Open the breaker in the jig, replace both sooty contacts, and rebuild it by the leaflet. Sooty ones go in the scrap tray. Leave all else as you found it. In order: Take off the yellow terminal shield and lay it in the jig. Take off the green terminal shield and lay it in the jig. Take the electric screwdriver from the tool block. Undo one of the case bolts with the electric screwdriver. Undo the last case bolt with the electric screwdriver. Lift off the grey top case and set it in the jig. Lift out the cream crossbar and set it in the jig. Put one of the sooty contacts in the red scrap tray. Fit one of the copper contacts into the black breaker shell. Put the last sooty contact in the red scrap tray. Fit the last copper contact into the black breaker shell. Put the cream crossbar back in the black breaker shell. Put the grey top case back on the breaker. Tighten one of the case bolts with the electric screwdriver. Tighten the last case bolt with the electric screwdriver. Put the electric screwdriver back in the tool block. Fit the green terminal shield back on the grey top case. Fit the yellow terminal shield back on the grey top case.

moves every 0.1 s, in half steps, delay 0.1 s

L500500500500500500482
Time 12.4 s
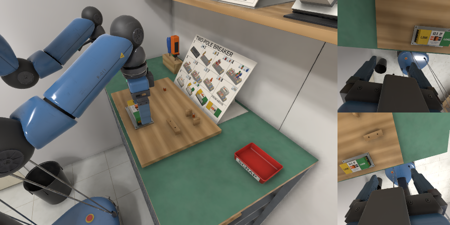C540 R476590356500600500534500406094e429554295 L427597438500600500534500406094e379563379

R499502496502494498500 L504500488500506500500
R498504488509486495500 L510502473500514500500
R497508477514478490500 L517504450500526500500
R496510473516472488500 L526506427500536500500
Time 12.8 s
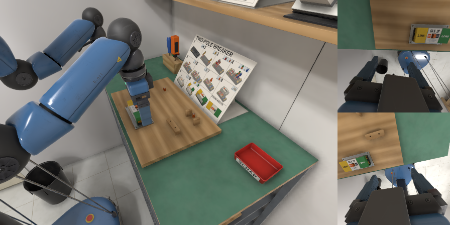C540 R476591354504600506543504410094e426557291 L430597432500600500523500403076e378564376

R494512471518468488500 L530506413500542500500
R494512471520468489500 L531506411500544500500
R494512471518468486500 L530508413500544500500
R496512473518468486500 L532508414498544500500
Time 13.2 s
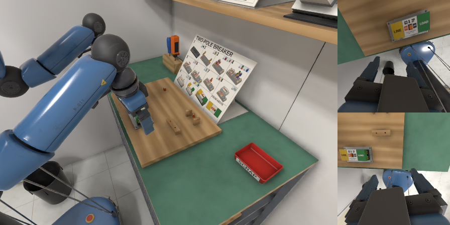C540 R475593347510597522564511424094e418562278 L437599412500600501490501401076e375565368

R493510475518468488500 L532508414498546500500
R494510473518470488500 L532508414498546500500
R494510473518470486500 L532508414498544500500
R494510473518468486500 L531508411498544500500
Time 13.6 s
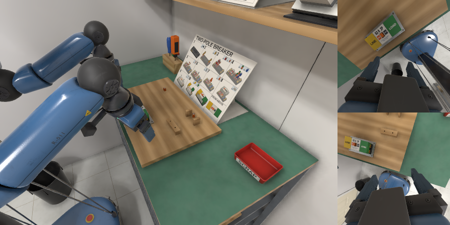C540 R474596341512592538582513444094e410565268 L444601393499600500456500410076e373566365

R492510473520468489500 L531508411498546498500
R492512473520468489500 L532508414498544498500
R492510473518468486500 L532508414500544500500
R492510473518470486500 L532508414500544500500
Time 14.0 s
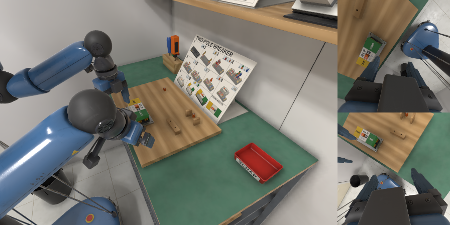C540 R472598335508584553594511468094e402566260 L451603374500600501428501430076e375566362

R492510471518470488500 L535508412498544500500
R490510470518468488500 L535508412498546500500
R492510473518470488500 L531506420498542500500
R491508475516472488500 L526506431498536500500
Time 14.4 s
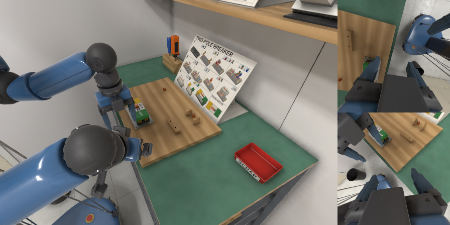C540 R470600329502575566600505492094e397566258 L458605355500600501409500458076e381565360

R493506481512478490500 L519504450498526500500
R495504489507486495500 L512502471498514500500
R497502495504492499500 L504500486500506500500
hold
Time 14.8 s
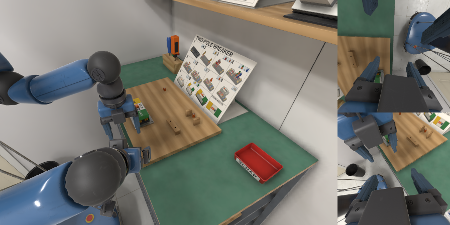C540 R469601326497570571600500505094e396566258 L461605347500600500404500471076e384564358

hold
hold
hold
B500501500
B503507502
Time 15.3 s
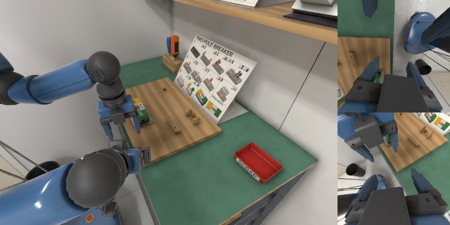C540 R469601326496570571600500505094e396566258 L461605347500600500404500471076e384564358

L500500500 B507518505
B512530508
B515540511
B519549513
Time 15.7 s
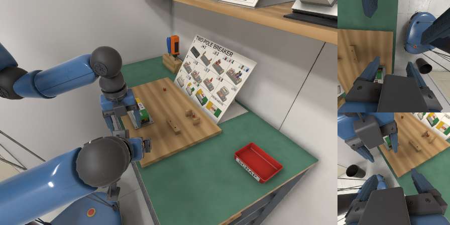C540 R469601340495570571600500507094e397566272 L460605361500600501405500469076e383564372

B521555514
L499500504 B521557515
B521556516
B520554515
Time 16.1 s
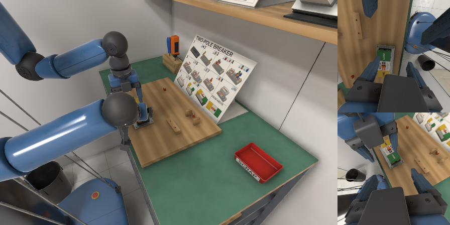C540 R467601373491571570599500512094e399566300 L458605394500600500407500464076e380564399

B518549513
B515541511
B512531509
B508521506
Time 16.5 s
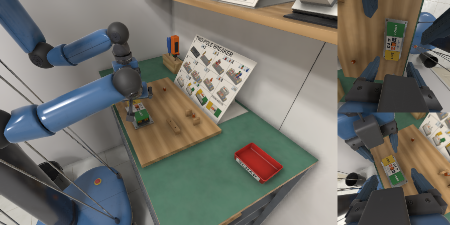C540 R465601397489571570599500515094e399566321 L455606418500600500408500461076e377564420

B504509502
hold
hold
hold
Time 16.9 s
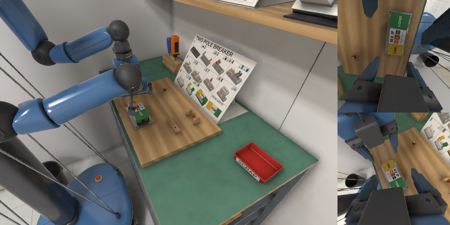C540 R465601399489570570599500516094e399566323 L455605419500600500408500461076e377564422

hold
hold
hold
R500500500
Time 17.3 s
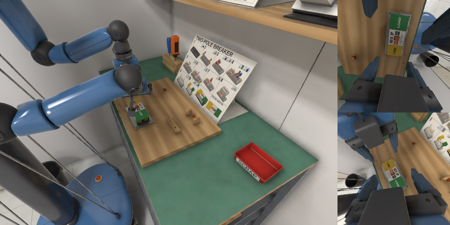C540 R464601399489570570599500516094e399566323 L454605420500600500408500461076e377564422

hold
hold
hold
R500508502e500510500 L500510502e500510500
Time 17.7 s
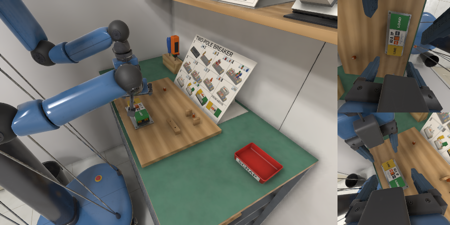C540 R465601398489570570599500516094e399566323 L455605419500600501408500461076e377564422

R500524502e500526500 L500526502e500526500
R500536502e500538500 L500536502e500538500
R500538500e500538500 L500536500e500538500
R500528498e500530500 L500528498e500530500
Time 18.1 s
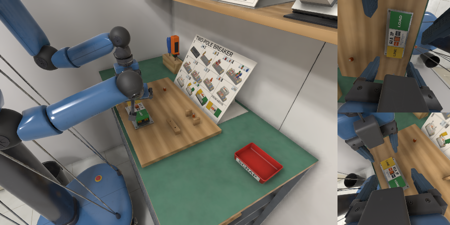C540 R465609399489570570599500516094e399573323 L454613419500600500408500461076e377571422

R500512498
hold
hold
hold
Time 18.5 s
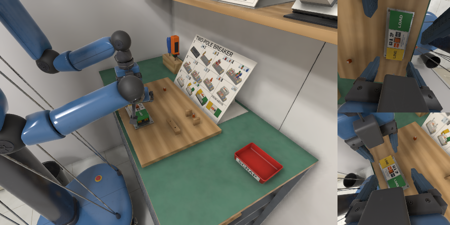C540 R465610399489570570599500516094e399575323 L455614419500600500408500461076e377573422

hold
R495508509500492500460 L497510504500498500500
R487514520500484500460 L495520507500496500500
R484518528500476500460 L493522509500494500500
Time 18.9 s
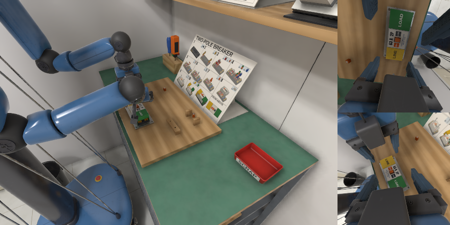C540 R463612401484570569598500522086e401575324 L454616420500600500409500459076e376573422

R483520532500472500460 L493522509
R481520532500474500465 L495516507500496500500
R484518526500478500500 L497508504
R490512517498486500500
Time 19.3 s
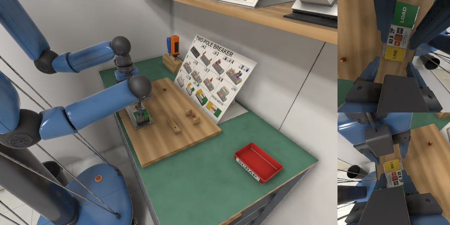C540 R460616408471570565592500540036e408575328 L453620421500600500410500457076e374573423

R495506507498492500500
hold
hold
hold
R500516498 L500516498
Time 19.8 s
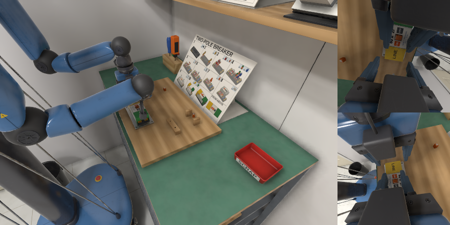C540 R459617409469571563590500544036e409575329 L453620421500600500410500457076e374573423

R500530498 L501532496
R498528498 L500540498498500500500
R500522498 L500540498
R500518500 L498530500
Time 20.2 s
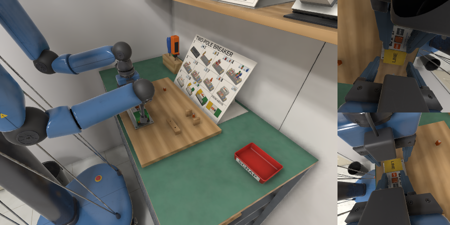C540 R459622408469571563590500543036e409575329 L453627421500600500410500457076e373573423

R500516500 L498516500
R500518500 L502508500
hold
hold
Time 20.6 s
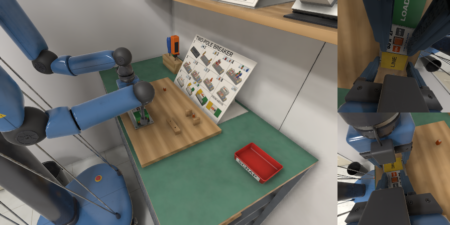C540 R459623408469570564590500543036e410574329 L452630420500600500410500457076e373573423

L504500503500500500470
hold
hold
L500500500
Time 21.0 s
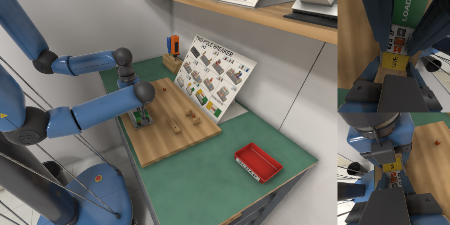C540 R459623408469570565590500543036e410574329 L453630421500600500410500457076e373573423

hold
hold
hold
hold
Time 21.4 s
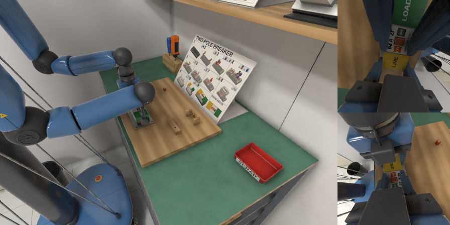C540 R459623409469570565590500543036e410574329 L453630421501600500410500457057e373573423

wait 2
L500492500
L500482500
L500476500
L504470501
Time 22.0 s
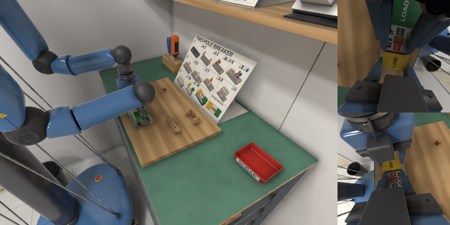C540 R459623408469570565590500543036e410575329 L452627421500600500410500457057e373573423

L504456501
L501446504
L496458514
R496516499 L490484527502500502500
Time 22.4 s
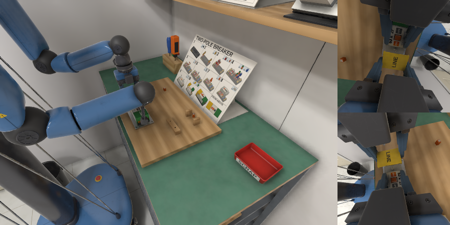C540 R459623408469570565590500543036e410574329 L452617422501600500410500457057e374573423

R496502499 L482518544
R498488498496500499540 L476544557502500500500
R503480494491500495500 L474556559
R506484487481500491500 L475554549
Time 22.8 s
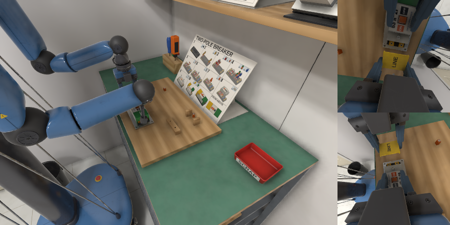C540 R460620408470573562590500543036e409575329 L447624433500600500410500457057e368574424

R507494479475500488500 L484546528502500500500
R510500475472500486500 L495536509
R512502473468500485500 L500524502
R514502476468500485500 L500516500
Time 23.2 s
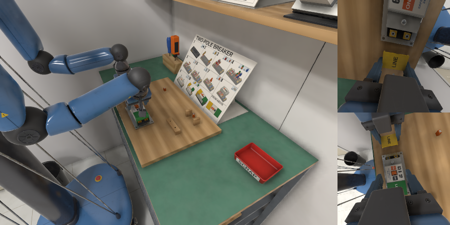C540 R461620403479587545590500543076e409575330 L445633437499600501410500457057e366574424

R514502476468500485500
R512500473468500485500
R512500473468500485500
R514500474468500485500
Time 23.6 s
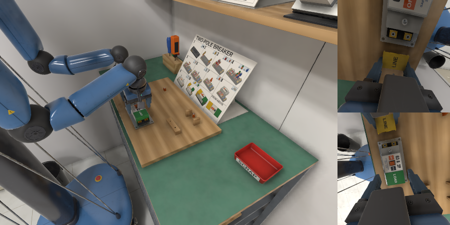C540 R464620397489597522590500543076e411574332 L445633437500600501410500457057e366574424

R512500475470500486500
R511498477472500486500
R508498485481500491500
R505500491489500494500
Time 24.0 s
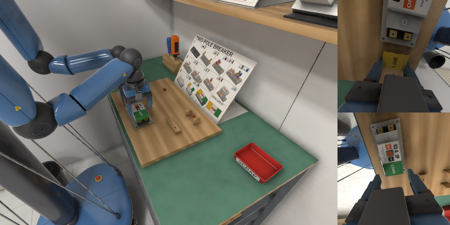C540 R467620392499600502590500543076e412574334 L445633437500600501410500457057e366574424

hold
hold
hold
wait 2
R500516500500498500500 L498504500502500500519
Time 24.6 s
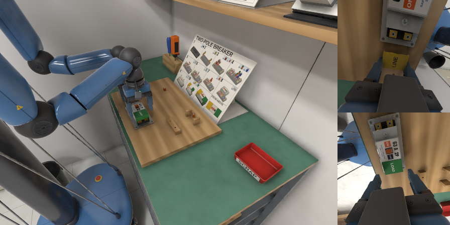C540 R467620391500600500590500543076e412574334 L445633437500600501410500457057e366574424

R500532500
R500542500
R500540500
R500528500
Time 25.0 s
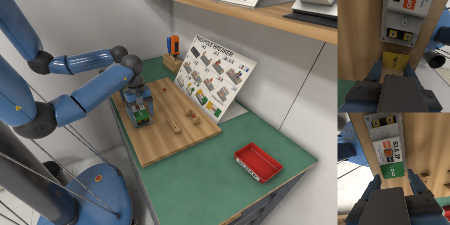C540 R467628391500600500590500544076e412574334 L445634437500600502410500457070e366574424

R500516500
hold
hold
R500498500500500500470
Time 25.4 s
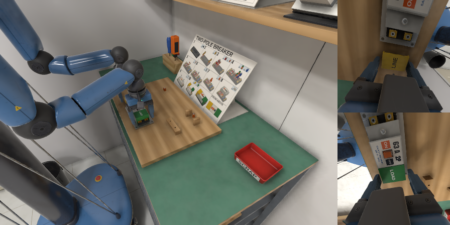C540 R467630391500600500590500544076e412574334 L445634437500600502410501457076e366574424

R500500500
hold
hold
hold
hold
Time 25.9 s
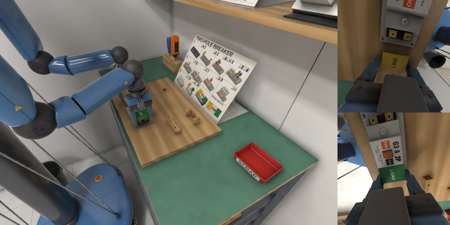C540 R467630391500600500590500544058e412574334 L445634437500600502410500457076e366574424

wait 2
L500496500
L500480500
L502462498498500500460
L506454489494500497500
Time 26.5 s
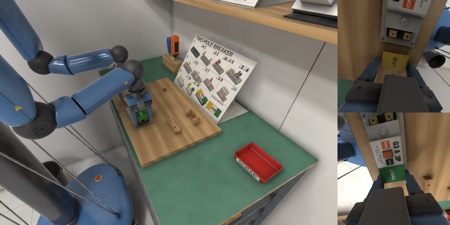C540 R467630391500600500590500544057e412574334 L445631437500600502410500457076e366574424

L509454479489500494500
L515466466479500491500
L523480455469500488500
L525488449466500485500
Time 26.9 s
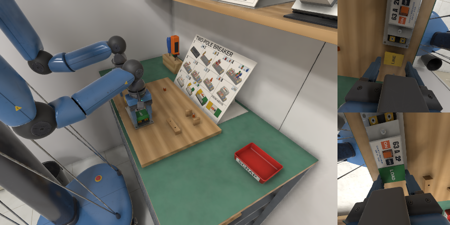C540 R467630391500600500590500544057e412574334 L448622431505599490410500457054e367574424

L523492449466500483500
L524492447466500483500
L526490447466500483500
L526488447466500483500
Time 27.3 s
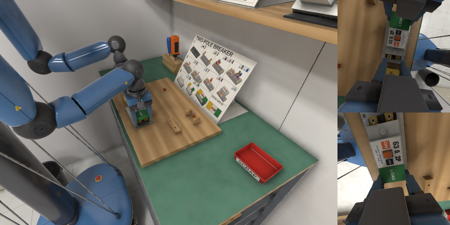C540 R467630391500600500590500544057e412574334 L454620419517592465410500457036e365574425

L526488447466500485500
L523492453466500485500
L520494458466500483500
L515504468477500489500
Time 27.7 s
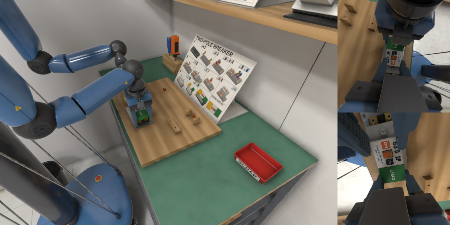C540 R467630391500600500590500544057e412574334 L459618408527577442410500457036e365574425

L509516477489500494500
L506524487
L501524496
L500518500
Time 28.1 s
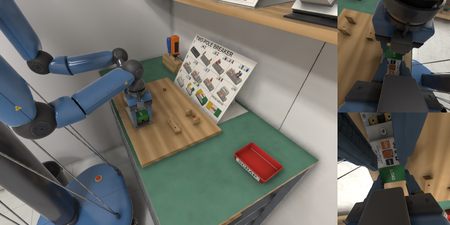C540 R467630391500600500590500544057e412574334 L461622404530571436410500457036e365574425

L498516500
hold
R500502500500500502500
hold
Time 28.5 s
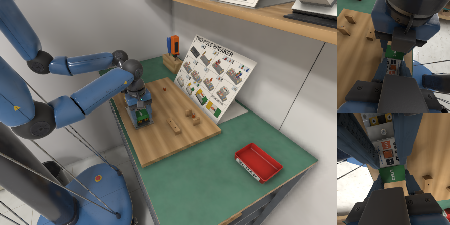C540 R467630391501600500590499544057e412574334 L461622404531570436410500457036e366574425

hold
R500492500
R500484500 L496516499502500502500
R500478500
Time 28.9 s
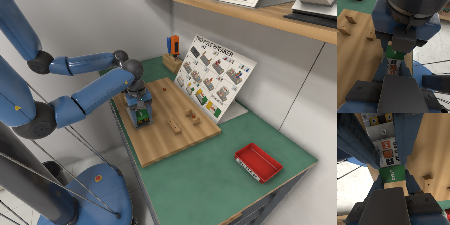C540 R467629391500600500590500543057e412574334 L461622404531570436410500457036e366574425

R502474500
R504460501
R505450497
R511466481
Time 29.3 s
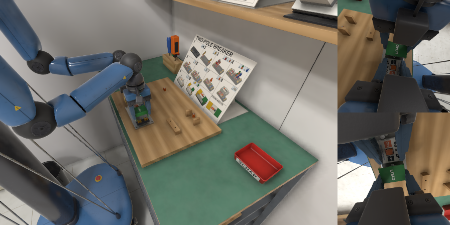C540 R467621391500600500590500544057e412574334 L461622404531570435410500457036e366574425

R519490464498500500500 L498514500
R528516445 L498500500
R533536436496500497500 L497484504502498502536
R526548447 L507472521502490500500
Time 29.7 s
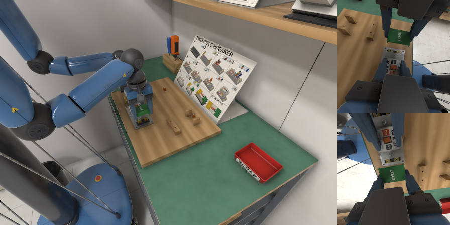C540 R472621382500600499590500544057e411575331 L461622404531570436410500456036e365575425

R515552468 L514474546500482498500
R506544485 L520478575500470498500
R501532496 L527478597498460498500
R500522500 L531478607499458496500
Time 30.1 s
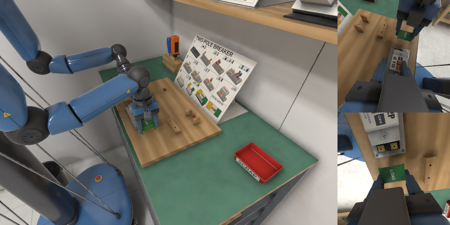C540 R475631375501600498590500544057e409575330 L465616417543570443419501441054e364574425

R500514500 L533478612501458496500
R500506500 L531478609500456498500
L531478609499456496500
L531478611499456496500
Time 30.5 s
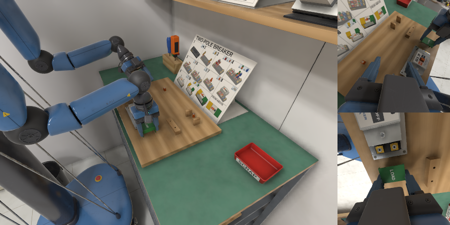C540 R475633375501600498590500544057e409575330 L472611441561568459443502418072e366574428

L531478613501454496500
L531478613501454496500
L529478613498456498500
L529478613500456498500
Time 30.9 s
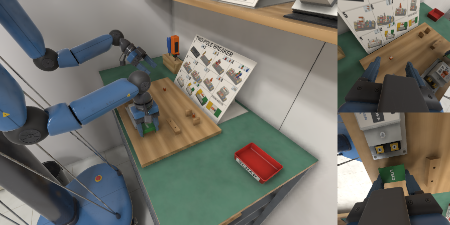C540 R475633375501600498590500544057e409575330 L478607466573566481473502404072e371573432

L527478613501456496500
L524478614501456496500
L524478614501456496500
L526476615499454496500
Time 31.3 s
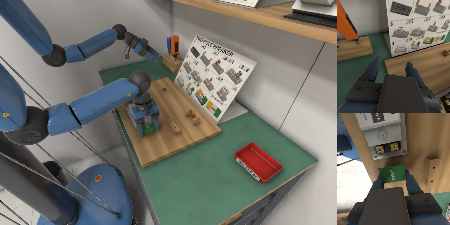C540 R475633375501600498590500544057e409575330 L484602492577564506506502400072e377571439

L525476611498456498500
L521480596500462498500
L515484579500468498500
L509490552500478498500
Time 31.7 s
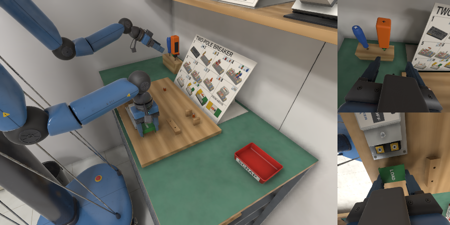C540 R475633375501600498590500544057e409575330 L488597514573562528536500407072e385567447

L506494527502488498500
hold
hold
L500498500
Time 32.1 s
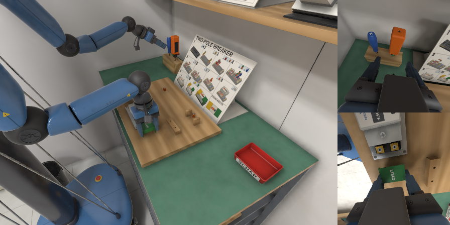C540 R475633375501600498590500544057e409575330 L489596520571561534544500410072e387566448

hold
hold
hold
L515502506
L534504515500502502500
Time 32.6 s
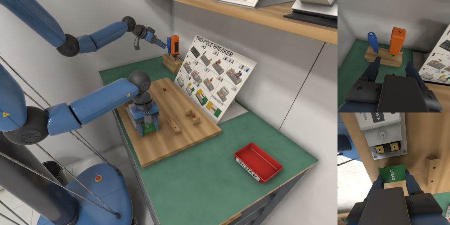C540 R475633375501600498590500544057e409575330 L491596521571561535544500410072e388565449

L553508524
L563510529500504500500
L561514529
L553516526
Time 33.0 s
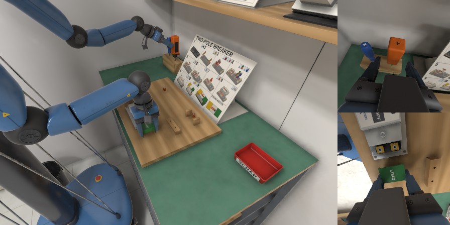C540 R475633375501600498590500544057e409575330 L503599527572562533541500409072e399557457

L548514521
L544514518
L531510512
L513504506
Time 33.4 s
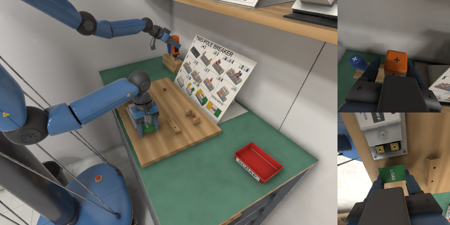C540 R475633375501600498590500544057e409575330 L513602531572561533541500409072e409546464

L504502503
hold
hold
L500500500500500500460
L500500500500500500460
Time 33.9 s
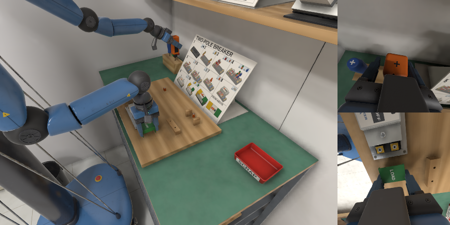C540 R475633375501600498590500544057e409575330 L513602531572562533541500409072e410545464

L500500500500500500460
L500500500500500500467
hold
hold
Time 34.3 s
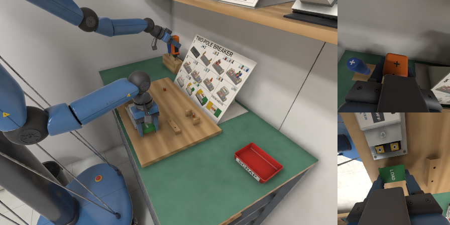C540 R475633375501600498590500544057e409575330 L513602531572562533541500409046e410545464

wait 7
R500502500500500500519 L500482500
L500464500
L500446500
L500432498
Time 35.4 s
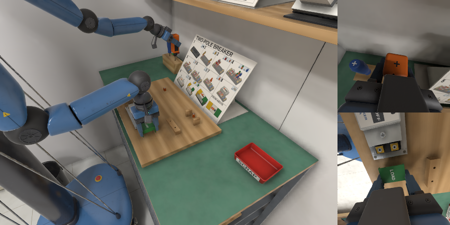C540 R475633376501600498590500544057e409575330 L513597531571562533541500409046e409547463

L500432500
L500442498
L495458495
L488472486
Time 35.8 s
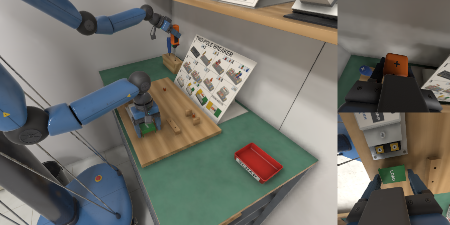C540 R475634375501600498590500544076e409575330 L513584531572562533541500409046e408549462

L474484466
R500496500 L462490442500502500500
R498480498 L455494419500506500500
R498462498500500500496 L457494403500512500500
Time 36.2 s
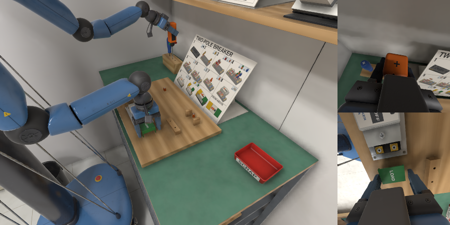C540 R475633376501600498590500544076e409575330 L507581522572562532540500409046e399558454

R494450501504502501500 L464496396500518498500
R491446505510506499500 L470496395500520498500
R491458507520510501500 L471498393500520500500
R491474509528514502500 L471498393500522500500
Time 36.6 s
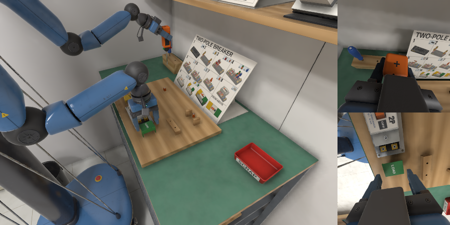C540 R473622376501600504591497541072e407575328 L499581499575562523529500404046e388567442

R488480510532518500500 L471498391500522500500
R486478510534518501500 L471496391500522500500
R486478510534518501500 L471496391500522500500
R486478510532516500500 L471498391500520500500
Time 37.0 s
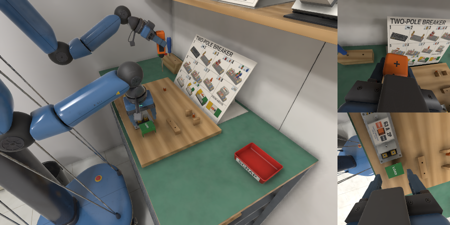C540 R471617379502596528596490527072e400575323 L492580475578562511513501401046e378572433

R486478510532516500500 L471498391498520500500
R488478510534518501500 L469498393498522498500
R488476510534518501500 L469498393500522498500
R486476510532518500500 L469498391500522500500
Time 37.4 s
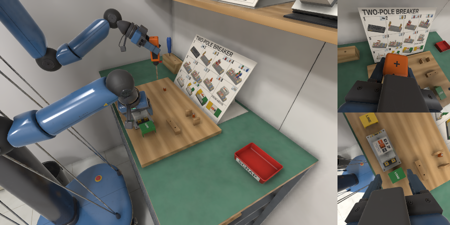C540 R468613381507586551598486510072e390573320 L486580452579561499498500400046e368574427

R487476508532518500500 L469498391500522500500
R489476509534516501500 L469498393500522500500
R489476509534516501500 L469496393498520500500
R489476509532518500500 L469496391498520500500
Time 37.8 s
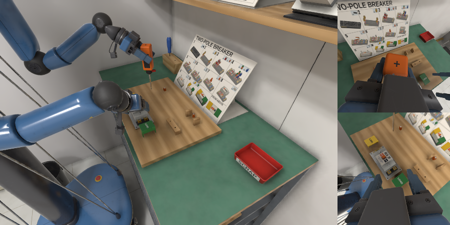C540 R466607383514570570599486494072e380571319 L479580428578562487482501402046e360575423

R489474507532518500500 L469498393500522500500
R487474506534516501500 L468498397500522500500
R487474506534516501500 L473498407498518500500
R489474507532518500500 L478498426500514500500
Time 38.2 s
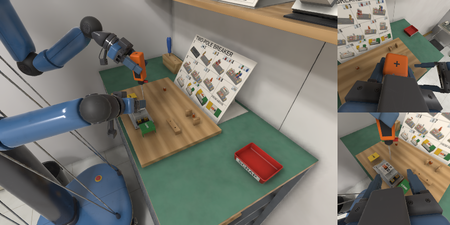C540 R463602385524551583597491478072e370568318 L472579405575562475468501405046e354575423

R491474507532518500500 L487498452500510500500
R491476505530516500500 L492498473500506500500
R494482501522512501500
R496490501514506502500 L498498498498502500500
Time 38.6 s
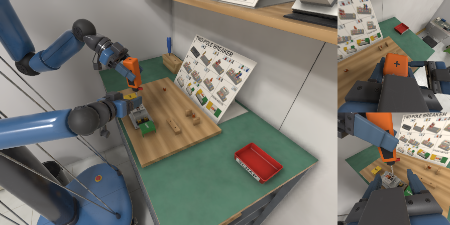C540 R461596386535531588593498464072e363565317 L469579395573562471462501407046e354575423

L500498500
hold
hold
hold
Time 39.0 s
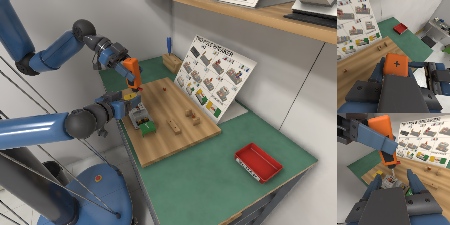C540 R461595386536528589593501462072e363564317 L469579395573561470462500408046e354575423

hold
R498498500
hold
R498498502
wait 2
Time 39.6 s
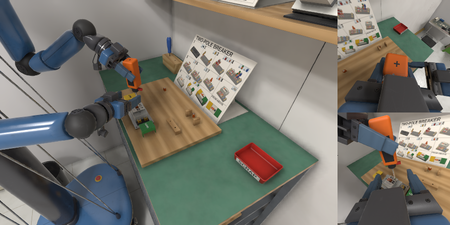C540 R461595386536528589593501463072e363564317 L469579395573561470462500408046e354575423

hold
R504500513500500498500
R510502528
R516502541
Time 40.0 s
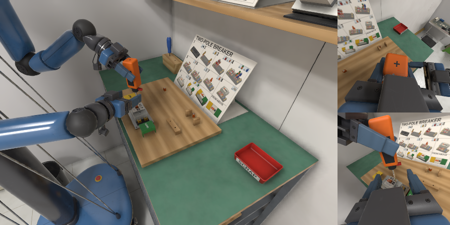C540 R462595389536528589593500463072e365565314 L469579395573561470462500408046e354575423

R520502547
R514500542
R506500531
R491500519
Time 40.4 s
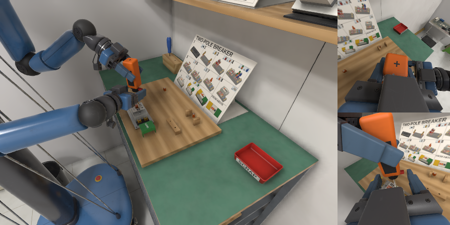C540 R465596398536528589593500463072e373568310 L470579395573561470462500408046e354575423

R478498511 L498498500
R479498505
R485498504
hold
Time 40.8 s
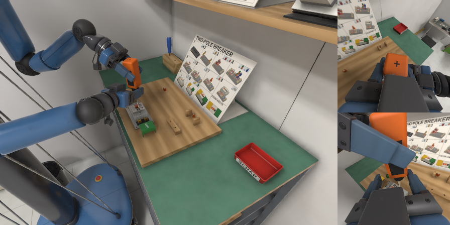C540 R461596400536528589593500462073e373567307 L469579395573561470462500408046e354575423

hold
hold
R494498483
R489500462
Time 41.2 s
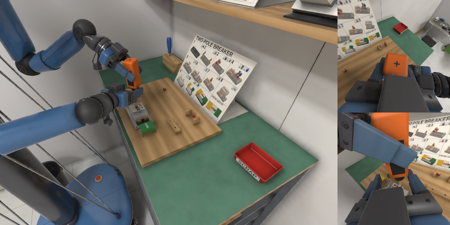C540 R461596399536528589593500462072e371566307 L470579395573561470462500408046e354575423

R491502448498498500500
R495504447494496499500
R499508464482484499500
R505514480468472500500 L500500500
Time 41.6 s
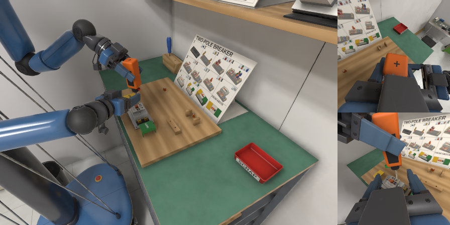C540 R459597388531533589595497468072e365565315 L469579395573561470462500408046e354575423

R512518488460468498500 L502508500
R516518490458468498500 L502518500
R518518488456466500500 L500516500
R518518488456466500500 L498510500
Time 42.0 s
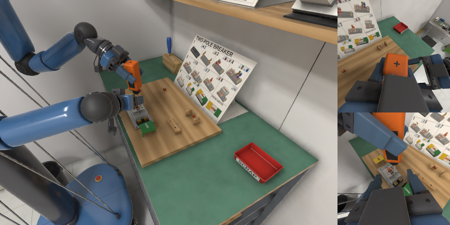C540 R463601386510560579599490495072e379571320 L470582395573561470462500408046e353575424

R518516488458468498500 L498504500
R516516488458468498500
R518516486458466500500
R518514484460468500500
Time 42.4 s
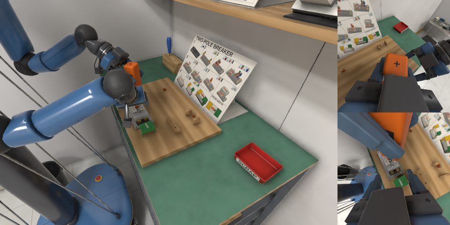C540 R466605383493582556597492523072e397574323 L470583395573561470462500408046e352575424

R518512486462470499500
R516510488468474500500
R509504491478482499500 L498498500
R505502495488490500500
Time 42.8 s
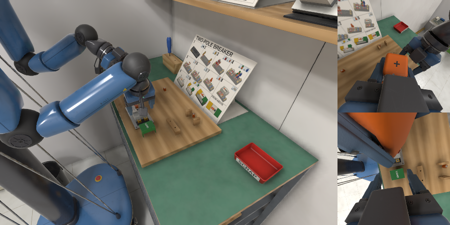C540 R470607380485593533591499542072e409575328 L470583395573561470462500408046e352575424

hold
R500500500498500500500
hold
hold
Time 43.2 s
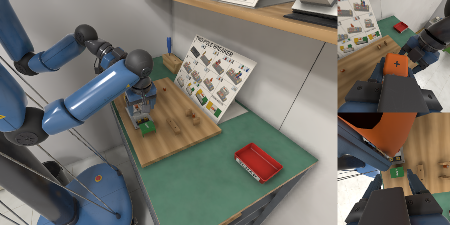C540 R470607380485594531590500544072e410574329 L470583395573561470462500408046e352575424

hold
L498504500
L498510502
L498512502
L498510500
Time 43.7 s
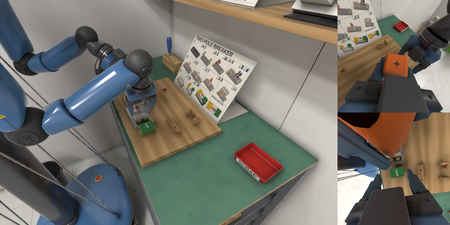C540 R470607380485594531590500544072e410574329 L469585395573561470462500408046e351575424

L498510500
L498512500
L500514500
L500516498
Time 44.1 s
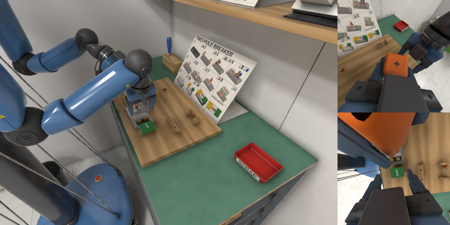C540 R470607380485594531590500544072e410574329 L469586395573561470462500408046e351574424

hold
hold
hold
L502516500500500502500
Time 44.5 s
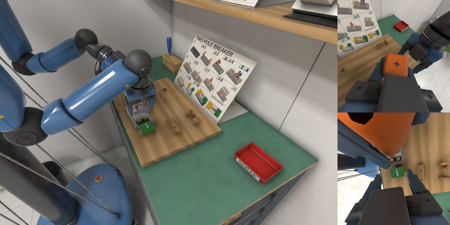C540 R470607380485594531590500544072e410574329 L469586395573561470462501408046e351574424

hold
hold
L502516500
R502500500
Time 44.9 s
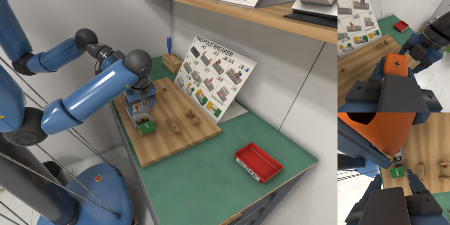C540 R470607380485594531590500544072e410574329 L469586395573561470462501408046e351574424

hold
hold
hold
hold
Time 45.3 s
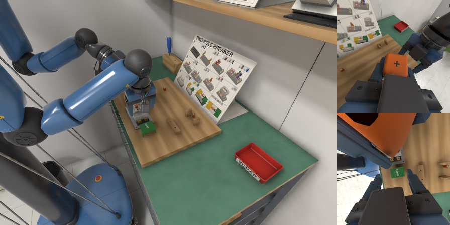C540 R470607380485594531590500544072e410574329 L469586395573561470462501408046e351575424

L502516500
hold
hold
hold
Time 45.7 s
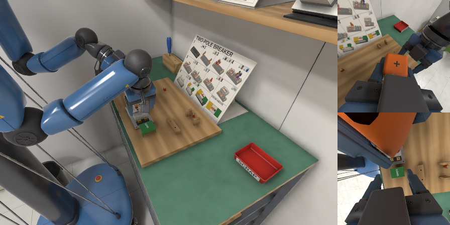C540 R470607380485594531590500544072e410574329 L469586395573561470462501408046e351575424

hold
hold
hold
L502518500
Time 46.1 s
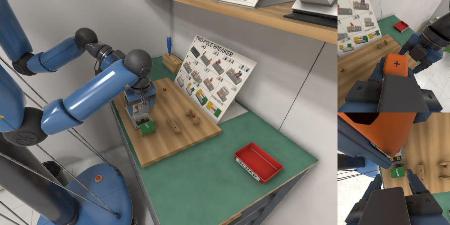C540 R470607380485594531590500544072e410574329 L469585395573561470462501408046e351575424

hold
L502518500
hold
L502518500
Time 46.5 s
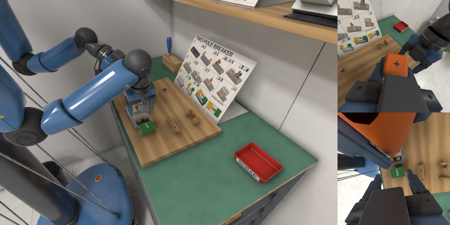C540 R470607380485594531590500544072e410574329 L469585395573561470462501408046e351575424

L500514500
L502512500
L502510500
hold
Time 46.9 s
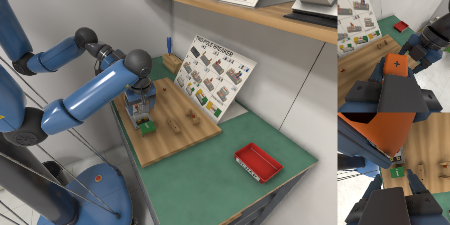C540 R470607380485594531590500544072e410575329 L469585395573561470462500408046e351575424

L500510500
hold
hold
hold
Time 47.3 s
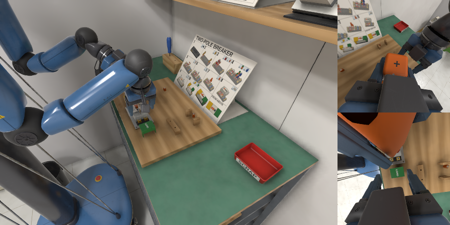C540 R470607380485594531590500544072e410575329 L469585395573561470462500408046e351575424

hold
hold
hold
hold
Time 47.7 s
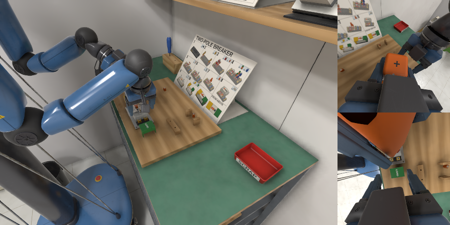C540 R470607380485594531590500544072e410574329 L469585395573561470462500408046e351575424

hold
L500508500500498502500
L500502500500492502500
L502490502500488502500
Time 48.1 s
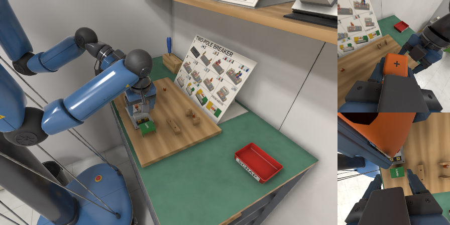C540 R470607380485594531590500544072e410575329 L469585395574561472464500407046e351575424

L500478502500496500500
L495468503500508500500
L487474522500510500500
L478484543
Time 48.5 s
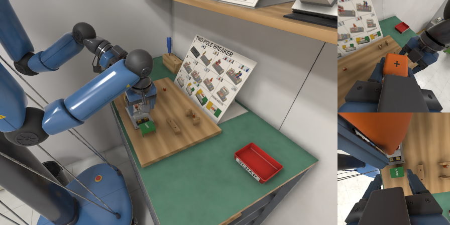C540 R470607380485594531590500544072e410575329 L468580398573562470462500407046e352575424

L469492560
L466498568
L474506553
L486514530
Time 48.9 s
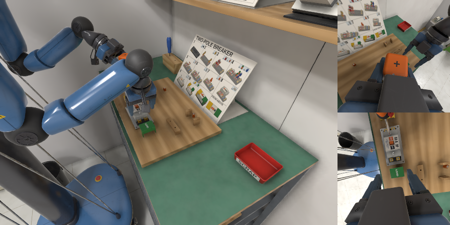C540 R470607380485594531590500544072e410575329 L462580411573561470462500408046e345574422

L494516513
L497512504
hold
L500500500
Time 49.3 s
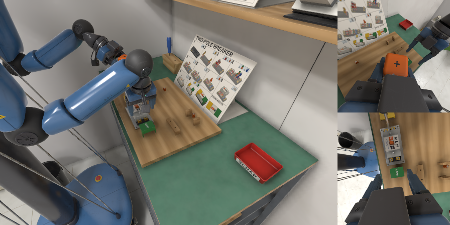C540 R470607380485594531590500544072e410575329 L461583412573562470462500407046e343574421

hold
hold
hold
L500504500
L500510500
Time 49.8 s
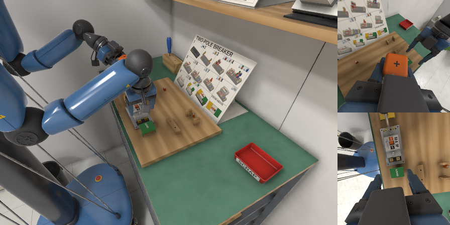C540 R470607380485594531590500544072e410575329 L461583413573562470462500407046e343574421

L498514500
L498512502
L498510502
L498512500
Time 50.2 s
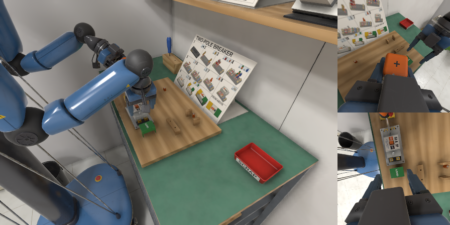C540 R470607380485594531590500544072e410574329 L461586413573562470462500408046e342573421

L498512500
L500516500
hold
hold
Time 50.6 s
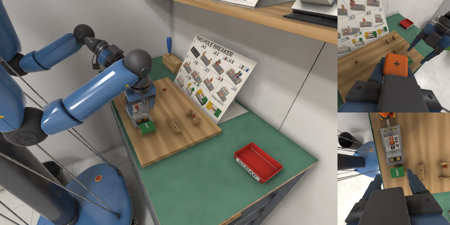C540 R470607380485594531590500544072e410574329 L461587413573561470462501408046e342573421

hold
hold
L500514500
hold
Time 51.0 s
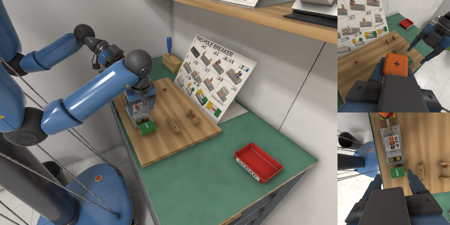C540 R470607380485594531590500544072e410574329 L461586413573561470462500407046e342573421

hold
hold
hold
L500514500
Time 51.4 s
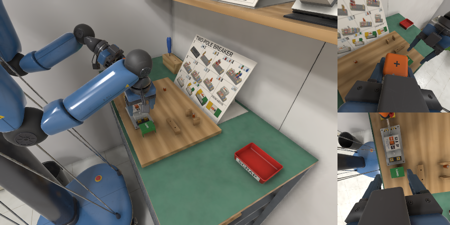C540 R470607380485594531590500544072e410574329 L461586413573561470462500407046e342573421

hold
hold
hold
hold
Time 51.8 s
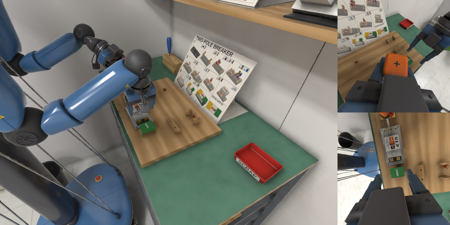C540 R470607380485594531590500544072e410574329 L461586413574561470462501407046e342573421

hold
L502514500
hold
hold
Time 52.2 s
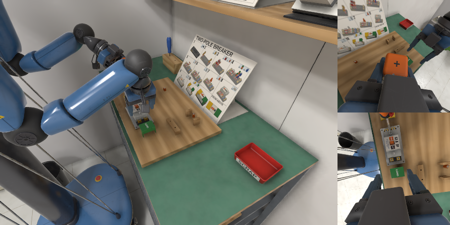C540 R470607380485594531590500544072e410575329 L461586413573561470462500407046e342573421

hold
hold
hold
L500516500
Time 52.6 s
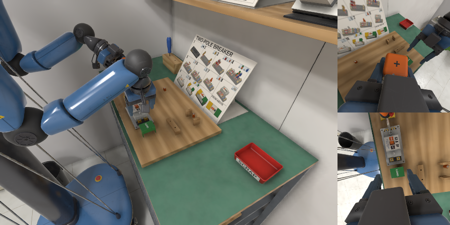C540 R470607380485594531590500544072e410574329 L461586413573561470462500407046e342573421

hold
L500516500
L500512500
L500510500
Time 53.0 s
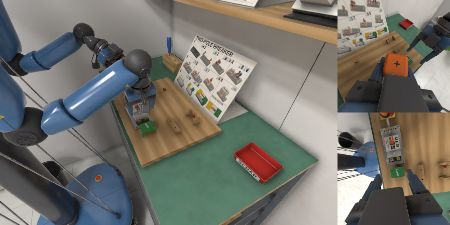C540 R470607380485594531590500544072e410575329 L461586413574561470462501407046e342573421

hold
L500508500
hold
hold
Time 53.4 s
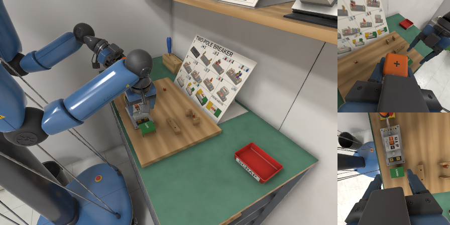C540 R470607380485594531590500544072e410575329 L461586413573561470462500407046e342573421

hold
hold
hold
hold
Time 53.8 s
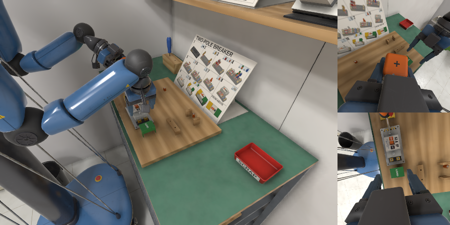C540 R470607380485594531590500544072e410575329 L461586413573561470462500407046e342573421

hold
hold
hold
hold
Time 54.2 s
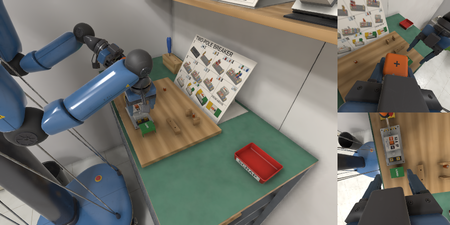C540 R470607380485594531590500544072e410575329 L461586413573561470462500407046e342573421

hold
hold
L500500502502494502500
L501488504502486502500
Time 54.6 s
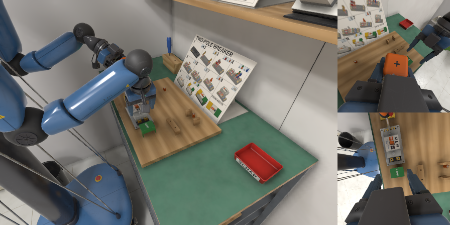C540 R470607380485594531590500544072e410575329 L461586413573561471463500407046e342573421

L500472502
L497460506
L493462523
L487468547
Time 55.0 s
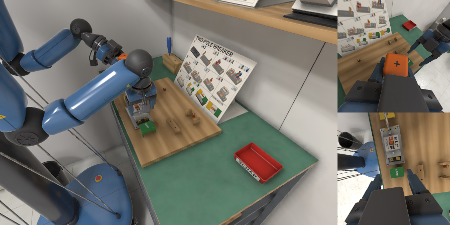C540 R470607380485594531590500544072e410575329 L461580414574562475468501405046e344574421

L482476574500502500500
R500500502500500500504 L479480592500504500500
R494506513496500497500 L476482600500504500500
R488514529491500495500 L476482600500504500500
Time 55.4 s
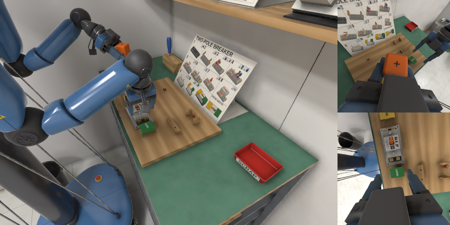C540 R470607381485594530590500543074e410575329 L456574431574562473466500406046e348574419

R479522548483500492500 L476484600500504500500
R475528565477500489500 L476484598500504500500
R471532575473500488500 L478486582500504500500
R471532575475500488500 L485488563
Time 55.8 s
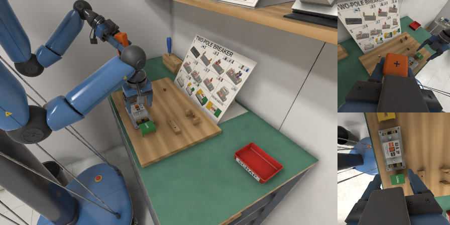C540 R465613392492598516590500544076e412574333 L451571452573562471463500407046e358575424

R473526561479500489500 L490492541
R480518544485500492500 L495496520
R488510527491500495500 L497498506
R494504513496500497500
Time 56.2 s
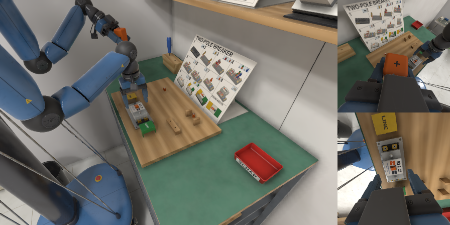C540 R460618405499600501590500544076e415573341 L449570460573562470462500407046e360575427

R497502504
hold
hold
hold
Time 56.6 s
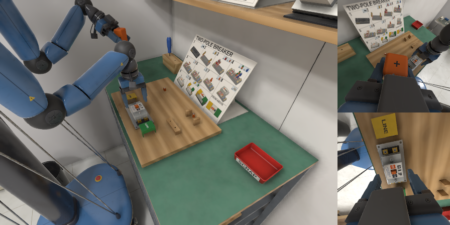C540 R460619406500600500590500543076e415573341 L449570460573562470462500407046e360575427

hold
R498516500
R500534500
R500542500
R500540500
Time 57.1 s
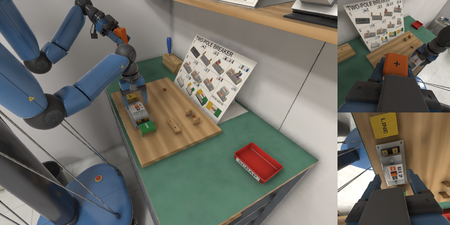C540 R460624406500600500590500543076e414573341 L449570460573562470462500407046e360575427

R498530500
R498518498
R500508498
hold
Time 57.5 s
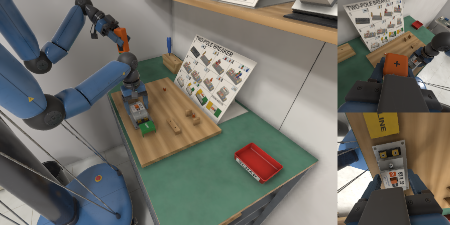C540 R460630406500600500590500543076e414573340 L449570460573562470462500407046e360575427

hold
R500498500500500500471
hold
hold
R498500500
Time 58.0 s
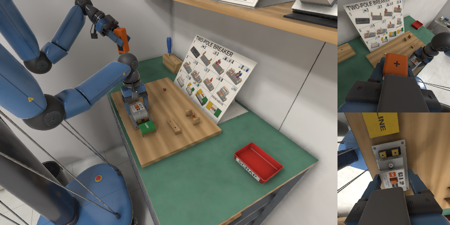C540 R460630406500600500590500543065e414573340 L449570460573562470462500407046e360575427

hold
hold
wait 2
R500492500
R500486500
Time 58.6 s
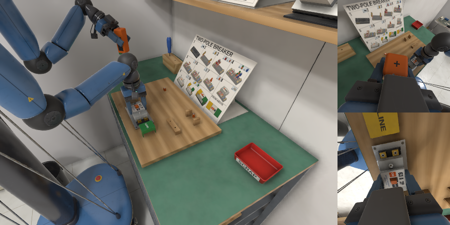C540 R460630406500600500590500543058e414573340 L449570460573562470462500407046e360575427

R500486500
R500490500
R500494500
hold
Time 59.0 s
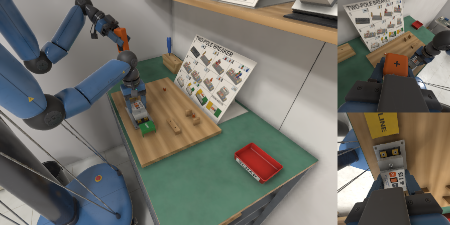C540 R460627406500600500590500543058e414573340 L449570460573562470462500407046e360575427

hold
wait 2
R498486500
R498472500
R500456500
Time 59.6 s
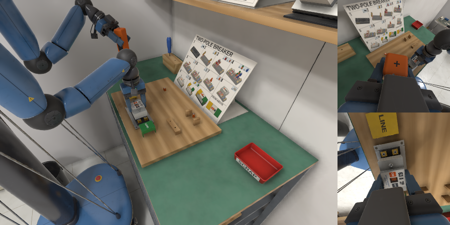C540 R460624406500600500590500543058e414573340 L449570460573562470462500407046e360575427

R504444501
R517452506
R532468515
R555492526
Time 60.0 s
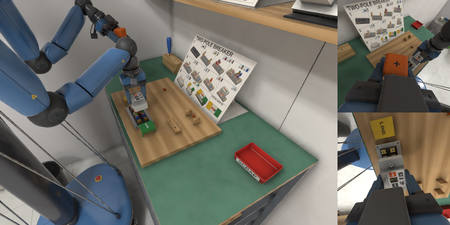C540 R464615408500600500590500543058e418572344 L449570460573562470462500407046e360575427

R574514537
R574528535
R561538529
R536550517
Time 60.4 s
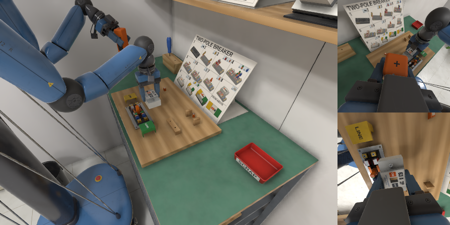C540 R479621415499600500590501543058e428567354 L449570460573562470462500407046e360575427

R513558506
R502548500
R498532500
R498520500
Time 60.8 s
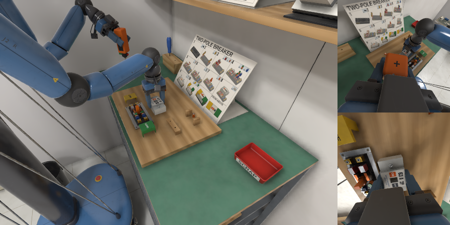C540 R481631416500600500590500543058e429566355 L449570460573562470462500407046e360575427

R498514500
R500506500
hold
R498500498
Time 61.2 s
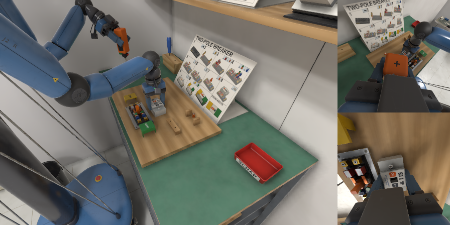C540 R481633416500600500590500543058e429566355 L449570460573562470462500407046e360575427

hold
R498500500500500500518
R500500500
hold
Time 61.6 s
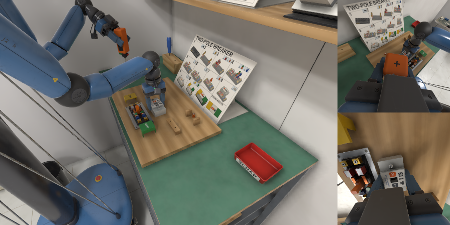C540 R480633416500600500590500543063e429566355 L449570460573562470462500407046e360575427

hold
hold
hold
R498496500
R498480500
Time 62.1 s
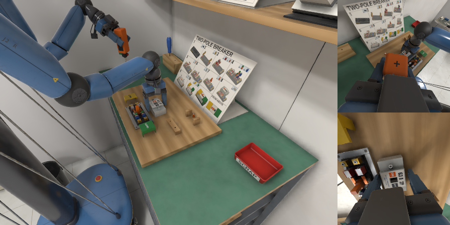C540 R480633416500600500590500543076e429566355 L449570460573562470462500407046e360575427

R498462498500500500482
R489448492
R474444486
R447460472
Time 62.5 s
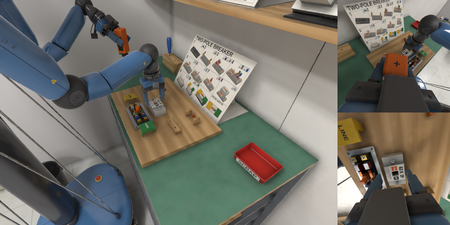C540 R478623415500600500590500543058e427568353 L449570460573562470462500407046e360575427

R425478461
R425488461 L498496498
R438492467
R459496478
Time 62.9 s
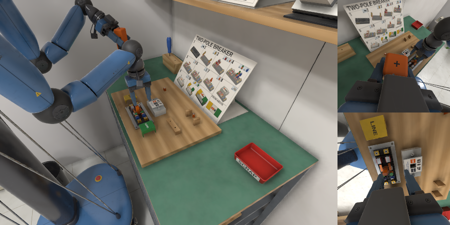C540 R463619407500600500590499543058e416572343 L449570460573562470462500407046e360575427

R479500489
R492500497
hold
hold
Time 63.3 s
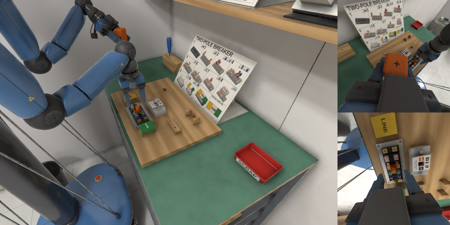C540 R460619406500600500590500543058e415573341 L449570460573562470462500407046e361575427

hold
hold
R498514500
R500530500
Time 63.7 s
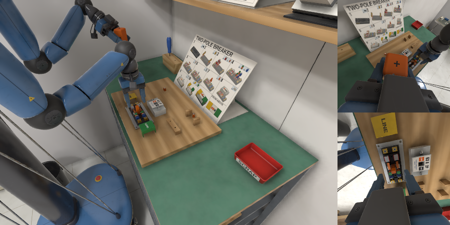C540 R460620406500600500590500543058e415573341 L449570460573562470462500407046e361575427

R500538500
R500540498
R498538498
R498536500
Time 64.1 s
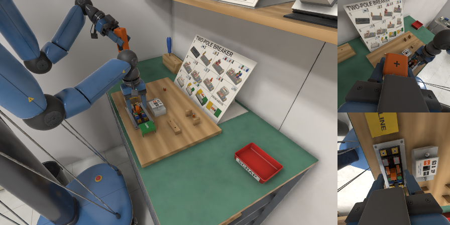C540 R460629405500600500590500543058e414573340 L449570460573562470462500407046e361575427

R500526500
R500512500
R500504500
hold
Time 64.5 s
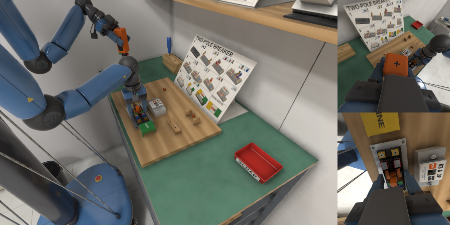C540 R460633406500600500590500543058e414573340 L449570460573562470462500407046e361575427

hold
R498498500500500500475
hold
R500500498
hold
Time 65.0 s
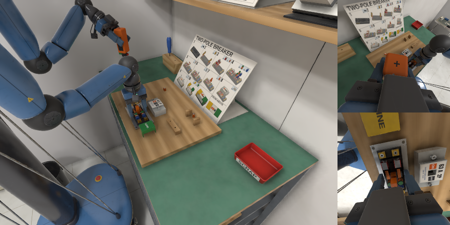C540 R460633406500600500590500543045e414573340 L449570460573562470462500407046e361575427

hold
hold
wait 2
R500488500
R500472500
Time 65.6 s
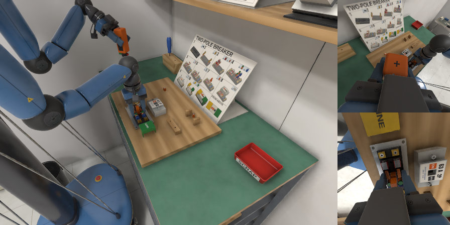C540 R460632405500600500590500543044e414573340 L449570460573562470462500407046e360575427

R500454502
R503446506
R512456528
R523474552
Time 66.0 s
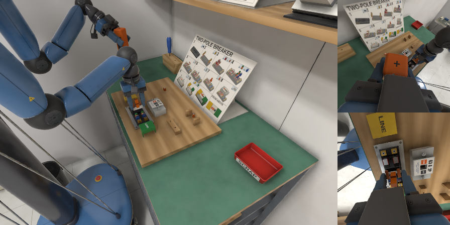C540 R461622408500600500590500543044e416572343 L449570460573562470462500407046e361575427

R534492575
R542504591
R542510593
R537514584
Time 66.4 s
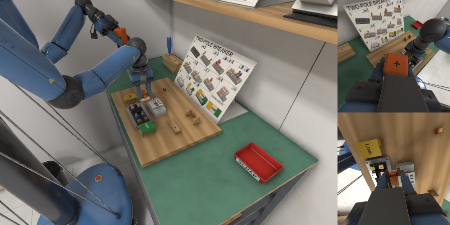C540 R470622427499600499590501543038e426565360 L449570460573562470462500407046e360575427

R524530556502500498493 L498498500500502498500
R512546528502500498504
R505546511
R502536502 L498496498
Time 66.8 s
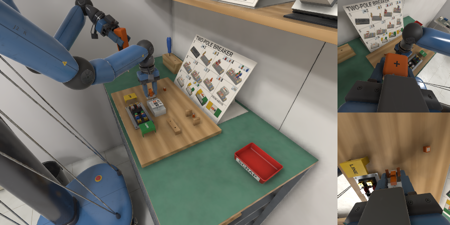C540 R473631435500600500590500544037e431559369 L449570460573561470461500408046e360575427

R500524498
R500516498
R498512498
hold
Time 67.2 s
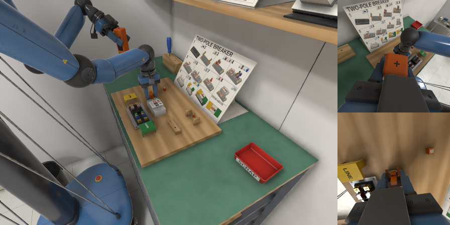C540 R474633435500600501590500544037e432559369 L449570460573561470461500408046e360575426

hold
hold
hold
R498508498
R498504498
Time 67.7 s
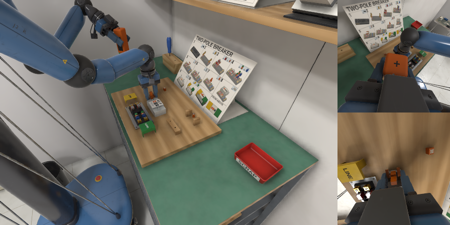C540 R474633435500600501590500544037e432559369 L449570460573561470461500408046e360575426

R498502498
R498502498500500500521
hold
hold
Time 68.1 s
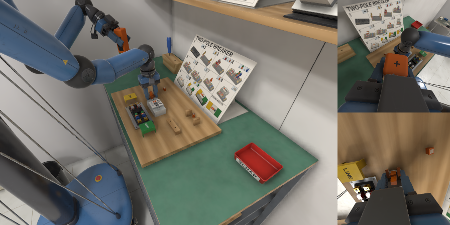C540 R473633435500600500590500544045e431559369 L449570460573561470461500408046e361575427

hold
R500498500
hold
R500496500
R500484500
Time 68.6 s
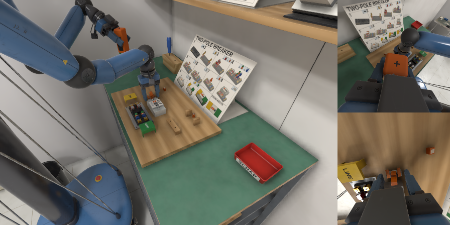C540 R473633435500600500590500544058e431559369 L449570460573561470461500408046e361575427

R498468498
R497450495
R495442491500500500462
R485456478
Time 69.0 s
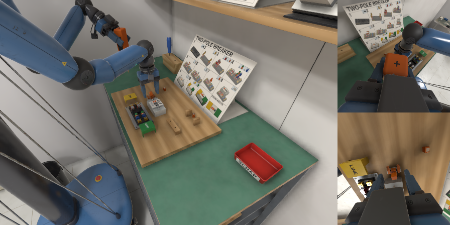C540 R473625435500600501590499544058e430561367 L449570460573561470461500408046e360575427

R473474460
R460494440
R452506427
R449510420498500502500
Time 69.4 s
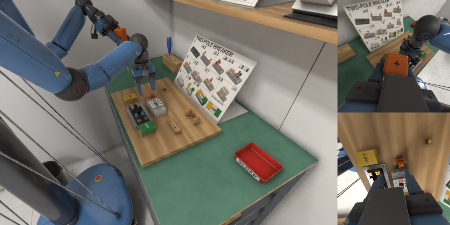C540 R467620425500600501590499543058e422568354 L449570460573561470461500408046e361575427

R450508424
R458506440
R470506455
R482504473
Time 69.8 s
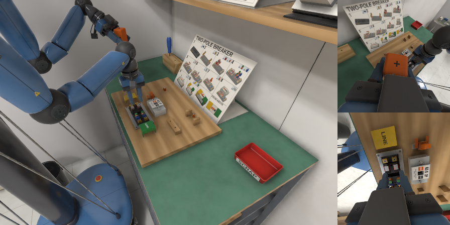C540 R457622410500600500590500543021e414573342 L449570460573561470461500408046e360575427

R492502487
R497502494
R498500498
hold
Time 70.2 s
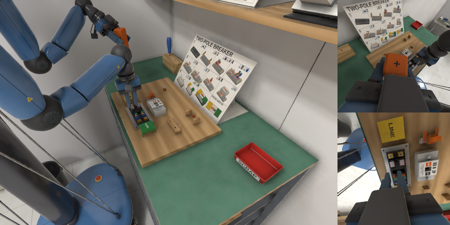C540 R455622407500600500590500543020e413573340 L449570460573561470461500408046e360575427

hold
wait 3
R500516500
R500534500
R500542498
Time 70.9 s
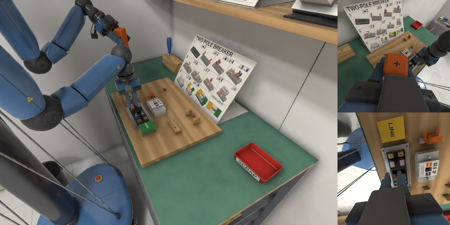C540 R455625407500600500590501543020e413573340 L449570460573561470461500408046e360575427

R500538498
R498528500
R498516500
hold
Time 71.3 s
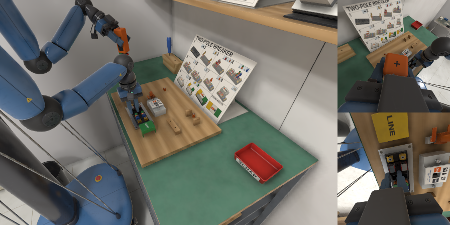C540 R455632407499600500590501543020e413573339 L449570460573561470461500408046e360575427

hold
R500500500500500498486
hold
hold
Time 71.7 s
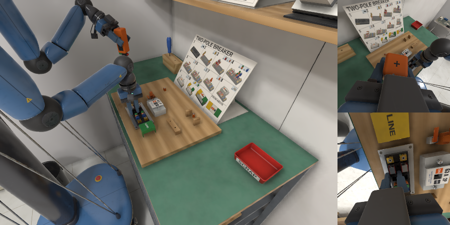C540 R455633407500600500590500543020e413573339 L449570460573561470461500408046e360575427

hold
hold
hold
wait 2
R500486498
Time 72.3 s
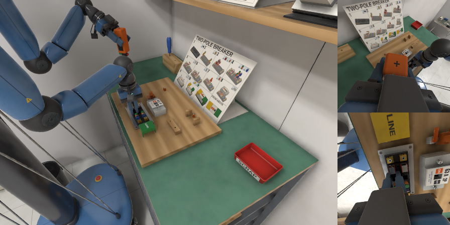C540 R455633407500600500590500543014e413573339 L449570460573561470461500408046e360575427

R500472498
R500458498
R505448497500502500500
R522456487504510499500
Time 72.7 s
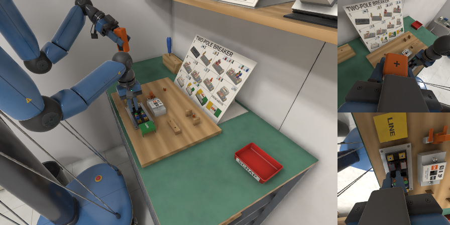C540 R455626407501600500590499543014e413573339 L449570460573561470461500408046e360575427

R544472476509520495500
R568488461513530494500
R586500451516538490500
R592506446518540488500
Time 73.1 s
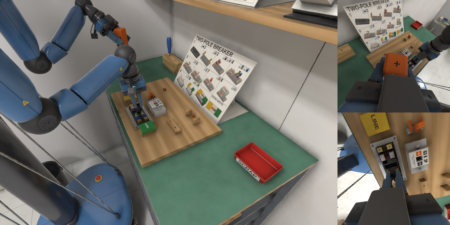C540 R467621400504600508596494526014e413574335 L449570460573561470461500408046e360575427

R595506445518540488500
R595506445518542488500
R595506445516542488500
R595506445516542488500
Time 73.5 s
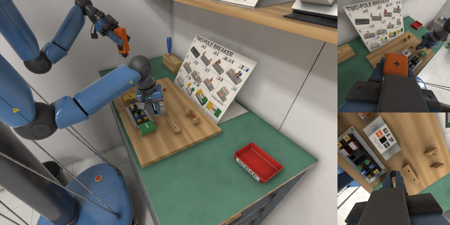C540 R488622388516597518599485493014e414574332 L449570460573561470461500408046e360575427

R597504445518542486500
R597504443518542488500
R597504443518542488500
R597504443518542488500
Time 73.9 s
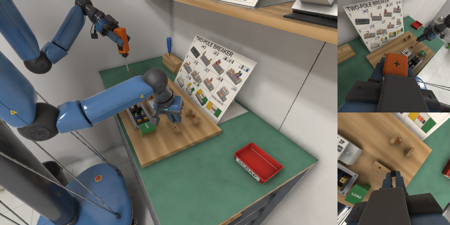C540 R510623376531592524590480461014e419573332 L449570460573561470461500408046e360575427

R595504441518542488500
R595504443516542488500
R597504443516542488500
R597504441518542488500
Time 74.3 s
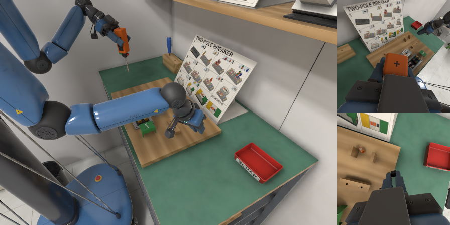C540 R531625364545586523571481432014e428571331 L449570460573561470461500408046e360575427

R595504441518544488500
R595502441518544488500
R595502441518542488500
R593502438518542488500
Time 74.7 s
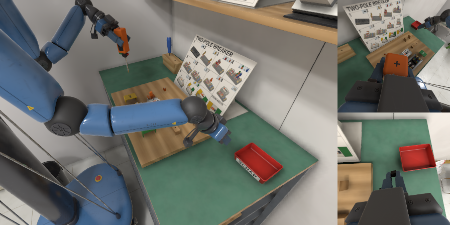C540 R553626350559579518543488411014e441567330 L449570460573561470461500408046e360575427

R591502440518540488500
R580502449516536490500
R564502459511530491500
R542500472507520495500
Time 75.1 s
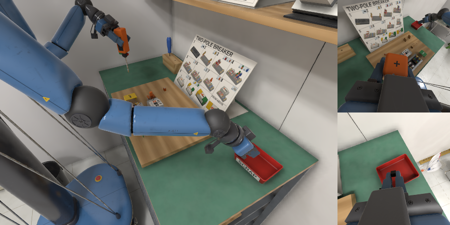C540 R571627338569572509516497401014e457558329 L449570460573561470461500408046e360575427

R522498485505510497500
R509498495502504498500
hold
hold
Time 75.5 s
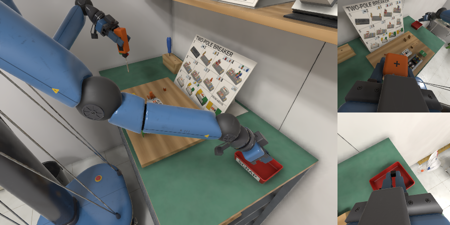C540 R576627335571570506508500400014e461555328 L449570460573561470461500408046e360575427

hold
R498502500 L500500500
R498510500e500512500 L500508500e502512500
R500526500e500528500 L498524500e502528500
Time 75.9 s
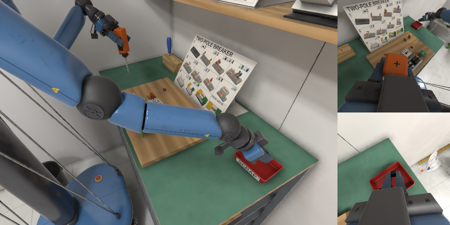C540 R576627335571571506508500400014e460556328 L449570460573561470461500408046e360575427

R500538500e500540500 L498536500e500540500
R500540500e500542500 L500538500e500542500
R500532500e498538500 L500532500e502536502
R500516500e498522500 L498516500e502522502
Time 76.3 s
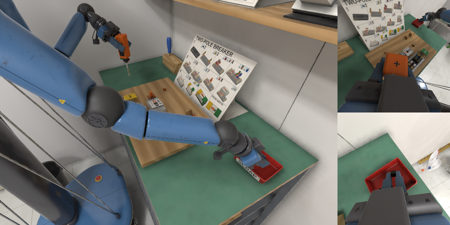C540 R576636335571571506508500400014e460565328 L449579460573561470461500408046e360584427

hold
hold
hold
hold
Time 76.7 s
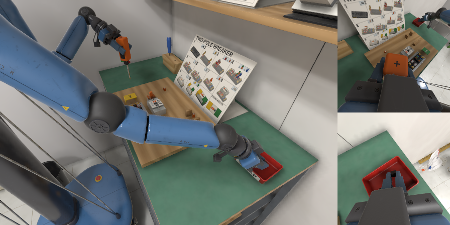C540 R576637335571571506508500400014e460566328 L449580460573561470461500408046e361585427

R500506500
R500512500
R500510500
R498506500500500500510
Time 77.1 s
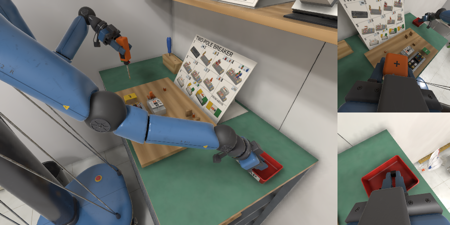C540 R576639335571571506508500400014e462565328 L449580460573561470461500408046e361585427

hold
hold
R500500498
hold
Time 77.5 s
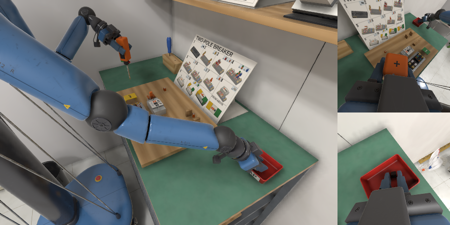C540 R576639335571571506508500400024e462564328 L449580460573561470461500408046e361585427

hold
hold
hold
R498496500 L500494498
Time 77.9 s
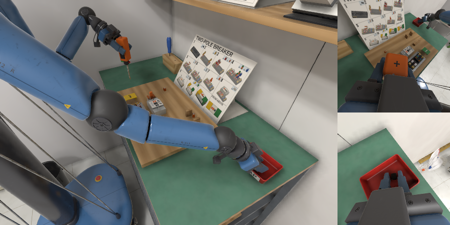C540 R576639335571571506508500400024e462564328 L449580460573561470461500408046e361585427

R500488500e500488500 L500486498e500488500
R500484500e502480500 L498482500e500482500
R500486500e502484500 L498488500e498486500
L498496500
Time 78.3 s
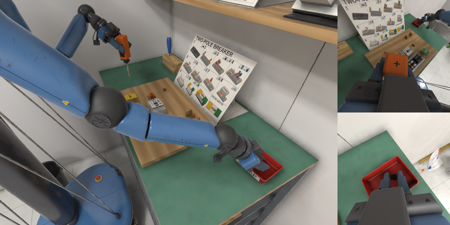C540 R576637335571571506508500400024e462562328 L449577460573561470461500408046e360582427

hold
hold
R500482500
R498462502
R493448507500496502500
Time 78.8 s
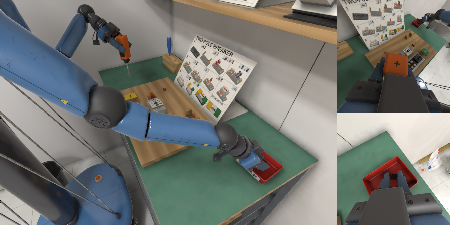C540 R576634335571571506508500400024e459564328 L449577460573561470461500408046e360582427

R488446514498490502500
R479462531493468507500
R469484548488444512500
R459496559484430514500
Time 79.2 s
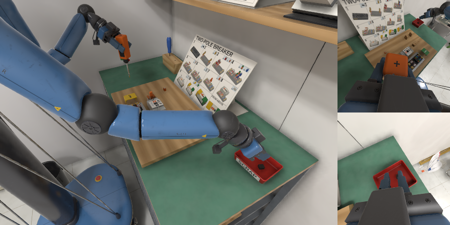C540 R572624341566574515526497403024e455567328 L449577460573561470461500408046e360582427

R452500566484422516500
R450500570484420516500
R448500567484422516500
R446502565483422518500
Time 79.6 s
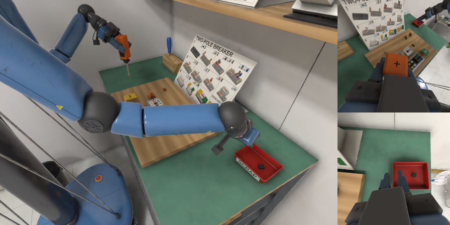C540 R562625355541584536575492434024e459564329 L449577460573561470461500408046e360582427

R445502563483420518500
R445500563484422516500
R447498559482422512500
R450498558482422501500
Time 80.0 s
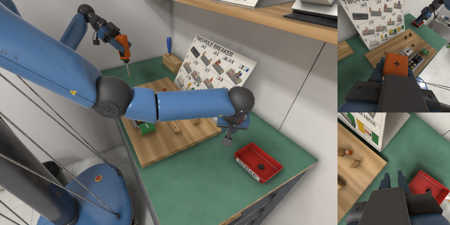C540 R550625369507592539599497489024e469555336 L449577460573561470461500408046e360582427

R452498556481422491500
R454498554482424487500
R456498554482424485500
R458498557482424485500
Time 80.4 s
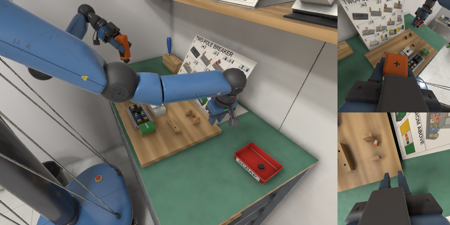C540 R540625381494597525588493547024e467555346 L449577460573561470461500408046e360582427

R458498555482424485500
R458500553484424488500
R462500551484428488500
R470498544486440488500
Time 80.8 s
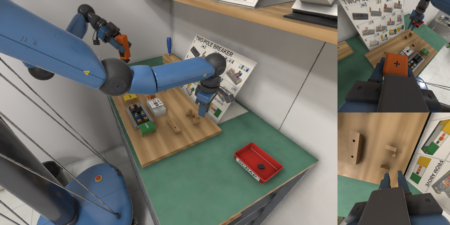C540 R530625393495600508546495589024e461556355 L449577460573561470461500408046e360582427

R477496533489456490500
R485498518495472495500
R493500507498486498500
R497500504
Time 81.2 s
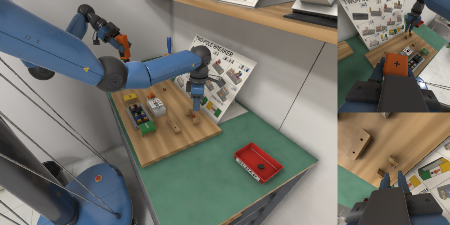C540 R526624400500600500517500599024e458557358 L449577460573561470461500408046e360582427

hold
R498498500500500500500
hold
hold
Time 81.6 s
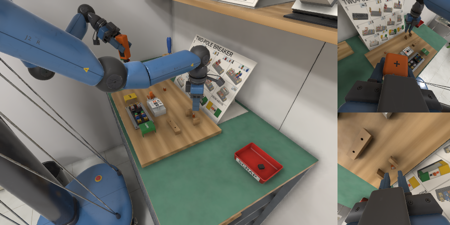C540 R526624400500600500516500599024e458557358 L449577460573561470461500408046e360582427

R500500498
hold
hold
hold
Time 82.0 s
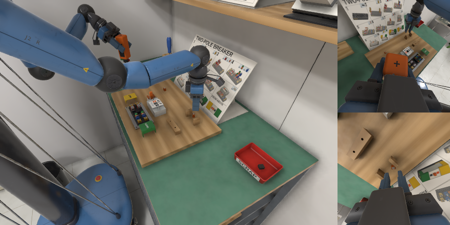C540 R526624400500600500516500599024e458557358 L449577460573561470461500408046e360582427

R500514500
R502530500
R504540499500502500500
R504542499
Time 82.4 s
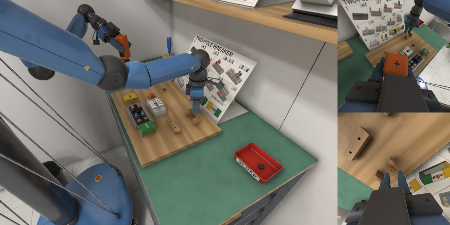C540 R526630400500600500516500599024e459556359 L449577460573561470461500408046e360582427

R502530498
R500514500
R500504500
hold
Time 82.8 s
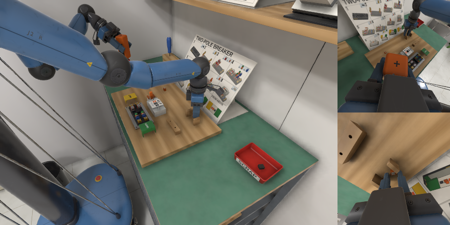C540 R527635400500600500517500599024e461554360 L449577460573561470461500408046e360582427

hold
R500498500500500500483
hold
hold
hold
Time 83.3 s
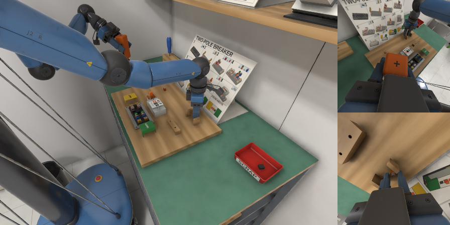C540 R527635400500600500517500599024e461554360 L449577460573561470461500408046e360582427

hold
hold
hold
hold
R498480500
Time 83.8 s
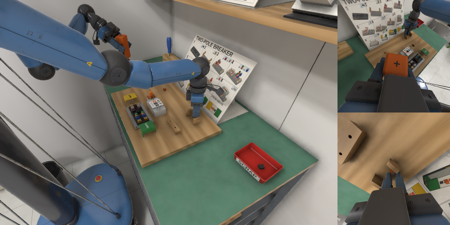C540 R527635400500600500517500599014e461554360 L449577460573561470461500408046e360582427

R498460500
R494444499
R482438499500502502500
R457454502500516502500
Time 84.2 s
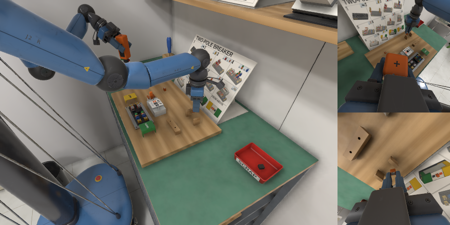C540 R525623400500600500517500598014e457558358 L449577460573561470461500408046e361582427

R432478507500528500500
R416494508500534500500
R406502509500536502500
R402504508500538502500
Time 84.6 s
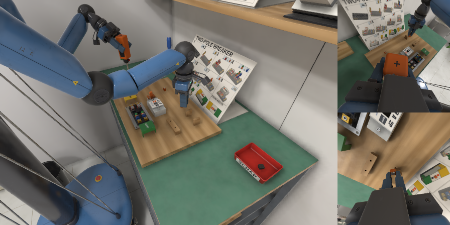C540 R508621402500600500541499591014e443568354 L449577460573561470461500408046e361582427

R402504508500538502500
R404504509500536502500
R404504509500536502500
R404504509500538500500
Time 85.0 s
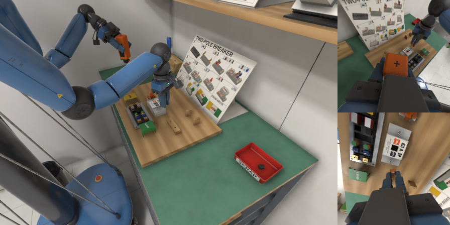C540 R487621404500600500565500576014e429576349 L449577460573561470461500408046e361582427

R402504508500538500500
R404504509500536502500
R406504507500534502500
R418504507500532502500
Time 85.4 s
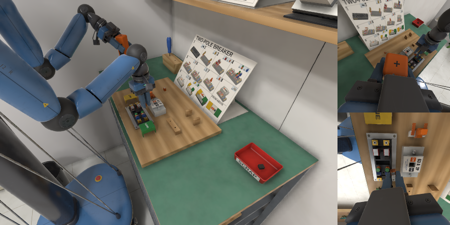C540 R465622405501600500583500555014e417580343 L449577460573561470461500408046e361582427

R437504505500528502500
R461504505500516502500
R481504503
R494502499500500500500
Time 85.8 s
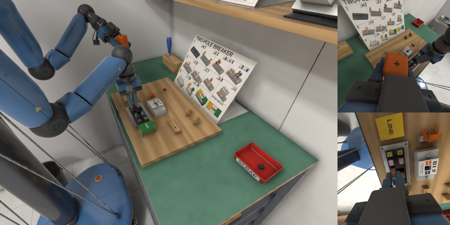C540 R456623406500600500590500544014e414581341 L449577460573561470461500408046e360582427

hold
R500500500
hold
hold
R500512500
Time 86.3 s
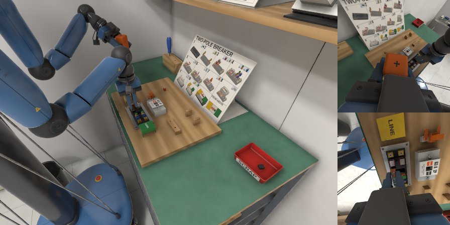C540 R456623406500600500590500544014e413581340 L449577460573561470461500408046e360582427

R500526498
R500530498
R500528500
R500522500
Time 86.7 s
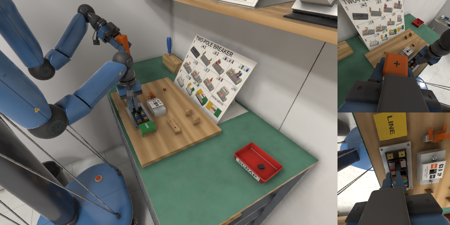C540 R456630406500600499590500544014e413581340 L449577460573561470461500408046e360582427

R500518500
R500514500
R500508500
R500504500
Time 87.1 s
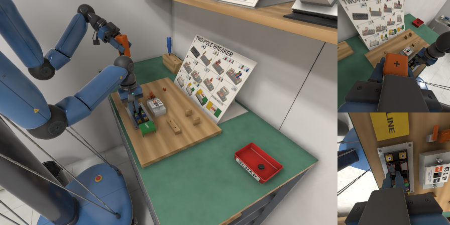C540 R456633406500600500590500544014e413581339 L449577460573561470461500408046e360582427

hold
hold
R500502500500500500510
R500502500500500500506
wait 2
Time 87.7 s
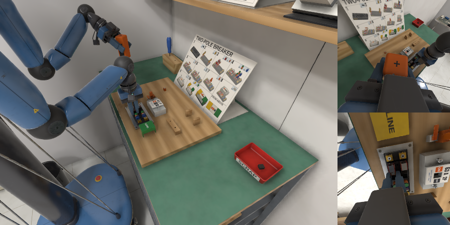C540 R456633406500600500590500544020e413581339 L449577460573561470461500408046e360582427

hold
hold
R498490498
R498476498
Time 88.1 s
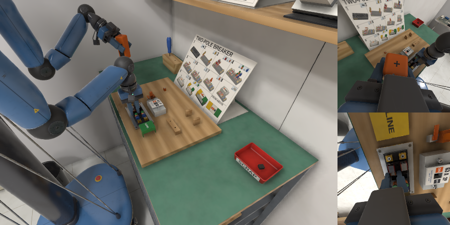C540 R456632406500600500590500544020e413581339 L449577460573561470461500408046e360582427

R502462502
R509452507
R519458511
R528476516
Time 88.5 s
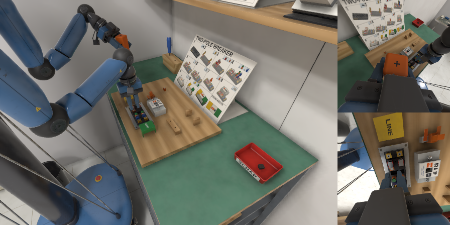C540 R458623407500600500590500544020e415580342 L449577460573561470461500408046e360582427

R526490518
R516496512
R507498505
R502500500
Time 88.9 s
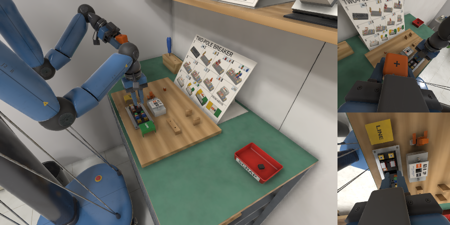C540 R462622410500600500590500544020e418579346 L449577460573561470461500408046e360582427

hold
hold
hold
hold
R500516500
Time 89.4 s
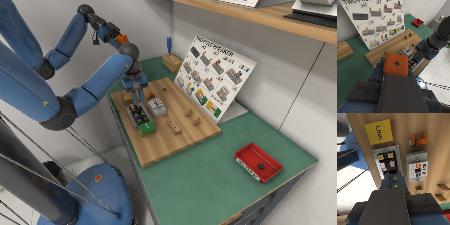C540 R462622410500600500590500544020e418579346 L449577460573561470461500408046e360582427

R498532500
R498540498
R500540498
R500530498
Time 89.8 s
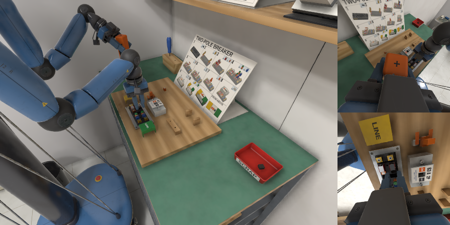C540 R462631410500600499590500544020e417579345 L449577460573561470461500408046e360582427

R500516500
hold
hold
R498498500502500500487
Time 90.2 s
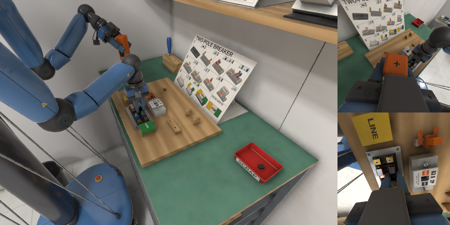C540 R462633410500600500590500544020e417579345 L449577460573561470461500408046e360582427

hold
hold
hold
hold
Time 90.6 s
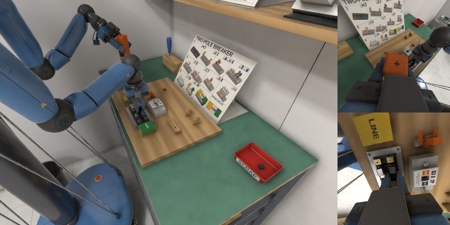C540 R462633410500600500590500544015e417580344 L449577460573561470461500408046e360582427

hold
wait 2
R500488500
R500474500
R500458498
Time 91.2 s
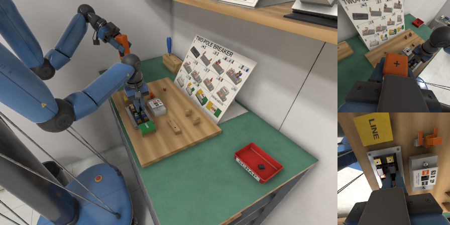C540 R462631410500600500590500544014e417580344 L449577460573561470461500408046e360582427

R505448497500502500500
R522456487504512499500
R542472474509522495500
R564490461513532492500
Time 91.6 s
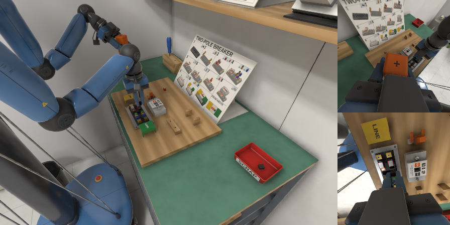C540 R466621408501600503593498538014e418580343 L449577460573561470461500408046e360582427

R584500451518540488500
R593506444518544488500
R595508445518546488500
R595506445520546487500
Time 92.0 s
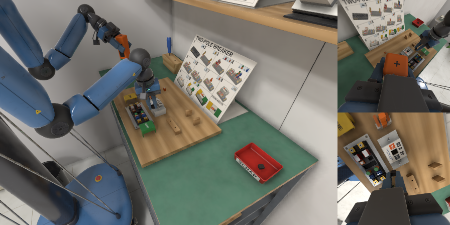C540 R484622397511598514599488507014e419580338 L449577460573561470461500408046e360582427

R595506445520546487500
R595506443520548487500
R595504443520548487500
R595504443518546486500
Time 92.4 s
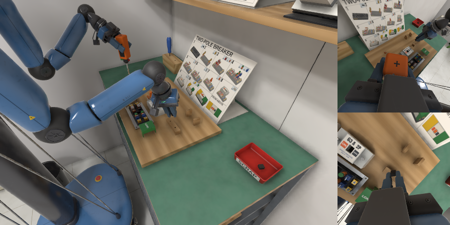C540 R505623385526594523593481469014e421580334 L449577460573561470461500408046e360582427

R595506441518546486500
R595506441520546487500
R595504441520546489500
R595504441520546489500
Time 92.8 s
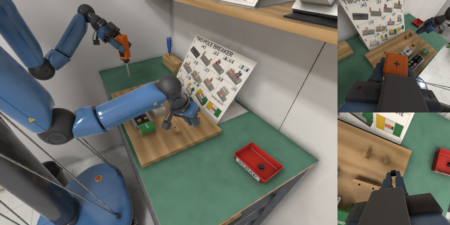C540 R526625372543587524575481437014e427579333 L449577460573561470461500408046e360582427

R595504441518546486500
R595504439518546486500
R595504439520546487500
R593504438520546487500
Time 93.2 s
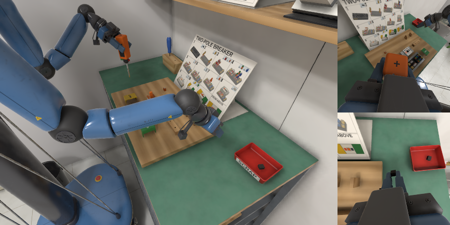C540 R548626359558580519547487413014e437576332 L449577460573561470461500408046e360582427

R591502440518546488500
R578502448516540490500
R562502458513532492500
R540500473509520493500
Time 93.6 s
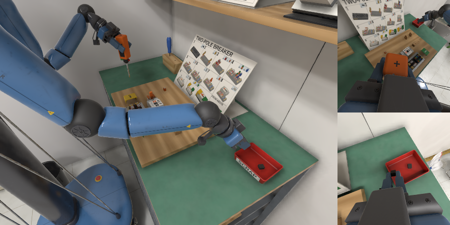C540 R567627347568573509516497401014e449570331 L449577460573561470461500408046e360582427

R522498485505512497500
hold
hold
hold
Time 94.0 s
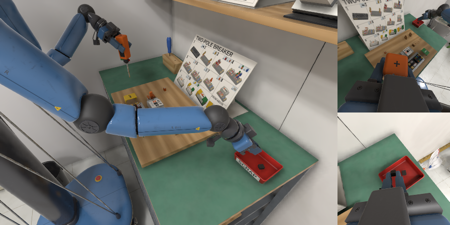C540 R571627344570571506508500400014e452569331 L449577460573561470461500408046e360582427

hold
R500518500
R500538500
R500548500
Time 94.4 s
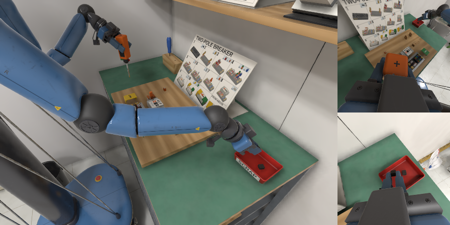C540 R571630344570571506508500400014e453568332 L449577460573561470461500408046e360582427

R498548500
R498534500
R498520500500500500510
hold
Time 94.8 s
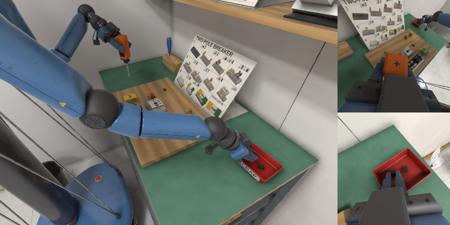C540 R571639344570571506508500400014e457565332 L449577460573561470461500408046e360582427

hold
hold
hold
hold
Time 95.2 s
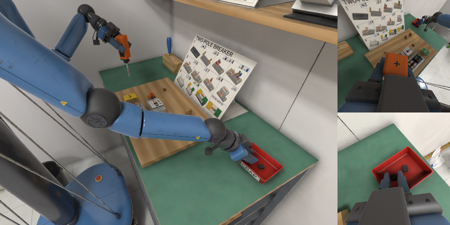C540 R571639344570571506508500400024e457565332 L449577460573561470461500408046e360582427

R500496498
R500482498
R500462500
R497442506
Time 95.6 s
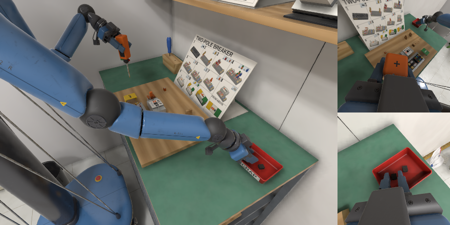C540 R571637344570571506508500400024e455567332 L449577460573561470461500408046e360582427

R490432513500500500504
R475442535499498506500
R457464559498496512500
R447480575498494516500
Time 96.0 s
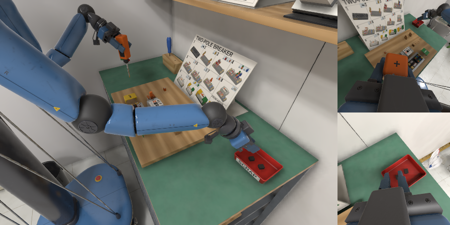C540 R567624349568573506509500400028e448571334 L449577460573561470461500408046e360582427

R442486585496494518500
R437486588496494518500
R437486588496494518500
R437488588497494518500
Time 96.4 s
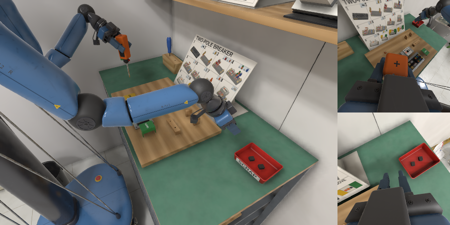C540 R554620368558581506514498401028e443572340 L449577460573561470461500408046e360582427

R437486588497494518500
R435486588497494518500
R437486588496494518500
R437486590496492518500
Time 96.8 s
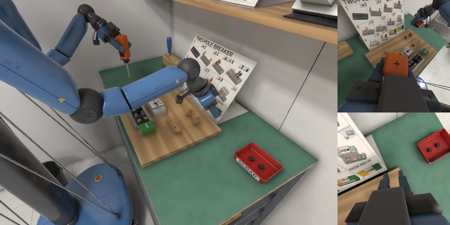C540 R540617387547588506518497402028e442572347 L449577460573561470461500408046e360582427

R437484588497492518500
R435484588497494520500
R437484588497494520500
R437484586496494518500
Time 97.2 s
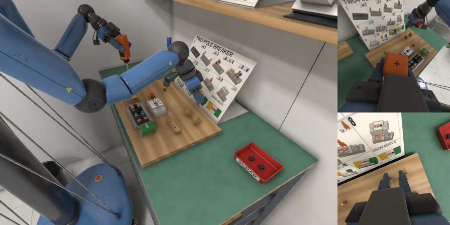C540 R526614406534594506523497403028e443568356 L449577460573561470461500408046e360582427

R437484586496494518500
R435484586497494518500
R435484586497494518500
R435482586497494518500
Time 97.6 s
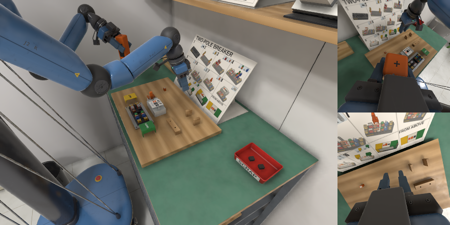C540 R511610425521598504528498404028e444562368 L449577460573561470461500408046e360582427

R437482586497494518500
R438482584497494518500
R438482582498494516500
R446484571498494514500
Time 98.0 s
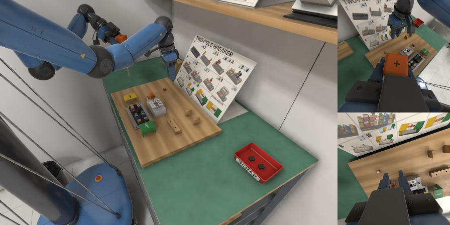C540 R497607444508600502533499405028e445551381 L449577460573561470461500408046e360582427

R457486559498496512500
R472490539499498508500
R485494520499498504500
R493498507
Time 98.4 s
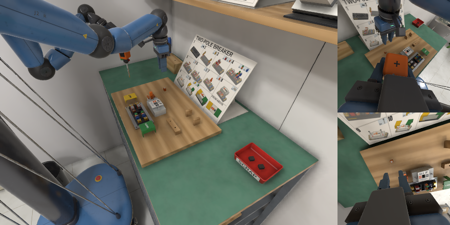C540 R489604456501600500535500406028e445543389 L449577460573561470461500408046e360582427

hold
hold
hold
hold
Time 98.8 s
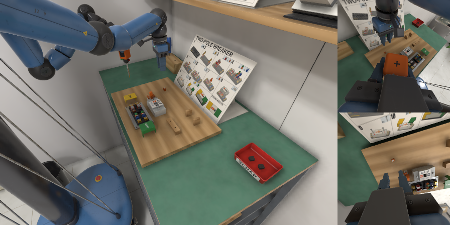C540 R489604456500600500536500407028e445543389 L449577460573561470461500408046e360582427

hold
R500502498
R500510498e502510500 L500496500e507512507
R498518500e502520500 Le510522512
R498524500e500528500 Le514528514
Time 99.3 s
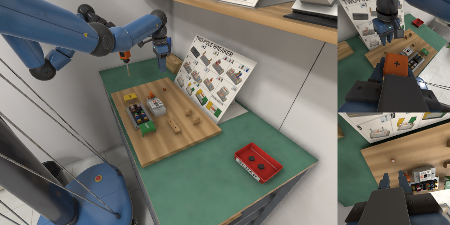C540 R489607456500600500536500407028e445545389 L449577460573561470461500408046e362584428

R500530500e502532500 L498496500e516530516
R500536500e502536500 Le518534519
R500536500e502536500 Le521536523
R500536498e502538500 Le521534523
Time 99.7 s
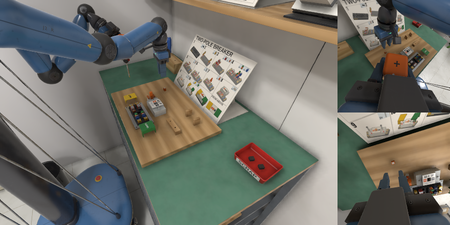C540 R489615456500600500536500407028e445553389 L449577460573561470461500408046e365592432

R500534498e500536500 L500498498500500500500e521532523
R498532500e500534500 Le519530521
R498528500e500530500 Le518526519
R498522500e502522500 Le514520516
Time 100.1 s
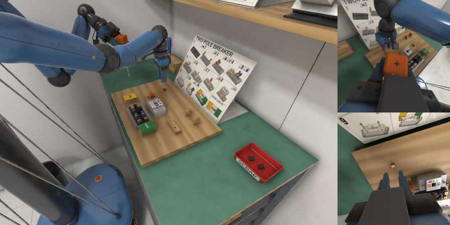C540 R489622456500600500536500407028e445561389 L449577460573562470462500408046e369598436

R500514498e502516502
R500508498e502508500
Re502502500
R498500500 L498500500
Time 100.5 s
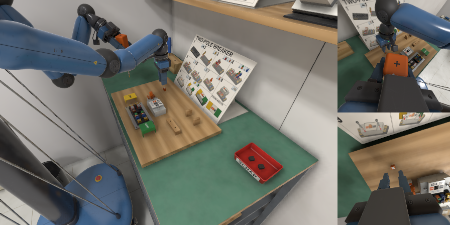C540 R489624456500600500536500407028e445563389 L449577460573561470461500408046e370600438

hold
hold
R500502500 L500498500
R500514500500492502500
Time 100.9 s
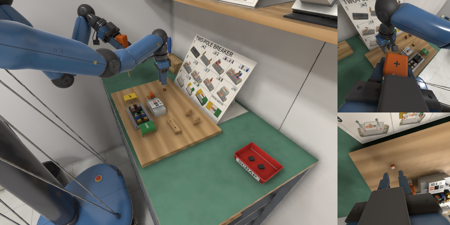C540 R489625456500600500536500407028e445563389 L449577460573561470461500408046e370600437

R500528500500484502500
R500540500500480500500
R500542500500480498500
R500530500500488500500
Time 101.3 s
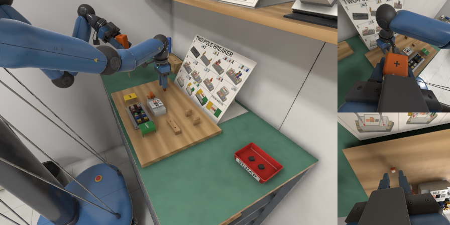C540 R489633456500600500548500412028e446560390 L449577460573561470461500408046e370600438

R500514500
hold
hold
R498500500500500498479
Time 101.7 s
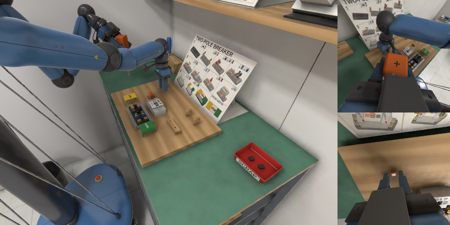C540 R489635456499600500550500413028e447559391 L449577460573561470461500408046e370600438

hold
hold
hold
hold
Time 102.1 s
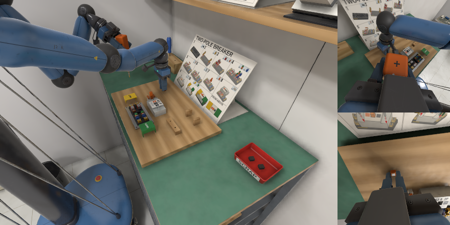C540 R489635456500600500550500413014e446559391 L449577460573561470461500408046e370600438

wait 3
R500498498
R500494498
R500486500e502488500 Le493490491
R500480500e502476500 L498500498e486482486
R498474500e502470500 Le482476481
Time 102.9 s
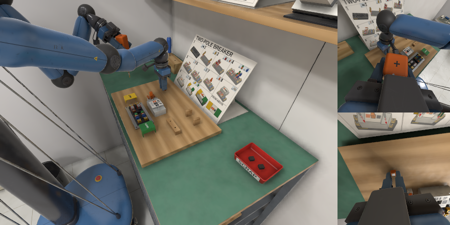C540 R489633456500600500550500413014e446557391 L449577460573561470462500408046e369598436

R498470498e500470498 Le482474481
R498464500e500466498 Le483468479
R500462498e500462498 Le481466479
R500460498e502460500 Le481464479
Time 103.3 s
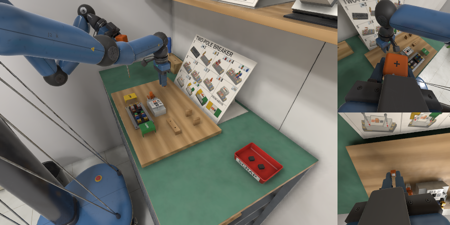C540 R489626456500600500550500413014e446550391 L449578460573561470461500408046e365592431

R500460500e500460500 Le481462479
R498458500e500462500 L498498500e482462481
R498458500e500460498 Le484462482
R498462498e502460500 Le484462484
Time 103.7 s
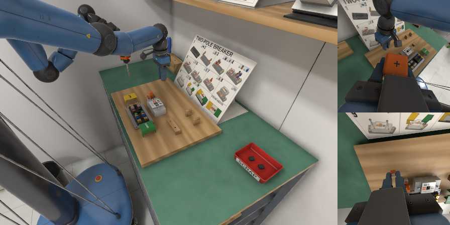C540 R489616456500600500550500413014e446541391 L449578460573561470461500408046e361583427

R500466500e502464500 Le488466486
R500470500e502470500 L500496500e490470488
R500476500e500476498 Le493476491
R500480500e500482498 Le495482493
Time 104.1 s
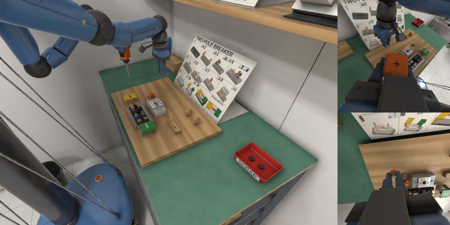C540 R489609456500600500550500413014e446534391 L449578460573561470461500408046e358576424

R500486500e500488498
Re500494498
hold
hold
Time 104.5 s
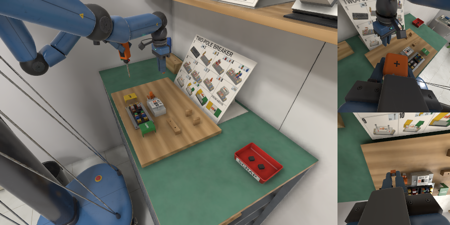C540 R489607456500600500550500413014e446532391 L449578460573561470461500408046e358575424

R492502487500488500500
R486506474500476500500
R479510463500470500500
R476512458500464500500
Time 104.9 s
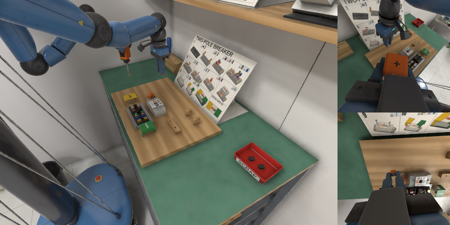C540 R487608453500600500560500420014e443542385 L449578460573561470461500408046e358575424

R474514456500460500500
R474514456500460502500
R474514458500460502500
R476514458500460500500
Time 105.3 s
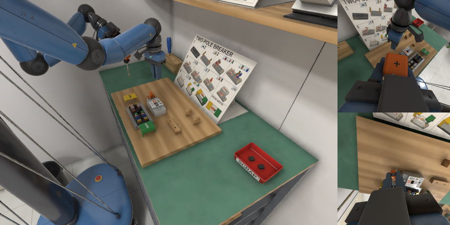C540 R481612443500600500581500441014e437553375 L449577460573561470461500408046e358575424

R476514458500462500500
R474514458500462500500
R474514456500460500500
R474514456500460500500
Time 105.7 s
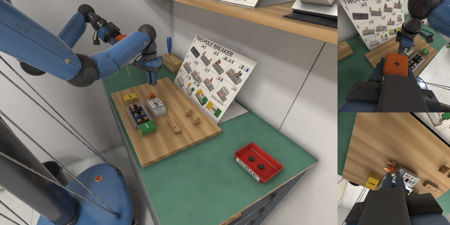C540 R476615434500600501595500469014e431561366 L449578460573561470461500408046e358575424

R476514458498462500500
R476514458498460500500
R474514458500460500500
R474514456500462500500
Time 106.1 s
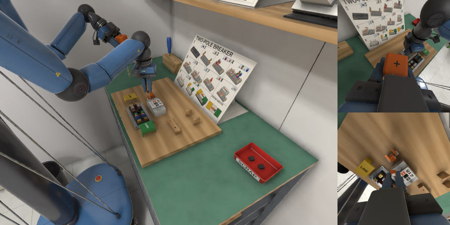C540 R470618424500600500600500499014e425567357 L449578460573561470461500408046e358575424

R476514456500462500500
R476514458500460500500
R475514460500462500500
R479512465500468500500
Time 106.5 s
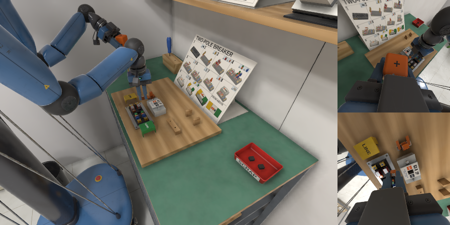C540 R465621415500600500596500529014e419571348 L449577460573561470461500408046e358575424

R485508476500478500500
R492504485500488500500
R497502494500494500500
hold
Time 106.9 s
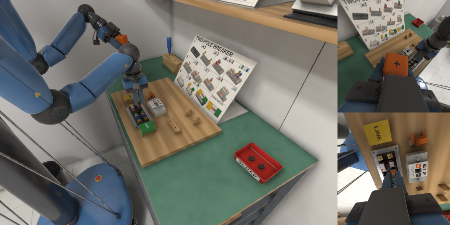C540 R462623410500600500590500543014e417572344 L449577460573561470461500408046e358575424

hold
hold
hold
R500512500
R500526500
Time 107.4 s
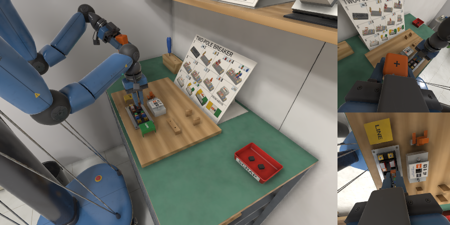C540 R462623410500600501590500544014e417572344 L449577460573561470461500408046e358575424

R500530500
R500528500
R500522500
R498516500
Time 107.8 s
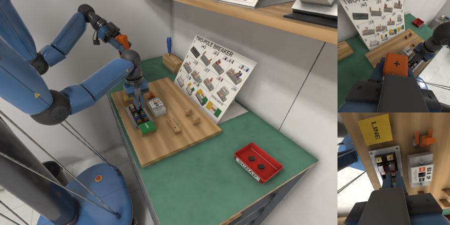C540 R462630410500600500590500544014e417572344 L449578460573561470461500408046e358575424

R498514500
R500510500
R500504500
hold
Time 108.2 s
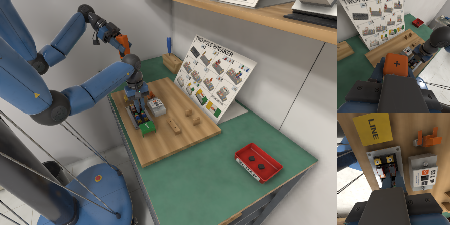C540 R462633410500600500590500544014e417572344 L449577460573561470461500408046e358575424

hold
R500500500500500500510
R500500500500500500506
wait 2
R500492500
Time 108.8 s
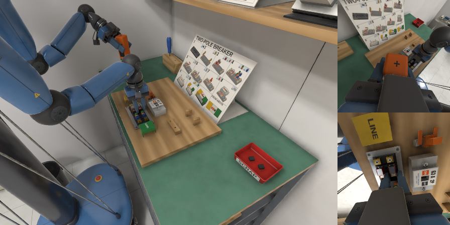C540 R462633410500600500590500544020e417572344 L449578460573561470461500408046e358575424

R500478500
R501462504500500500538
R505452511
R512458528
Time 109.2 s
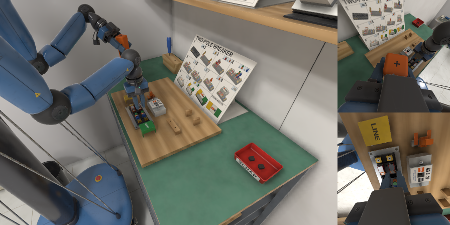C540 R463625412500600501590500544020e418572345 L449577460573561470461500408046e358575424

R525474552
R534486571
R536492578
R533492569
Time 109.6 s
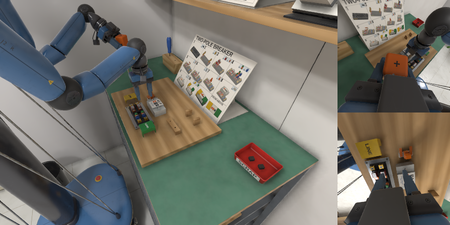C540 R469622426500600500590500543058e426566359 L449577460573562470462500408046e358575424

R525494554
R515496534
R509496519
R505496509
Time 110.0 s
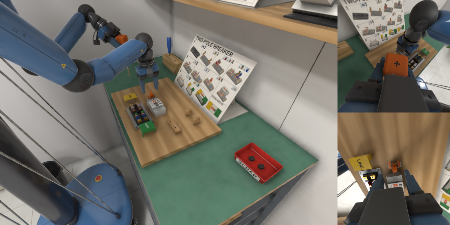C540 R474621435500600500590500544058e431561367 L449578460573561470461500408046e358575424

R502498502500500500500
hold
hold
hold
hold
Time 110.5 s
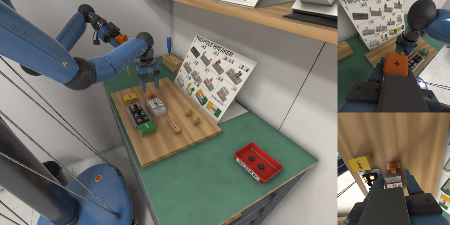C540 R474621435500600500590500544058e431560368 L449578460573561470461500408046e358575424

R498514500
R498528500
R500536498
R500540500
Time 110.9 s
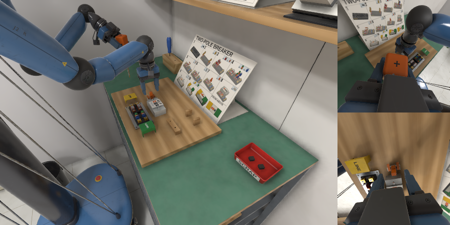C540 R474626435500600500590501544058e431560368 L449577460573561470461500408046e358575424

R500540500
R500536500
R500524500
R498514500
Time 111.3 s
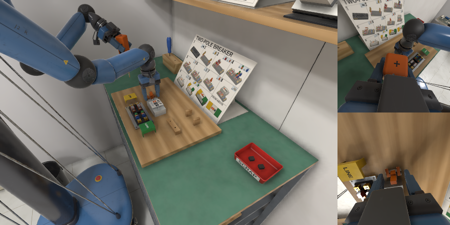C540 R474634435500600500590501544058e432559369 L449577460573561470461500408046e358575424

hold
hold
R500498500500500500475
hold
hold
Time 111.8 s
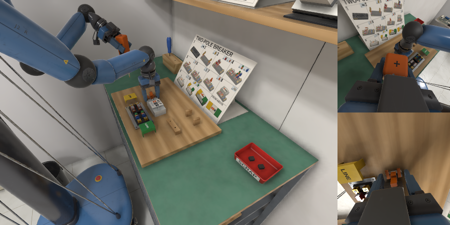C540 R474635435500600500590501544058e432559369 L449577460573561470461500408046e358575424

R500500498
hold
hold
hold
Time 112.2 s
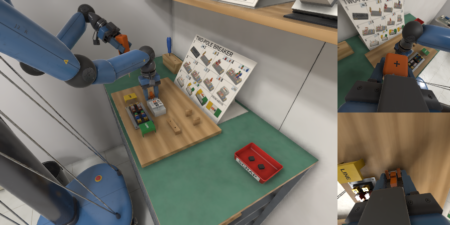C540 R474635435499600500590501544044e432559369 L449577460573561470461500408046e358575424

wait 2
R498480500
R498460498
R495446491
R489442478
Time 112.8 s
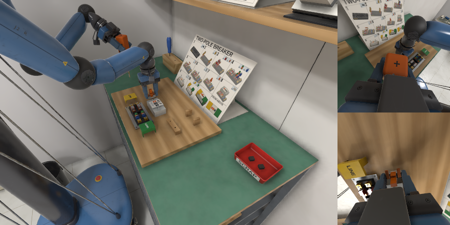C540 R473627434500600500590500544044e431561367 L449578460573561470461500408046e358575424

R477460450
R466484425
R458496409
R457500405
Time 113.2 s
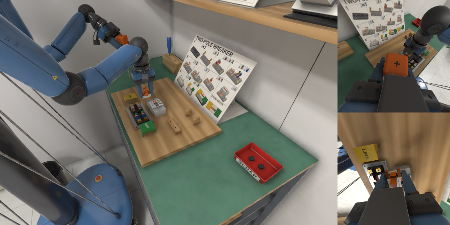C540 R467622420500600500590500543044e423569353 L449578460573561470461500408046e358575424

R461502418
R470504437
R483506463
R494508485
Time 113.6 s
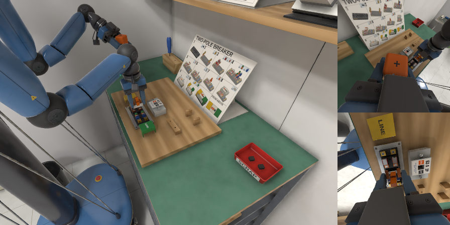C540 R460622406500600500590500543044e415573341 L449577460573561470461500408046e358575424

R498506498
hold
hold
hold
hold
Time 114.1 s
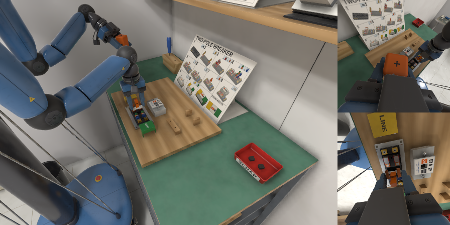C540 R460623406499600500590501544044e415573341 L449578460573561470461500408046e358575424

hold
hold
R500514500
R498528500
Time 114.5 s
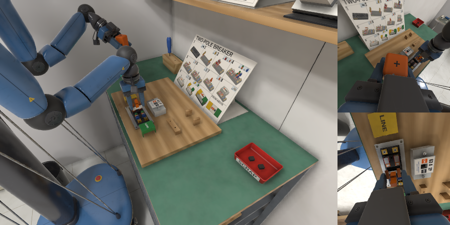C540 R460625406499600500590501544044e415573341 L449577460573561470461500408046e358575424

R498530500
R500524500
R500520498
R498518500
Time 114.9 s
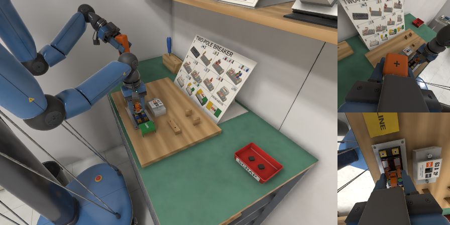C540 R460631406499600500590501544044e414573340 L449577460573561470461500408046e358575424

R498514500
R500510500
hold
hold
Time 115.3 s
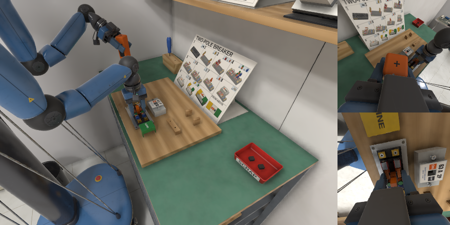C540 R460633406500600500590500544044e414573340 L449577460573561470461500408046e358575424

hold
R498502498500500500514
hold
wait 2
R500500500
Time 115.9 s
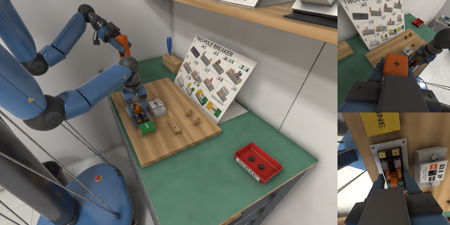C540 R460633405499600500590501544058e414573340 L449578460573561470461500408046e358575424

hold
R500490500
R500474500
R500454500
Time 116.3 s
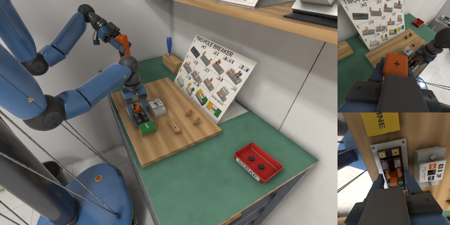C540 R460631406499600500590501544058e414573340 L449577460573561470461500408046e358575424

R502436500
R513440506500500500518
R532462517
R553486528
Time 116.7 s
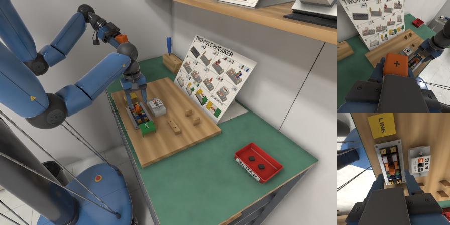C540 R464619407500600500590500544058e417572344 L449577460573561470461500408046e358575424

R570506536 L500498500
R571514538
R558512530
R538510519
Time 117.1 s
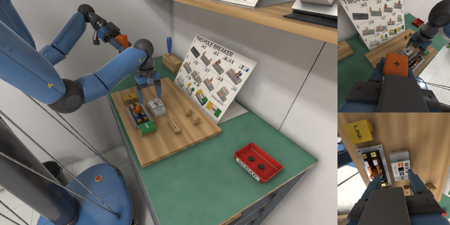C540 R478621415499600500590501544076e427568354 L449578460573562470462500408046e358575424

R517508508
R506504503
hold
R500500500
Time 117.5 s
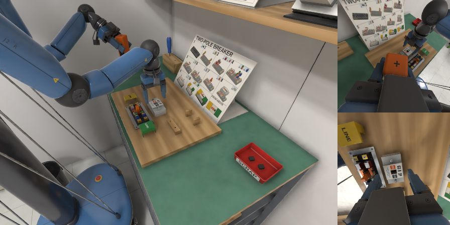C540 R480622416499600500590501544076e429566356 L449577460573561470461500408046e358575424

hold
hold
hold
hold
hold
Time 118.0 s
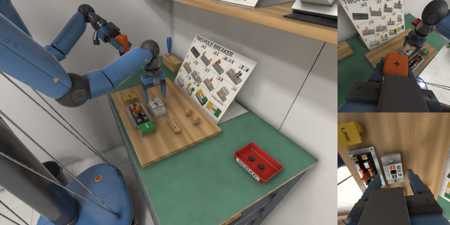C540 R481623416500600500590500544076e429566355 L449577460573561470461500408046e358575424

R498514498
R500532498
R500540498
R500538500
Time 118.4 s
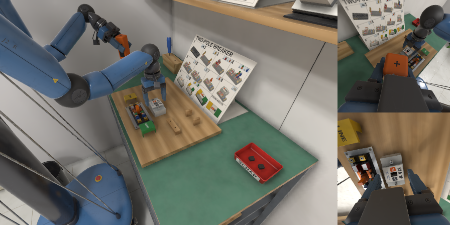C540 R481629416499600500590501544076e429566355 L449577460573561470461500408046e358575424

R498528500
R498516500
hold
R500502500
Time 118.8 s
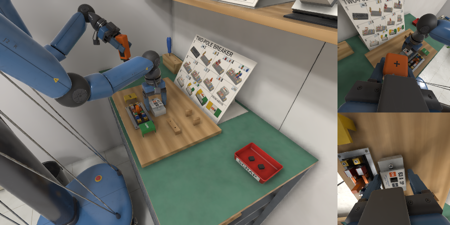C540 R480633416500600500590500544076e429566355 L449577460573561470461500408046e358575424

R500500498500500500471
hold
hold
hold
hold
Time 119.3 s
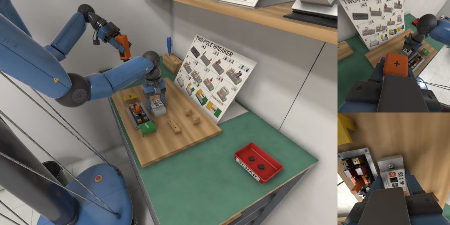C540 R481633416499600500590501544058e429566355 L449577460573561470461500408046e358575424

hold
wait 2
R500482500
R500464500
R498442500
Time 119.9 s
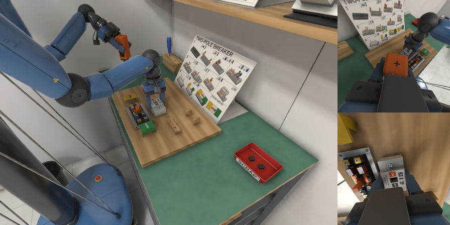C540 R481629416500600500590500544058e429567355 L449577460573561470461500408046e358575424

R494430497
R479440491
R460458480
R440478469
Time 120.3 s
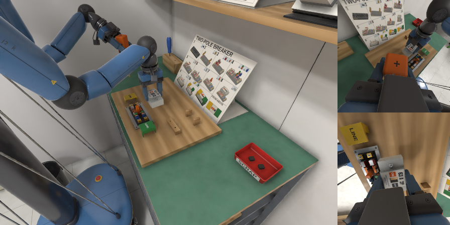C540 R476617414500600500590500544058e426568352 L449577460573561470461500408046e358575424

R426492463
R432500466
R447500474
R468500485
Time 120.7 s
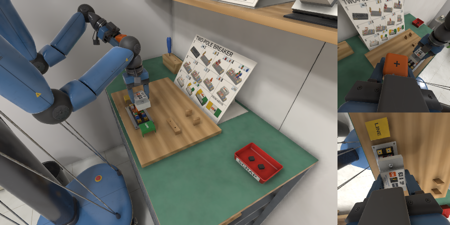C540 R462616407500600500590500544058e416573343 L449577460573561470461500408046e358575424

R485500494
R494500497
hold
hold
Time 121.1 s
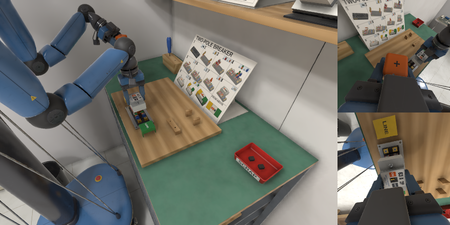C540 R460616406499600500590501544058e415573342 L449577460573561470461500408046e358575424

hold
hold
R500516500
R500532500
R498536500
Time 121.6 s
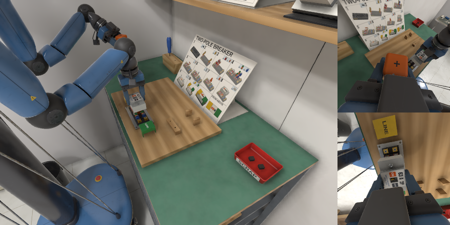C540 R460619406499600500590501544058e415573341 L449577460573561470461500408046e358575424

R500532500
R500526498
R498522498
R498520500
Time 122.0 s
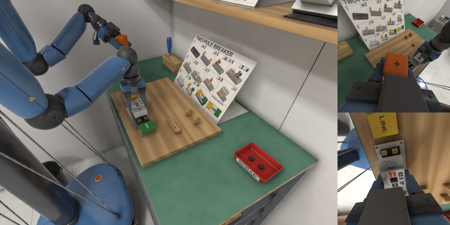C540 R460626406499600500590501544058e415573341 L449577460573561470461500408046e358575424

R500518500
R500514500
R498510500
R498506498
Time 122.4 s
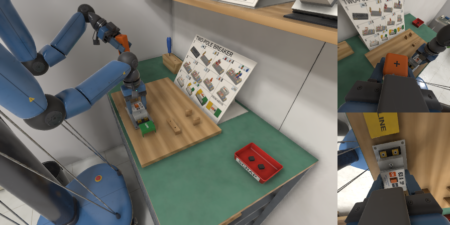C540 R460629406500600500590501544058e414573341 L449577460573561470461500408046e358575424

hold
hold
R500502500500500500518
hold
hold
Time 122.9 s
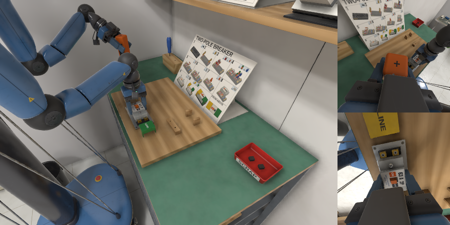C540 R460630406500600500590500544058e414573341 L449577460573561470461500408046e358575424

hold
hold
hold
R498494500
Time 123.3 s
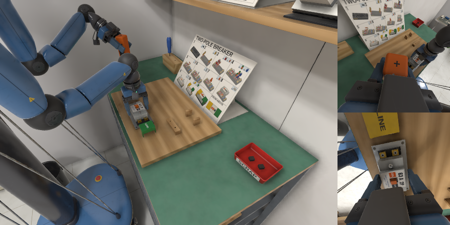C540 R460630406499600500590501544076e414573341 L449577460573561470461500408046e358575424

R498480498
R498462498500500500496
R499446496502502500500
R499438492506504501500
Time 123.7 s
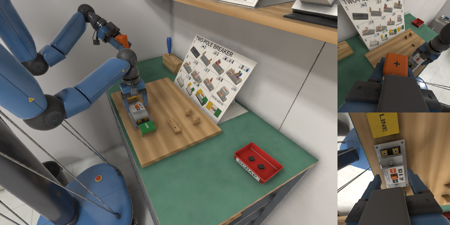C540 R460622406500600501590500543072e414573340 L449577460573561470461500408046e358575424

R497454490516510500500
R497472492528514500500
R497480490532516500500
R498482488532518500500
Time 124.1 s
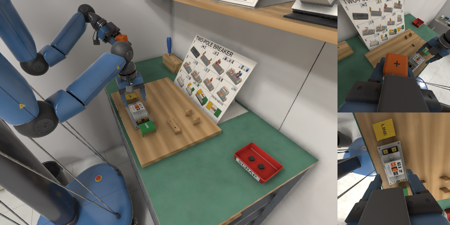C540 R459615404500598519594494534072e410575332 L449577460573561470461500408046e358575424

R496484487534518501500
R496484487534518501500 L500498498
R498482486532518500500 L504498484
R498482484532518500500 L509498465
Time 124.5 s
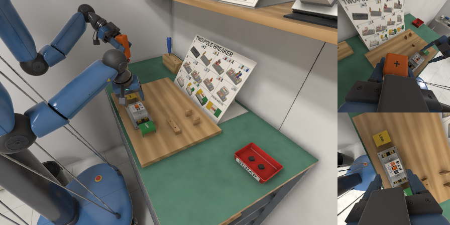C540 R459611401504590543598488518072e400575322 L450577459573561470461500408046e358575423

R498482484534518501500 L517500440
R498480484534518501500 L523500420
R498480484532518500500 L525500409
R498480484532518500500 L528500403
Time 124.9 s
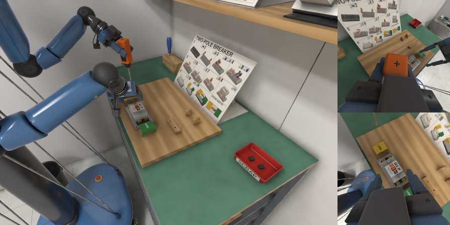C540 R459607397510577563599486500072e388573314 L455578442573562470462500408046e352575419

R498480484532518500500 L528500403
R498480484532518500500 L528500403
R499480482534518501500 L528500403
R499480482534518501500 L528500403
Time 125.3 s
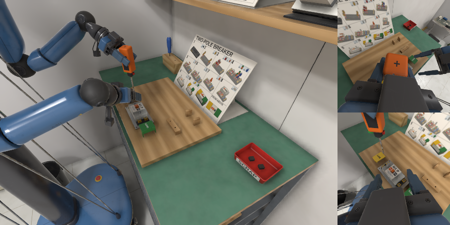C540 R458602393520559579598489483072e375569311 L461579421573562470462501408046e348575420

R499478482532518500500 L528500403
R501478480532518500500 L527500407500500500500
R501480480532518500500 L523498422
R499482482530516500500 L519498440
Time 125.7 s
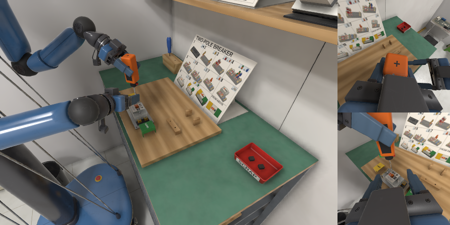C540 R458597389531538587595496468072e365565313 L467579401573562471462501408046e351575423

R498486488522512499500 L513498463
R501490492512508500500 L505498480
R501496496506502499500 L501498492
R500498500
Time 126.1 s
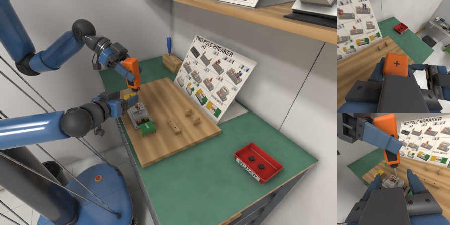C540 R458595387537528589592500462072e361563315 L469579395573562470462501408046e354575423

R500500502500500500500
hold
hold
R502498512
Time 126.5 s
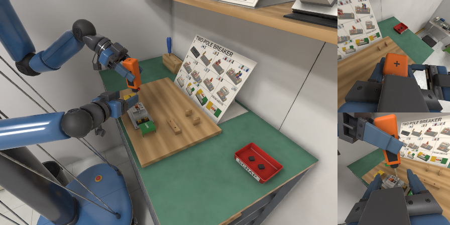C540 R458595387537528589592500462072e361563314 L469579395573562470462501408046e354575423

R509500525
R517502539
R520502547
R518502543
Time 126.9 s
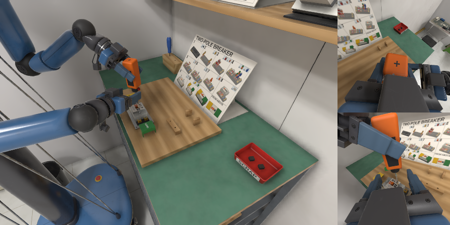C540 R462596395537528589592500462072e369566309 L469579395573562470462501408046e354575423

R516502529
R517500508
R521498495
R515500492
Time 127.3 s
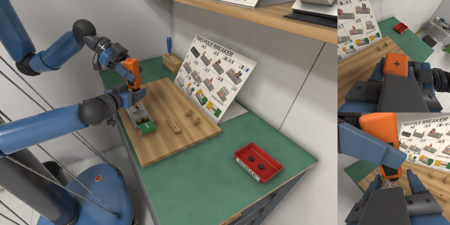C540 R466596398537528589592500462072e373568311 L469579396573562470462501408046e354575423

R511500495
hold
hold
hold
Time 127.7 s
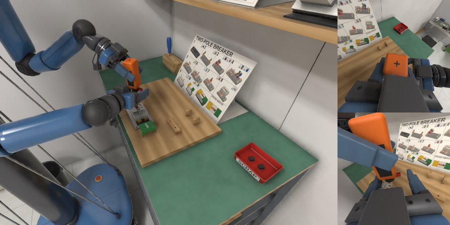C540 R467596398537528589592500462072e374569312 L469579396573562470462501408046e354575423

R500498498
R501498494
R492500483
R480500469
R476502458
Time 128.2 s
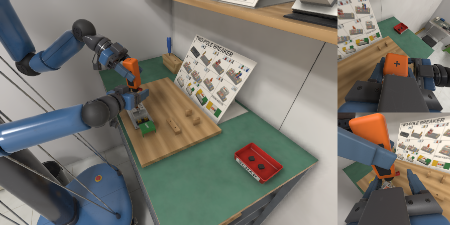C540 R466596395537528589592500462072e370568313 L469579396573562470462501408046e354575423

R478504455496496499500
R486508468482484499500
R496512485468474500500
R505516493462468499500 L502504502
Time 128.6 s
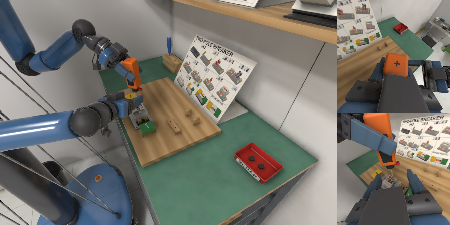C540 R462597387530536589595496470072e369567318 L469579395573562470462501408046e354575423

R509518491458466500500 L502510502
R512518490456466500500 L500510500
R514516490458466498500 L498506500
R514516490458466498500
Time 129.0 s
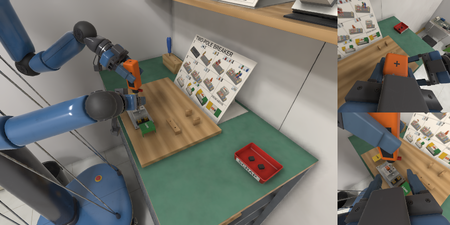C540 R464601385509562578599490497072e384573321 L470581396573562470462500408046e353575424

R512516490458468500500
R514516488458468500500
R516514488458466500500
R514510488460468498500
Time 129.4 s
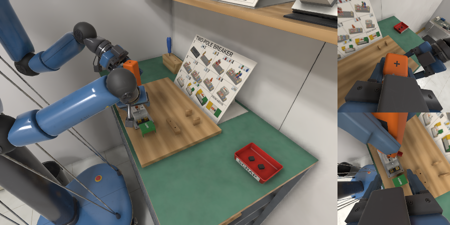C540 R467605382492584554597493525072e401575325 L469581396573562470462501408046e353575424

R512508490466474499500
R507506493478482499500
R505502495488490500500
hold
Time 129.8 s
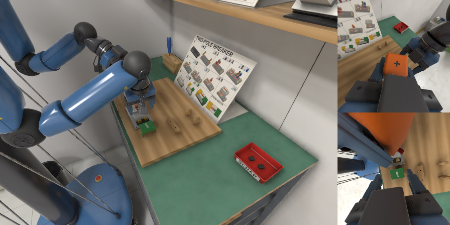C540 R470607380485593532591500542072e410575329 L469582396573562470462500408046e353575424

R500500500
hold
hold
hold
L500504500
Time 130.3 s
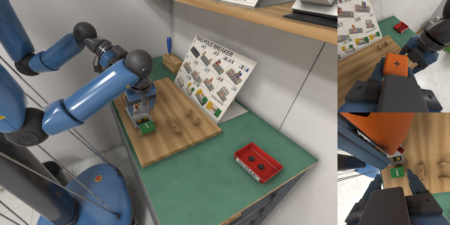C540 R470607380485594531590500543072e410575329 L469582396573562470462501408046e353575424

L500510498
L498512498
L498510500
L498512500
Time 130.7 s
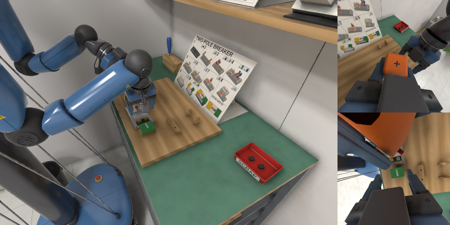C540 R470607380485594531590500543072e410575329 L469584395573562470462501408046e352575424

L498514500
L500512502
L500514502
L500516500
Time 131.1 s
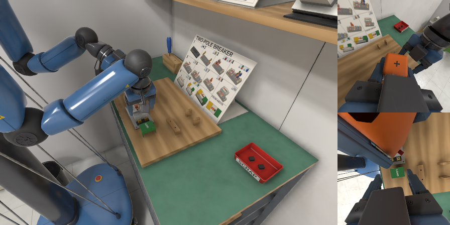C540 R470607380485594531590500543072e410575329 L469585396573561470462500408046e351575424

hold
hold
R502500500
hold
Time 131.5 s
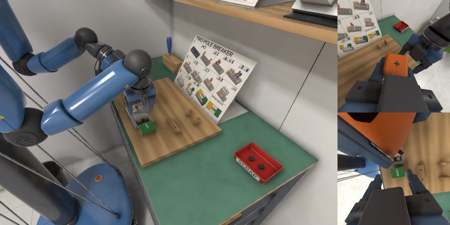C540 R470607380485594531590500543072e410575329 L469585395573561470462500408046e351575424

hold
L500516500500500502500
hold
hold
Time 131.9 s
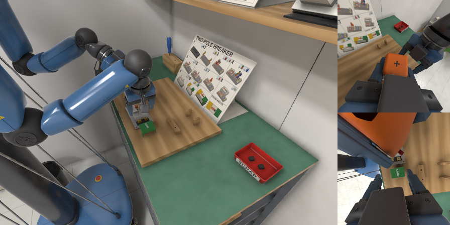C540 R470607380485594531590500543072e410575329 L469586395573561470462500408046e351575424

L502516500
hold
L500516500
hold
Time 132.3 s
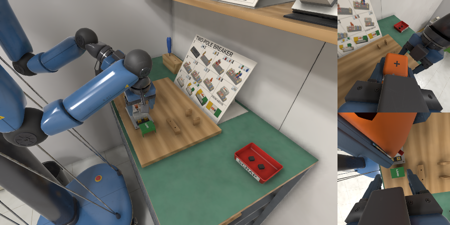C540 R470607380485594531590500543072e410575329 L469586395573561470462500408046e351575424

hold
hold
L500516500
hold
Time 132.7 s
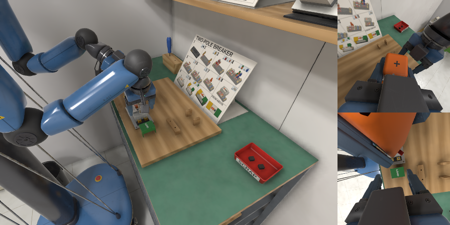C540 R470607380485594531590500543072e410575329 L469586395573561470462500408046e351575424

hold
hold
L500516500
hold
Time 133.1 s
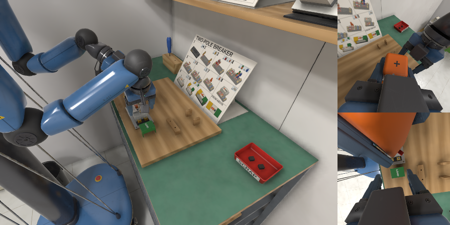C540 R470607380485594531590500543072e410575329 L469586395573561470462500408046e351575424

hold
hold
hold
hold
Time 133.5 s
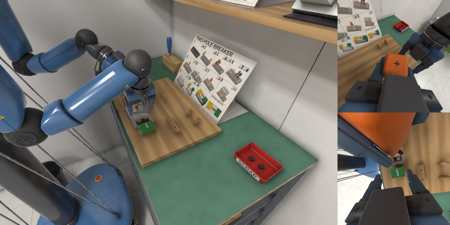C540 R470607380485594531590500543072e410575329 L469586396573561470462500408046e351575424

hold
L500514500
hold
hold
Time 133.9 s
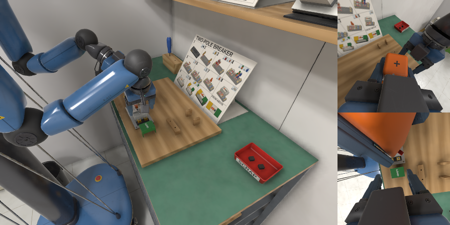C540 R470607380485594531590500543072e410575329 L469586396574561471463500407046e351575424

hold
hold
hold
hold
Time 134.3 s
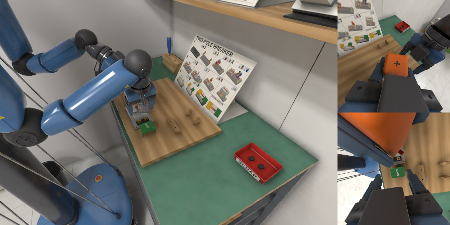C540 R470607380485594531590500543072e410575329 L469586396574561471464500407046e350575424

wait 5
L500506500
L500500500502502502500
L500498502502492502500
L499496504502482502500
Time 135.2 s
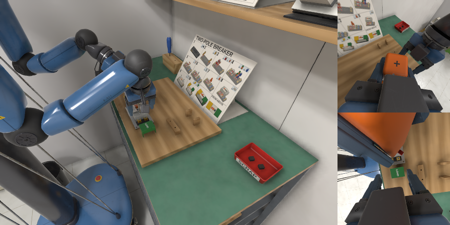C540 R470607380485594531590500543072e410575329 L469586396574561472464500407046e351575424

L499484504502490502500
L496472501500504500500
L493466509500512500500
L486468524500514500500
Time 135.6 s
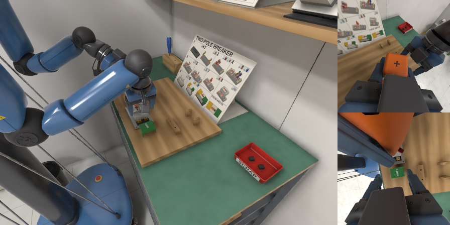C540 R470607380485594531590500543072e410575329 L469583396574562474467500406046e352575424

L477480549500510500500
L466494568
L467500564
L475504549
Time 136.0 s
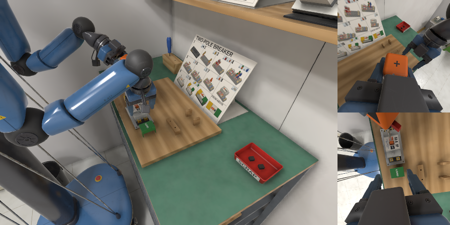C540 R470607380485594531590500543072e410575329 L463580408572562470462500408046e346574422

L488508527
L497510508
L500508498
L500502498
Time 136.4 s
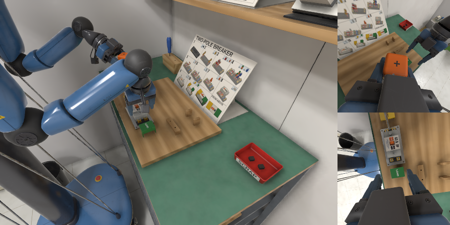C540 R470607380485594531590500543072e410575329 L461581413573562470462500408046e344574421

hold
hold
hold
hold
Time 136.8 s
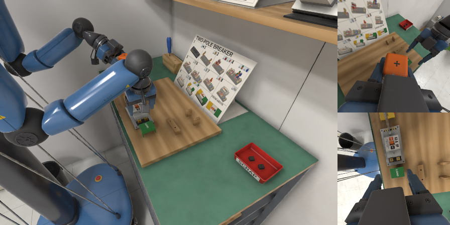C540 R470607380485594531590500543072e410575329 L461582413573562470462500408046e344574421

L500504500
L500510500
L498512500
L498512500
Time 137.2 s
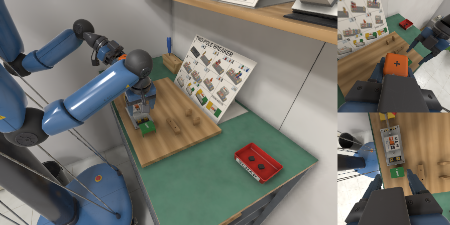C540 R470607380485594531590500543072e410575329 L461584413573562470462500408046e343574421

L498512500
L498512500
L498514500
L500520502
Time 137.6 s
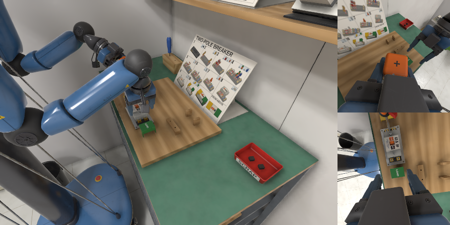C540 R470607380485594531590500543072e410575329 L461585413573561470462501408046e343574421

hold
hold
L500522500
hold
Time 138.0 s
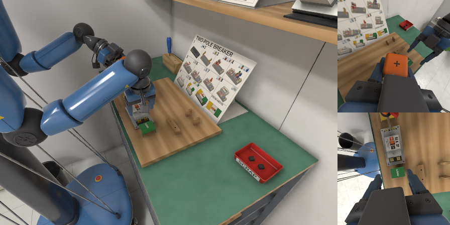C540 R470607380485594531590500543072e410575329 L461585413574560469462500408046e342574421

hold
hold
hold
L500522500
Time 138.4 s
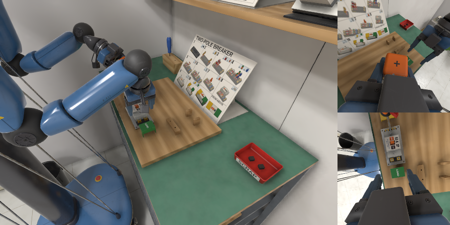C540 R470607380485594531590500543072e410575329 L461585413574560470462501408046e342574421

hold
hold
hold
hold
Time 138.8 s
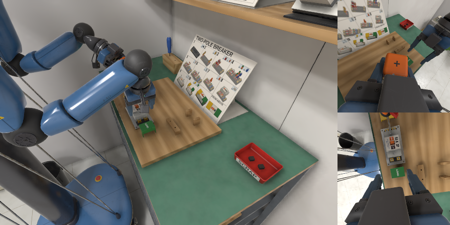C540 R470607380485594531590500543072e410575329 L461585413574560470462501408046e342574421

L498522502
hold
hold
hold
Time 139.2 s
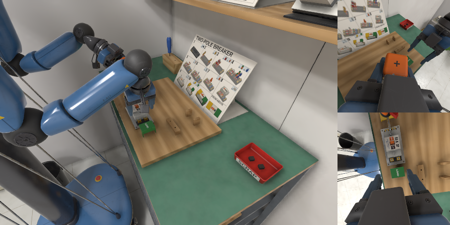C540 R470607380485594531590500543072e410575329 L461585413574560470462501408046e342574421

L498522502
hold
hold
hold
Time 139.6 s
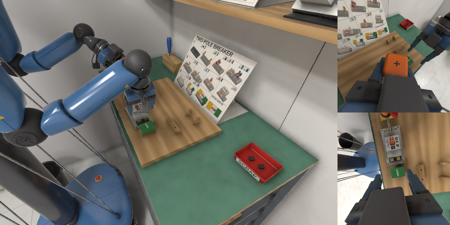C540 R470607380485594531590500543072e410575329 L461586413574560470462501408046e342574421

L498522502
hold
hold
hold
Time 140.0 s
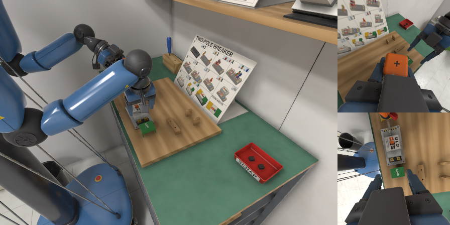C540 R470607380485594531590500543072e410575329 L461586413574561470462500407046e342574421

hold
hold
hold
hold
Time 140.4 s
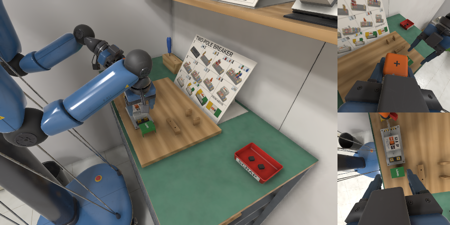C540 R470607380485594531590500543072e410575329 L461586413574560471464500407046e341574421

hold
hold
hold
hold
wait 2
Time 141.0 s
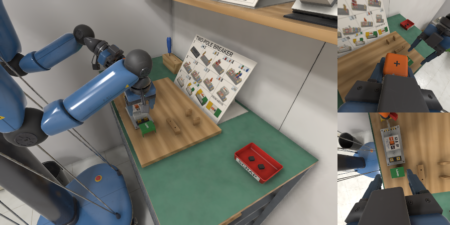C540 R470607380485594531590500543072e410575329 L461586413574560471464500407046e341574421

hold
R505516497491498495504 L498506500
R509532491481498491500 L498500500502502502500
R512544490475500488500 L500498502502492502500
R512548488472500486500 L499496504502482502500
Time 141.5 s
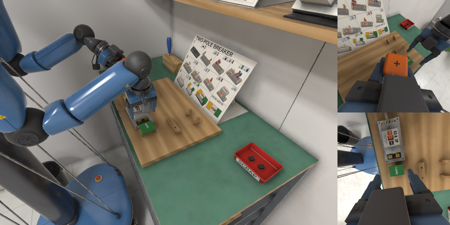C540 R472613378490598520590500544076e410575329 L461587413575561473466500406046e341574421

R510546485472500486500 L497484504502486502500
R510540487476500486500 L497472504
R507528491483500492500 L503460508500498500500
R505516495491500495500 L509458519500496500500
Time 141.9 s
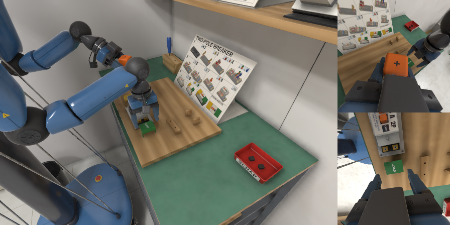C540 R474622376499600502590500544076e410575330 L461581414576562478472500404046e342574422

L522474547500492500500
L532490573500486500500
R500500500 L538498590500482498500
L541502599500480500500
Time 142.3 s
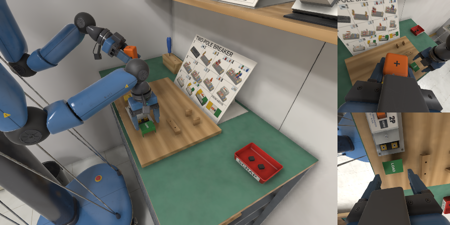C540 R474623375500600500590500544076e410575330 L468578429577562485481500402046e351575422

L540502601500480500500
L540502601500480500500
L540502601502480500500
L540502601502480500500
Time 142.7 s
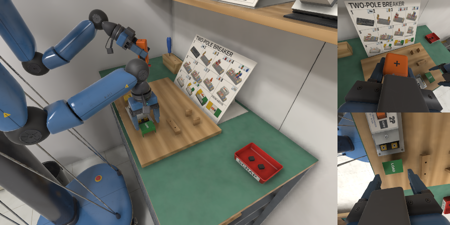C540 R474623376500600500590500544076e410575330 L477579451578562497496500400046e363575425

L540500601500480500500
L540500601500478500500
L538502600500478500500
L538502600502480498500
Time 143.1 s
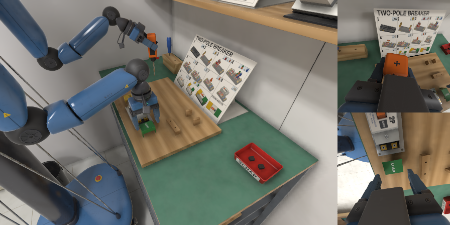C540 R474623376500600500590500544076e410575330 L486580474578562509511500401046e375573433

L541500599502480498500
L539500598500480500500
L539500598500480500500
L541500599502480500500
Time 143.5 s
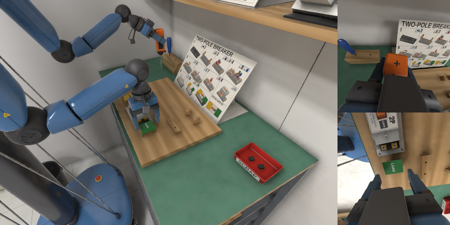C540 R474623376500600500590500544076e410575330 L495581496576562520526500403046e386568442

L541500599502480500500
L539500598500480500500
L543502593500484500500
L548504588500488500500
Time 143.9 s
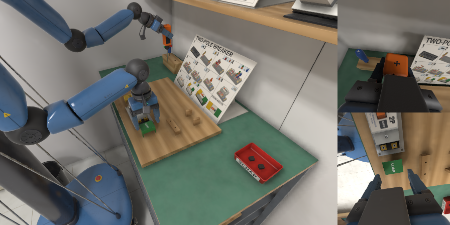C540 R474623376500600500590500544076e410575330 L504582518572562531539500408046e398559453

L543504571
L535504549
L524502528
L510498512
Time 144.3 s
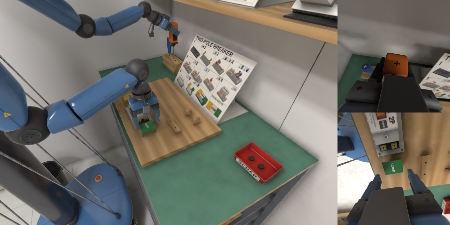C540 R474623376500600500590500544076e410575330 L512583531571562532541500409046e407549462

L504498503
hold
hold
hold
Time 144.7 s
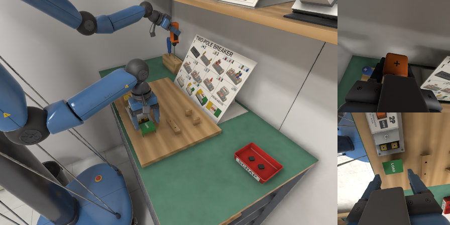C540 R474623376500600500590500544076e410575330 L513583532571562532541500409046e408548463

R500516498 L501504496
R500532498 L503512494502500498500
R498540498 L503514496
R498540498 L500512498
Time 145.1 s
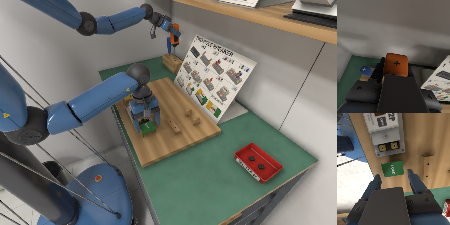C540 R474629375500600500590500544076e409575329 L513586531572561533541501409046e408549462

R500528498500500500500 L498510498
R500516500 L498506500
hold
hold
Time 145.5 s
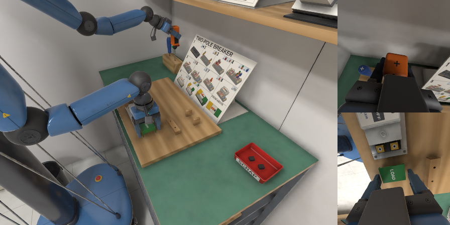C540 R475634375500600500590500544076e409575329 L513588531572561533541501409046e408549462

R498498498500500500471
hold
hold
hold
hold
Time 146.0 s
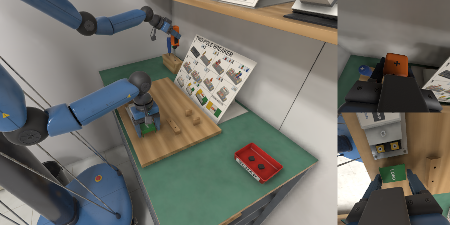C540 R474633375500600500590500544058e409575329 L513588531572561533541501409046e408549462

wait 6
L498496500
hold
hold
R500486500 L498508498
R497470504 L498524498
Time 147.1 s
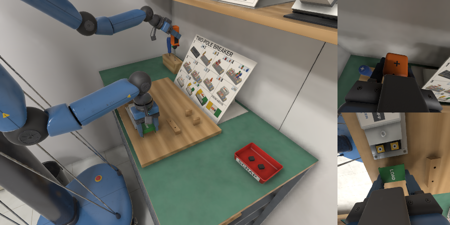C540 R474633375500600500590500544057e409575329 L513588531572561533541501409046e408549462

R489454519 L498540500
R481446538 L498546500
R477444551 L498540500
R474446557 L498532500
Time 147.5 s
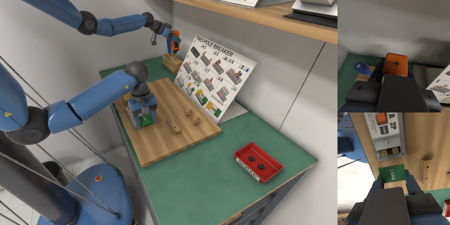C540 R472623381500600500590500544057e411575331 L513597531572561533541501409046e409547463

R477458549 L498520500
R481474536 L498510500500500500528
R489498521
R495516507
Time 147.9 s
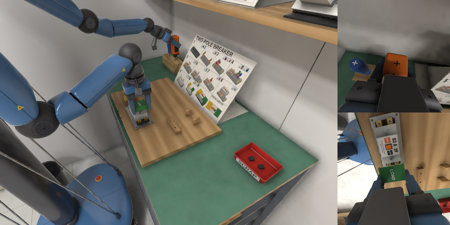C540 R467615391500600500590500544057e413574335 L513602531572561533541500409046e410546464

R498518502
R498512500
L498502498
hold
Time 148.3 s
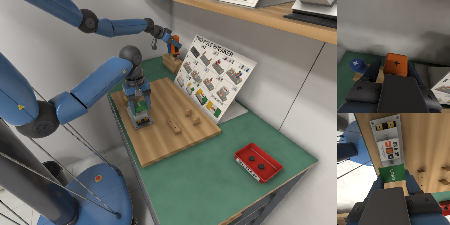C540 R467619391500600500590500544057e413574335 L513601531572561533541500409074e410546464

R500500500
hold
hold
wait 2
R501512496 L483494492
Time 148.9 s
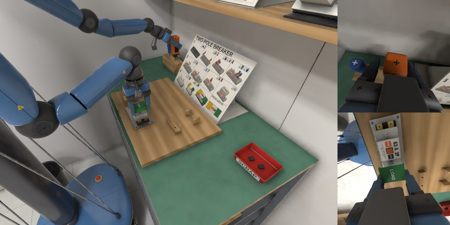C540 R467619391500600500590500544057e413574335 L513602531572561533541500409074e410546464

R503526494 L464490485
R500528498 L443486476
R498526502 L428478466
R498522502 L428478466
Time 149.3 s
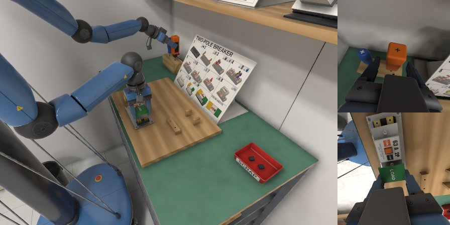C540 R467625391500600500590500544057e412574334 L501598526572561533541501409074e397559456

R498518502 L437482471
R500518502 L458488482
R502518500 L479496491
R502514500 L494498497
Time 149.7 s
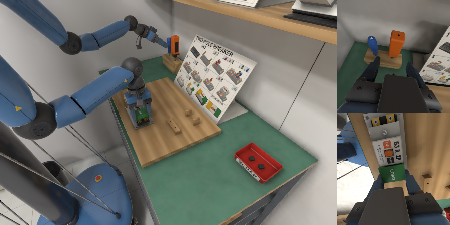C540 R467629391500600500590500544057e412574334 L491595521572561533541501409074e389565450

R500512500 L498500498
hold
hold
L502500500
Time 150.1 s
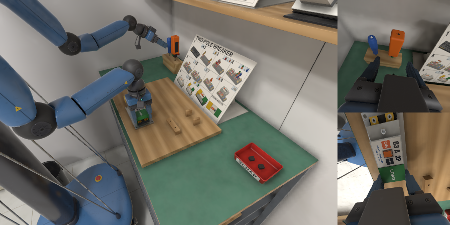C540 R467630391500600500590500544057e412574334 L491595521572561533541500409074e388565450

hold
hold
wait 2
L502500502
hold
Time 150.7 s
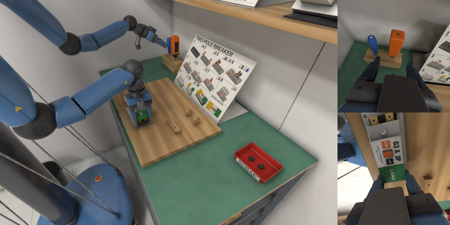C540 R467630391500600500590500544057e412574334 L491595521572561533541500409074e389565450

hold
hold
R500512500
R500518500
R500520500
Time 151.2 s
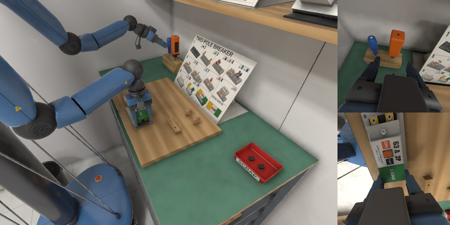C540 R467630391500600500590500544057e412574334 L491595521572561533541500409074e389565450

R498522500
hold
hold
R498514500
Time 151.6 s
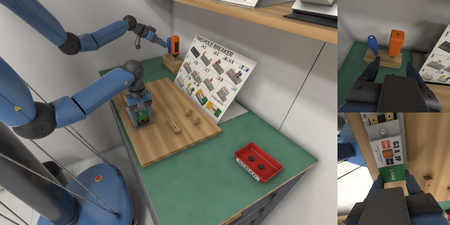C540 R467630391500600500590500544057e412574334 L491595521572561533541501409074e389565450

R498506500
R498500500
R498496500
hold
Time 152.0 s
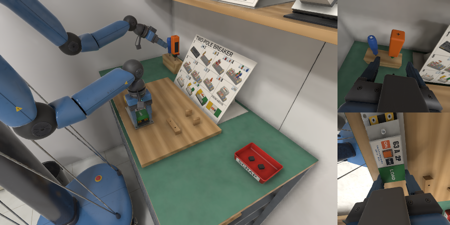C540 R467630391500600500590500544057e412575334 L492596521572561533541500409074e389565450

hold
R500498500
R500500500500500500519
hold
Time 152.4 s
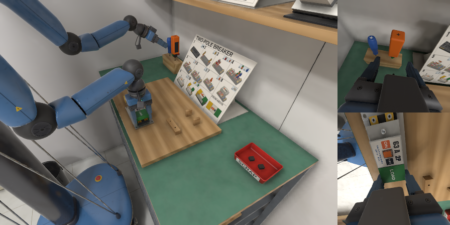C540 R467630391500600500590500544057e412574334 L492595521572561533541500409074e389565450

hold
hold
R500496500
R498484500
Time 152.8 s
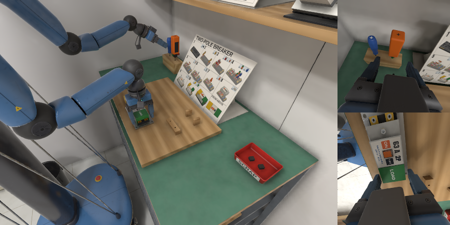C540 R467630391500600500590500544076e412574334 L492596521572561533541500409074e389565450

R498468502
R495458507
R491456519
R480472544 L500500500
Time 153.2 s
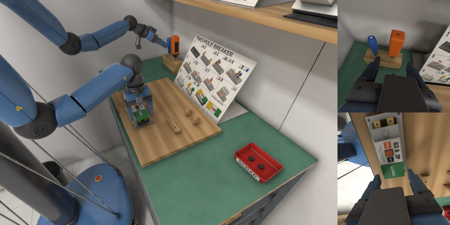C540 R466623393500600500590500544076e412574335 L492596521572561533541500409074e389565450

R468490566
R462500582
R459504587
R457504589
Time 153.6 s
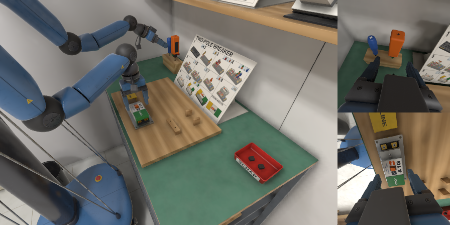C540 R459621408500600500590500544076e415573344 L492596521572561533541501409074e389565450

R457504587
R458504585
R460504583
R468504568
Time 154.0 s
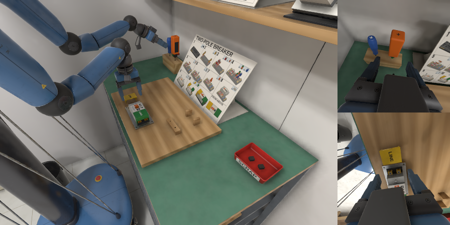C540 R450622427500600499590500544076e417569356 L492596521572561533541501409074e389565450

R477504549
R486504528
R494504511
R499502504
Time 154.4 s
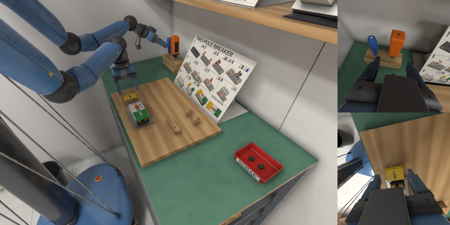C540 R445623437500600499590500544076e417567362 L492596521572561533541500409074e389565450

hold
hold
hold
hold
hold
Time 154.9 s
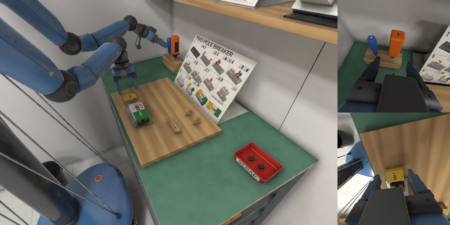C540 R445623437500600500590500544076e417567362 L492596521572561533541500409074e389565450

hold
hold
R500516498
R500532498
R500540498
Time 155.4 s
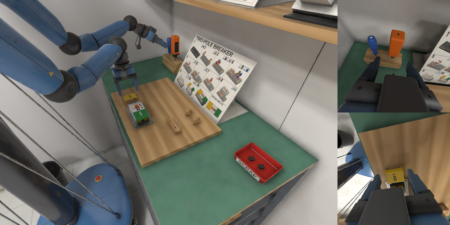C540 R445627437500600500590500544076e417567362 L492596521572561533541500409074e389565450

R500538500
R500528500
R500516500
hold
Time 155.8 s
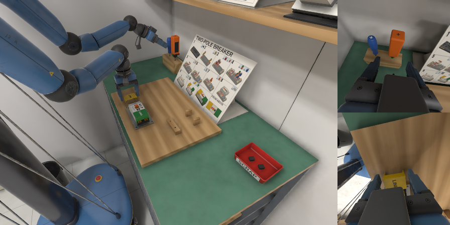C540 R445633437500600500590500544076e418566362 L492596521572561533541500409074e389565450

R498502500
R498500500500500500470
hold
hold
hold
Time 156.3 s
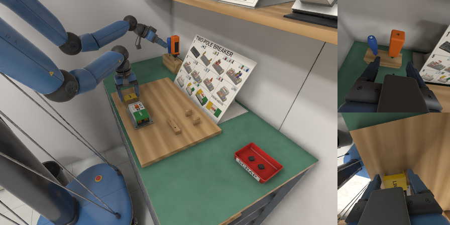C540 R445633437500600500590500544068e418566362 L492596521572561533541500409074e389565450

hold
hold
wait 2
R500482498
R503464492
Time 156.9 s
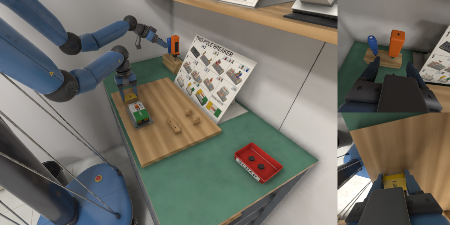C540 R445633437500600500590500544057e417567362 L492596521572561533541500409074e389565450

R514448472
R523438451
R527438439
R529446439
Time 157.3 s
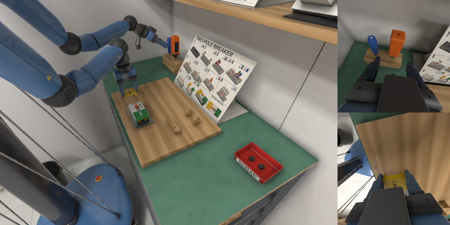C540 R449621429500600501590500544058e417569355 L492596521572561533541500409074e389565450

R521468454
R512490473
R506504489
R502510498
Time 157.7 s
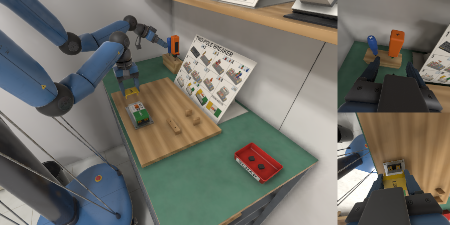C540 R453615421500600500590500544057e417571351 L492596521572561533541501409074e389565450

hold
hold
hold
hold
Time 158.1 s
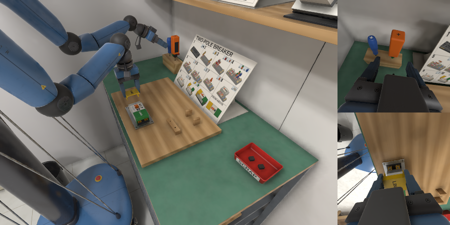C540 R453616421500600500590500544057e417571351 L492596521572561533541500409074e389565450

hold
hold
hold
R498516502
R495532503
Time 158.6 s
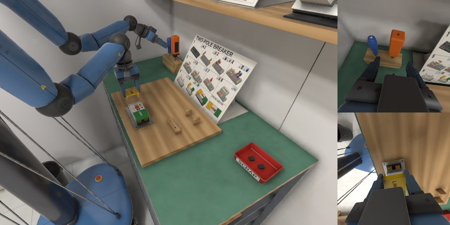C540 R453618421500600500590500544057e417571351 L492596521572561533541500409074e389565450

R498536502
R500534500
R500530498
R500524498
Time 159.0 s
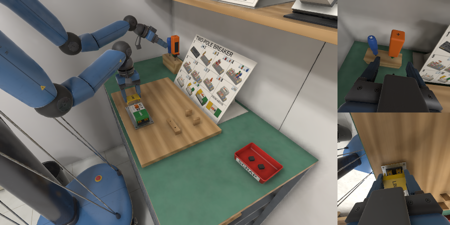C540 R452626421500600500590500544057e416571350 L492596521572561533541500409074e389565450

R500520498
R500518498
R500516500
R500512500
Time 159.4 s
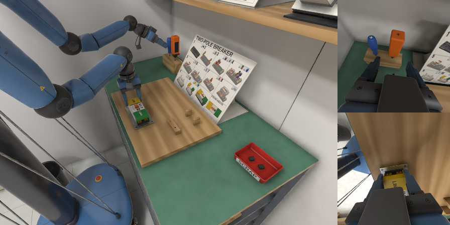C540 R453630421500600500590500544057e416571350 L492596521572561533541500409074e389565450

R500506500
hold
hold
R500512500
R500518500
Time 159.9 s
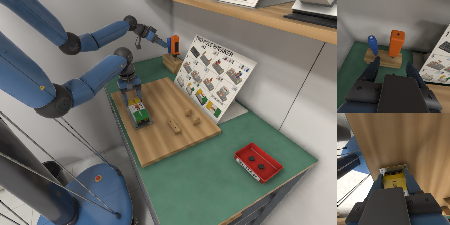C540 R453630421500600500590500544057e417571350 L491595521572561533541500409074e389565450

R500522498
R498524500
hold
R498522500
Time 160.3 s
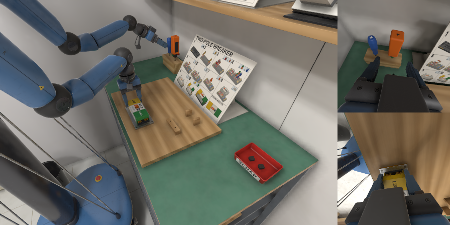C540 R453630421500600500590500544057e417571350 L491595521572561533541501409074e389565450

R498514500
R498506500
R498500500
R498498500
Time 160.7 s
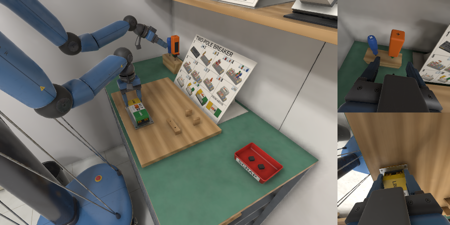C540 R453630421500600500590500544057e416571350 L492596521572561533541500409074e389565450

R498496500
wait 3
R498498500
R498500500500500500519
hold
hold
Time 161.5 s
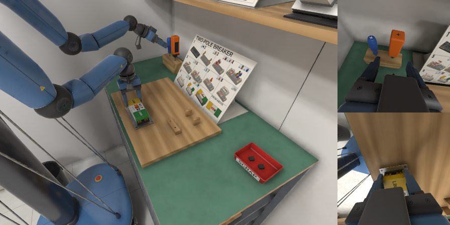C540 R453630421500600500590500544057e416571350 L492596521572561533541500409074e389565450

hold
hold
R500500500
R500496500
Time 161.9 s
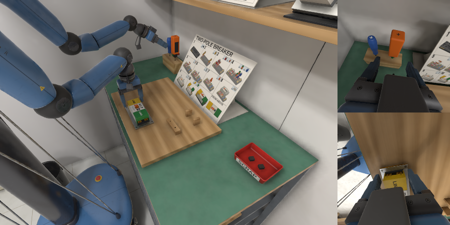C540 R452630421500600500590500544076e416571350 L492596521572561533541500409074e389565450

R500482500
R502466498
R509446495502500498500
R522432489503500494500
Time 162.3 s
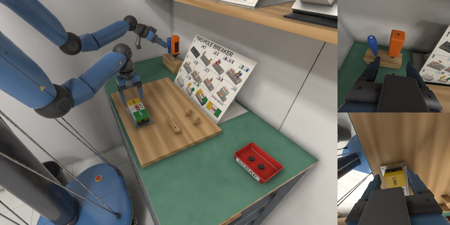C540 R453623421501600501590499544076e416571349 L492596521572561533541500409074e389565450

R546434476506500485500
R568440465512500475500
R576446460512500471500
R576448460512500471500
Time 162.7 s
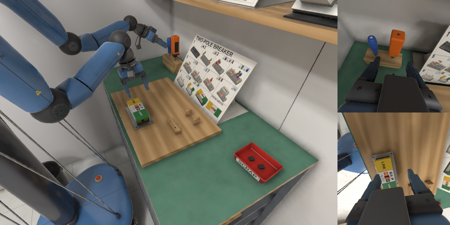C540 R467609414517598508588482543076e416572344 L492596521572561533541500409074e389565450

R563458468509500477500
R546468476506500483500
R530480486506500489500
R515490492503502492500
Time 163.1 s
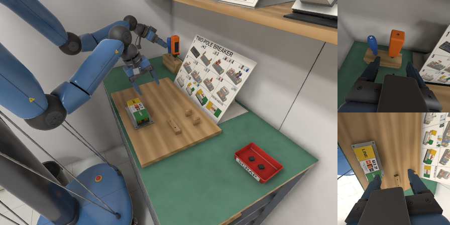C540 R477601409529594515585467541076e415573340 L492596521572561533541500409074e389565450

hold
hold
R500500500
hold
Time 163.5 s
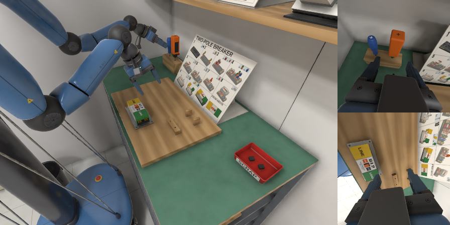C540 R478601408531594515585466540076e415573340 L492596521572561533541500409074e389565450

hold
hold
hold
hold
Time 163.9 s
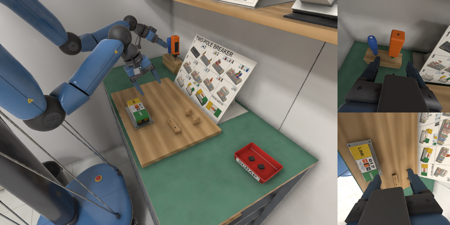C540 R478601408531594515585466540076e415573340 L492596521572561533541500409074e389565450

hold
hold
hold
hold
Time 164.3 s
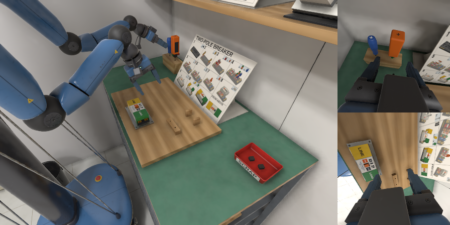C540 R478601408531594515585466540076e415573340 L492596521572561533541500409074e389565450

done
